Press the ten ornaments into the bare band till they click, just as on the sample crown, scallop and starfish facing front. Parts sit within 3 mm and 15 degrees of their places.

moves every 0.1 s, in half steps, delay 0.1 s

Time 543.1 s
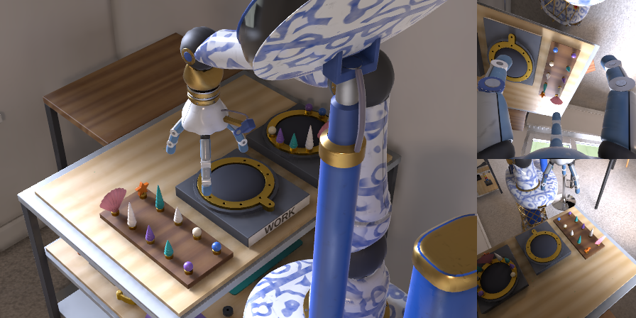C539 R481739543501600501414501448142t500418647i571541647m429541647e541658491

hold
R494522494t500506500i495497500m505497500
R484558485500498500500t500512500i490494500m510494500
R477578477t500511500i490494500m510494500
R479582476500498500500t500509499i491495499m509495499
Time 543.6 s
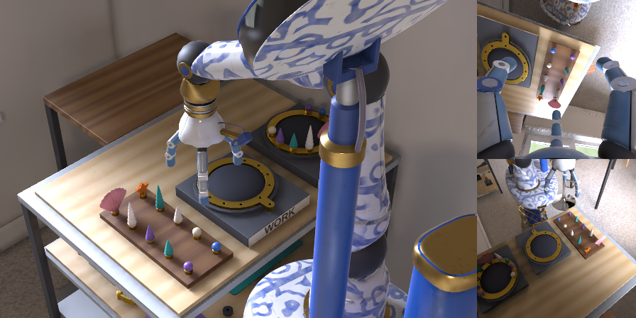C539 R479748541501600501415501447129t500427647i563536647m437536647e540658493

R479582476t500506500i491495500m509495500
R477584477499496501500t500505500i490495500m510495500
R477582477t500506500i490494500m510494500
R479582476501498501500t500507500i490494500m510494500
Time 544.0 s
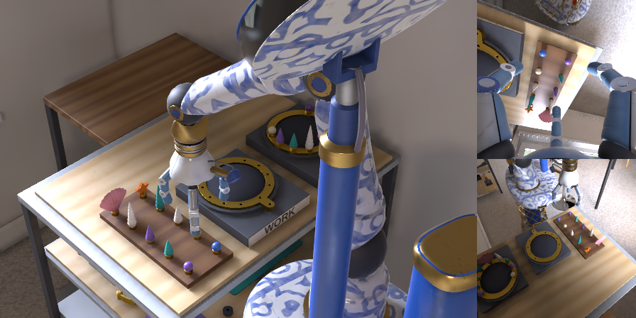C539 R474766536501600500416501446106t500436647i552530647m448530647e532659498

R479582476501498501500t500508500i490494500m510494500
R479582476500496503500t500508500i490494500m510494500
R484560485t500508500i490494500m510494500
R493526493t500508500i490494500m510494500
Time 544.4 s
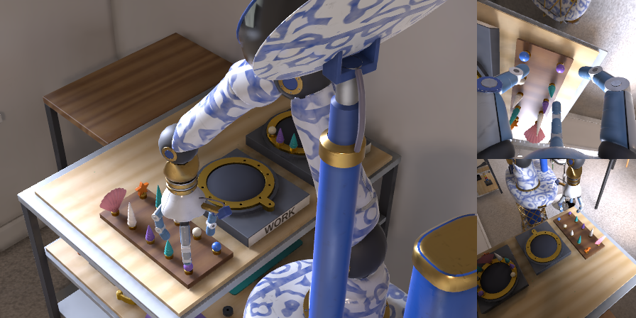C539 R469784531501600500417500444081t500446647i540523647m460523647e521663505

Rt500508500i489494500m511494500
R500498500500500500500t500511500i489494500m511494500
Rt500512500i489494500m511494500
Rt500512500i494496500m506496500
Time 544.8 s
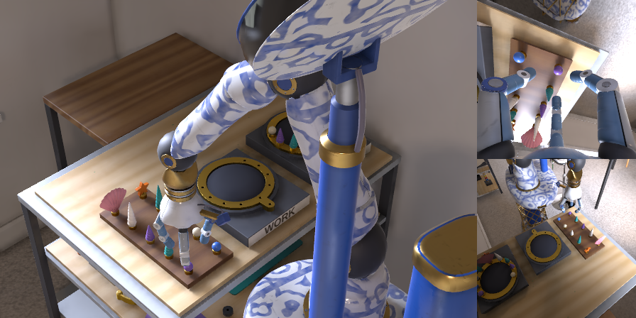C539 R469786530500600500417500444054t500457647i527516647m473516647e519664506

Rt500512500i495497500m505497500
Rt500513500i496498500m504498500
Rt500502499i497498499m503498499
Rt500508497i487493495m513492495
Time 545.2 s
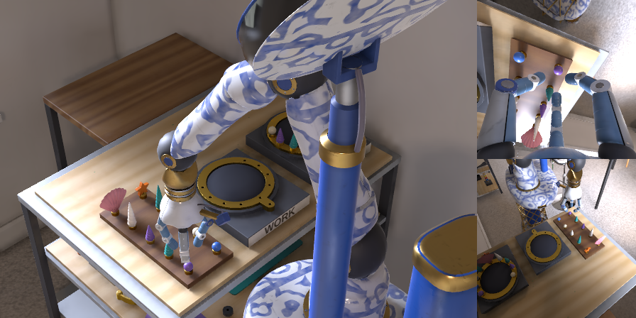C539 R469786530500600500417500444034t500473647i521512647m479512647e519664506

Rt500504500i499500500m501499500
Rt500507498i493496497m507496497 B499500500
Rt500513495i486492492m514492492 B496500500
Rt500499501i502501501m498502501 B496500500
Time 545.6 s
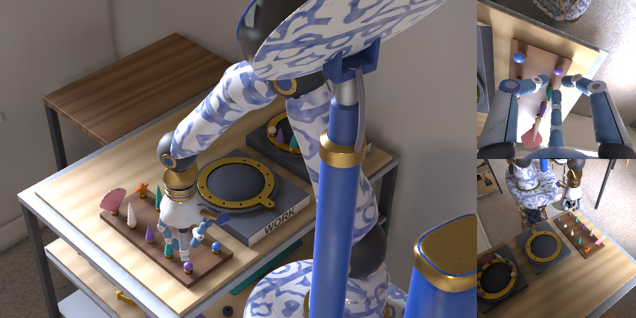C539 R469786530500600500417500444019t500479645i513508644m487508644e519664506

R501500499t500496503i509505504m491505504
Rm488507505
hold
hold
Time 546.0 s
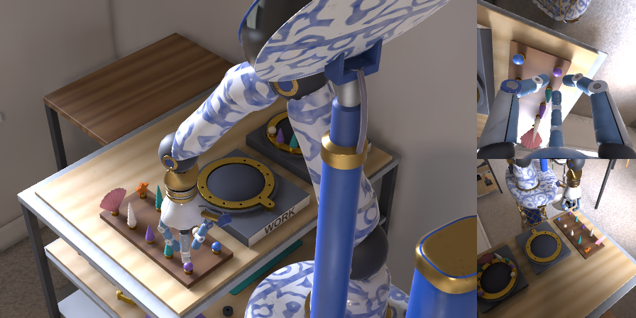C539 R469786530500600500417500444025t500478646i517510646m483510646e520664505

hold
hold
R501510499
R501524496
R500544497
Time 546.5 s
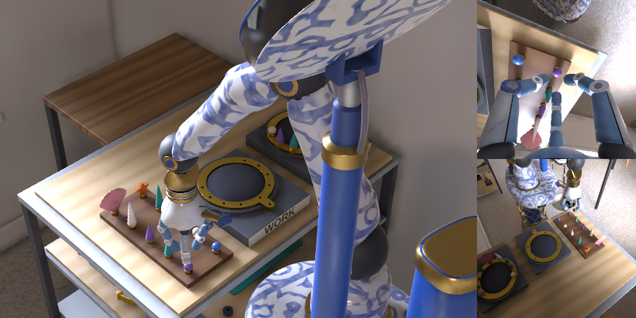C539 R470787529500600500417500444029t500477647i519511647m480511646e519664506

R501558499t500503500i498499500m502499500
R503548500t500505500i496497500m504498500
R501526501t500505500
R500510500t500505500i496497500m504498500
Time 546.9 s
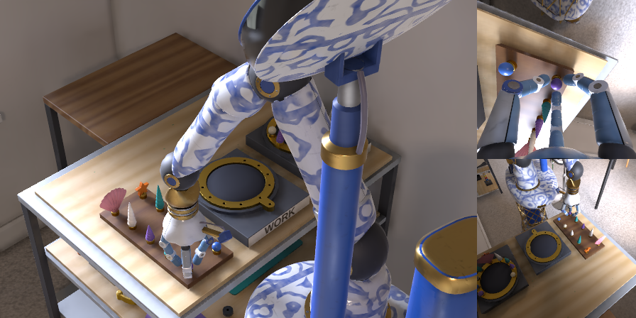C539 R470797529500600500417500444025t500480647i518510647m482510646e513668510

Rt500505500i496498500m504498500
R500500500t500505500i495498500m504498500
Rt500501500i499500500m504497500
R500500500t500499499m504497500
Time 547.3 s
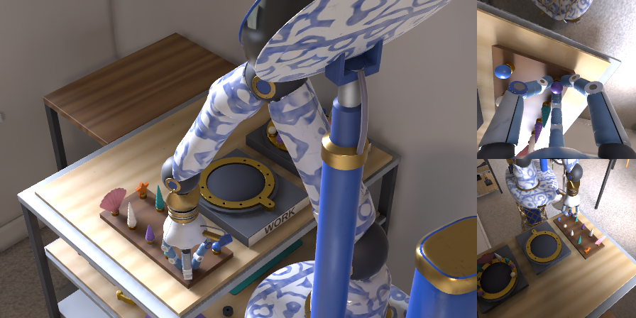C539 R470798529500600500417500444015t500485647i514508647m486508647e512668510

Rt500503499i497498499m501499500
R500498500t500512495i485491492m511494493
R501484501t500519491i477487486m519489487
R503472508t500520489i476486483m522487484
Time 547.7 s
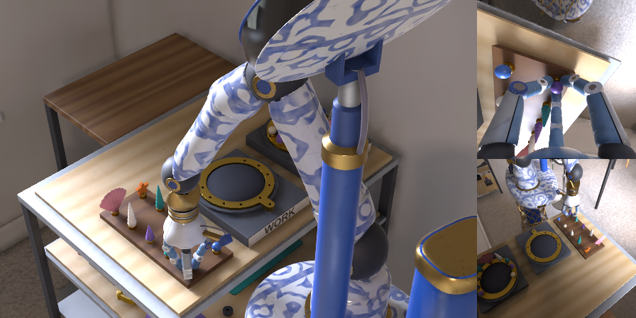C539 R470798529500600500417500444012t500486647i513508647m488507647e512668510

R511470531
R520472559500498500500
R529476579t500518490i477485484m521488485
R533478589500498500500
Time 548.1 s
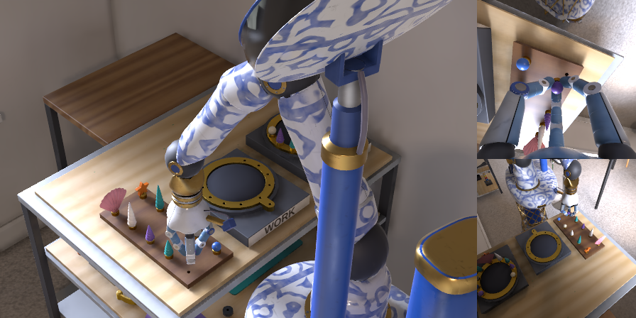C539 R472792536500600500418500443010t500488646i512508647m489506646e517666511

R534480593500496500500
R533482595t500519489i476485482m523488484
R533484595501498499500t500522487i473483479m526486481
R533484592501498499500t500524485i470482476m528485478
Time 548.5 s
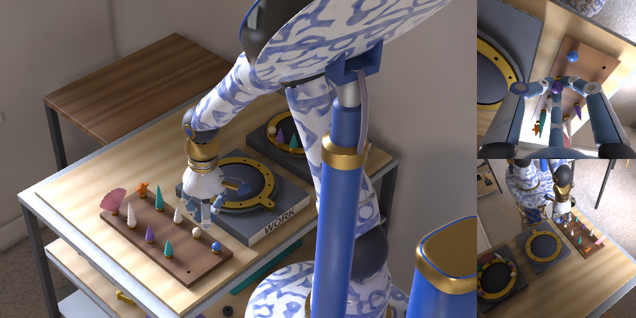C539 R480788556500600499419499441010t500488646i512507647m489506646e522667517

R533484595t500523486i471482477m527485479
R533486595501496501500t500519489i476484482m522488484
R534486593t500517490i477485484m521488485
R536486595503498500500t500520488i474484480m524487482
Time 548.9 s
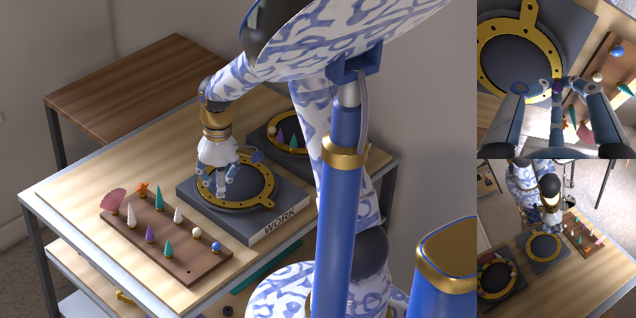C539 R487784576500600499420499440010t500488646i512507647m489506646e524670526

R533490595501498499500t500523486i471482477m527485479
R531492593500496500500t500520488i474484480m524487482
R530496586t500522486i471482477m526485479
R529500573503498500500t500525484i469481474m529484476
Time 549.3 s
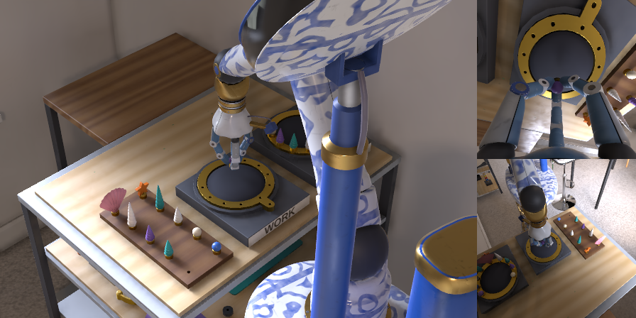C539 R494782597500600499422499438009t500488646i512507647m490506646e527676537

R520506554
R511508534
R506506517t500522486i471482477m526485479
Rt500517490i477485483m521489485
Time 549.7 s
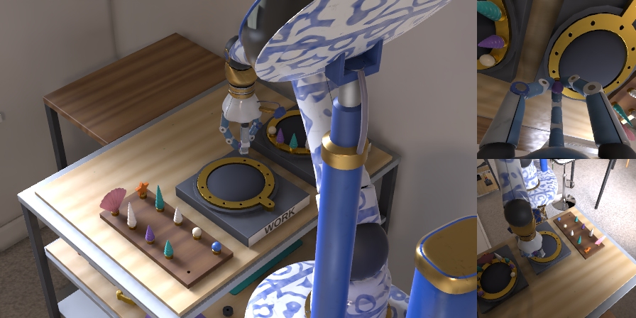C539 R499783610500600499422500437009t500488646i512507646m490506645e528682544

hold
hold
hold
R504514499
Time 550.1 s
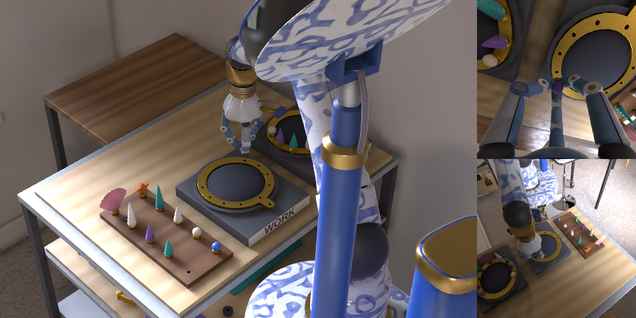C539 R499783610500600500422500437010t500488646i512507647m490506646e528682544

R508526497
R506524497499498499500
R501518499
R500518500500500500500
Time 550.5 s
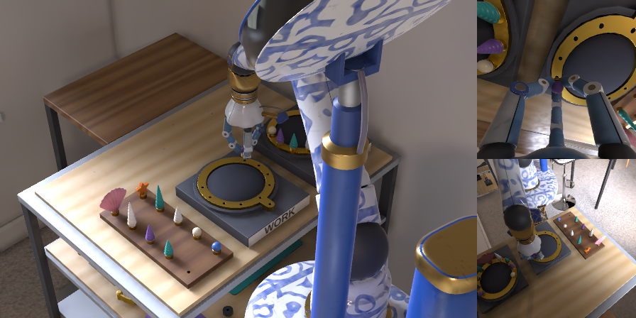C539 R500787610501600500423500437010t500488646i512507647m490506646e528684545

R500518500
R500518500
R500518500
R500522500t500519489i475485482m522488484
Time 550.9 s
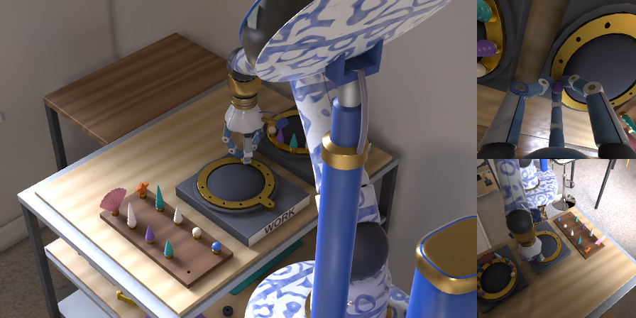C539 R500791610501600500423500437010t500488646i512507646m490507645e527685547

R500526500t501521488i472483479m524486482
Rt500524485i469482476m527484478
Rt500525484i468481475m528483477
hold
hold
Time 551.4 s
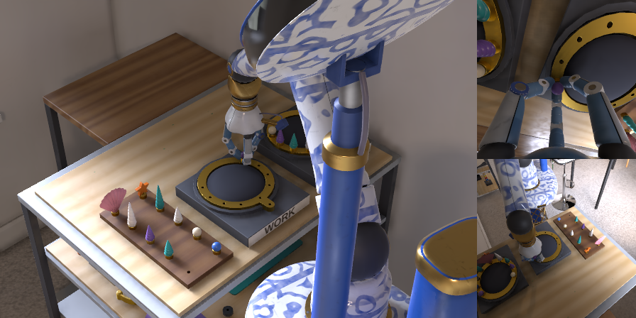C539 R500791610500600500423500437009t500488646i513508646m490506645e527685547

R500512497t500513494i482490490m515491491
R500504497t500499500i499500500m501500500
R499502499i501500500m499500500e492500497
R500502500t500499500i501501500m499500500
R500500500t500499500i501501500m499501500
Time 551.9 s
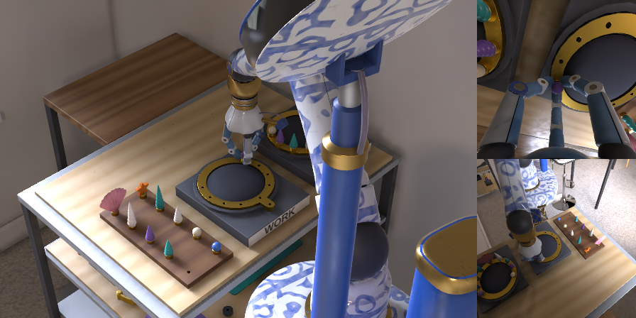C539 R500791610501600500423500437013t500486646i514508647m488507645e527685547

R501496499t500498500i502501500m498501500
R500486497t500493500i505503500m494503500
R499472493t500493500i504502500m493504501
R494458477500496500500
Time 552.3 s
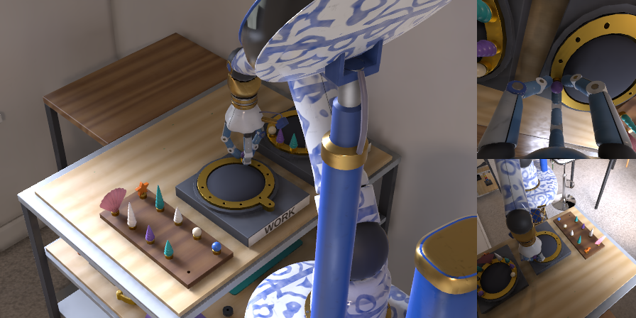C539 R500790610501600499423500437019t500483646i516510646m485509646e526684546

R490450456500492500500m498501501
R484460428500490500500
R477476407500490500500
R474490398499490499500
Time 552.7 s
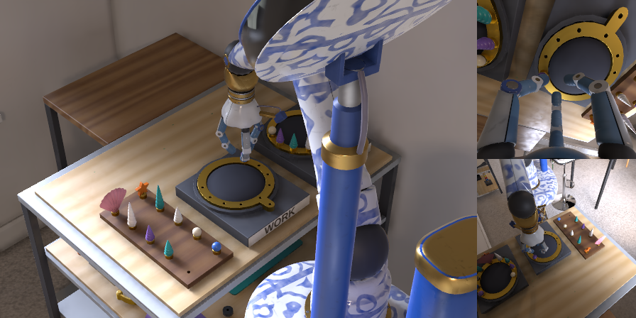C539 R498781600500600500426500433028t500478646i519511647m481511647e528676537

R476500394497490500500
R477510395497490500500
R476516397499490499500
R476520397499490499500
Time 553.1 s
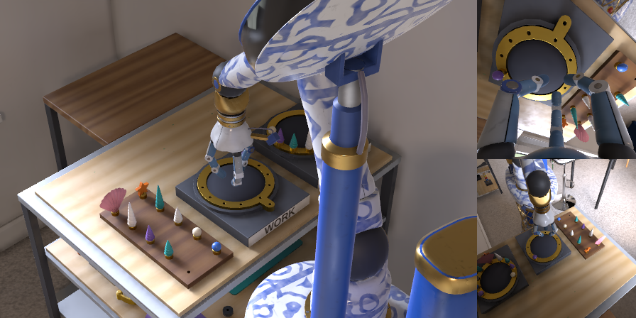C539 R493780578500600500431500427028t500478646i519511647m481511647e528668524

R477522398499490501500
R476528397499490501500
R477532404497490500500
R481530425497490500500
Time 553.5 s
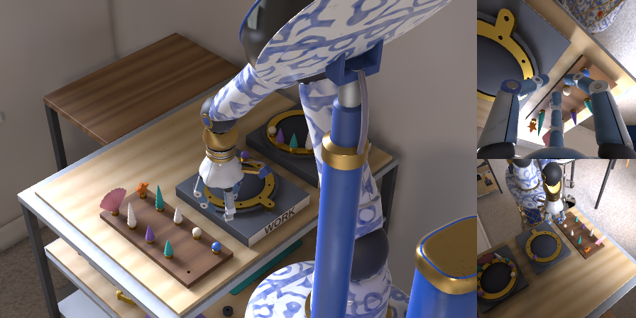C539 R487786555500600501437501422028t500478646i519511647m481511647e527664515

R489524449500492500500
R494514475
hold
R500500500
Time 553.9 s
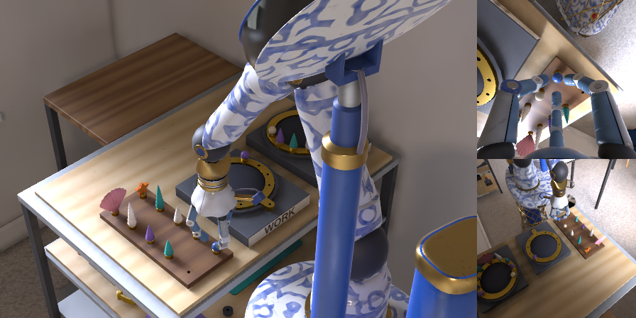C539 R484791543500600501441501419028t500478646i519511647m481511647e525664513

hold
R500504500
R501522499
R503538500t500502500i498499500m503498500
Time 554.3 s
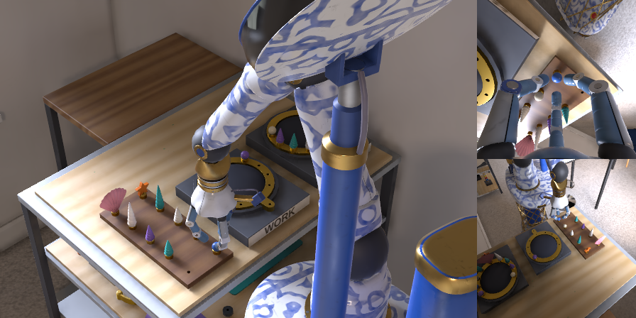C539 R484791543500600500441500419028t500478646i519511647m481511647e524664513

R501534501t500504500i496497500m504497500
R500522500t500504500m505497500
R501512499500500500500t500504500i496497500m505497500
Rt500504500i495498500m505497500
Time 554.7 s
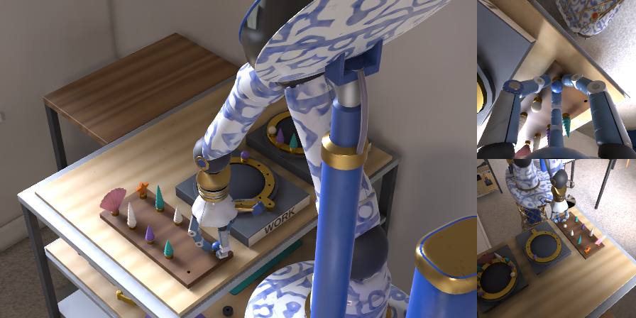C539 R484798543500600500441500419021t500481646i516509647m484509647e521667517

Rt500504500i495498500m505497500
Rt500504500i499500500m501500500
Rt500505498i493496496m508496496
Rt500514492i480489487m520489487
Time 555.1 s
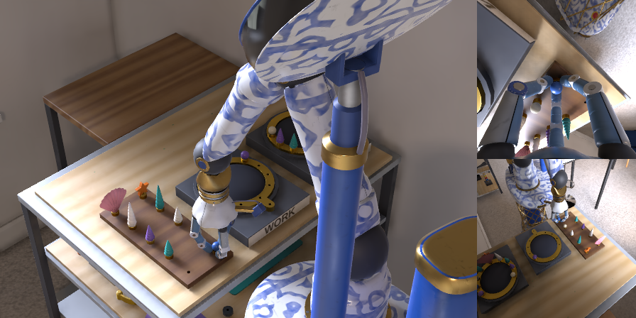C539 R484798543500600500442500419014t500485647i513508647m487507647e520667517

R500498500t500522486i471483477m529483477
R501484501t500524485i469482475m531482474
R503470508500498500500
R511466534500494500500
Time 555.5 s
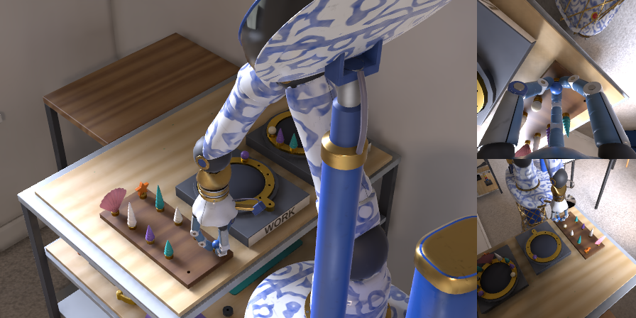C539 R484796543500600500442500419010t500487646i511507646m489506646e521667517

R523468562500488500500
R531470582500486500500
R536474592500486500500
R536476597500486500500
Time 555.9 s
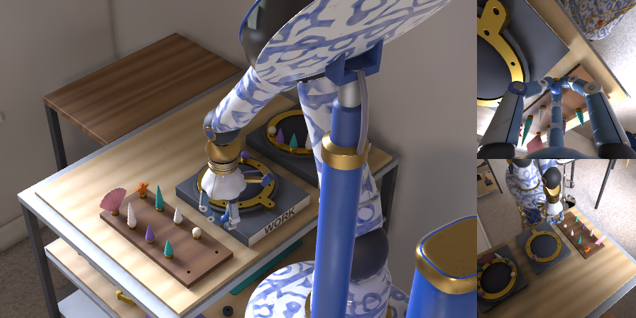C539 R490789557500600500449500414010t500487646i511507646m490506646e527666518

R536476597500486500500
R537478596500486500500
R537482596503486500500
R537484599503486500500
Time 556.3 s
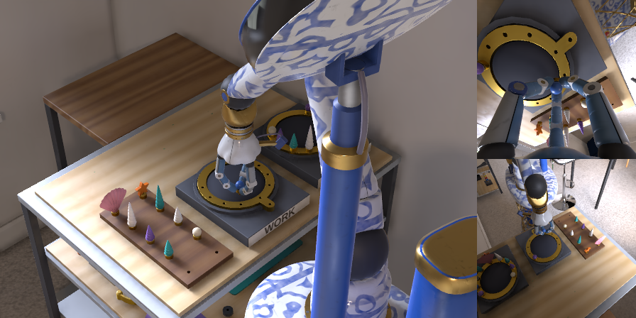C539 R498784578500600499459499409010t500487646i511507646m490506646e532668526

R537486599500486500500
R534490590500488500500
R530496578503488500500
R521504555503488500500e500522528
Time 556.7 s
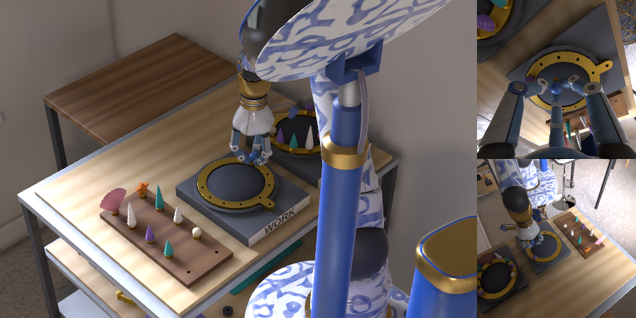C539 R506782599500600499468499405010t500487646i511507646m490506646e535674537

R511510534503492500500
R504508516
hold
hold
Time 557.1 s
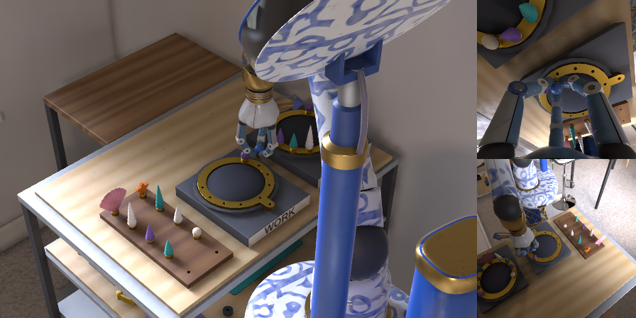C539 R508783605500600500473500404010t500487646i511507646m490506646e536678542

hold
R500512497
R500524497
R500526497
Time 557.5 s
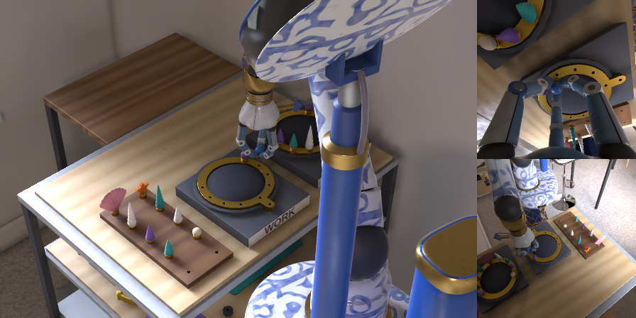C539 R508785605500600500473500404010t500487646i511507646m490506646e535678542

R500520500
R500516500
R500516500t500523485i471483476m529482475
R500518500
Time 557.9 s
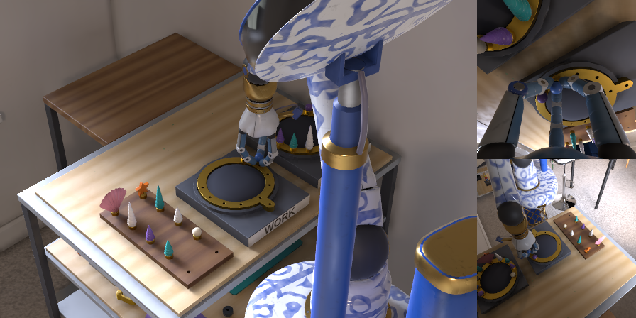C539 R508790605500600500473500404010t500487646i511507646m490506646e535680544

R500518500
R500520500
R500524500
R500522500
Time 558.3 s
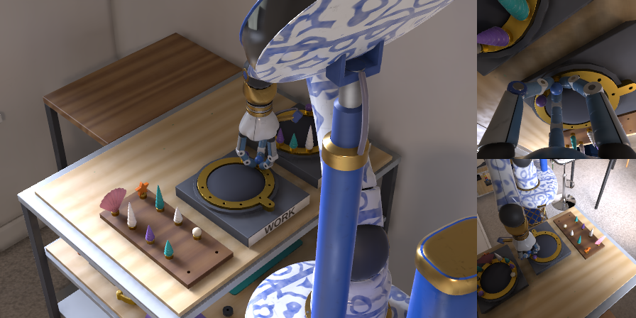C539 R508792605500600501473501404010t500487645i511507645m490506645e535681545

hold
hold
R500512500t500512494i484491490m516491490
R500502500t500500501i499500500m501500500
R500500500t500499500i501500500m499500500
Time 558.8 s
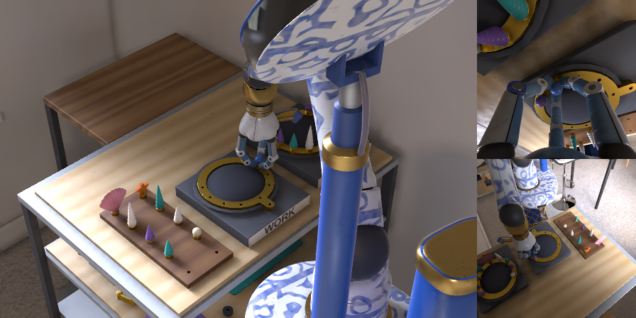C539 R508792605500600501473501404010t500486645i512507645m489506645e535681545

R500500500t500499500i501500500m499500500
R500498500t500498499i501500499m499500499
R500496500t500498499i501501499m499501499
R500486500t500496500i503502500m497501500
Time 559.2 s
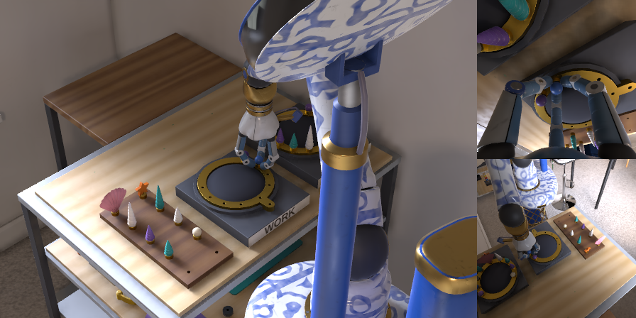C539 R508791605500600500473500404016t500483645i514508645m487508646e535681544

R497474497t500498500i502501500m498501500
R487460487500502500500i502501500m497501500
R474448477499506499500t500499500i502501500m497502500
R455454461497508500500t500498501i502501501m497502501
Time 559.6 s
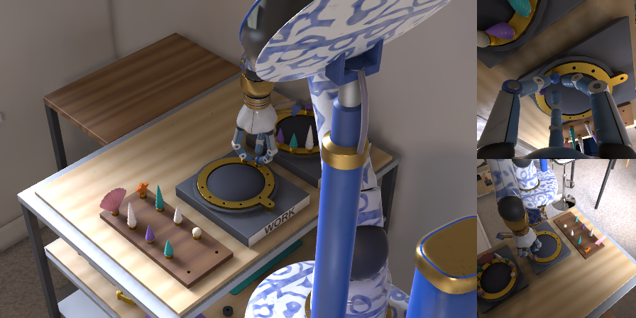C539 R506784603500600501471501404021t500481645i516509645m484509645e535678541

R438464446499510501500i502501501
R430480439500510500500m498501501
R428492437500510500500t500499501
R426500435499510499500
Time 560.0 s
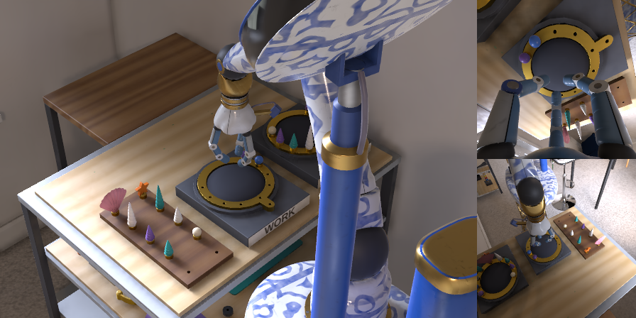C539 R493778591500600501464501407026t500479646i518510646m482510646e531673533

R426506435499512499500
R428512437499512501500
R429516438499510501500
R430520437500510500500
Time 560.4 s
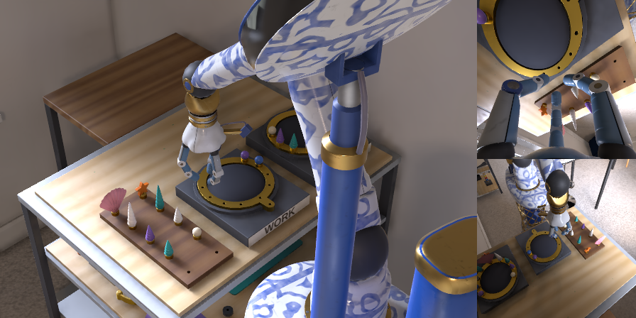C539 R477780578500600500456500410027t500478647i518511646m481511646e524672528

R432524438500510500500
R446524452499508501500
R463522469499508501500
R482512485
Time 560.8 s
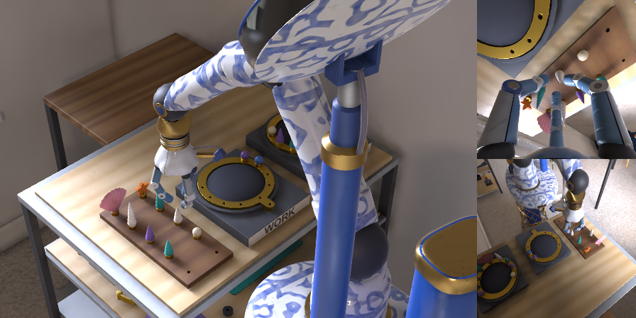C539 R464785566500600500450500413027t500478647i518511646m481511646e516673526

R496504496
hold
hold
R501532501
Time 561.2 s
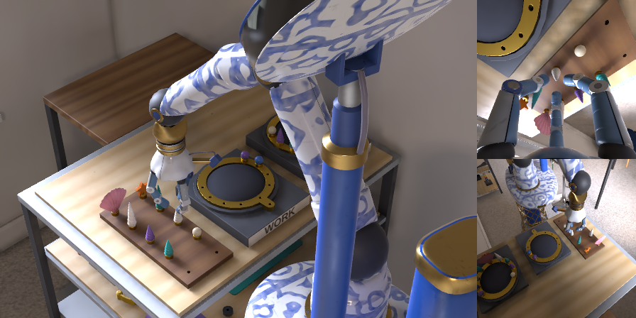C539 R462786565500600500449500414027t500478647i518511646m481511646e514674526

R504560501t500504499i499499500m502499500
R503552503t500506499i497498500m504498500
R503530500t500505500m504498500
R501512499t500504500i496498500m504498500
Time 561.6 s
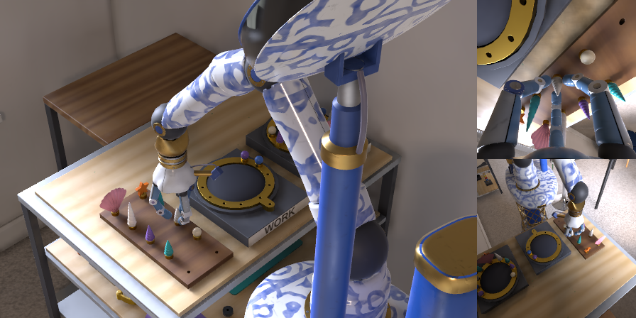C539 R463796565500600500449500414021t500483646i517510646m483509647e512678530

Rt500504500i496498500m504498500
Rt500505500m504498500
Rt500499500i501500500m505497500
Rt500508495i489493493m512493493
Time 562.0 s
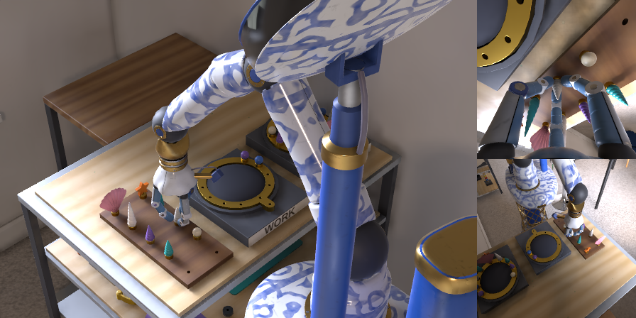C539 R463796565500600500449500414014t500486647i514508647m487508647e511678530

Rt500518489i477487484m523487483
R500498500t500519490i476487485
R500484500i478489486m520488485
R503470503i478488486
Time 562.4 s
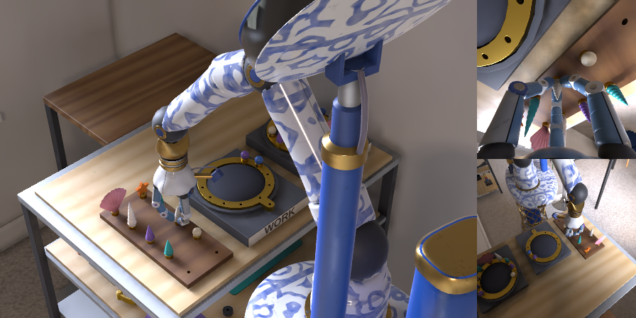C539 R463796565500600500449500414011t500487645i513507645m489507646e511678530

R523460514500504500500t500517490i477487485m521487484
R543458528500506500500t500518490m522486484
R562460539500506500500t500518489i476487484m522486483
R574466548500508500500t500519489i476486483m523486483
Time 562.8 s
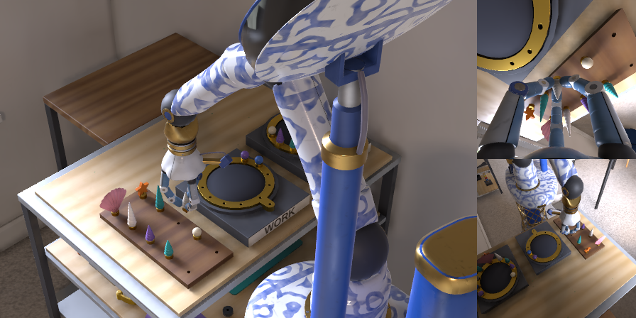C539 R469788569500600500447500415011t500488646i513507645m489507646e516674528

R579474551499508499500i475486483m524486482e535486498
R581478552499506499500t500520488i475486482
R579480551500506500500i474485482m525485481
R581484552501508499500i474485481m525485480
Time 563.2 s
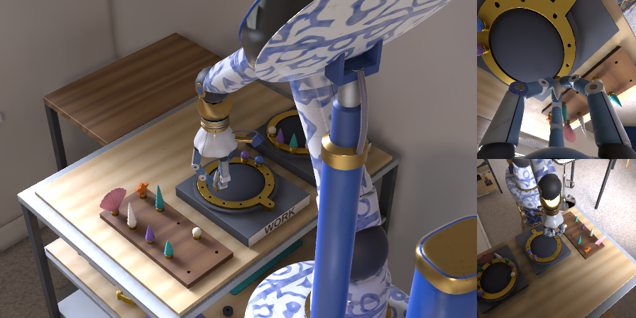C539 R487782580500600500442499418010t500488645i513507645m489507646e525671528

R582488553501508499500t500521487i473485481m526484480
R581492552500508500500i473485480m526484479
R575496546500506500500t500522486i472484479
R564500541501506499500m527484478
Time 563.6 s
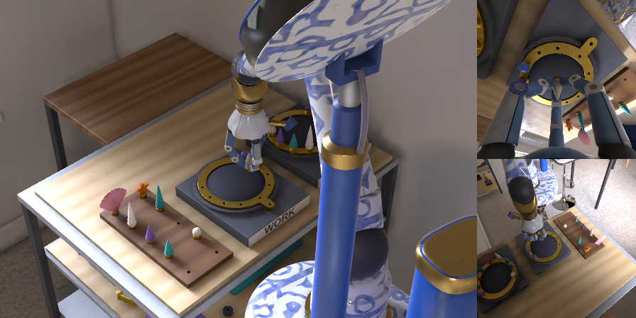C539 R504779591499600500437499422010t500488645i513507645m489507646e533671530

R547506530501506499500i472484478m528483477
R528512517t500523486i471483478
R513508507500502500500
R503502503
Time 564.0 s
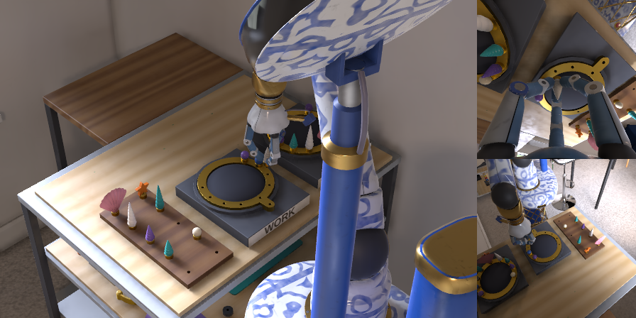C539 R513781597500600500435500424010t500488645i513507645m489507646e536672533

hold
R500500500
R500502500
R501516501
R500528503
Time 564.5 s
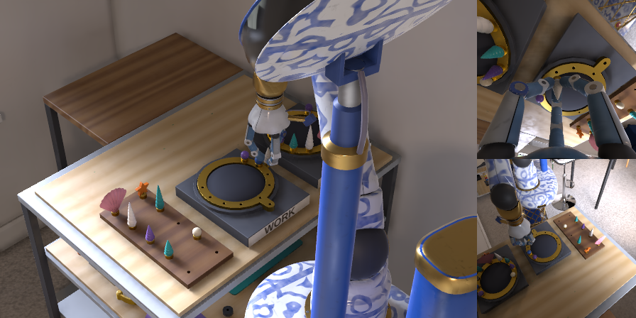C539 R513782597500600500435500424010t500488645i513507645m489507646e536672534

R501526501
R500520500
R500516500
R500518500
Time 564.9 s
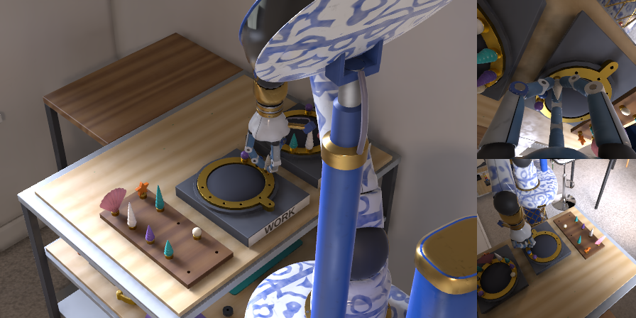C539 R514787597500600500435500424010t500488645i513507645m489507646e536674537

R500518500
R500518500
R500522500
R500526500
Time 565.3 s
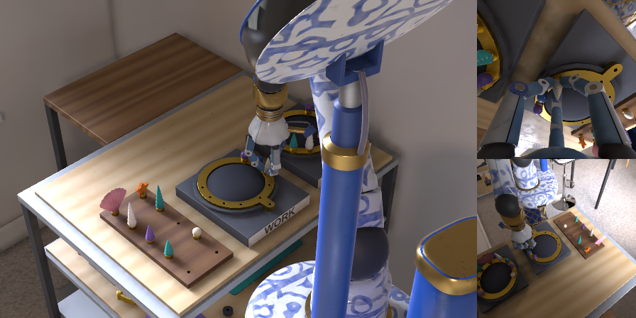C539 R514789597500600500435500424010t500488645i513507645m489507645e535675538

R500526500
R500526500499500499500
hold
hold
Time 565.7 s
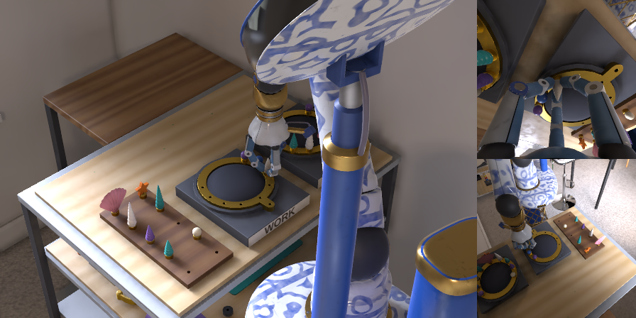C539 R514790597500600501435501424010t500488645i513507645m489507645e535675538

R500516500t500512494i484491491m516491491
R500506500t500500501i499500500m501500500
R500504500t500499500i501500500m499500500
R500504500t500498500i501500500m499500500
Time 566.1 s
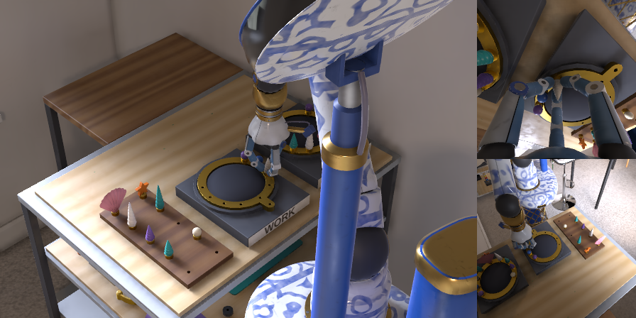C539 R514789597500600500435500424013t500487646i514508646m488508646e535675538

R500502500t500498499i501500499m499500499
R500498500t500498500i502501500m498501500
R500486500t500497500i502501500m498501500
R499472499t500498500m498501500
R492452497t500497500m498501500
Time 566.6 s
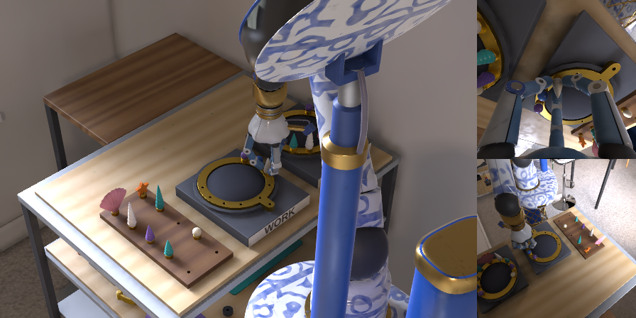C539 R514787597500600500435500424019t500483645i516509645m485509646e535675537

R479436493500502500500t500497501i501500501m497501501
R450444482500506500500t500497501i501501501
R419460471500506500500
R402476468499506499500
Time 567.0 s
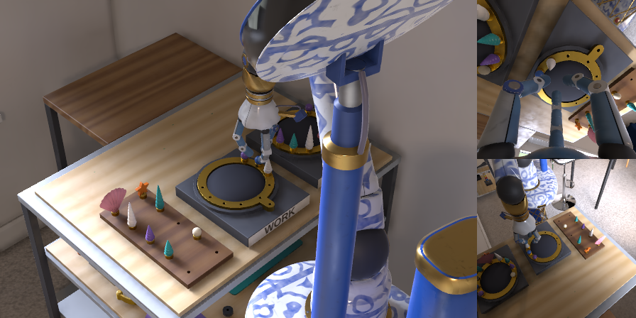C539 R506776595500600501433501426024t500480646i517510646m483510646e535671531

R399490465497508500500t500499500
R399500465499508501500i501500500
R398502464500506500500
R398506464500506500500
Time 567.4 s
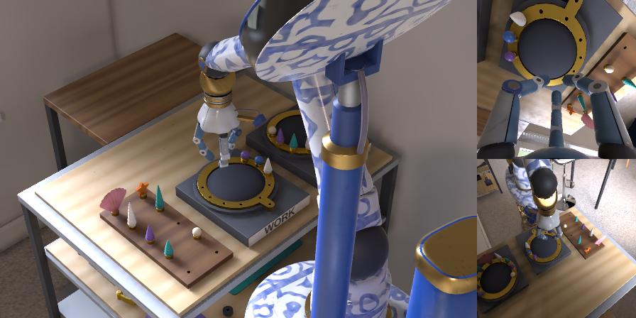C539 R484774587501600500429500430025t500479646i518510646m483510647e526671529

R398510464499508501500
R399514465500508503500
R405518465501508501500
R424520472500506500500
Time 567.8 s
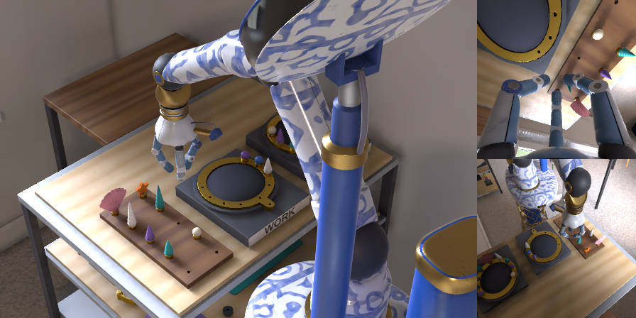C539 R461776579501600500425500434025t500479646i518510646m483510647e515676530

R448520482499506501500e463520497
R475512492e480508494
R493502496501500501500e497500497
hold
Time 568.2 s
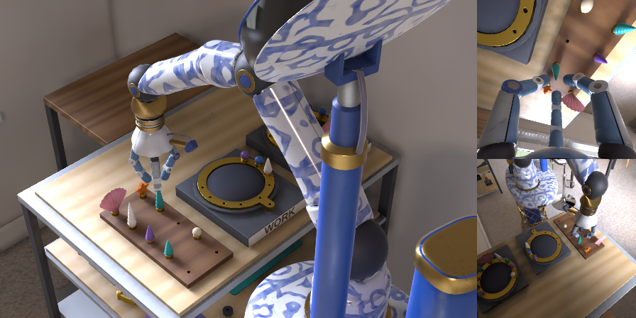C539 R451779576500600500423500437025t500479646i518510646m483510647e507680530

hold
R503526503
R506552506
R504566504
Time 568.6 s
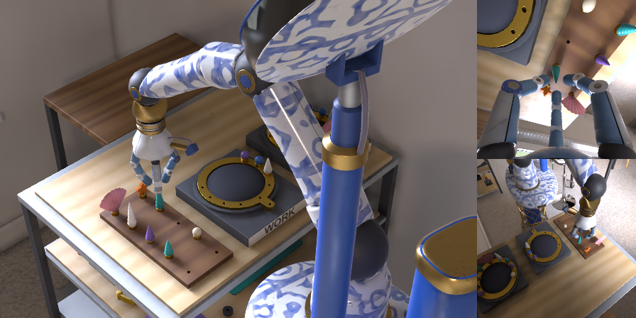C539 R452783576500600500423500436025t500479646i518510646m483510647e507681530

R501564501t500502500i498499500m502499500
R500548500t500504500i496498500m504498500
R500528500t500504500
R501512499t500504500i496498500m504497500
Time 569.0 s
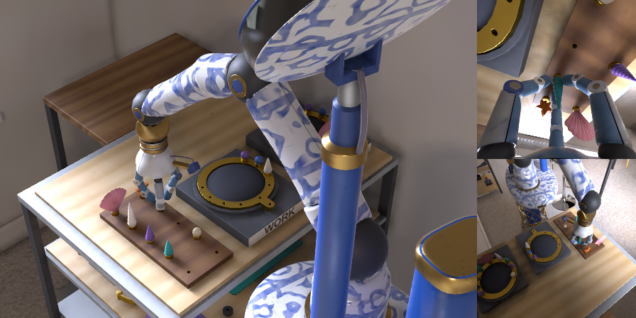C539 R452795577500600500423500436020t500482646i516509646m485509647e504686534

Rt500504500i496498500m504497500
Rt500504500i501500500m502499500
Rt500501500i499499499m502499499
Rt500509495i486492492m514492492
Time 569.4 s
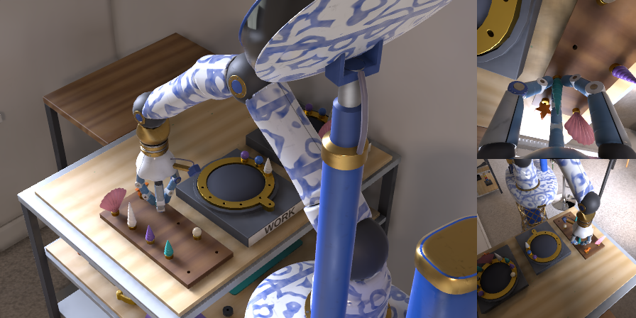C539 R452796576500600500423500436016t500485647i515509647m487508647e504686534

Rt500518490i475486484m524486483
R500496500t500517490
R500482500t500517490
R504468501m523487484
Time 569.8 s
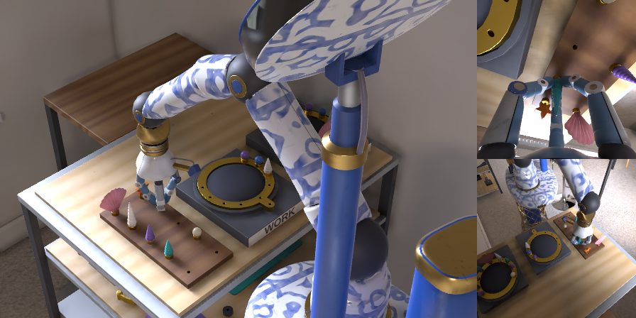C539 R452795576500600500423500436012t500486646i513507646m488507646e504686534

R528460506500502500500t500518490i476487484m524486483
R555458510500504500500i475487483
R576462514500504500500t500518489m525485482
R591468517t500520488i473486481m526484480
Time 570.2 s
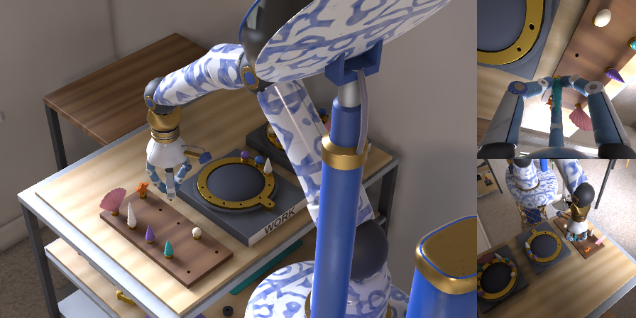C539 R460787578500600500422500438012t500487646i513507646m489507646e509681532

R595474518499504499500t500521487i472485479m528484478
R598478518t500523486i470483477m530483476
R599480519499504499500
R600484518
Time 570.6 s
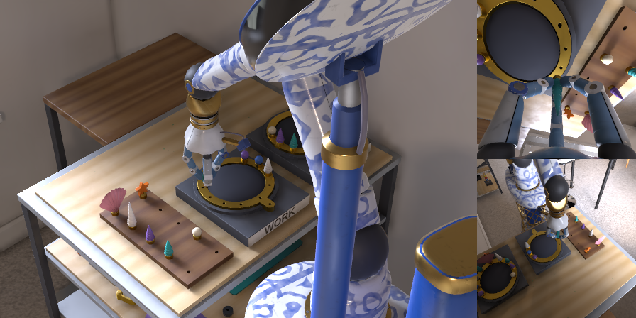C539 R481781582500600500420500440011t500487645i513507646m489507646e521673529

R600488518500504500500i470484477m529482476
R599490519
R589494518500504497500
R578502515
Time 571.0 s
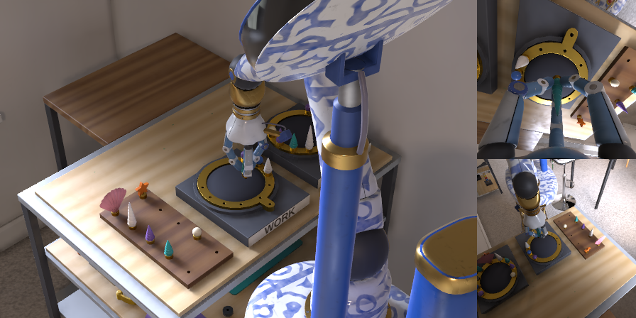C539 R503779586499600500418500442011t500487645i513507646m489507646e532669527

R555508510499502499500
R535512507500502500500
R517508503
hold
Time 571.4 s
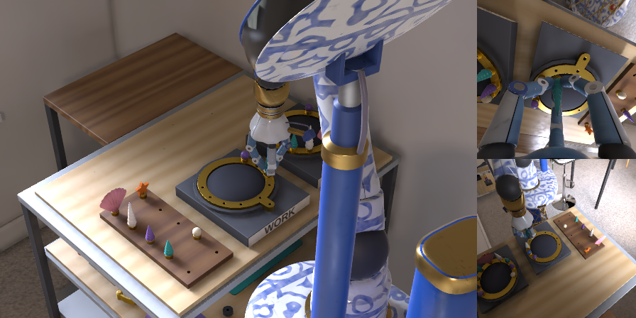C539 R514781588500600500418500443011t500487645i513507646m489507646e536668527

hold
hold
R500514503
R500526503
R500526503
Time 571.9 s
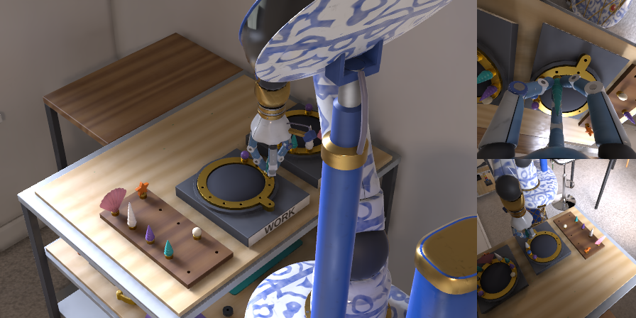C539 R514782588500600500418500443011t500487645i513507646m489507646e536669528

R500520500
R500518500
R500518497
R500518500i469485477
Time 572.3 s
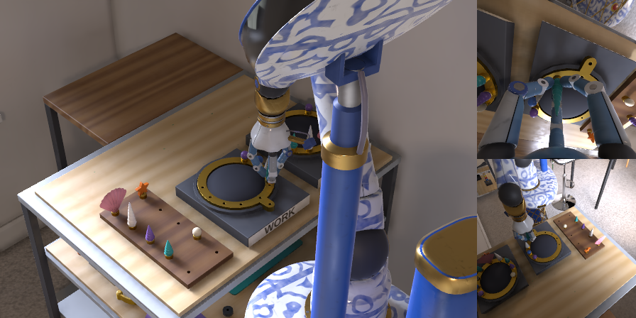C539 R514787588500600500418500443011t500487645i513507646m489507646e535670531

R500518500
R500520500
R500524500
R500524500i470483477
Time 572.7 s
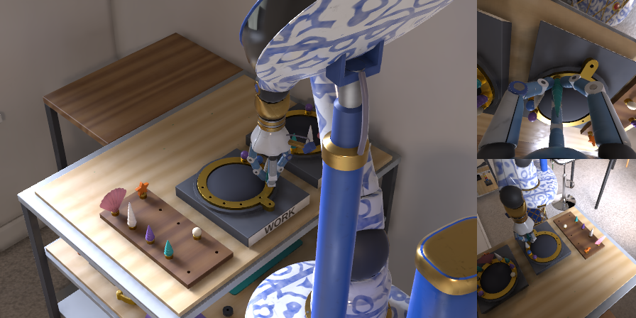C539 R514789588500600501418500443011t500487645i513507645m489507646e535671532

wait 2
R500514500t500512494i484491491m516490490
R500504500t500501500i499500500m501500500
R500502500t500499500i500501500m499500500
R500502500t500499500i501500500m499500500
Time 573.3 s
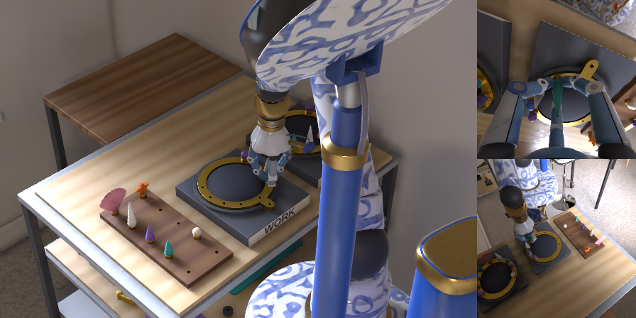C539 R514789588500600500418500443013t500486645i514508646m488507646e535671532

R500500500t500498500i501500500m499500500
R500496500t500498500i501501500m498501500
R500486500t500497499i502501499
R500470500t500498499
R500448500t500498500i501501500m497501500
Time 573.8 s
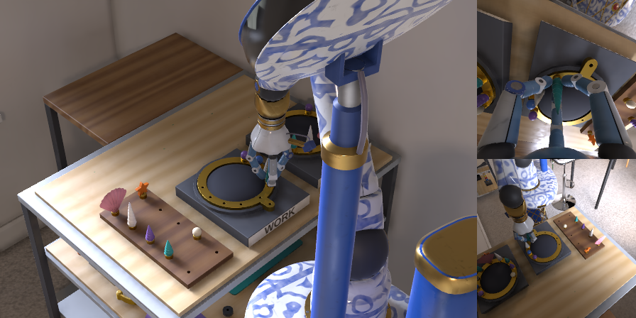C539 R514787588500600500418500443018t500483645i516509646m486509646e535670531

R497428497t500498501i501501501m497501500
R480420483t500498501
R460426466t500497501i502501501m497502500
R439458448t500497501
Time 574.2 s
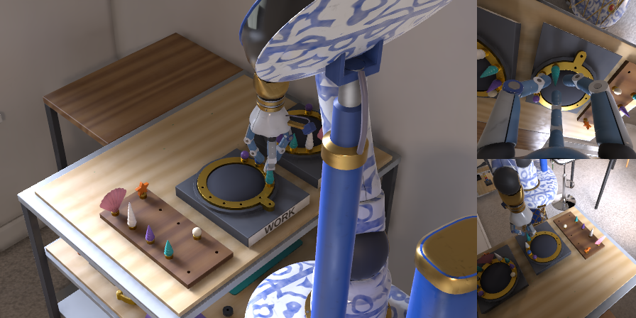C539 R513773587500600501417500444023t500481646i518510646m483510646e537666523

R425496437
R419522434
R419536434497500500500
R423546435
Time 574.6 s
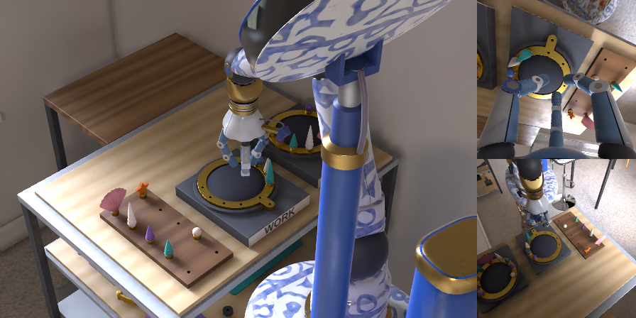C539 R497770574500600501417501444028t500478647i519511646m481511646e534663515

R425552437
R430560439
R435562446e449520511
R452556461
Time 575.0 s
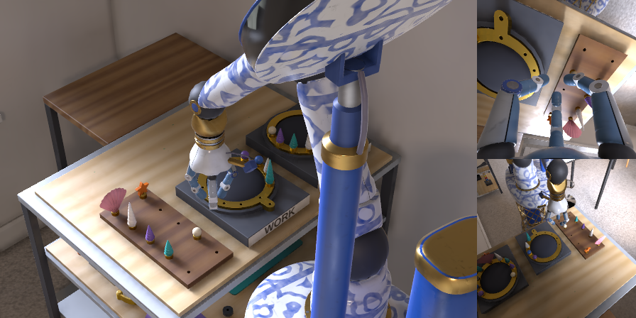C539 R481781560501600500417500444028t500478647i519511646m481511646e525666518

R472544475
R490524490
R497508497
hold
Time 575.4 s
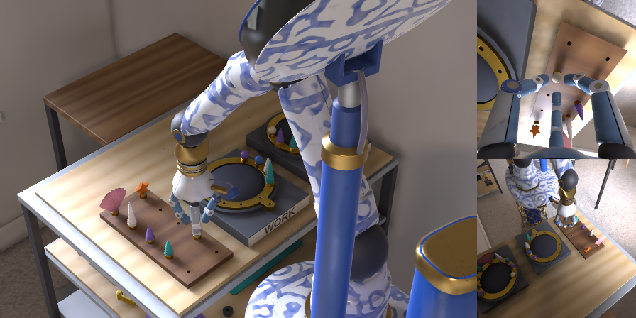C539 R473791554500600500418500443028t500478647i519511646m481511646e518670520

hold
R503520500
R503538500t500503500i498499500m501499500
R501534501t500505500i496498500m503498500
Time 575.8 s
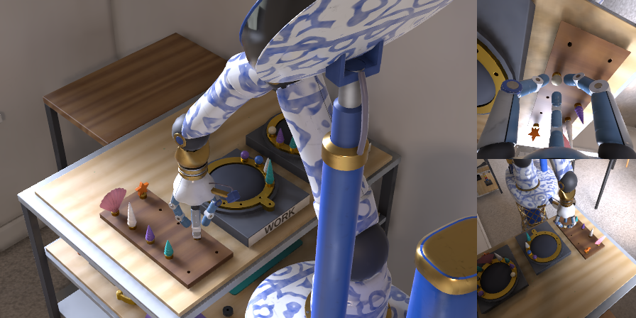C539 R473794554500600500418500443028t500478647i519511646m481511646e517670521

R501522501t500505500
R501512499t500505500i496498500m503498500
Rt500505500i496498500m503498500
Rt500505500i496498500m503498500
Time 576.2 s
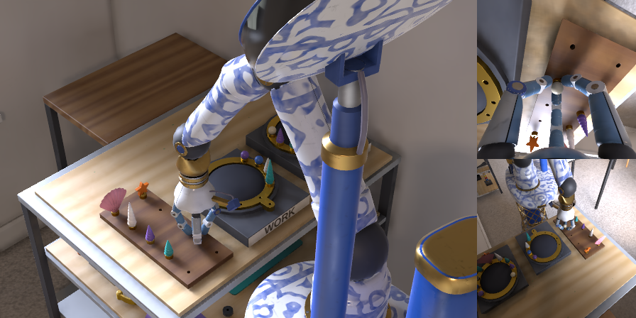C539 R474799554500600500418500443018t500484647i515509646m484509646e515673524

Rt500505500i496497500m504498500
Rt500500499i501500500
Rt500502499i498499499m500500501
R500498500t500512494i486491492m511493493
R500486500t500521489i475485484m522487485
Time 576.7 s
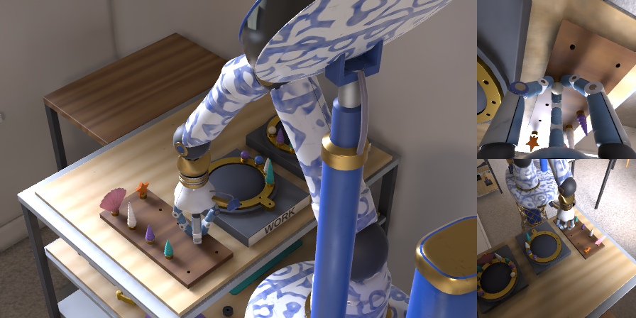C539 R474798554500600500418500443015t500486647i514508647m486508647e515673523

R499474504i476485483m522487484
R501464521
R503460542i477486484
R506460562m521488486
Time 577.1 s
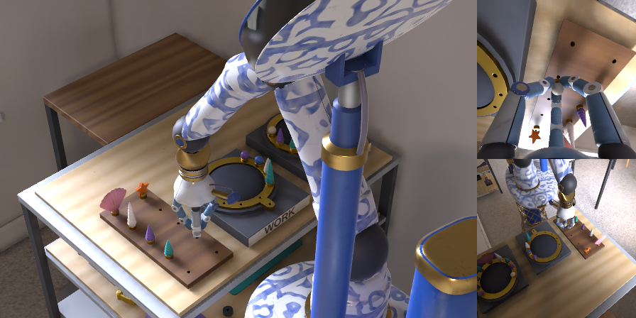C539 R474794556500600500418500443010t500489646i512507646m488507646e517671522

R505462572
R505466578
R506470579
R506478574m522489486
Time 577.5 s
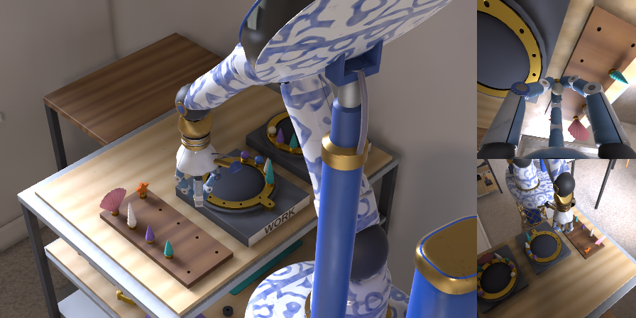C539 R475785571500600499418500443010t500489646i512507646m488507646e520672526

R504488564t500519488i476485482m523488484
R503500545t500522487i473484479m526486481
R503508528t500520488i474484481m524487483
R501508513t500517490i477486484m522488486
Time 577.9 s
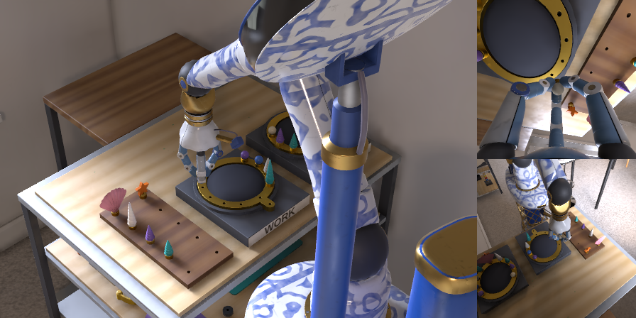C539 R476782585500600499418500443010t500489646i512507646m488507645e520676533

hold
R500500500
hold
R500502500
R500514500
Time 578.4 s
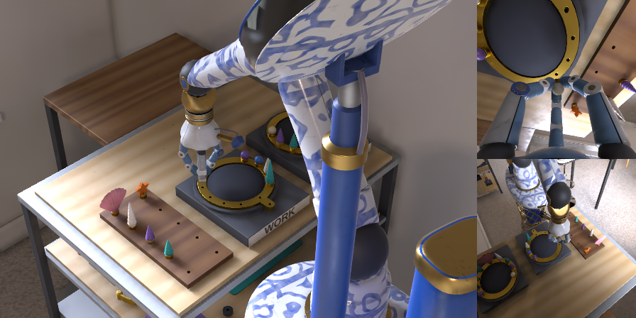C539 R476783586500600500417500444010t500489646i512507646m488507646e520677534

R501526501
R501524501
R501518499
R501518499
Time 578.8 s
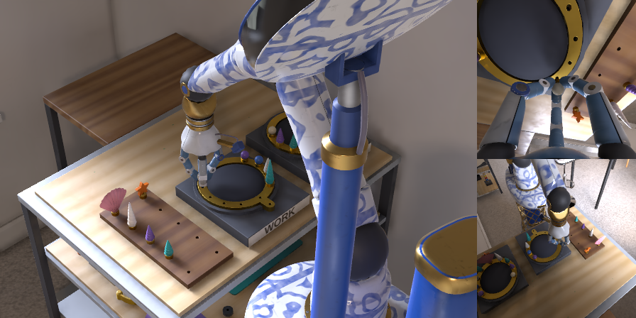C539 R476788587500600500417500444010t500489646i512507646m488507646e519678535

R500518500
R500516500
R500516500
R500522500t500520489i474485481m525487482
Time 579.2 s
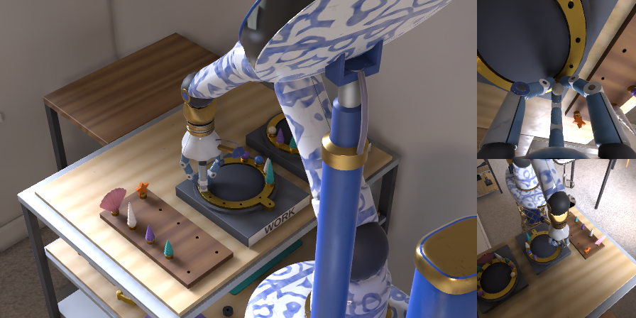C539 R476791586500600500417500444010t500489646i512507646m488507646e518680537

R500524500t500522487i471483478m528486479
R500524500t500525484i469482476m529484477
hold
hold
R500514500t500513493i483490490m516491491
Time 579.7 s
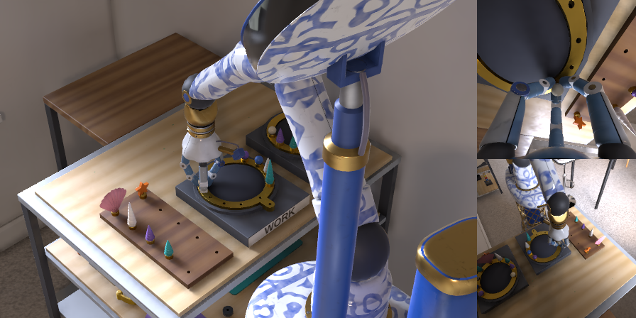C539 R476792586500600500417500444010t500489646i512507645m488506645e518680537

R500504500t500500501i499500500m501500500
R499502499t500499500i501500500m500501500
R499502499t500499500i501500500m499501500
R500500500t500498499i501500499m499501499
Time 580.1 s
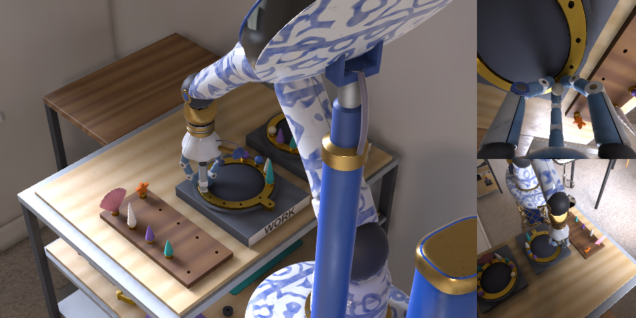C539 R476791586500600500417500444014t500487647i514508646m486507646e518680537

R500496500t500497500i501501500m498501500
R500486500t500491500i505503500m494504500
R497472497i506503500m495504501
R490460487t500495500i503502501m497502501
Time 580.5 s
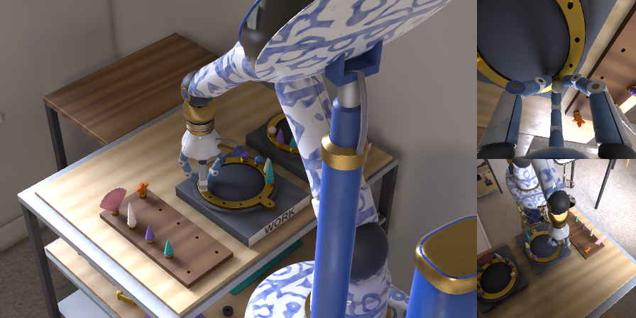C539 R476789586500600500417500444023t500481646i517510646m482510645e518679536

R479456470500498500500
R457470446500496500500
R440486424500494500500
R432498415499494499500
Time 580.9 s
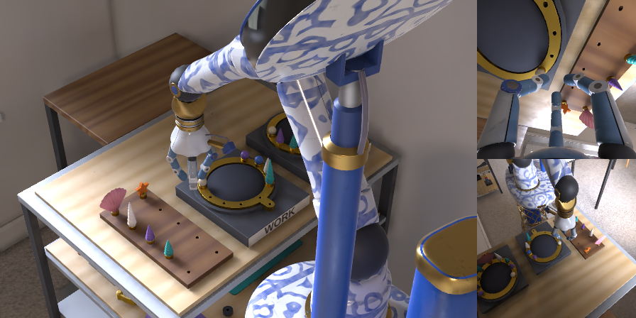C539 R469782578500600500419500442028t500478646i519511647m481511646e518675531

R433504414499494499500
R435508415500494500500
R436512420
R449516435499496501500
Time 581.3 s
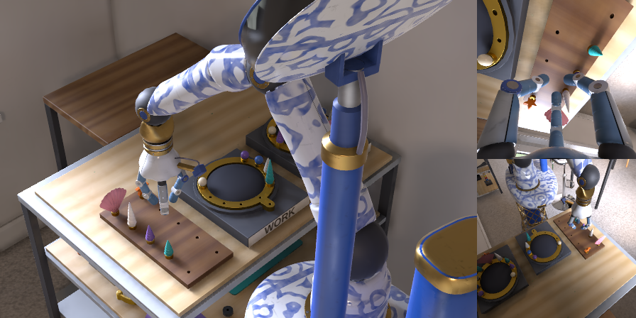C539 R455783559500600500421501438028t500478646i519511647m481511646e512674524

R464516456499496501500
R484510479
R496504493500498500500
hold
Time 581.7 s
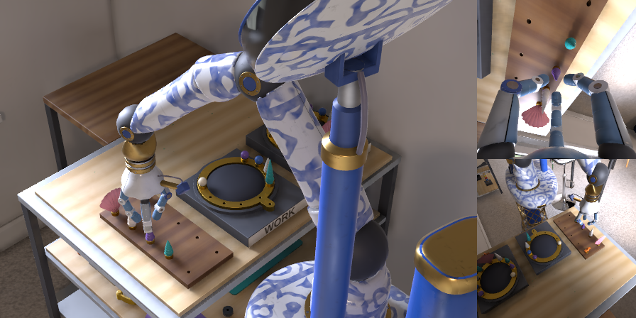C539 R448786551500600500422500437028t500478646i519511647m481511646e507675521

hold
R503532503
R506562503t500502500i497498500m502499500
R503554503t500505500i495497500m504498500
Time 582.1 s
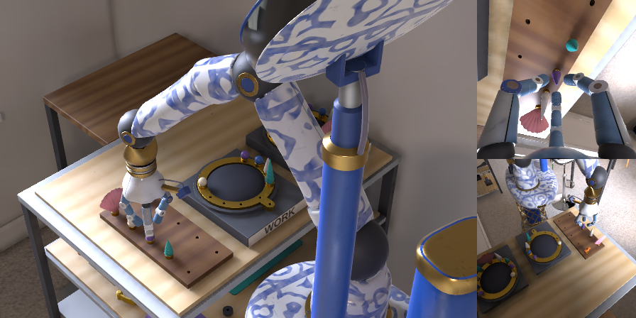C539 R448791551500600500423500436028t500478646i519511647m481511646e506677522

R500528500
R501512499t500505500i495497500m504498500
Rt500505500i495497500m504498500
R500500500t500505500i500500499m504498500
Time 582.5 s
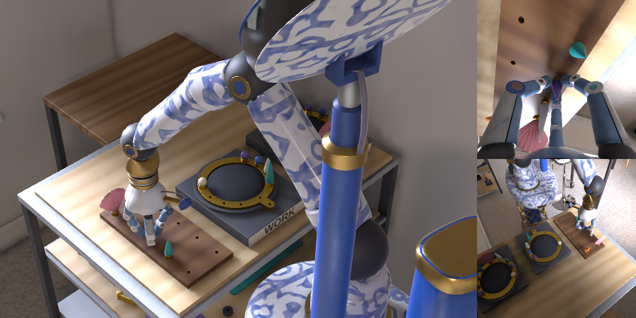C539 R449797551500600500423500436017t500484646i514508647m485509646e503680525

Rt500505500i500500499m504498500
Rt500505497i491494495m507496496
Rt500513492i478487487m518489488
R500498500t500517489i473485483m523486484
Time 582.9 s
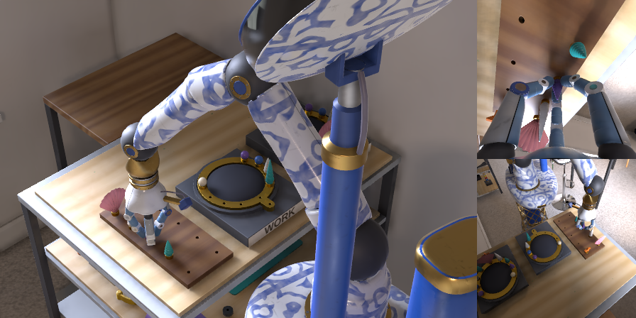C539 R449797551500600500423500437013t500487647i513507647m487508647e503680525

R501484501i475487484m521488485
R506468506
R524460521500498500500t500518490i475486483m523487484
R545460539500496500500t500517490i476487484m521488485
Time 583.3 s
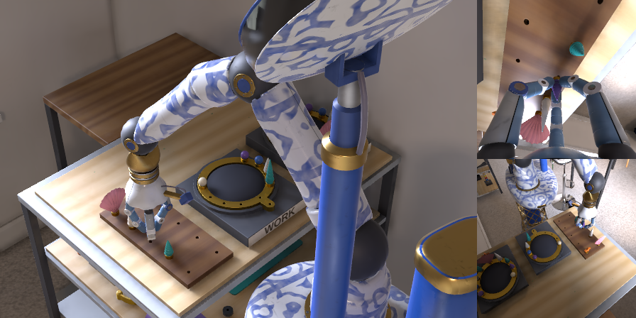C539 R450792552500600500423500436011t500487646i512507646m488507646e505678524

R562462554500496500500
R570462561500494500500
R575466563499494499500
R577472565499496499500
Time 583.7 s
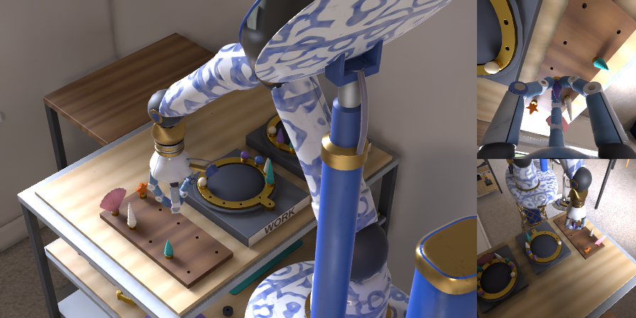C539 R464784564500600500425500433011t500487646i512507646m488507646e515673525

R570478561500496500500
R561486552501494499500e523494506
R544498538m521488486
R526508523500498500500t500518490i475486483m523487484
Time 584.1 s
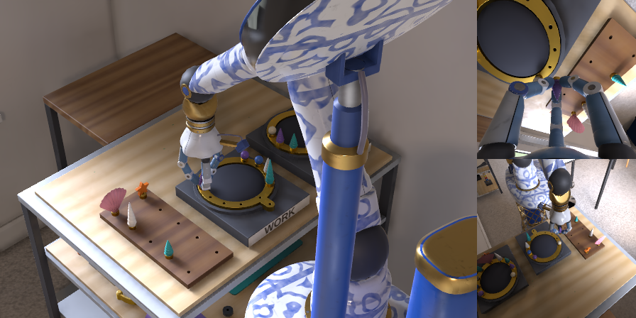C539 R478780576500600500428500431011t500487646i512507646m488507646e523671527

R511508511t500517491i476487485m521488486
hold
R500500500501500499500i476487484
hold
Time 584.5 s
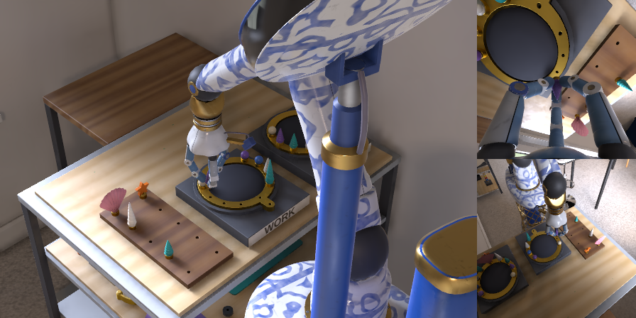C539 R480781578500600500428500430011t500487646i512507647m488507646e524671528

R501502499
R503514497
R503526497
R501526499
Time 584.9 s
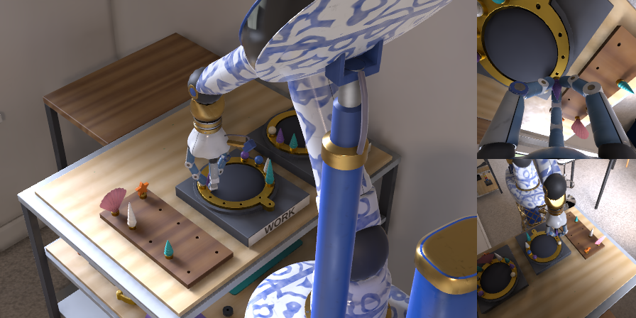C539 R481783578500600500428500430011t500487646i512507647m488507646e524672528

R501520499
R501518499
R500518500
R500518500
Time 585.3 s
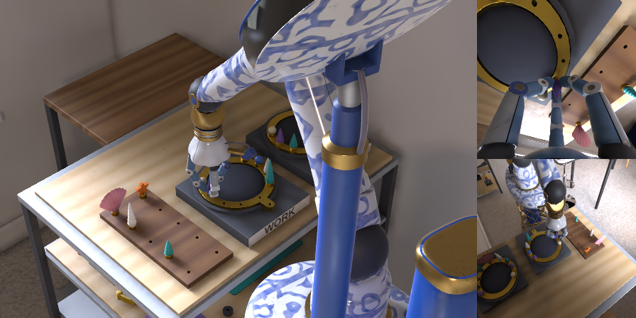C539 R481788578500600500428500430011t500487646i512507647m488507646e523673530

R500518500
R501520499t500518489i475487483m523487484
R503524500t500520487i472485480m526486481
R503524500t500522486i470483476m528484478
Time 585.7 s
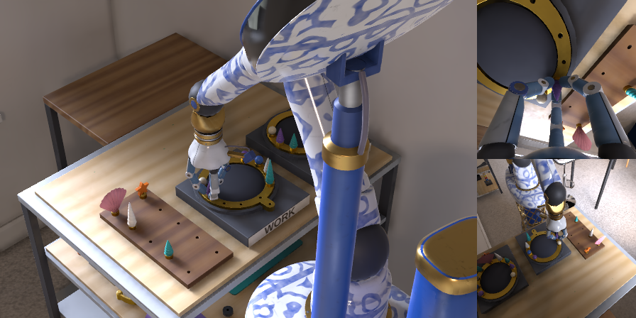C539 R481790578500600501429500430011t500487645i512507646m488507645e522674532

Rt500523486i469482475m529483477
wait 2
R501512499t500512494i483490490m516491491
R501504499t500500499i499500500m501500500
R501502499t500499500i501500500m500501500
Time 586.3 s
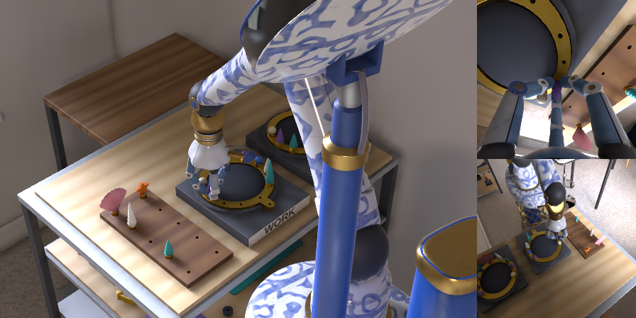C539 R481789578500600500429500430011t500487645i512507646m487507645e522674531

R501500501t500499500i501501500m499501500
Rt500499500i501501500m499501500
R500496500t500498500i502501500m499501500
R501486499t500497500m498501500
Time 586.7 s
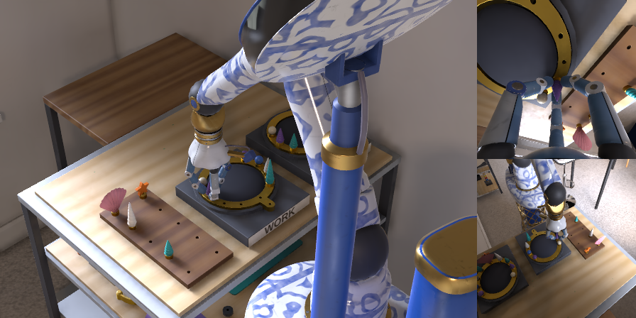C539 R481789578500600500428500430016t500485645i514508646m485509646e522674531

R500474497t500498500
R497458494500502500500t500498500i503501500
R491444486499508499500t500498500
R477444463499516499500t500497501m499501501
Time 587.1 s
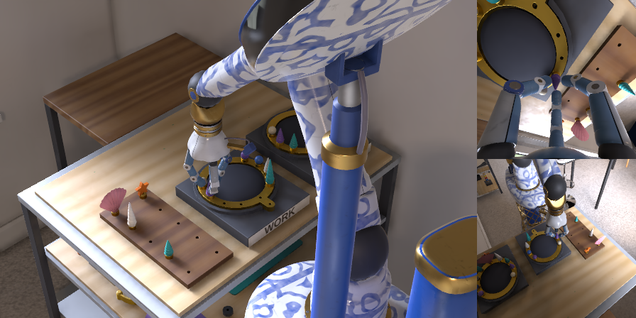C539 R481782577500600500427500431021t500482645i516509646m484510646e524672528

R466456441500524500500i501501501
R457480427500528500500m499501501
R454500421499528501500i501501500m499500500
R454516421497528500500
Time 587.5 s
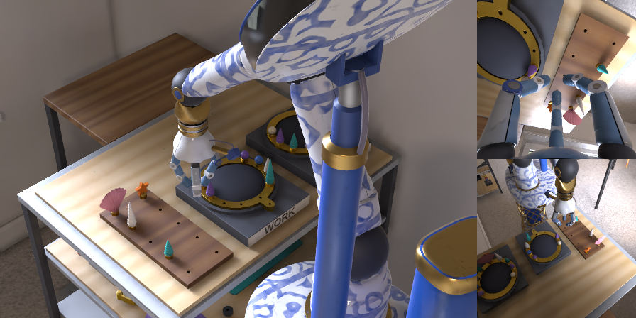C539 R473775564500600501416501446025t500480646i518510647m482510647e523667519

R454524421499528499500
R454532424500528500500
R459536428500528500500
R470534445499524501500
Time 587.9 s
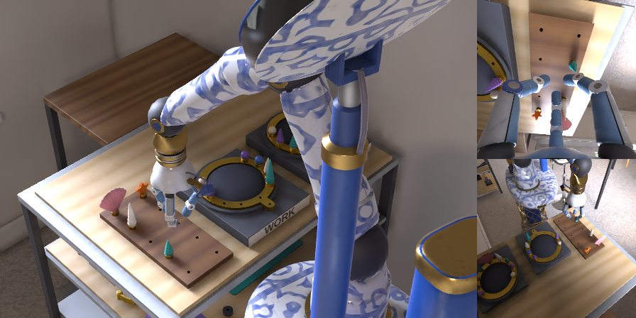C539 R463781547501600501406501465025t500480646i518511646m482510646e518667514

R480530463499518501500
R489516483
R497504494500502500500
hold
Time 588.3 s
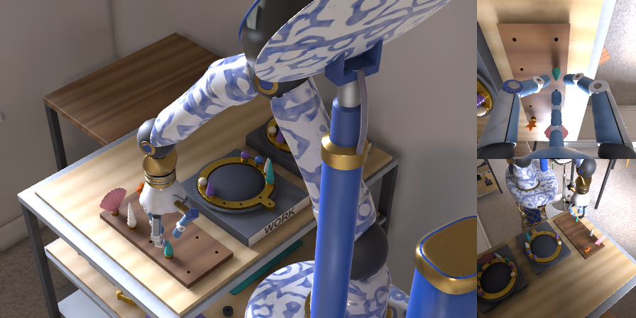C539 R459786540500600500403500475025t500480646i518511646m482510646e513669513

hold
R503532503
R503562503t500502500i498499500m502499500
R501556501t500504500i496498500m504498500
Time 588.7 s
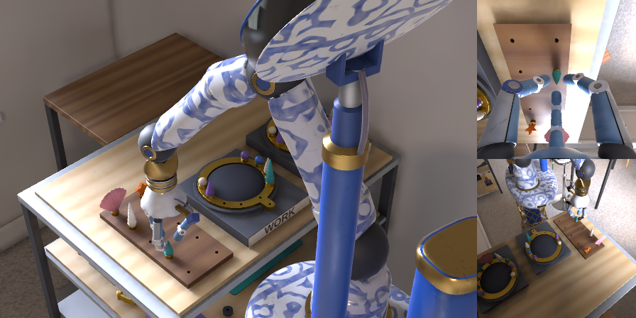C539 R459790540500600500403500475025t500480646i518511646m482510646e512670514

R503530500t500504500
R503510500t500504500i496498500m504498500
Rt500504500i496498500m504498500
R500500500t500504500i498499500m504498500
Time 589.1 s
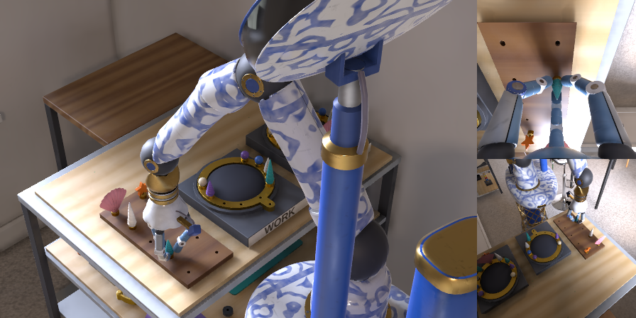C539 R459796540500600500403500475016t500484646i515509647m486508647e508673517

Rt500501500m501499500
Rt500509495i487492492m513493492
Rt500518489i476486483m523486483
R500498500i477486484m523487484
R501482501t500516491m522488485
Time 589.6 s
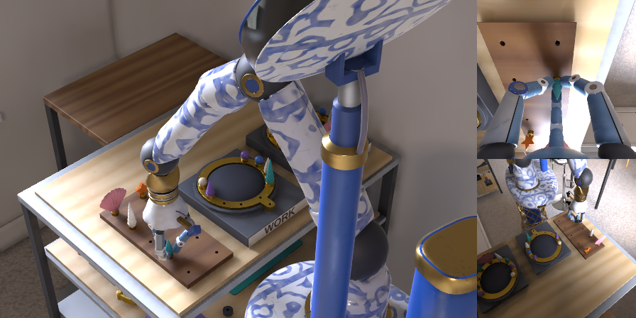C539 R459797540500600500403500475012t500487646i513508646m488507646e508673517

R506468506500504500500
R523462525500518500500
R541460549500530500500
R555462563500534500500
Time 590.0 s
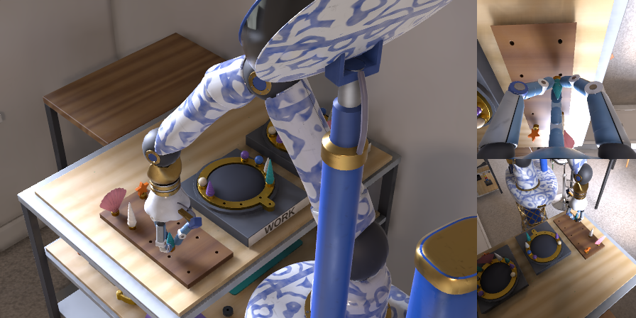C539 R462791543500600500402500481011t500487645i513508646m488506646e512670515

R564464572500534500500
R568468576500534500500
R568472576499534499500t500517490i476486483m523488484
R562478570499534499500t500516491i478487485m522489486
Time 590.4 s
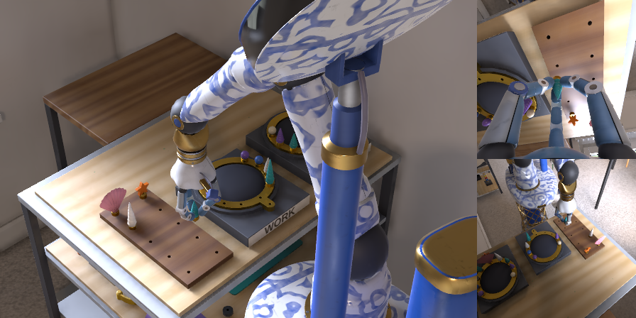C539 R475783558500600500400500507011t500487645i513508646m488506646e521667516

R555488563500534500500
R540500545501528499500
R526508528501520499500
R511508514501510499500
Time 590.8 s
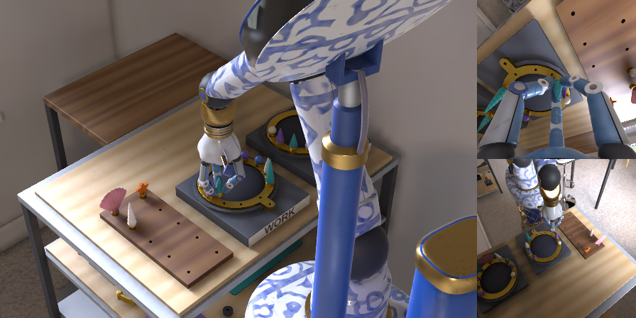C539 R487780571500600499405500531011t500487645i513508646m489506646e524667519

hold
hold
hold
R501512499
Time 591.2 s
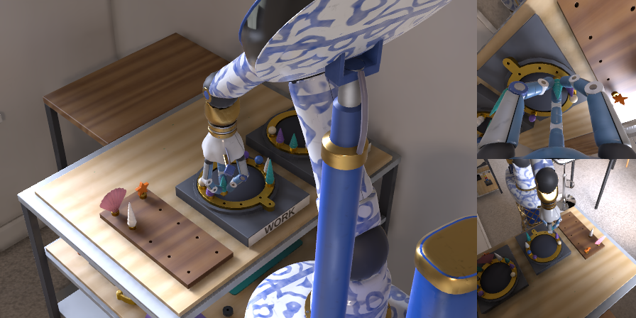C539 R489781573500600500406500535011t500487645i513508646m489506646e524667520

R501526499
R500526500
R500520500
R501516499
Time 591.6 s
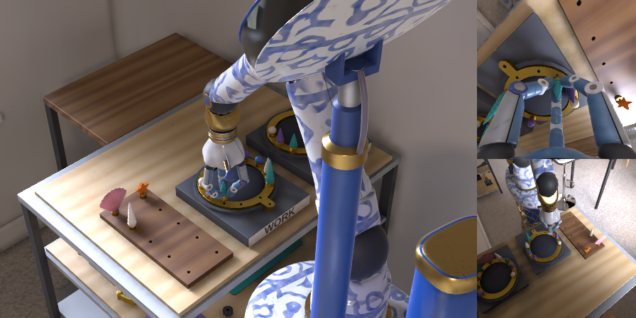C539 R489785573501600500406501535011t500487645i513508646m489506646e523669522

R500518500
R500518500
R500518500
R500520500t500517491i476486484m523489485
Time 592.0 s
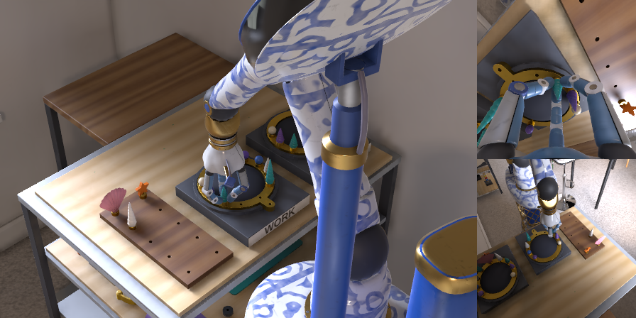C539 R489789573500600500406500535011t500487645i513508646m489506646e522670524

R500524500t500519488i474485481m525486481
Rt500522486i471483478m528484478
Rt500523486i470483477m529484477
hold
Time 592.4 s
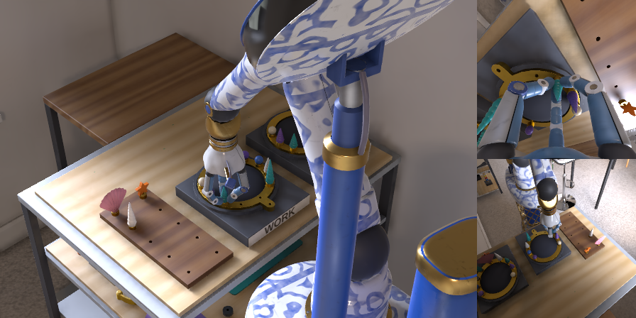C539 R489790573500600501406500535010t500488645i513507645m489506645e521670525

hold
R499512499t500512494i483490491m516491491
R499502499t500499500i499500500m501500500
R499500499i501500500m500501500
Rt500499500i501501500m499501500
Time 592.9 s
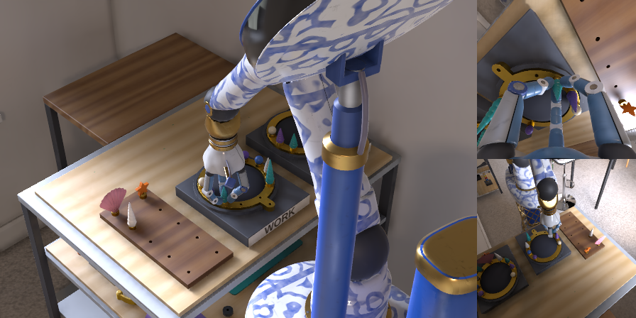C539 R489789573500600500406500535012t500486645i513508646m488506646e522670524

R501500499t500499499i501501499m499501499
R500496500t500498500i502501500
R500484500t500498500m499501500
R499470499t500499500i501500500
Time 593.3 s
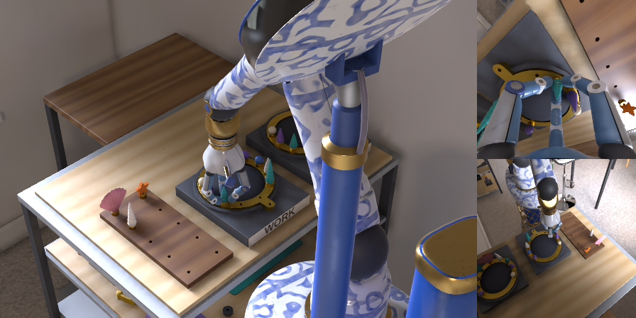C539 R489789573500600500406500535017t500484645i516509645m486507645e522670524

R492452497500502500500t500498500m498502500
R476438496t500497501i501501501m497502501
R446440489500502500500t500497501i502501501
R421452483500504500500
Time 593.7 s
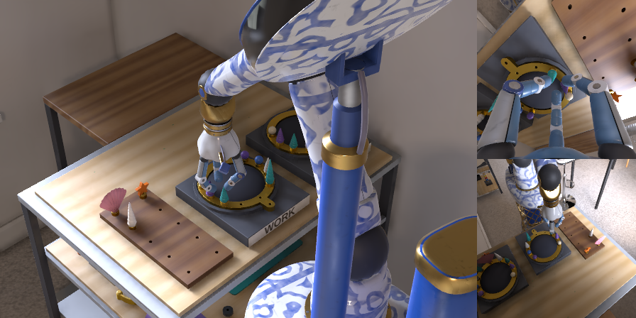C539 R485777572500600500407500536021t500481646i516509646m484509646e524667519

R404472481t500498501m499501501
R397490479499504501500
R395502478499506501500
R397510479
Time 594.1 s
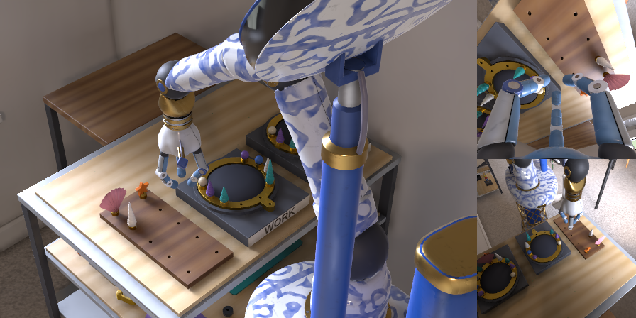C539 R464772568500600500408500539025t500479647i518510646m482510647e517669519

R400520479500504500500
R402526479
R424528483500504503500e446536500
R450524490500504503500e462526499
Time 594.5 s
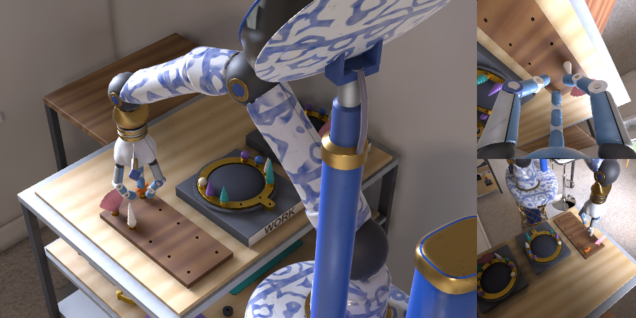C539 R442777563501600500409501542025t500479647i518510646m482510647e503678521

R476514496e482514501
Re496504501
R500500500501500501500
hold
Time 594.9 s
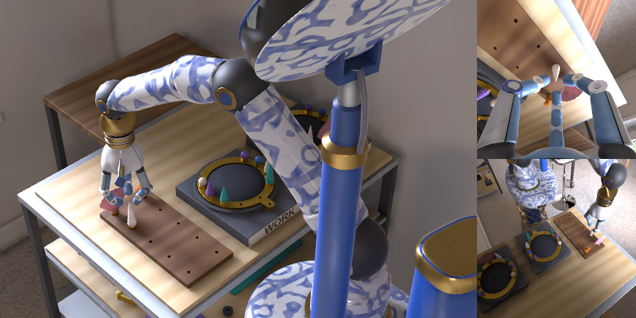C539 R437779562500600500410501543025t500479647i518510646m482510647e498682521

R500504500
R503524500
R504548501
R504564501
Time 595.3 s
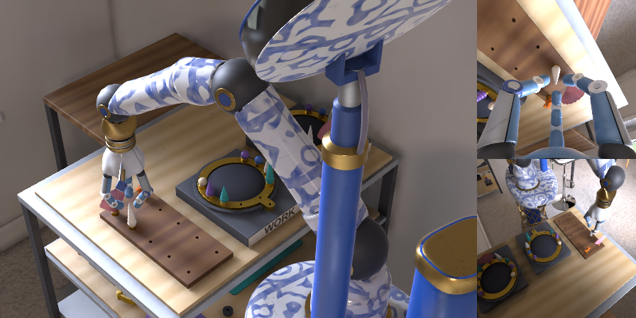C539 R438783562500600500410500543025t500479647i518510646m482510647e497682521

R503566500t500503500i498499501m503498500
R503548500t500505500i496498501m505497500
R501528501t500505500i496498500m505497500
R500510500t500505500i494497500m505497500
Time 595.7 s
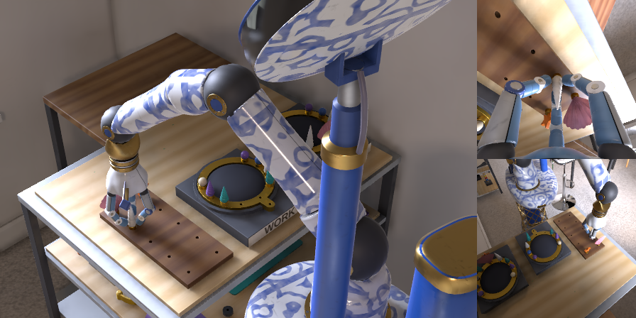C539 R438795563500600500410500543019t500483647i516509647m485508647e494687524

Rt500505500i497498500m505497500
Rt500500499i499500499m503498499
Rt500510495i487492492m513493492
R500502500t500519489i476486483m524487483
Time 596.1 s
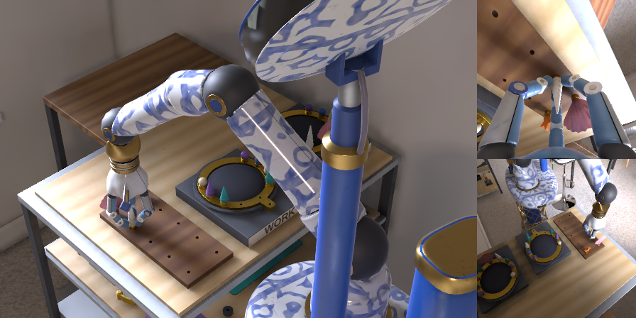C539 R438796562500600500410500543015t500484647i514508647m488507648e494687524

Ri476486483m523487483
R500496500m522487484
R503482500i476487484
R508468500
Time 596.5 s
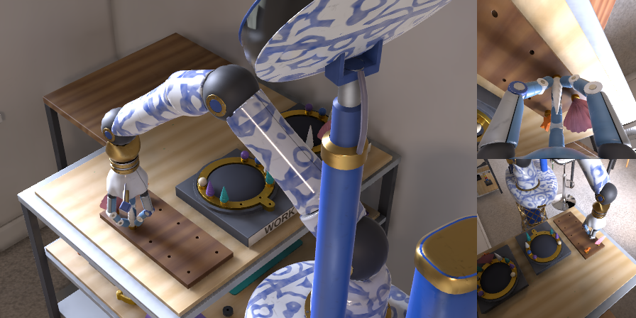C539 R438795562500600500410500543011t500486646i513507646m489506646e494687524

R531458506500498500500
R557452511
R579448514500496500500t500519489i475486483m523486483
R591450514
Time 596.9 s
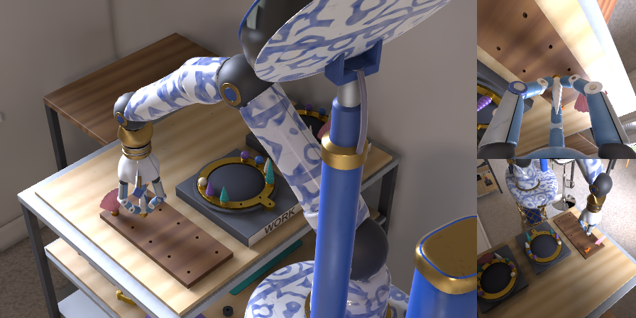C539 R447786564500600500409499542011t500486646i513507646m489506646e500681523

R598452515499496499500t500522487i473484480m526485480
R602456517t500524486i470483477m529483477
R602462517499496499500t500525485i469482476m530482475
R605468517
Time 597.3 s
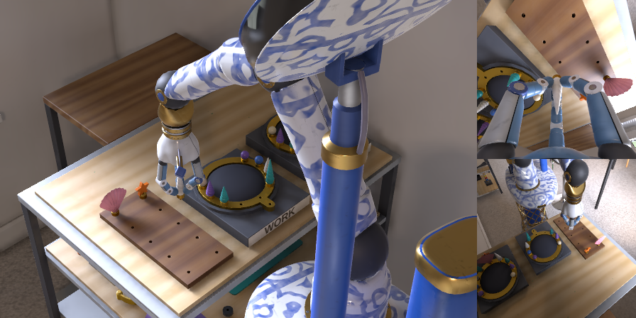C539 R468776567499600500408499540011t500487646i513507646m489506646e515670519

R606478518500496497500
R603490518500496497500
R588514514499496499500
R568536511
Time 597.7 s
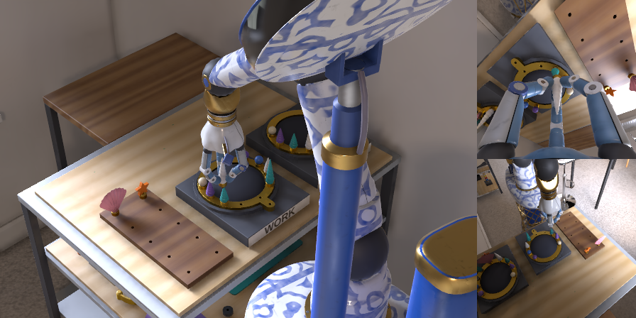C539 R491772571499600500407499537011t500487646i513507646m489506646e527664514

R540542508t500522487i472483479m527484478
R518534504t500523485i471482477m529483476
R506520500t500522487i472483479m527484478
Rt500517491i477486485m522487485
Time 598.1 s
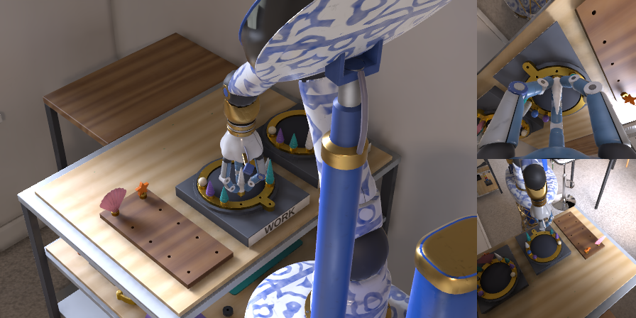C539 R498780572500600499407500536011t500487646i513507646m489506646e529665517

R500500500501498499500
Rm522487484
R500498500500500500500t500518490
R500502500
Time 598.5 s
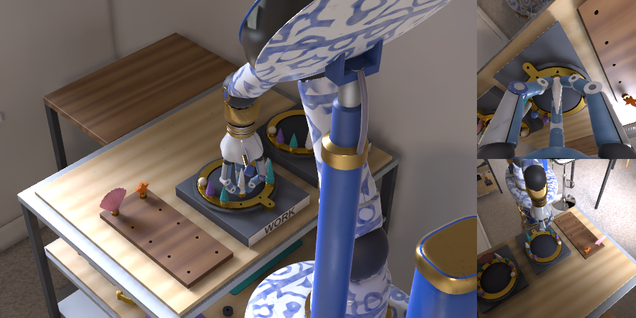C539 R498781572500600500406500535011t500486646i513507646m489506646e528665518

R499514501
R497524503
R499524501
R500520500
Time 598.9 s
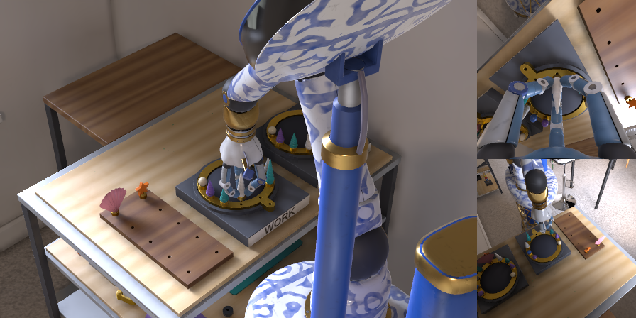C539 R498784572500600500406500535011t500486646i513507646m489506646e527666519

R501518499
R500518500
R500516500
R500516500
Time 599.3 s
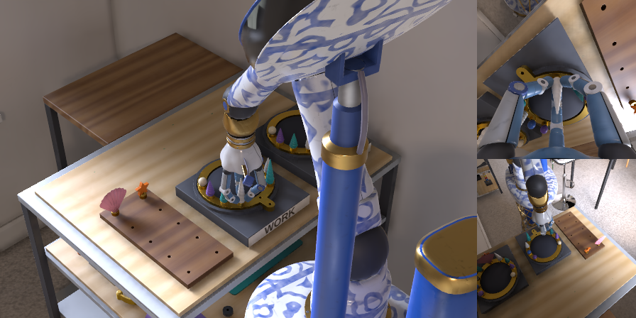C539 R498788572500600500406500535011t500486646i513507646m489506646e526668522

R500522500t500520488i474485481m524485481
R500526500t500522486i471484478m527484478
R500526500t500525485i469482476m530483476
hold
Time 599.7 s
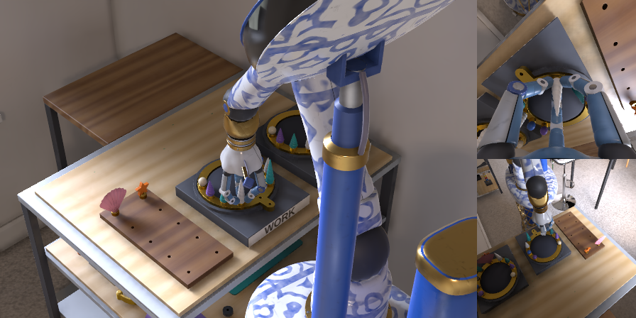C539 R498789572500600500406500535011t500486645i513507645m490506645e525668523

hold
R500514500t500513494i483490490m516490490
R500504500t500499500i499500500m501500500
R500502500i501500500m499500500
Rt500499500i501501500m499501500
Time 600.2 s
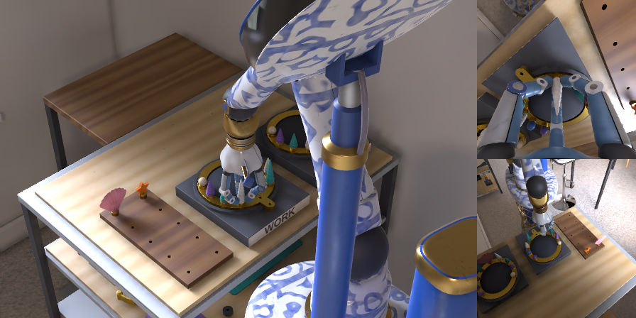C539 R498789572500600500406500535014t500485646i514508646m489507646e526668522

R500500500t500499500i501501500m499501500
R500498500t500498500i501501500m498501500
R500488500t500498499i502501499
R500472500t500498499
R500452500t500499500i501501500m497502500
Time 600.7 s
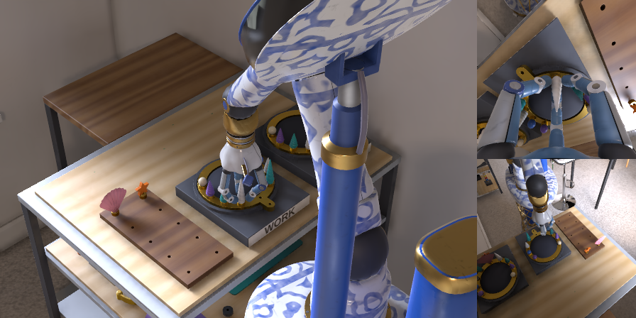C539 R498787572500600500406500535019t500482645i516509645m486508646e526667522

R497434500t500498501i501501501m496502500
R484424504500506500500i501501501
R465424510500512500500t500496501i503502501m496502501
R438450517500516500500
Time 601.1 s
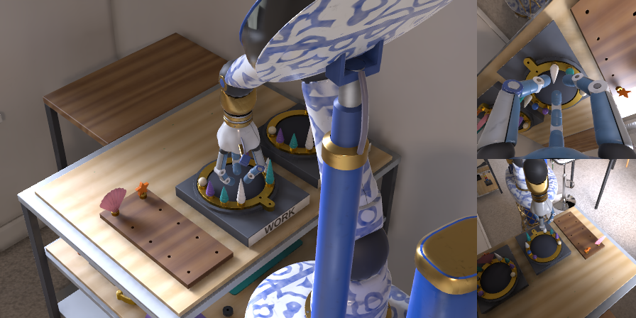C539 R496772573500600501408500538024t500480646i518510646m483510646e529664515

R417482524497518500500
R404506529497518500500m499501500
R404520526500518500500
R408528524501520501500
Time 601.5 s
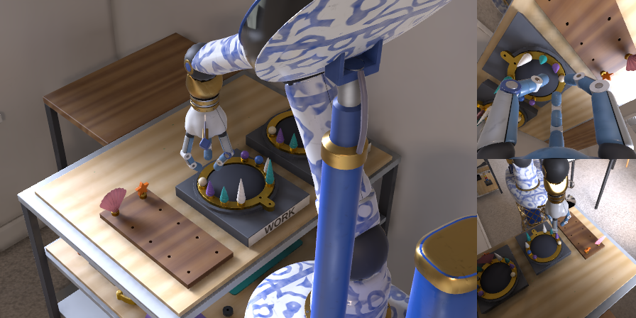C539 R477769578501600499414501550029t500477646i520511646m481511647e522668519

R410532526501520501500
R410538526501518501500
R411542524501518501500
R414544524501520501500
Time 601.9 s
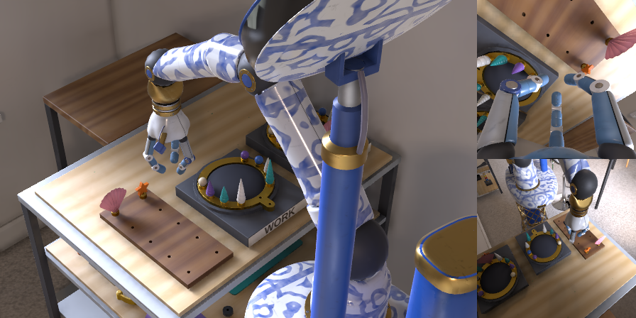C539 R458776584501600499422501562030t500477646i520511646m480512646e508678528

R418548523501518501500
R435544517503516503500
R458534511503512503500
R480518506501506501500
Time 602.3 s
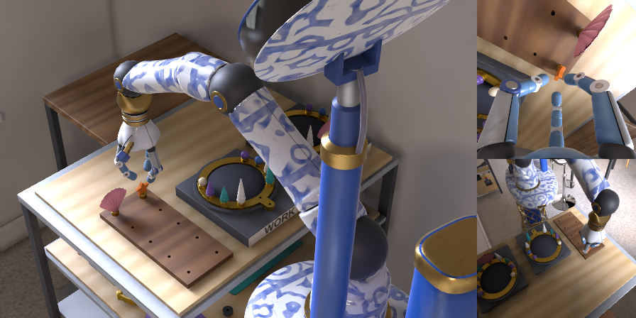C539 R442785588501600500431501572030t500477646i520511646m480512646e496692534

hold
R500500500
hold
R500504500
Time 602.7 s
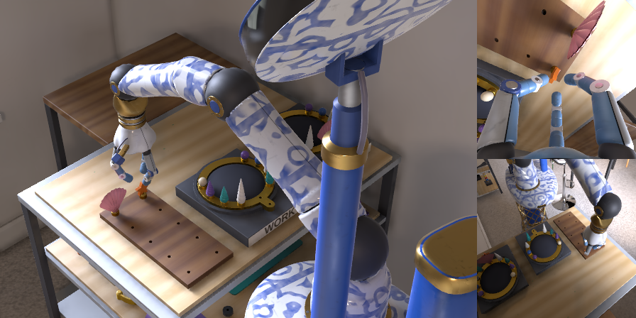C539 R441787588501600500432501573030t500477646i520511646m480512646e494695535

R501522499
R503538497500498500500t500503500i498499500m502499500
R501536499t500505500i496498500m504498500
R503524500
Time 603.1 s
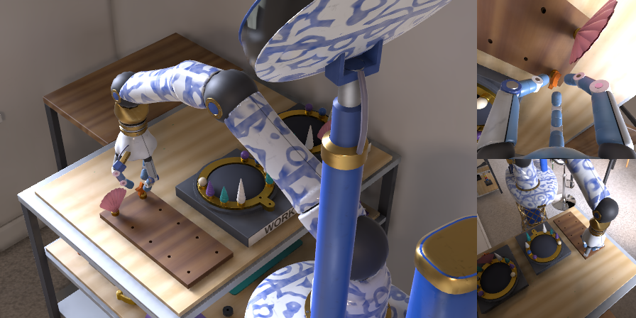C539 R441792588501600500431501573027t500478646i519511647m481511646e493697535

R503512500t500505500i496498500m504497500
R500504500t500505500i496497500m504497500
Rt500505500i496497500m504497500
Rt500505500i496497500m504498500
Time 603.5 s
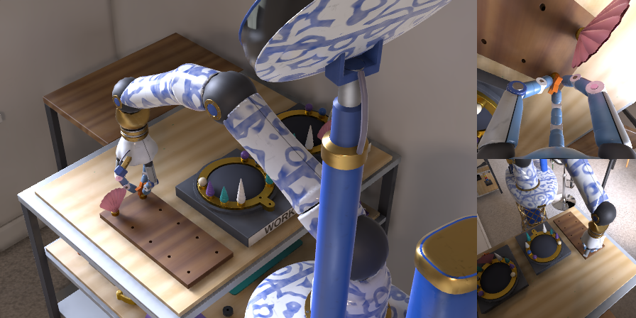C539 R441795588501600500431500573016t500485647i514508647m486508647e493698536

Rt500499500i495497500m505497500
Rt500505497i493496496m507496496
Rt500516492i482490488m518489488
Rt500525485i475485479m526484478
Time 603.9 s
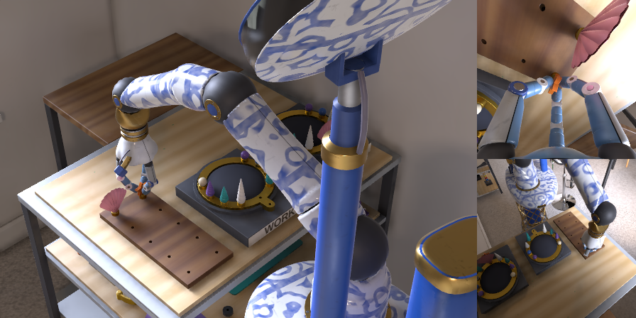C539 R441795588501600500431500573008t500486646i509506646m490506646e493698536

R500496500t500526483i476484479m524483478
R500482500t500526483i478483481m522483480
R503466500i479483482m524483479
R520450497501498501500t500525485
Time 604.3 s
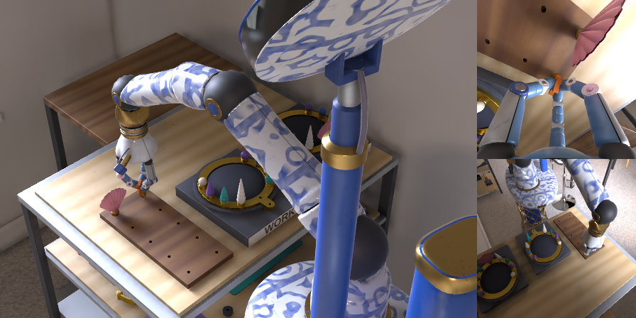C539 R441792588501600500431500573003t500488645i506506643m494506644e493697536

R542440491t500525484i480482482
R564438487
R579442483
R589448481
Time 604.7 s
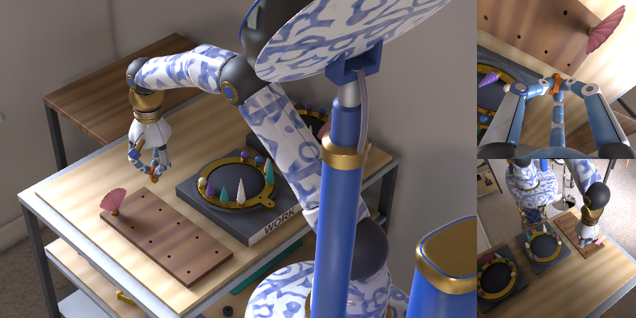C539 R451780586500600501430499572003t500488646i506506644m495506644e501686532

R593454480i480481482
R596460480
R599466480
R599472480t499525484i481480482
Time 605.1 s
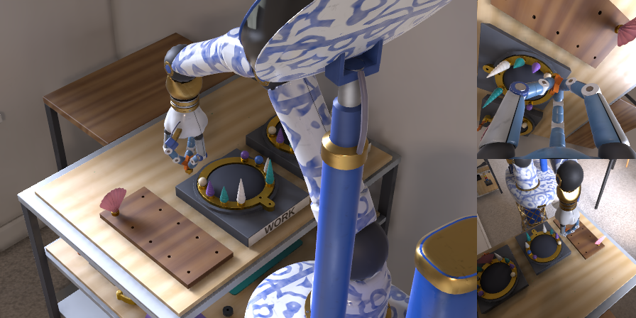C539 R472770581499600501430499572003t500488646i506506644m495506644e515673524

R599476480
R603482478
R603492478499498499500
R602506480
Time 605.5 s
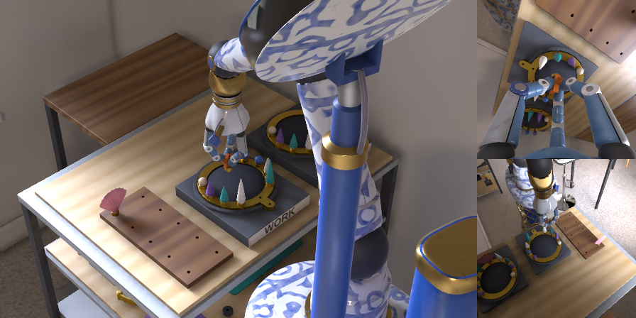C539 R494766577499600501430499572002t500488646i506506644m495506643e527664515

R596524480t499525483i482479482
R573544486
R547558493t499525483
R520554497t499526483
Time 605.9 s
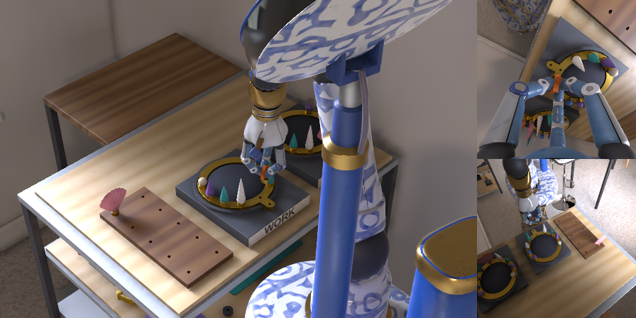C539 R512773573499600501430499571002t500488646i507505644m496506643e535661510

R507538499t499526483
R501518499t499526483i483479483
Rt499526483
R500500500t499526483
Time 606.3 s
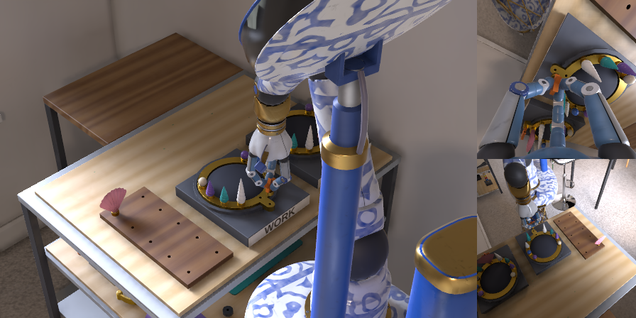C539 R513780572500600500430500571003t500488646i507505644m496507643e533663514

Rt499526483m521482480
R500500500500502500500t499526483m519482481
R500504500497512500500t499526483i481481483
R501508501496524501500t499526483
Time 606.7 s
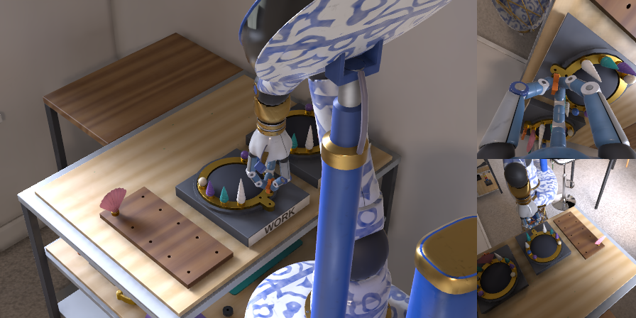C539 R513780572500600500431500572003t500488646i509503644m499507642e533663515

R501510501496528501500t499526483m517481481
R501510501496528501500
R501510501496528501500
R501512501496526501500
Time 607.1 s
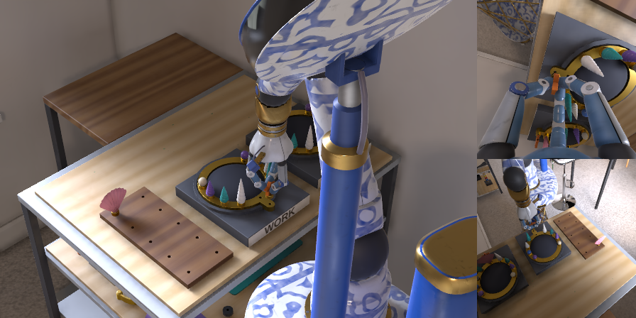C539 R514782573499600497447502585003t500488646i509503645m499507642e532664517

R501514501499516501500t499526483i481482484m517480481
R501514501500506500500
R500514500
R500512500
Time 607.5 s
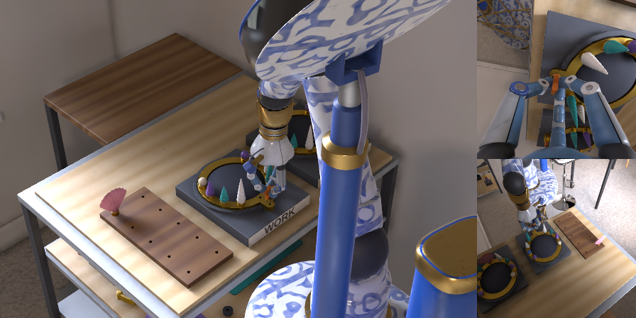C539 R514785573498600496456503590003t500488646i509503645m499507642e531665519

R501510499t499526482i481483484m516479481
hold
hold
R500494500t499527483i482484485m515479482
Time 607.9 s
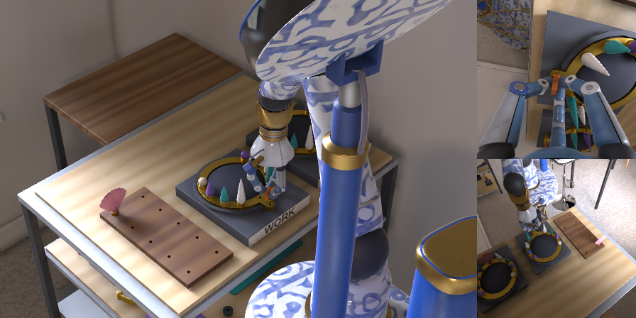C539 R514785573498600496456503590003t500488645i509503644m499507642e531665520

R500480500
R500470500
R500468500m515478481
R500480500
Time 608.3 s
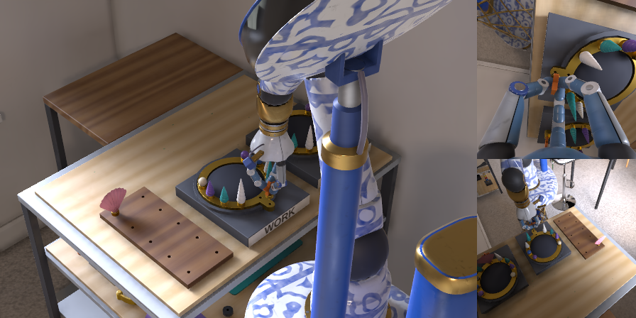C539 R514781573498600496456503590003t500487646i509503645m499506642e532664518

hold
Ri482485486m514477481
hold
R500502500499502501500
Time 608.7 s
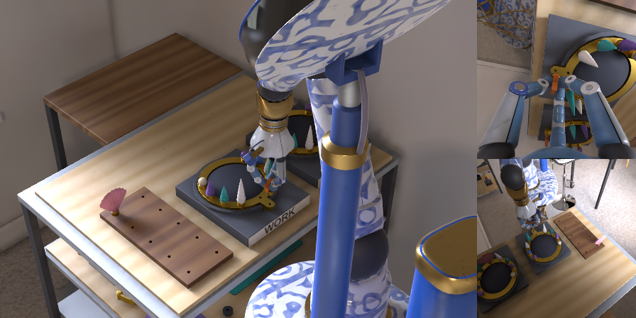C539 R514779573498600496456503590003t500487646i509503645m499506642e532664516

R501516501493512501500
R504528504489522503500
R503528503493516501500t500527482i483486487m513476481
R501520501
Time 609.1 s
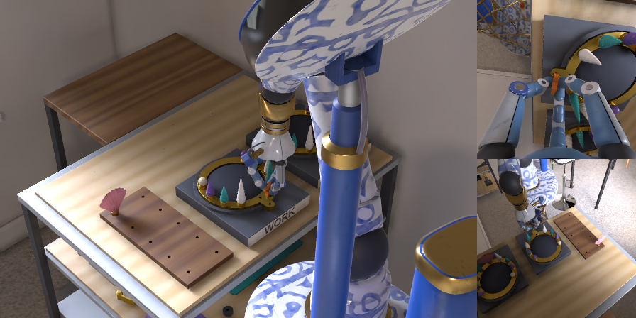C539 R514784573496599491465507594003t500487646i509503645m499506642e531666520

R500514500
R500512500
R500508500
hold
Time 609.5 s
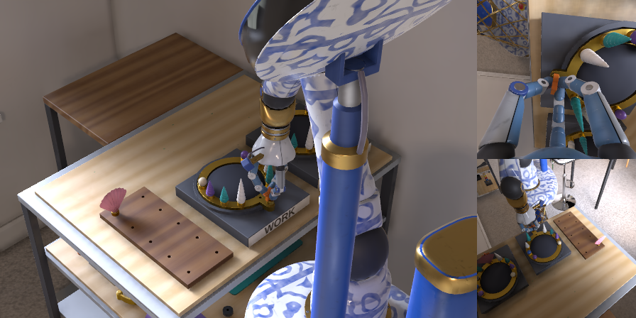C539 R514787573496599490466508594003t500487646i509503645m499506642e530667523

Ri484487488m513475481
hold
Rt500522487i488490491m512481485
Rt500508496i496496497m504494496
Rt500499500i501500500m499500500
Rt500499500i501501500m499500500
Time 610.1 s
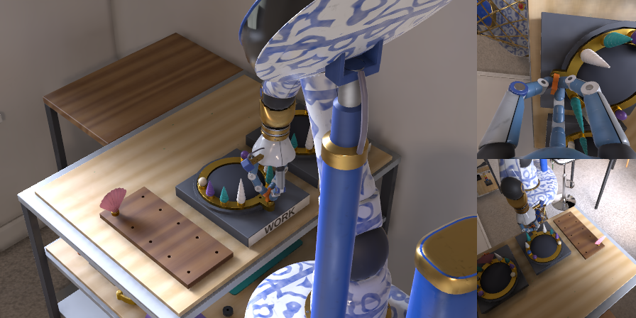C539 R514787573496599491466508594004t500487646i509503645m498506642e530667523

Rt500499500i501501500m499500500
Rt500499500i502501500m498500500
Rt500496499i505503500m493502500
Rt500494499i506505501m489503502
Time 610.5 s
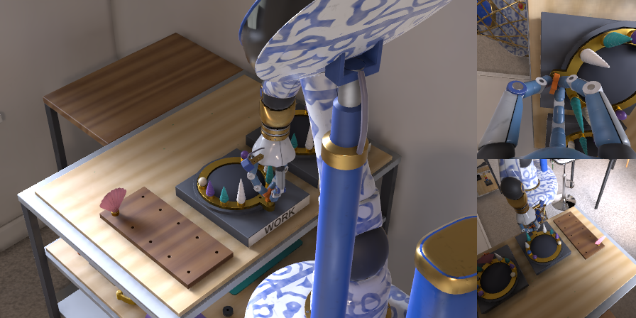C539 R514787573496599491466507594008t500484647i511504645m497508643e530667523

Rt500496500m489502503
Rt500499501i503503501m492501503
R501500499500498500500
R500500497503488500500i501501501m497501501
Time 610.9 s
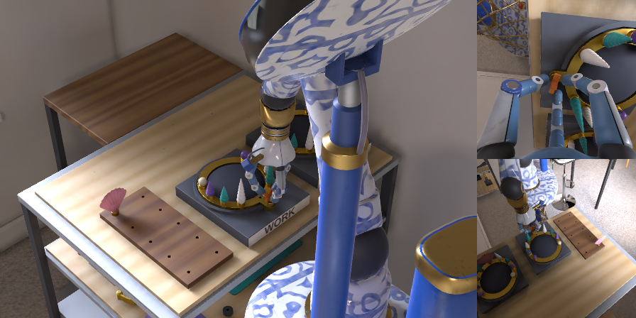C539 R514787573496599491466507594022t500479646i517509646m485510645e530667523

R499500499504478499500
R497500497507472499500
R497500497507472499500
R499500496507472499500
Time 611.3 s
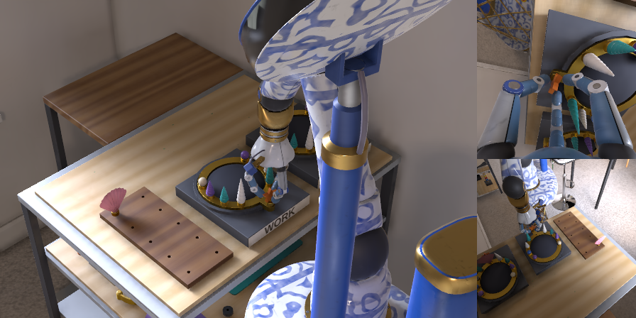C539 R514787573498600493453505588025t500479647i518510647m483510646e530666522

R500500497507470499500
R499500499507472499500
R499500499506474497500
R499500499504484499500
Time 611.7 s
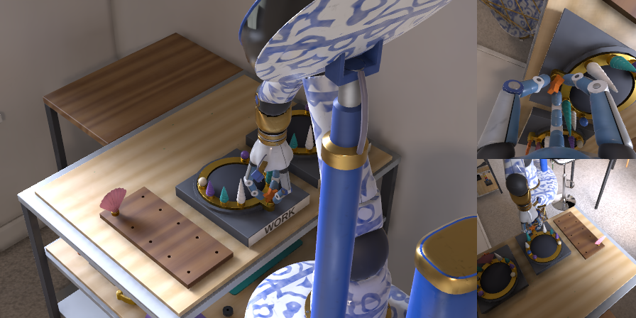C539 R514787572500600498435501576025t500479647i518510647m482511646e531665520

hold
hold
Rt500503500i497499500m501499501
Rt500505500i495498500m503498501
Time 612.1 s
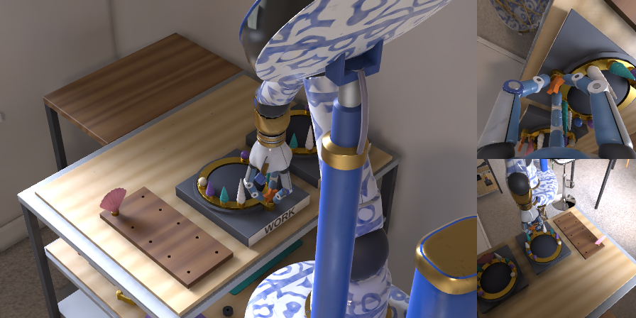C539 R514787572500600500430500571025t500479647i518510647m482511646e531665519

Rt500505500m504497500
Rt500505500i495497500m505497500
Rt500505500i495497500m505497500
Rt500505500i495497500m505497500
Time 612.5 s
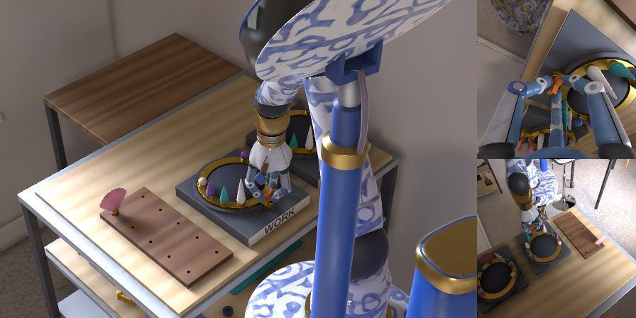C539 R514787572500600500430500571015t500485647i513508647m486508647e531665519

Rt500500499i499499499m503498499
Rt500510494i486492491m513492492
Rt500520488i475485481m523486482
Rt500527482i469481473m529483475
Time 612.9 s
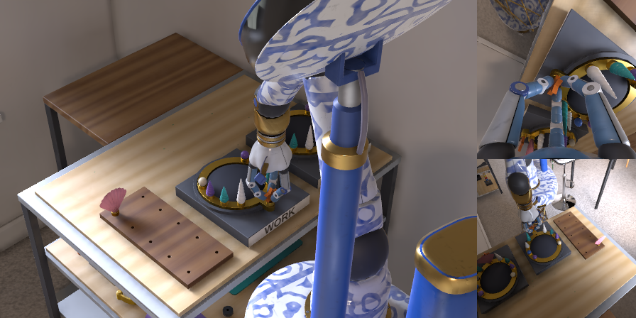C539 R514787572500600500430500571009t500487647i511507647m490506646e531665519

R500500500t500527483i476482479m523483480
hold
Rt500521488i484484486m517486486
Rt500518490i487485489m514487489
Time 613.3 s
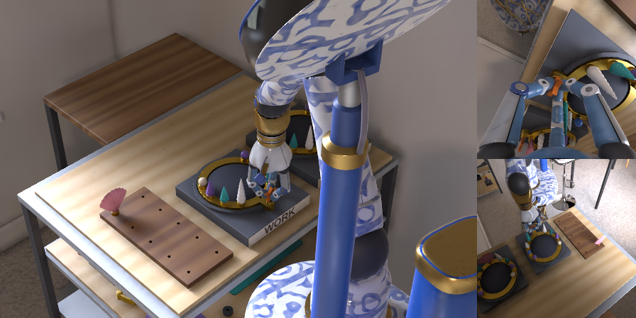C539 R514787572500600500430500571003t500488646i505506644m494506644e531665519

Rt500519490m514486489
Rt500520489
hold
Ri487484488m513486488
R500504500
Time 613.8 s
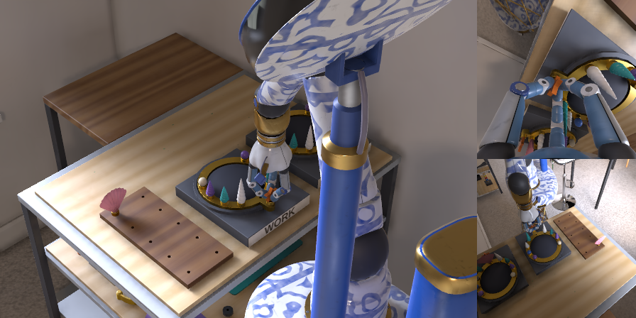C539 R514787572500600500430500571003t500488646i506506645m494506644e531665519

R500510500
R500512500t500521487i488484488m512485489
R501516499t500524485i485482486m515484487
R501522499t500526483i482480483m517482484
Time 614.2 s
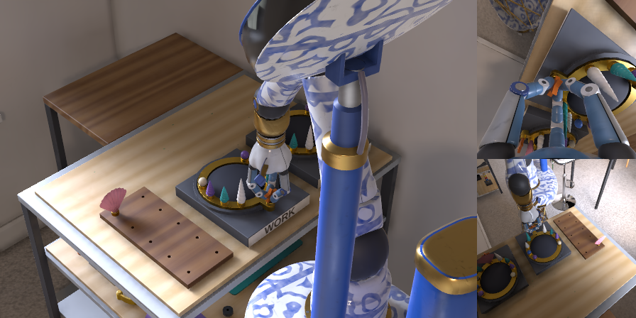C539 R514788572500600500430500571003t500488646i506506644m494505644e531665520

R500524500t500525484i475483477m525483478
hold
R500522500
R501522501
hold
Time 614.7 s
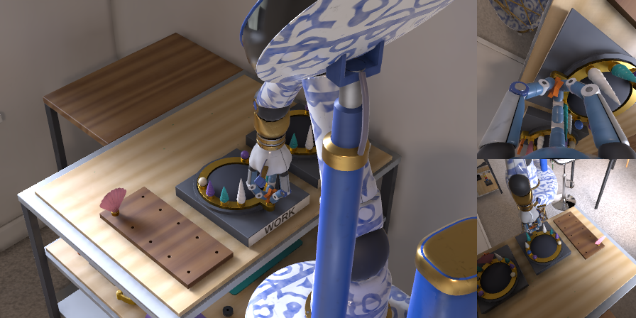C539 R514789572500600501430500571002t500489645i505507644m495506644e530666520

R501520501t500518490i481486485m519486485
R500512500t500506497i493495496m507495496
R500502500t500499500i500499500m499500500
R500500500t500499500i501500500m499500500
Rt500499500i501500500m499500500
R501500501t500499500i501501500m499501500
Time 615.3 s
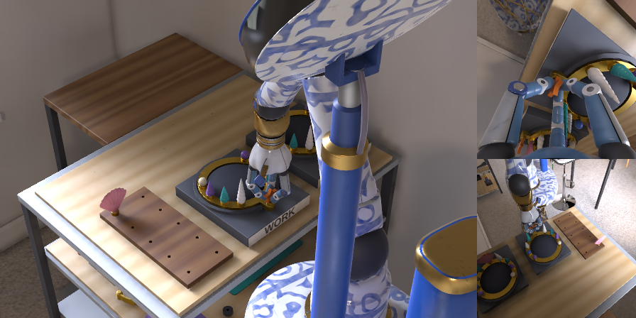C539 R514788572500600500430500571007t500486645i507508644m493508644e531666520

R501496501t500497500i503501500m497501500
R500486500t500497499
R500472500
R501452499t500501500i503501500m498501500
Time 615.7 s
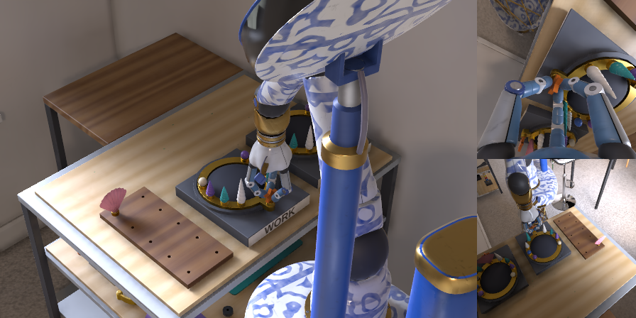C539 R514786572500600500430500571012t500483645i509509644m491509644e531665519

R496434499t500499501i505501501m496501501
R475428500i505501502m495501502
R448432502t500495501i507501502m493502502
R422452502t500494501i506502501m493502501
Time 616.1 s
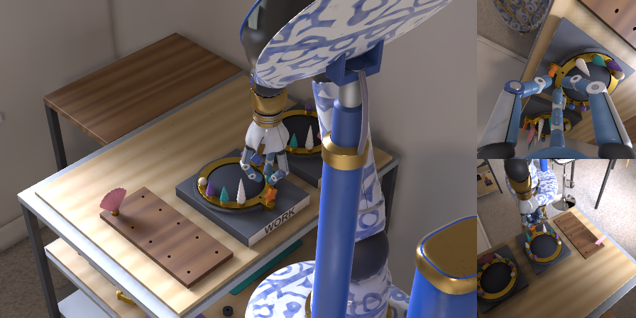C539 R510772572500600501430500571018t500482646i514510646m486510646e534662511

R408474502
R400492502499498501500i503501500
R400500502499498501500
R400504502
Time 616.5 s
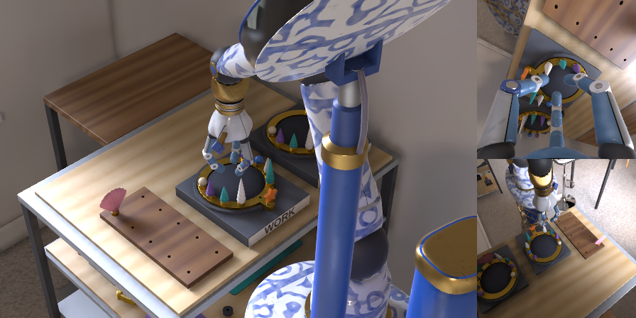C539 R490767573500600500430500571029t500477646i519511646m481511646e529663513

R400508502e445526521
R400514502
R401516500
R402516502
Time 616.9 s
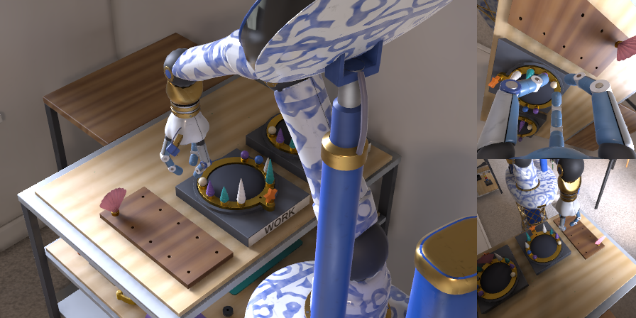C539 R468769573501600500430501571030t500477646i520511646m480511646e517669518

R402518502
R402522502
R404524503
R405528502
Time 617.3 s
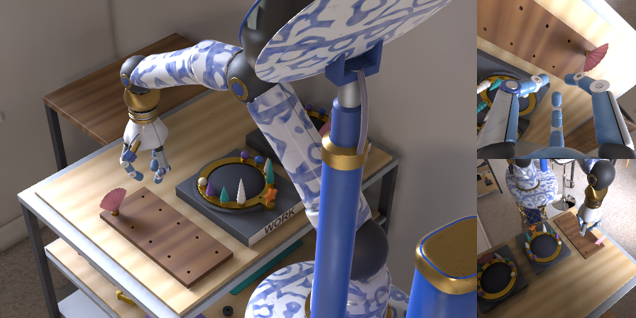C539 R446773574501600500430501571030t500477646i520511646m480511646e504678523

R408530502
R428526502
R451522502
R476512502
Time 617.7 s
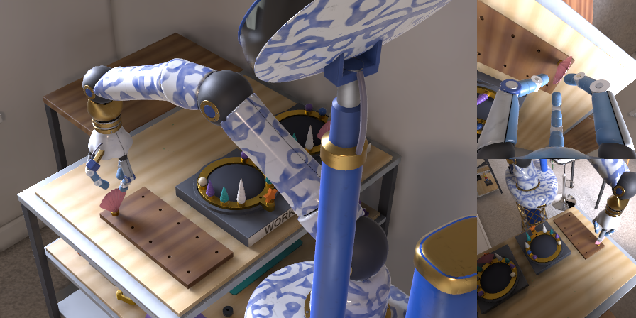C539 R429779574501600500430501571030t500477646i520511646m480511646e491692527

hold
R500500500
hold
R500504500
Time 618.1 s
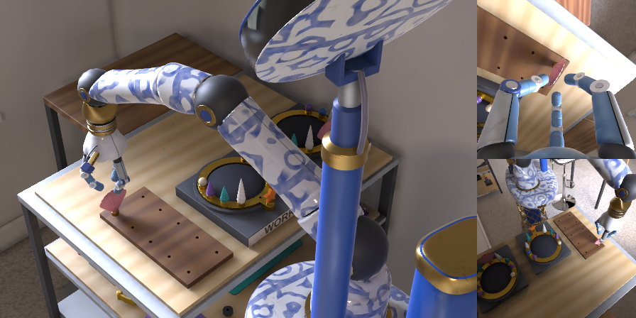C539 R427780574500600500430500571030t500477646i520511646m480511646e489694528

R500524500
R501542499t500503500i498499500m502499500
R501538499t500505500i496498500m503498500
R500522500m503498500
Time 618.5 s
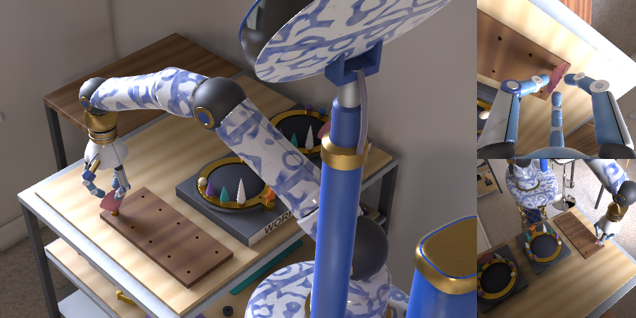C539 R427786574500600500430500571027t500478646i519511646m481511646e488696528

R501512501t500505500i496498500m504498500
Rt500505500i496498500m504498500
Rt500505500i496498500m504498500
R501498499t500505500i496497500m504498500
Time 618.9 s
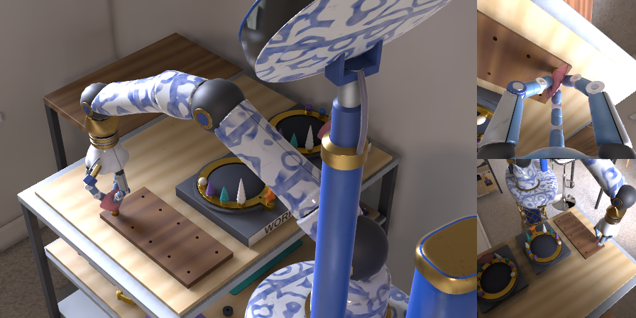C539 R427789574500600500430500571017t500485647i515509647m485509646e488697529

Rt500500499i496497500m504498500
Rt500499500i495497500m499500500
Ri494496499
Rt500506498i494496497m506496497
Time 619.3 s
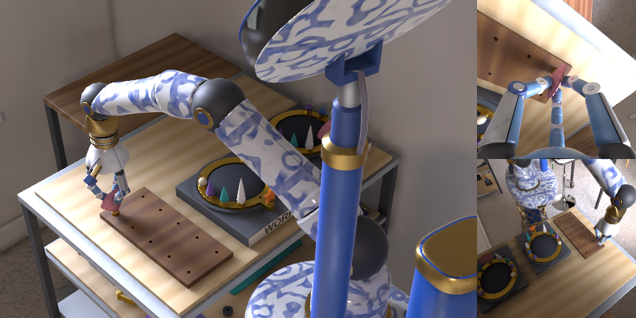C539 R427788574500600500430500571013t500484647i511507648m487508647e488697529

R500496500t500516492i483489488m519489489
R500484500t500524485i473484477m528483479
R506468500t500526483i473482475m525483479
R530456501m525483478
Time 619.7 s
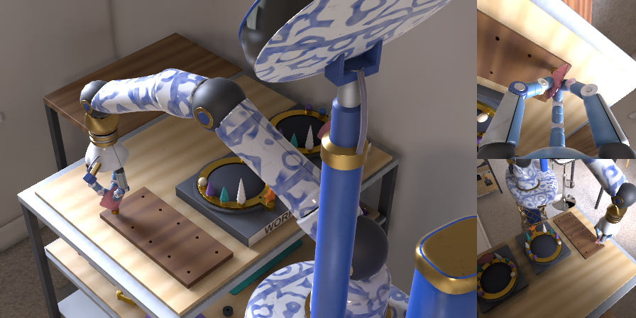C539 R427786574500600500430500571004t500487646i505507644m494506644e488696528

R557450503501502501500t500524485
R579450503i476482477
R592454504501502501500
R599458505501502501500
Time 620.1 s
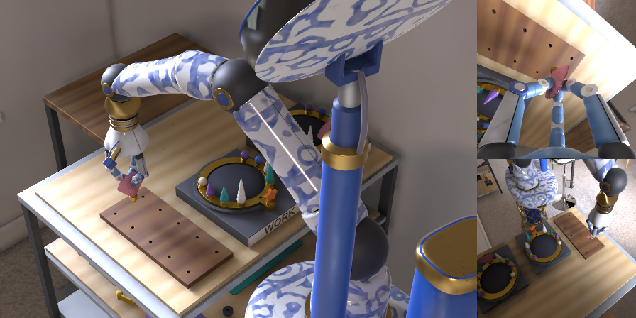C539 R440776575498600501430498572003t500488645i505507644m494506644e497685526

R602462505501502501500
R603466504
R603468504501502499500
R605470505503502500500
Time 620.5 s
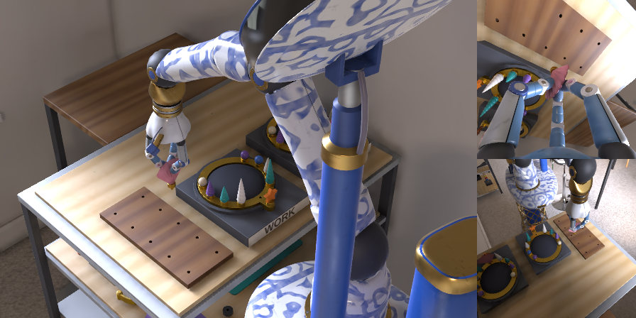C539 R463768575497600503431496572003t500488645i505507644m494506644e513672520

R605474505
R606478507500502500500
R608484505500502500500
R608490505501502501500
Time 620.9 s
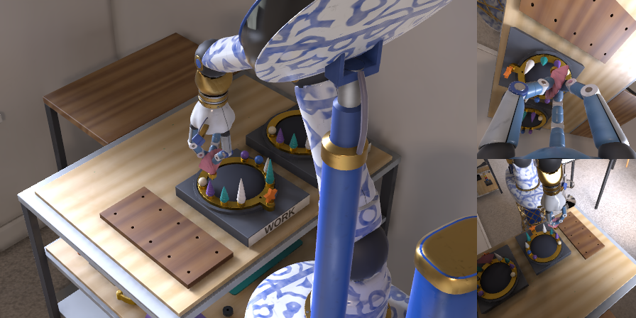C539 R486763576496600505432493573003t500488645i505507644m494506644e526664513

R603500507
R586520504500502500500
R564538504503502500500
R534542503
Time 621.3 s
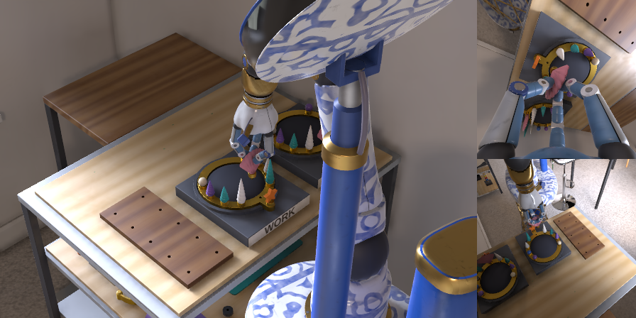C539 R506765577494600506433492574003t500488645i505507644m494506644e535661508

R511536500
R503520500
hold
hold
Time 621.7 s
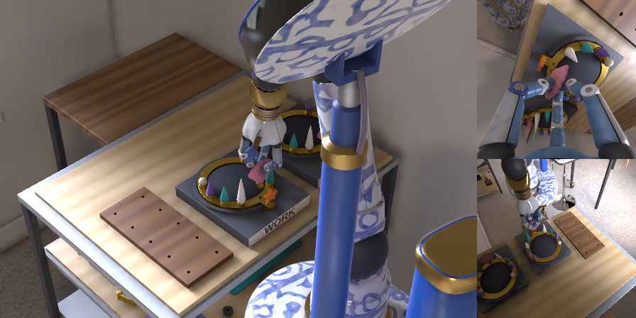C539 R509772577494600507433491574003t500488645i505507644m494506644e535662511

hold
R499520501500494500500
R500538503500490500500
R500534503500492500500
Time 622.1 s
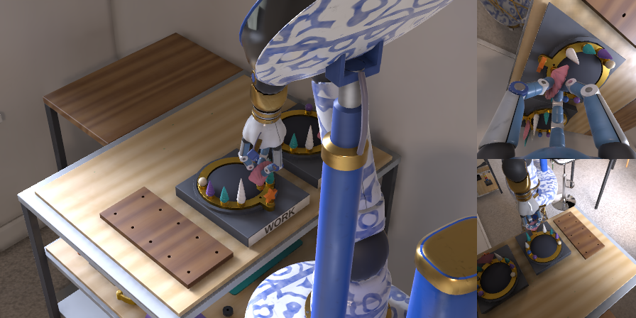C539 R509775577494600506431491572003t500488645i505507644m494506644e534662512

R500522500
R501516499
R501518499
R500518500
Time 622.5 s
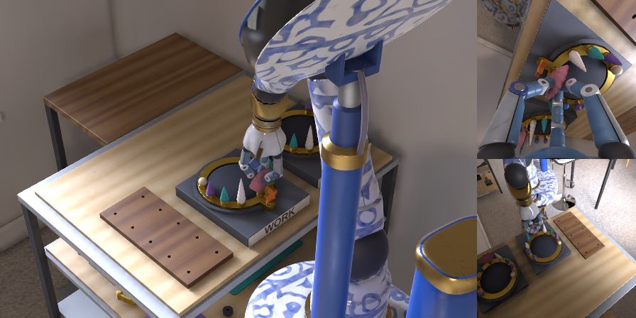C539 R509780578494600506429491570003t500488645i505507644m494506644e533664515

R500516500
R500518500
R500524500
hold
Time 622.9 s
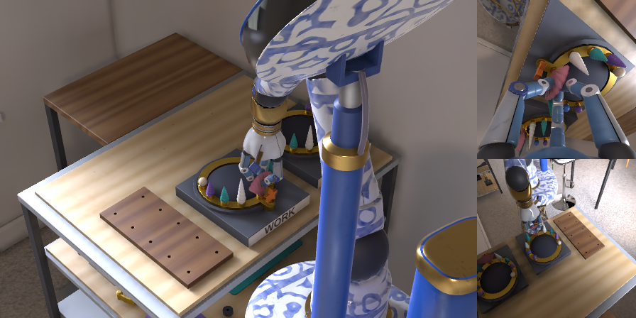C539 R509782578494600507429491570003t500488645i504507644m495507643e532664517

R500522500
hold
Ri476481478
R500520500t500518490i481485484m519486485
R500512500t500506497i493495496m507495496
R500502500t500499500i501500500m500500501
R500500500t500499500i501500500m499500500
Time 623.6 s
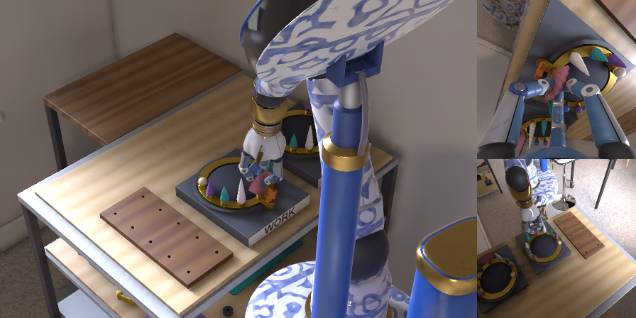C539 R509782578494600507429491570004t500488645i505508644m494507644e532664517

R500500500t500499500i501500500m499501500
R500498500t500498499i501500499m498501499
R500496500t500497500i502501500m497501500
R500484500t500497500i503501500m498501500
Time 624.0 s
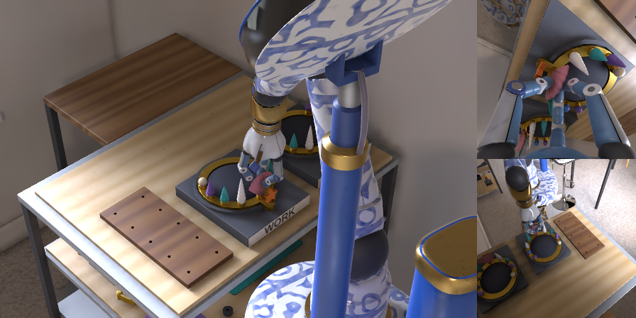C539 R509781578494600506429491570010t500485645i507509644m492509644e532664517

R500468500t500499500i502501500
R500448500t500500501i505501501m497501501
R501432499t500499501i506500501m495501501
R507418493t500498501i506500501m494500501
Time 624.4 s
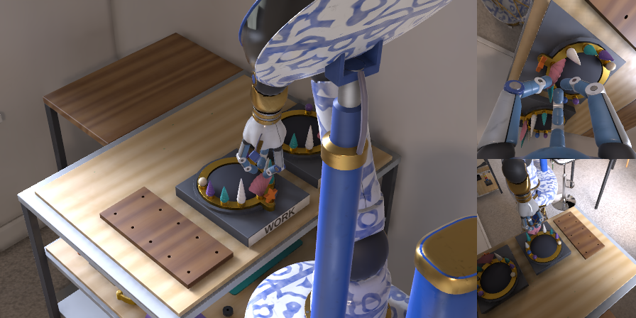C539 R509772578494600507429491570015t500483645i511510645m489510645e534662513

R514410486t500498501i504500501m495500502
R525420474t500498501i503500501
R534438466
R532460467m499500500
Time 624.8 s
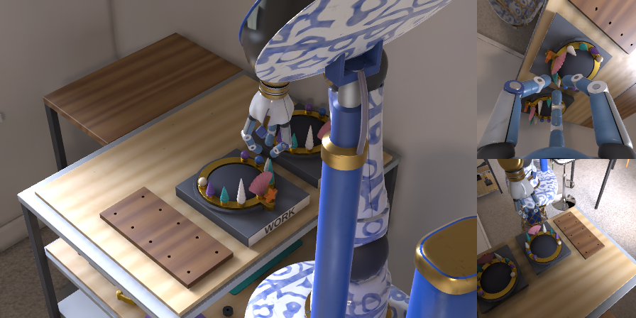C539 R513755574494600507429491570022t500481647i516510646m483510647e540659501

R527476473
R515490484
hold
hold
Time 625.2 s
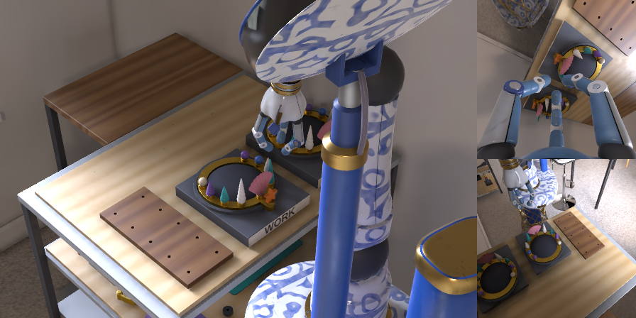C539 R518750569494600507430491570023t500480647i517510646m483510646e545658492

hold
hold
hold
hold
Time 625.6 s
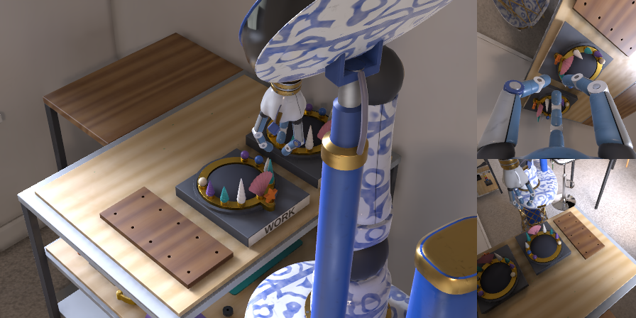C539 R518750569494600507430491570023t500480647i517510646m483510646e545658493

hold
hold
hold
hold
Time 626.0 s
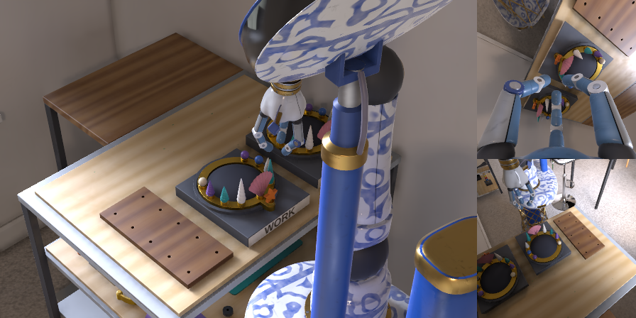C539 R518750569494600506430491570023t500480647i517510646m483510646e545658493

done
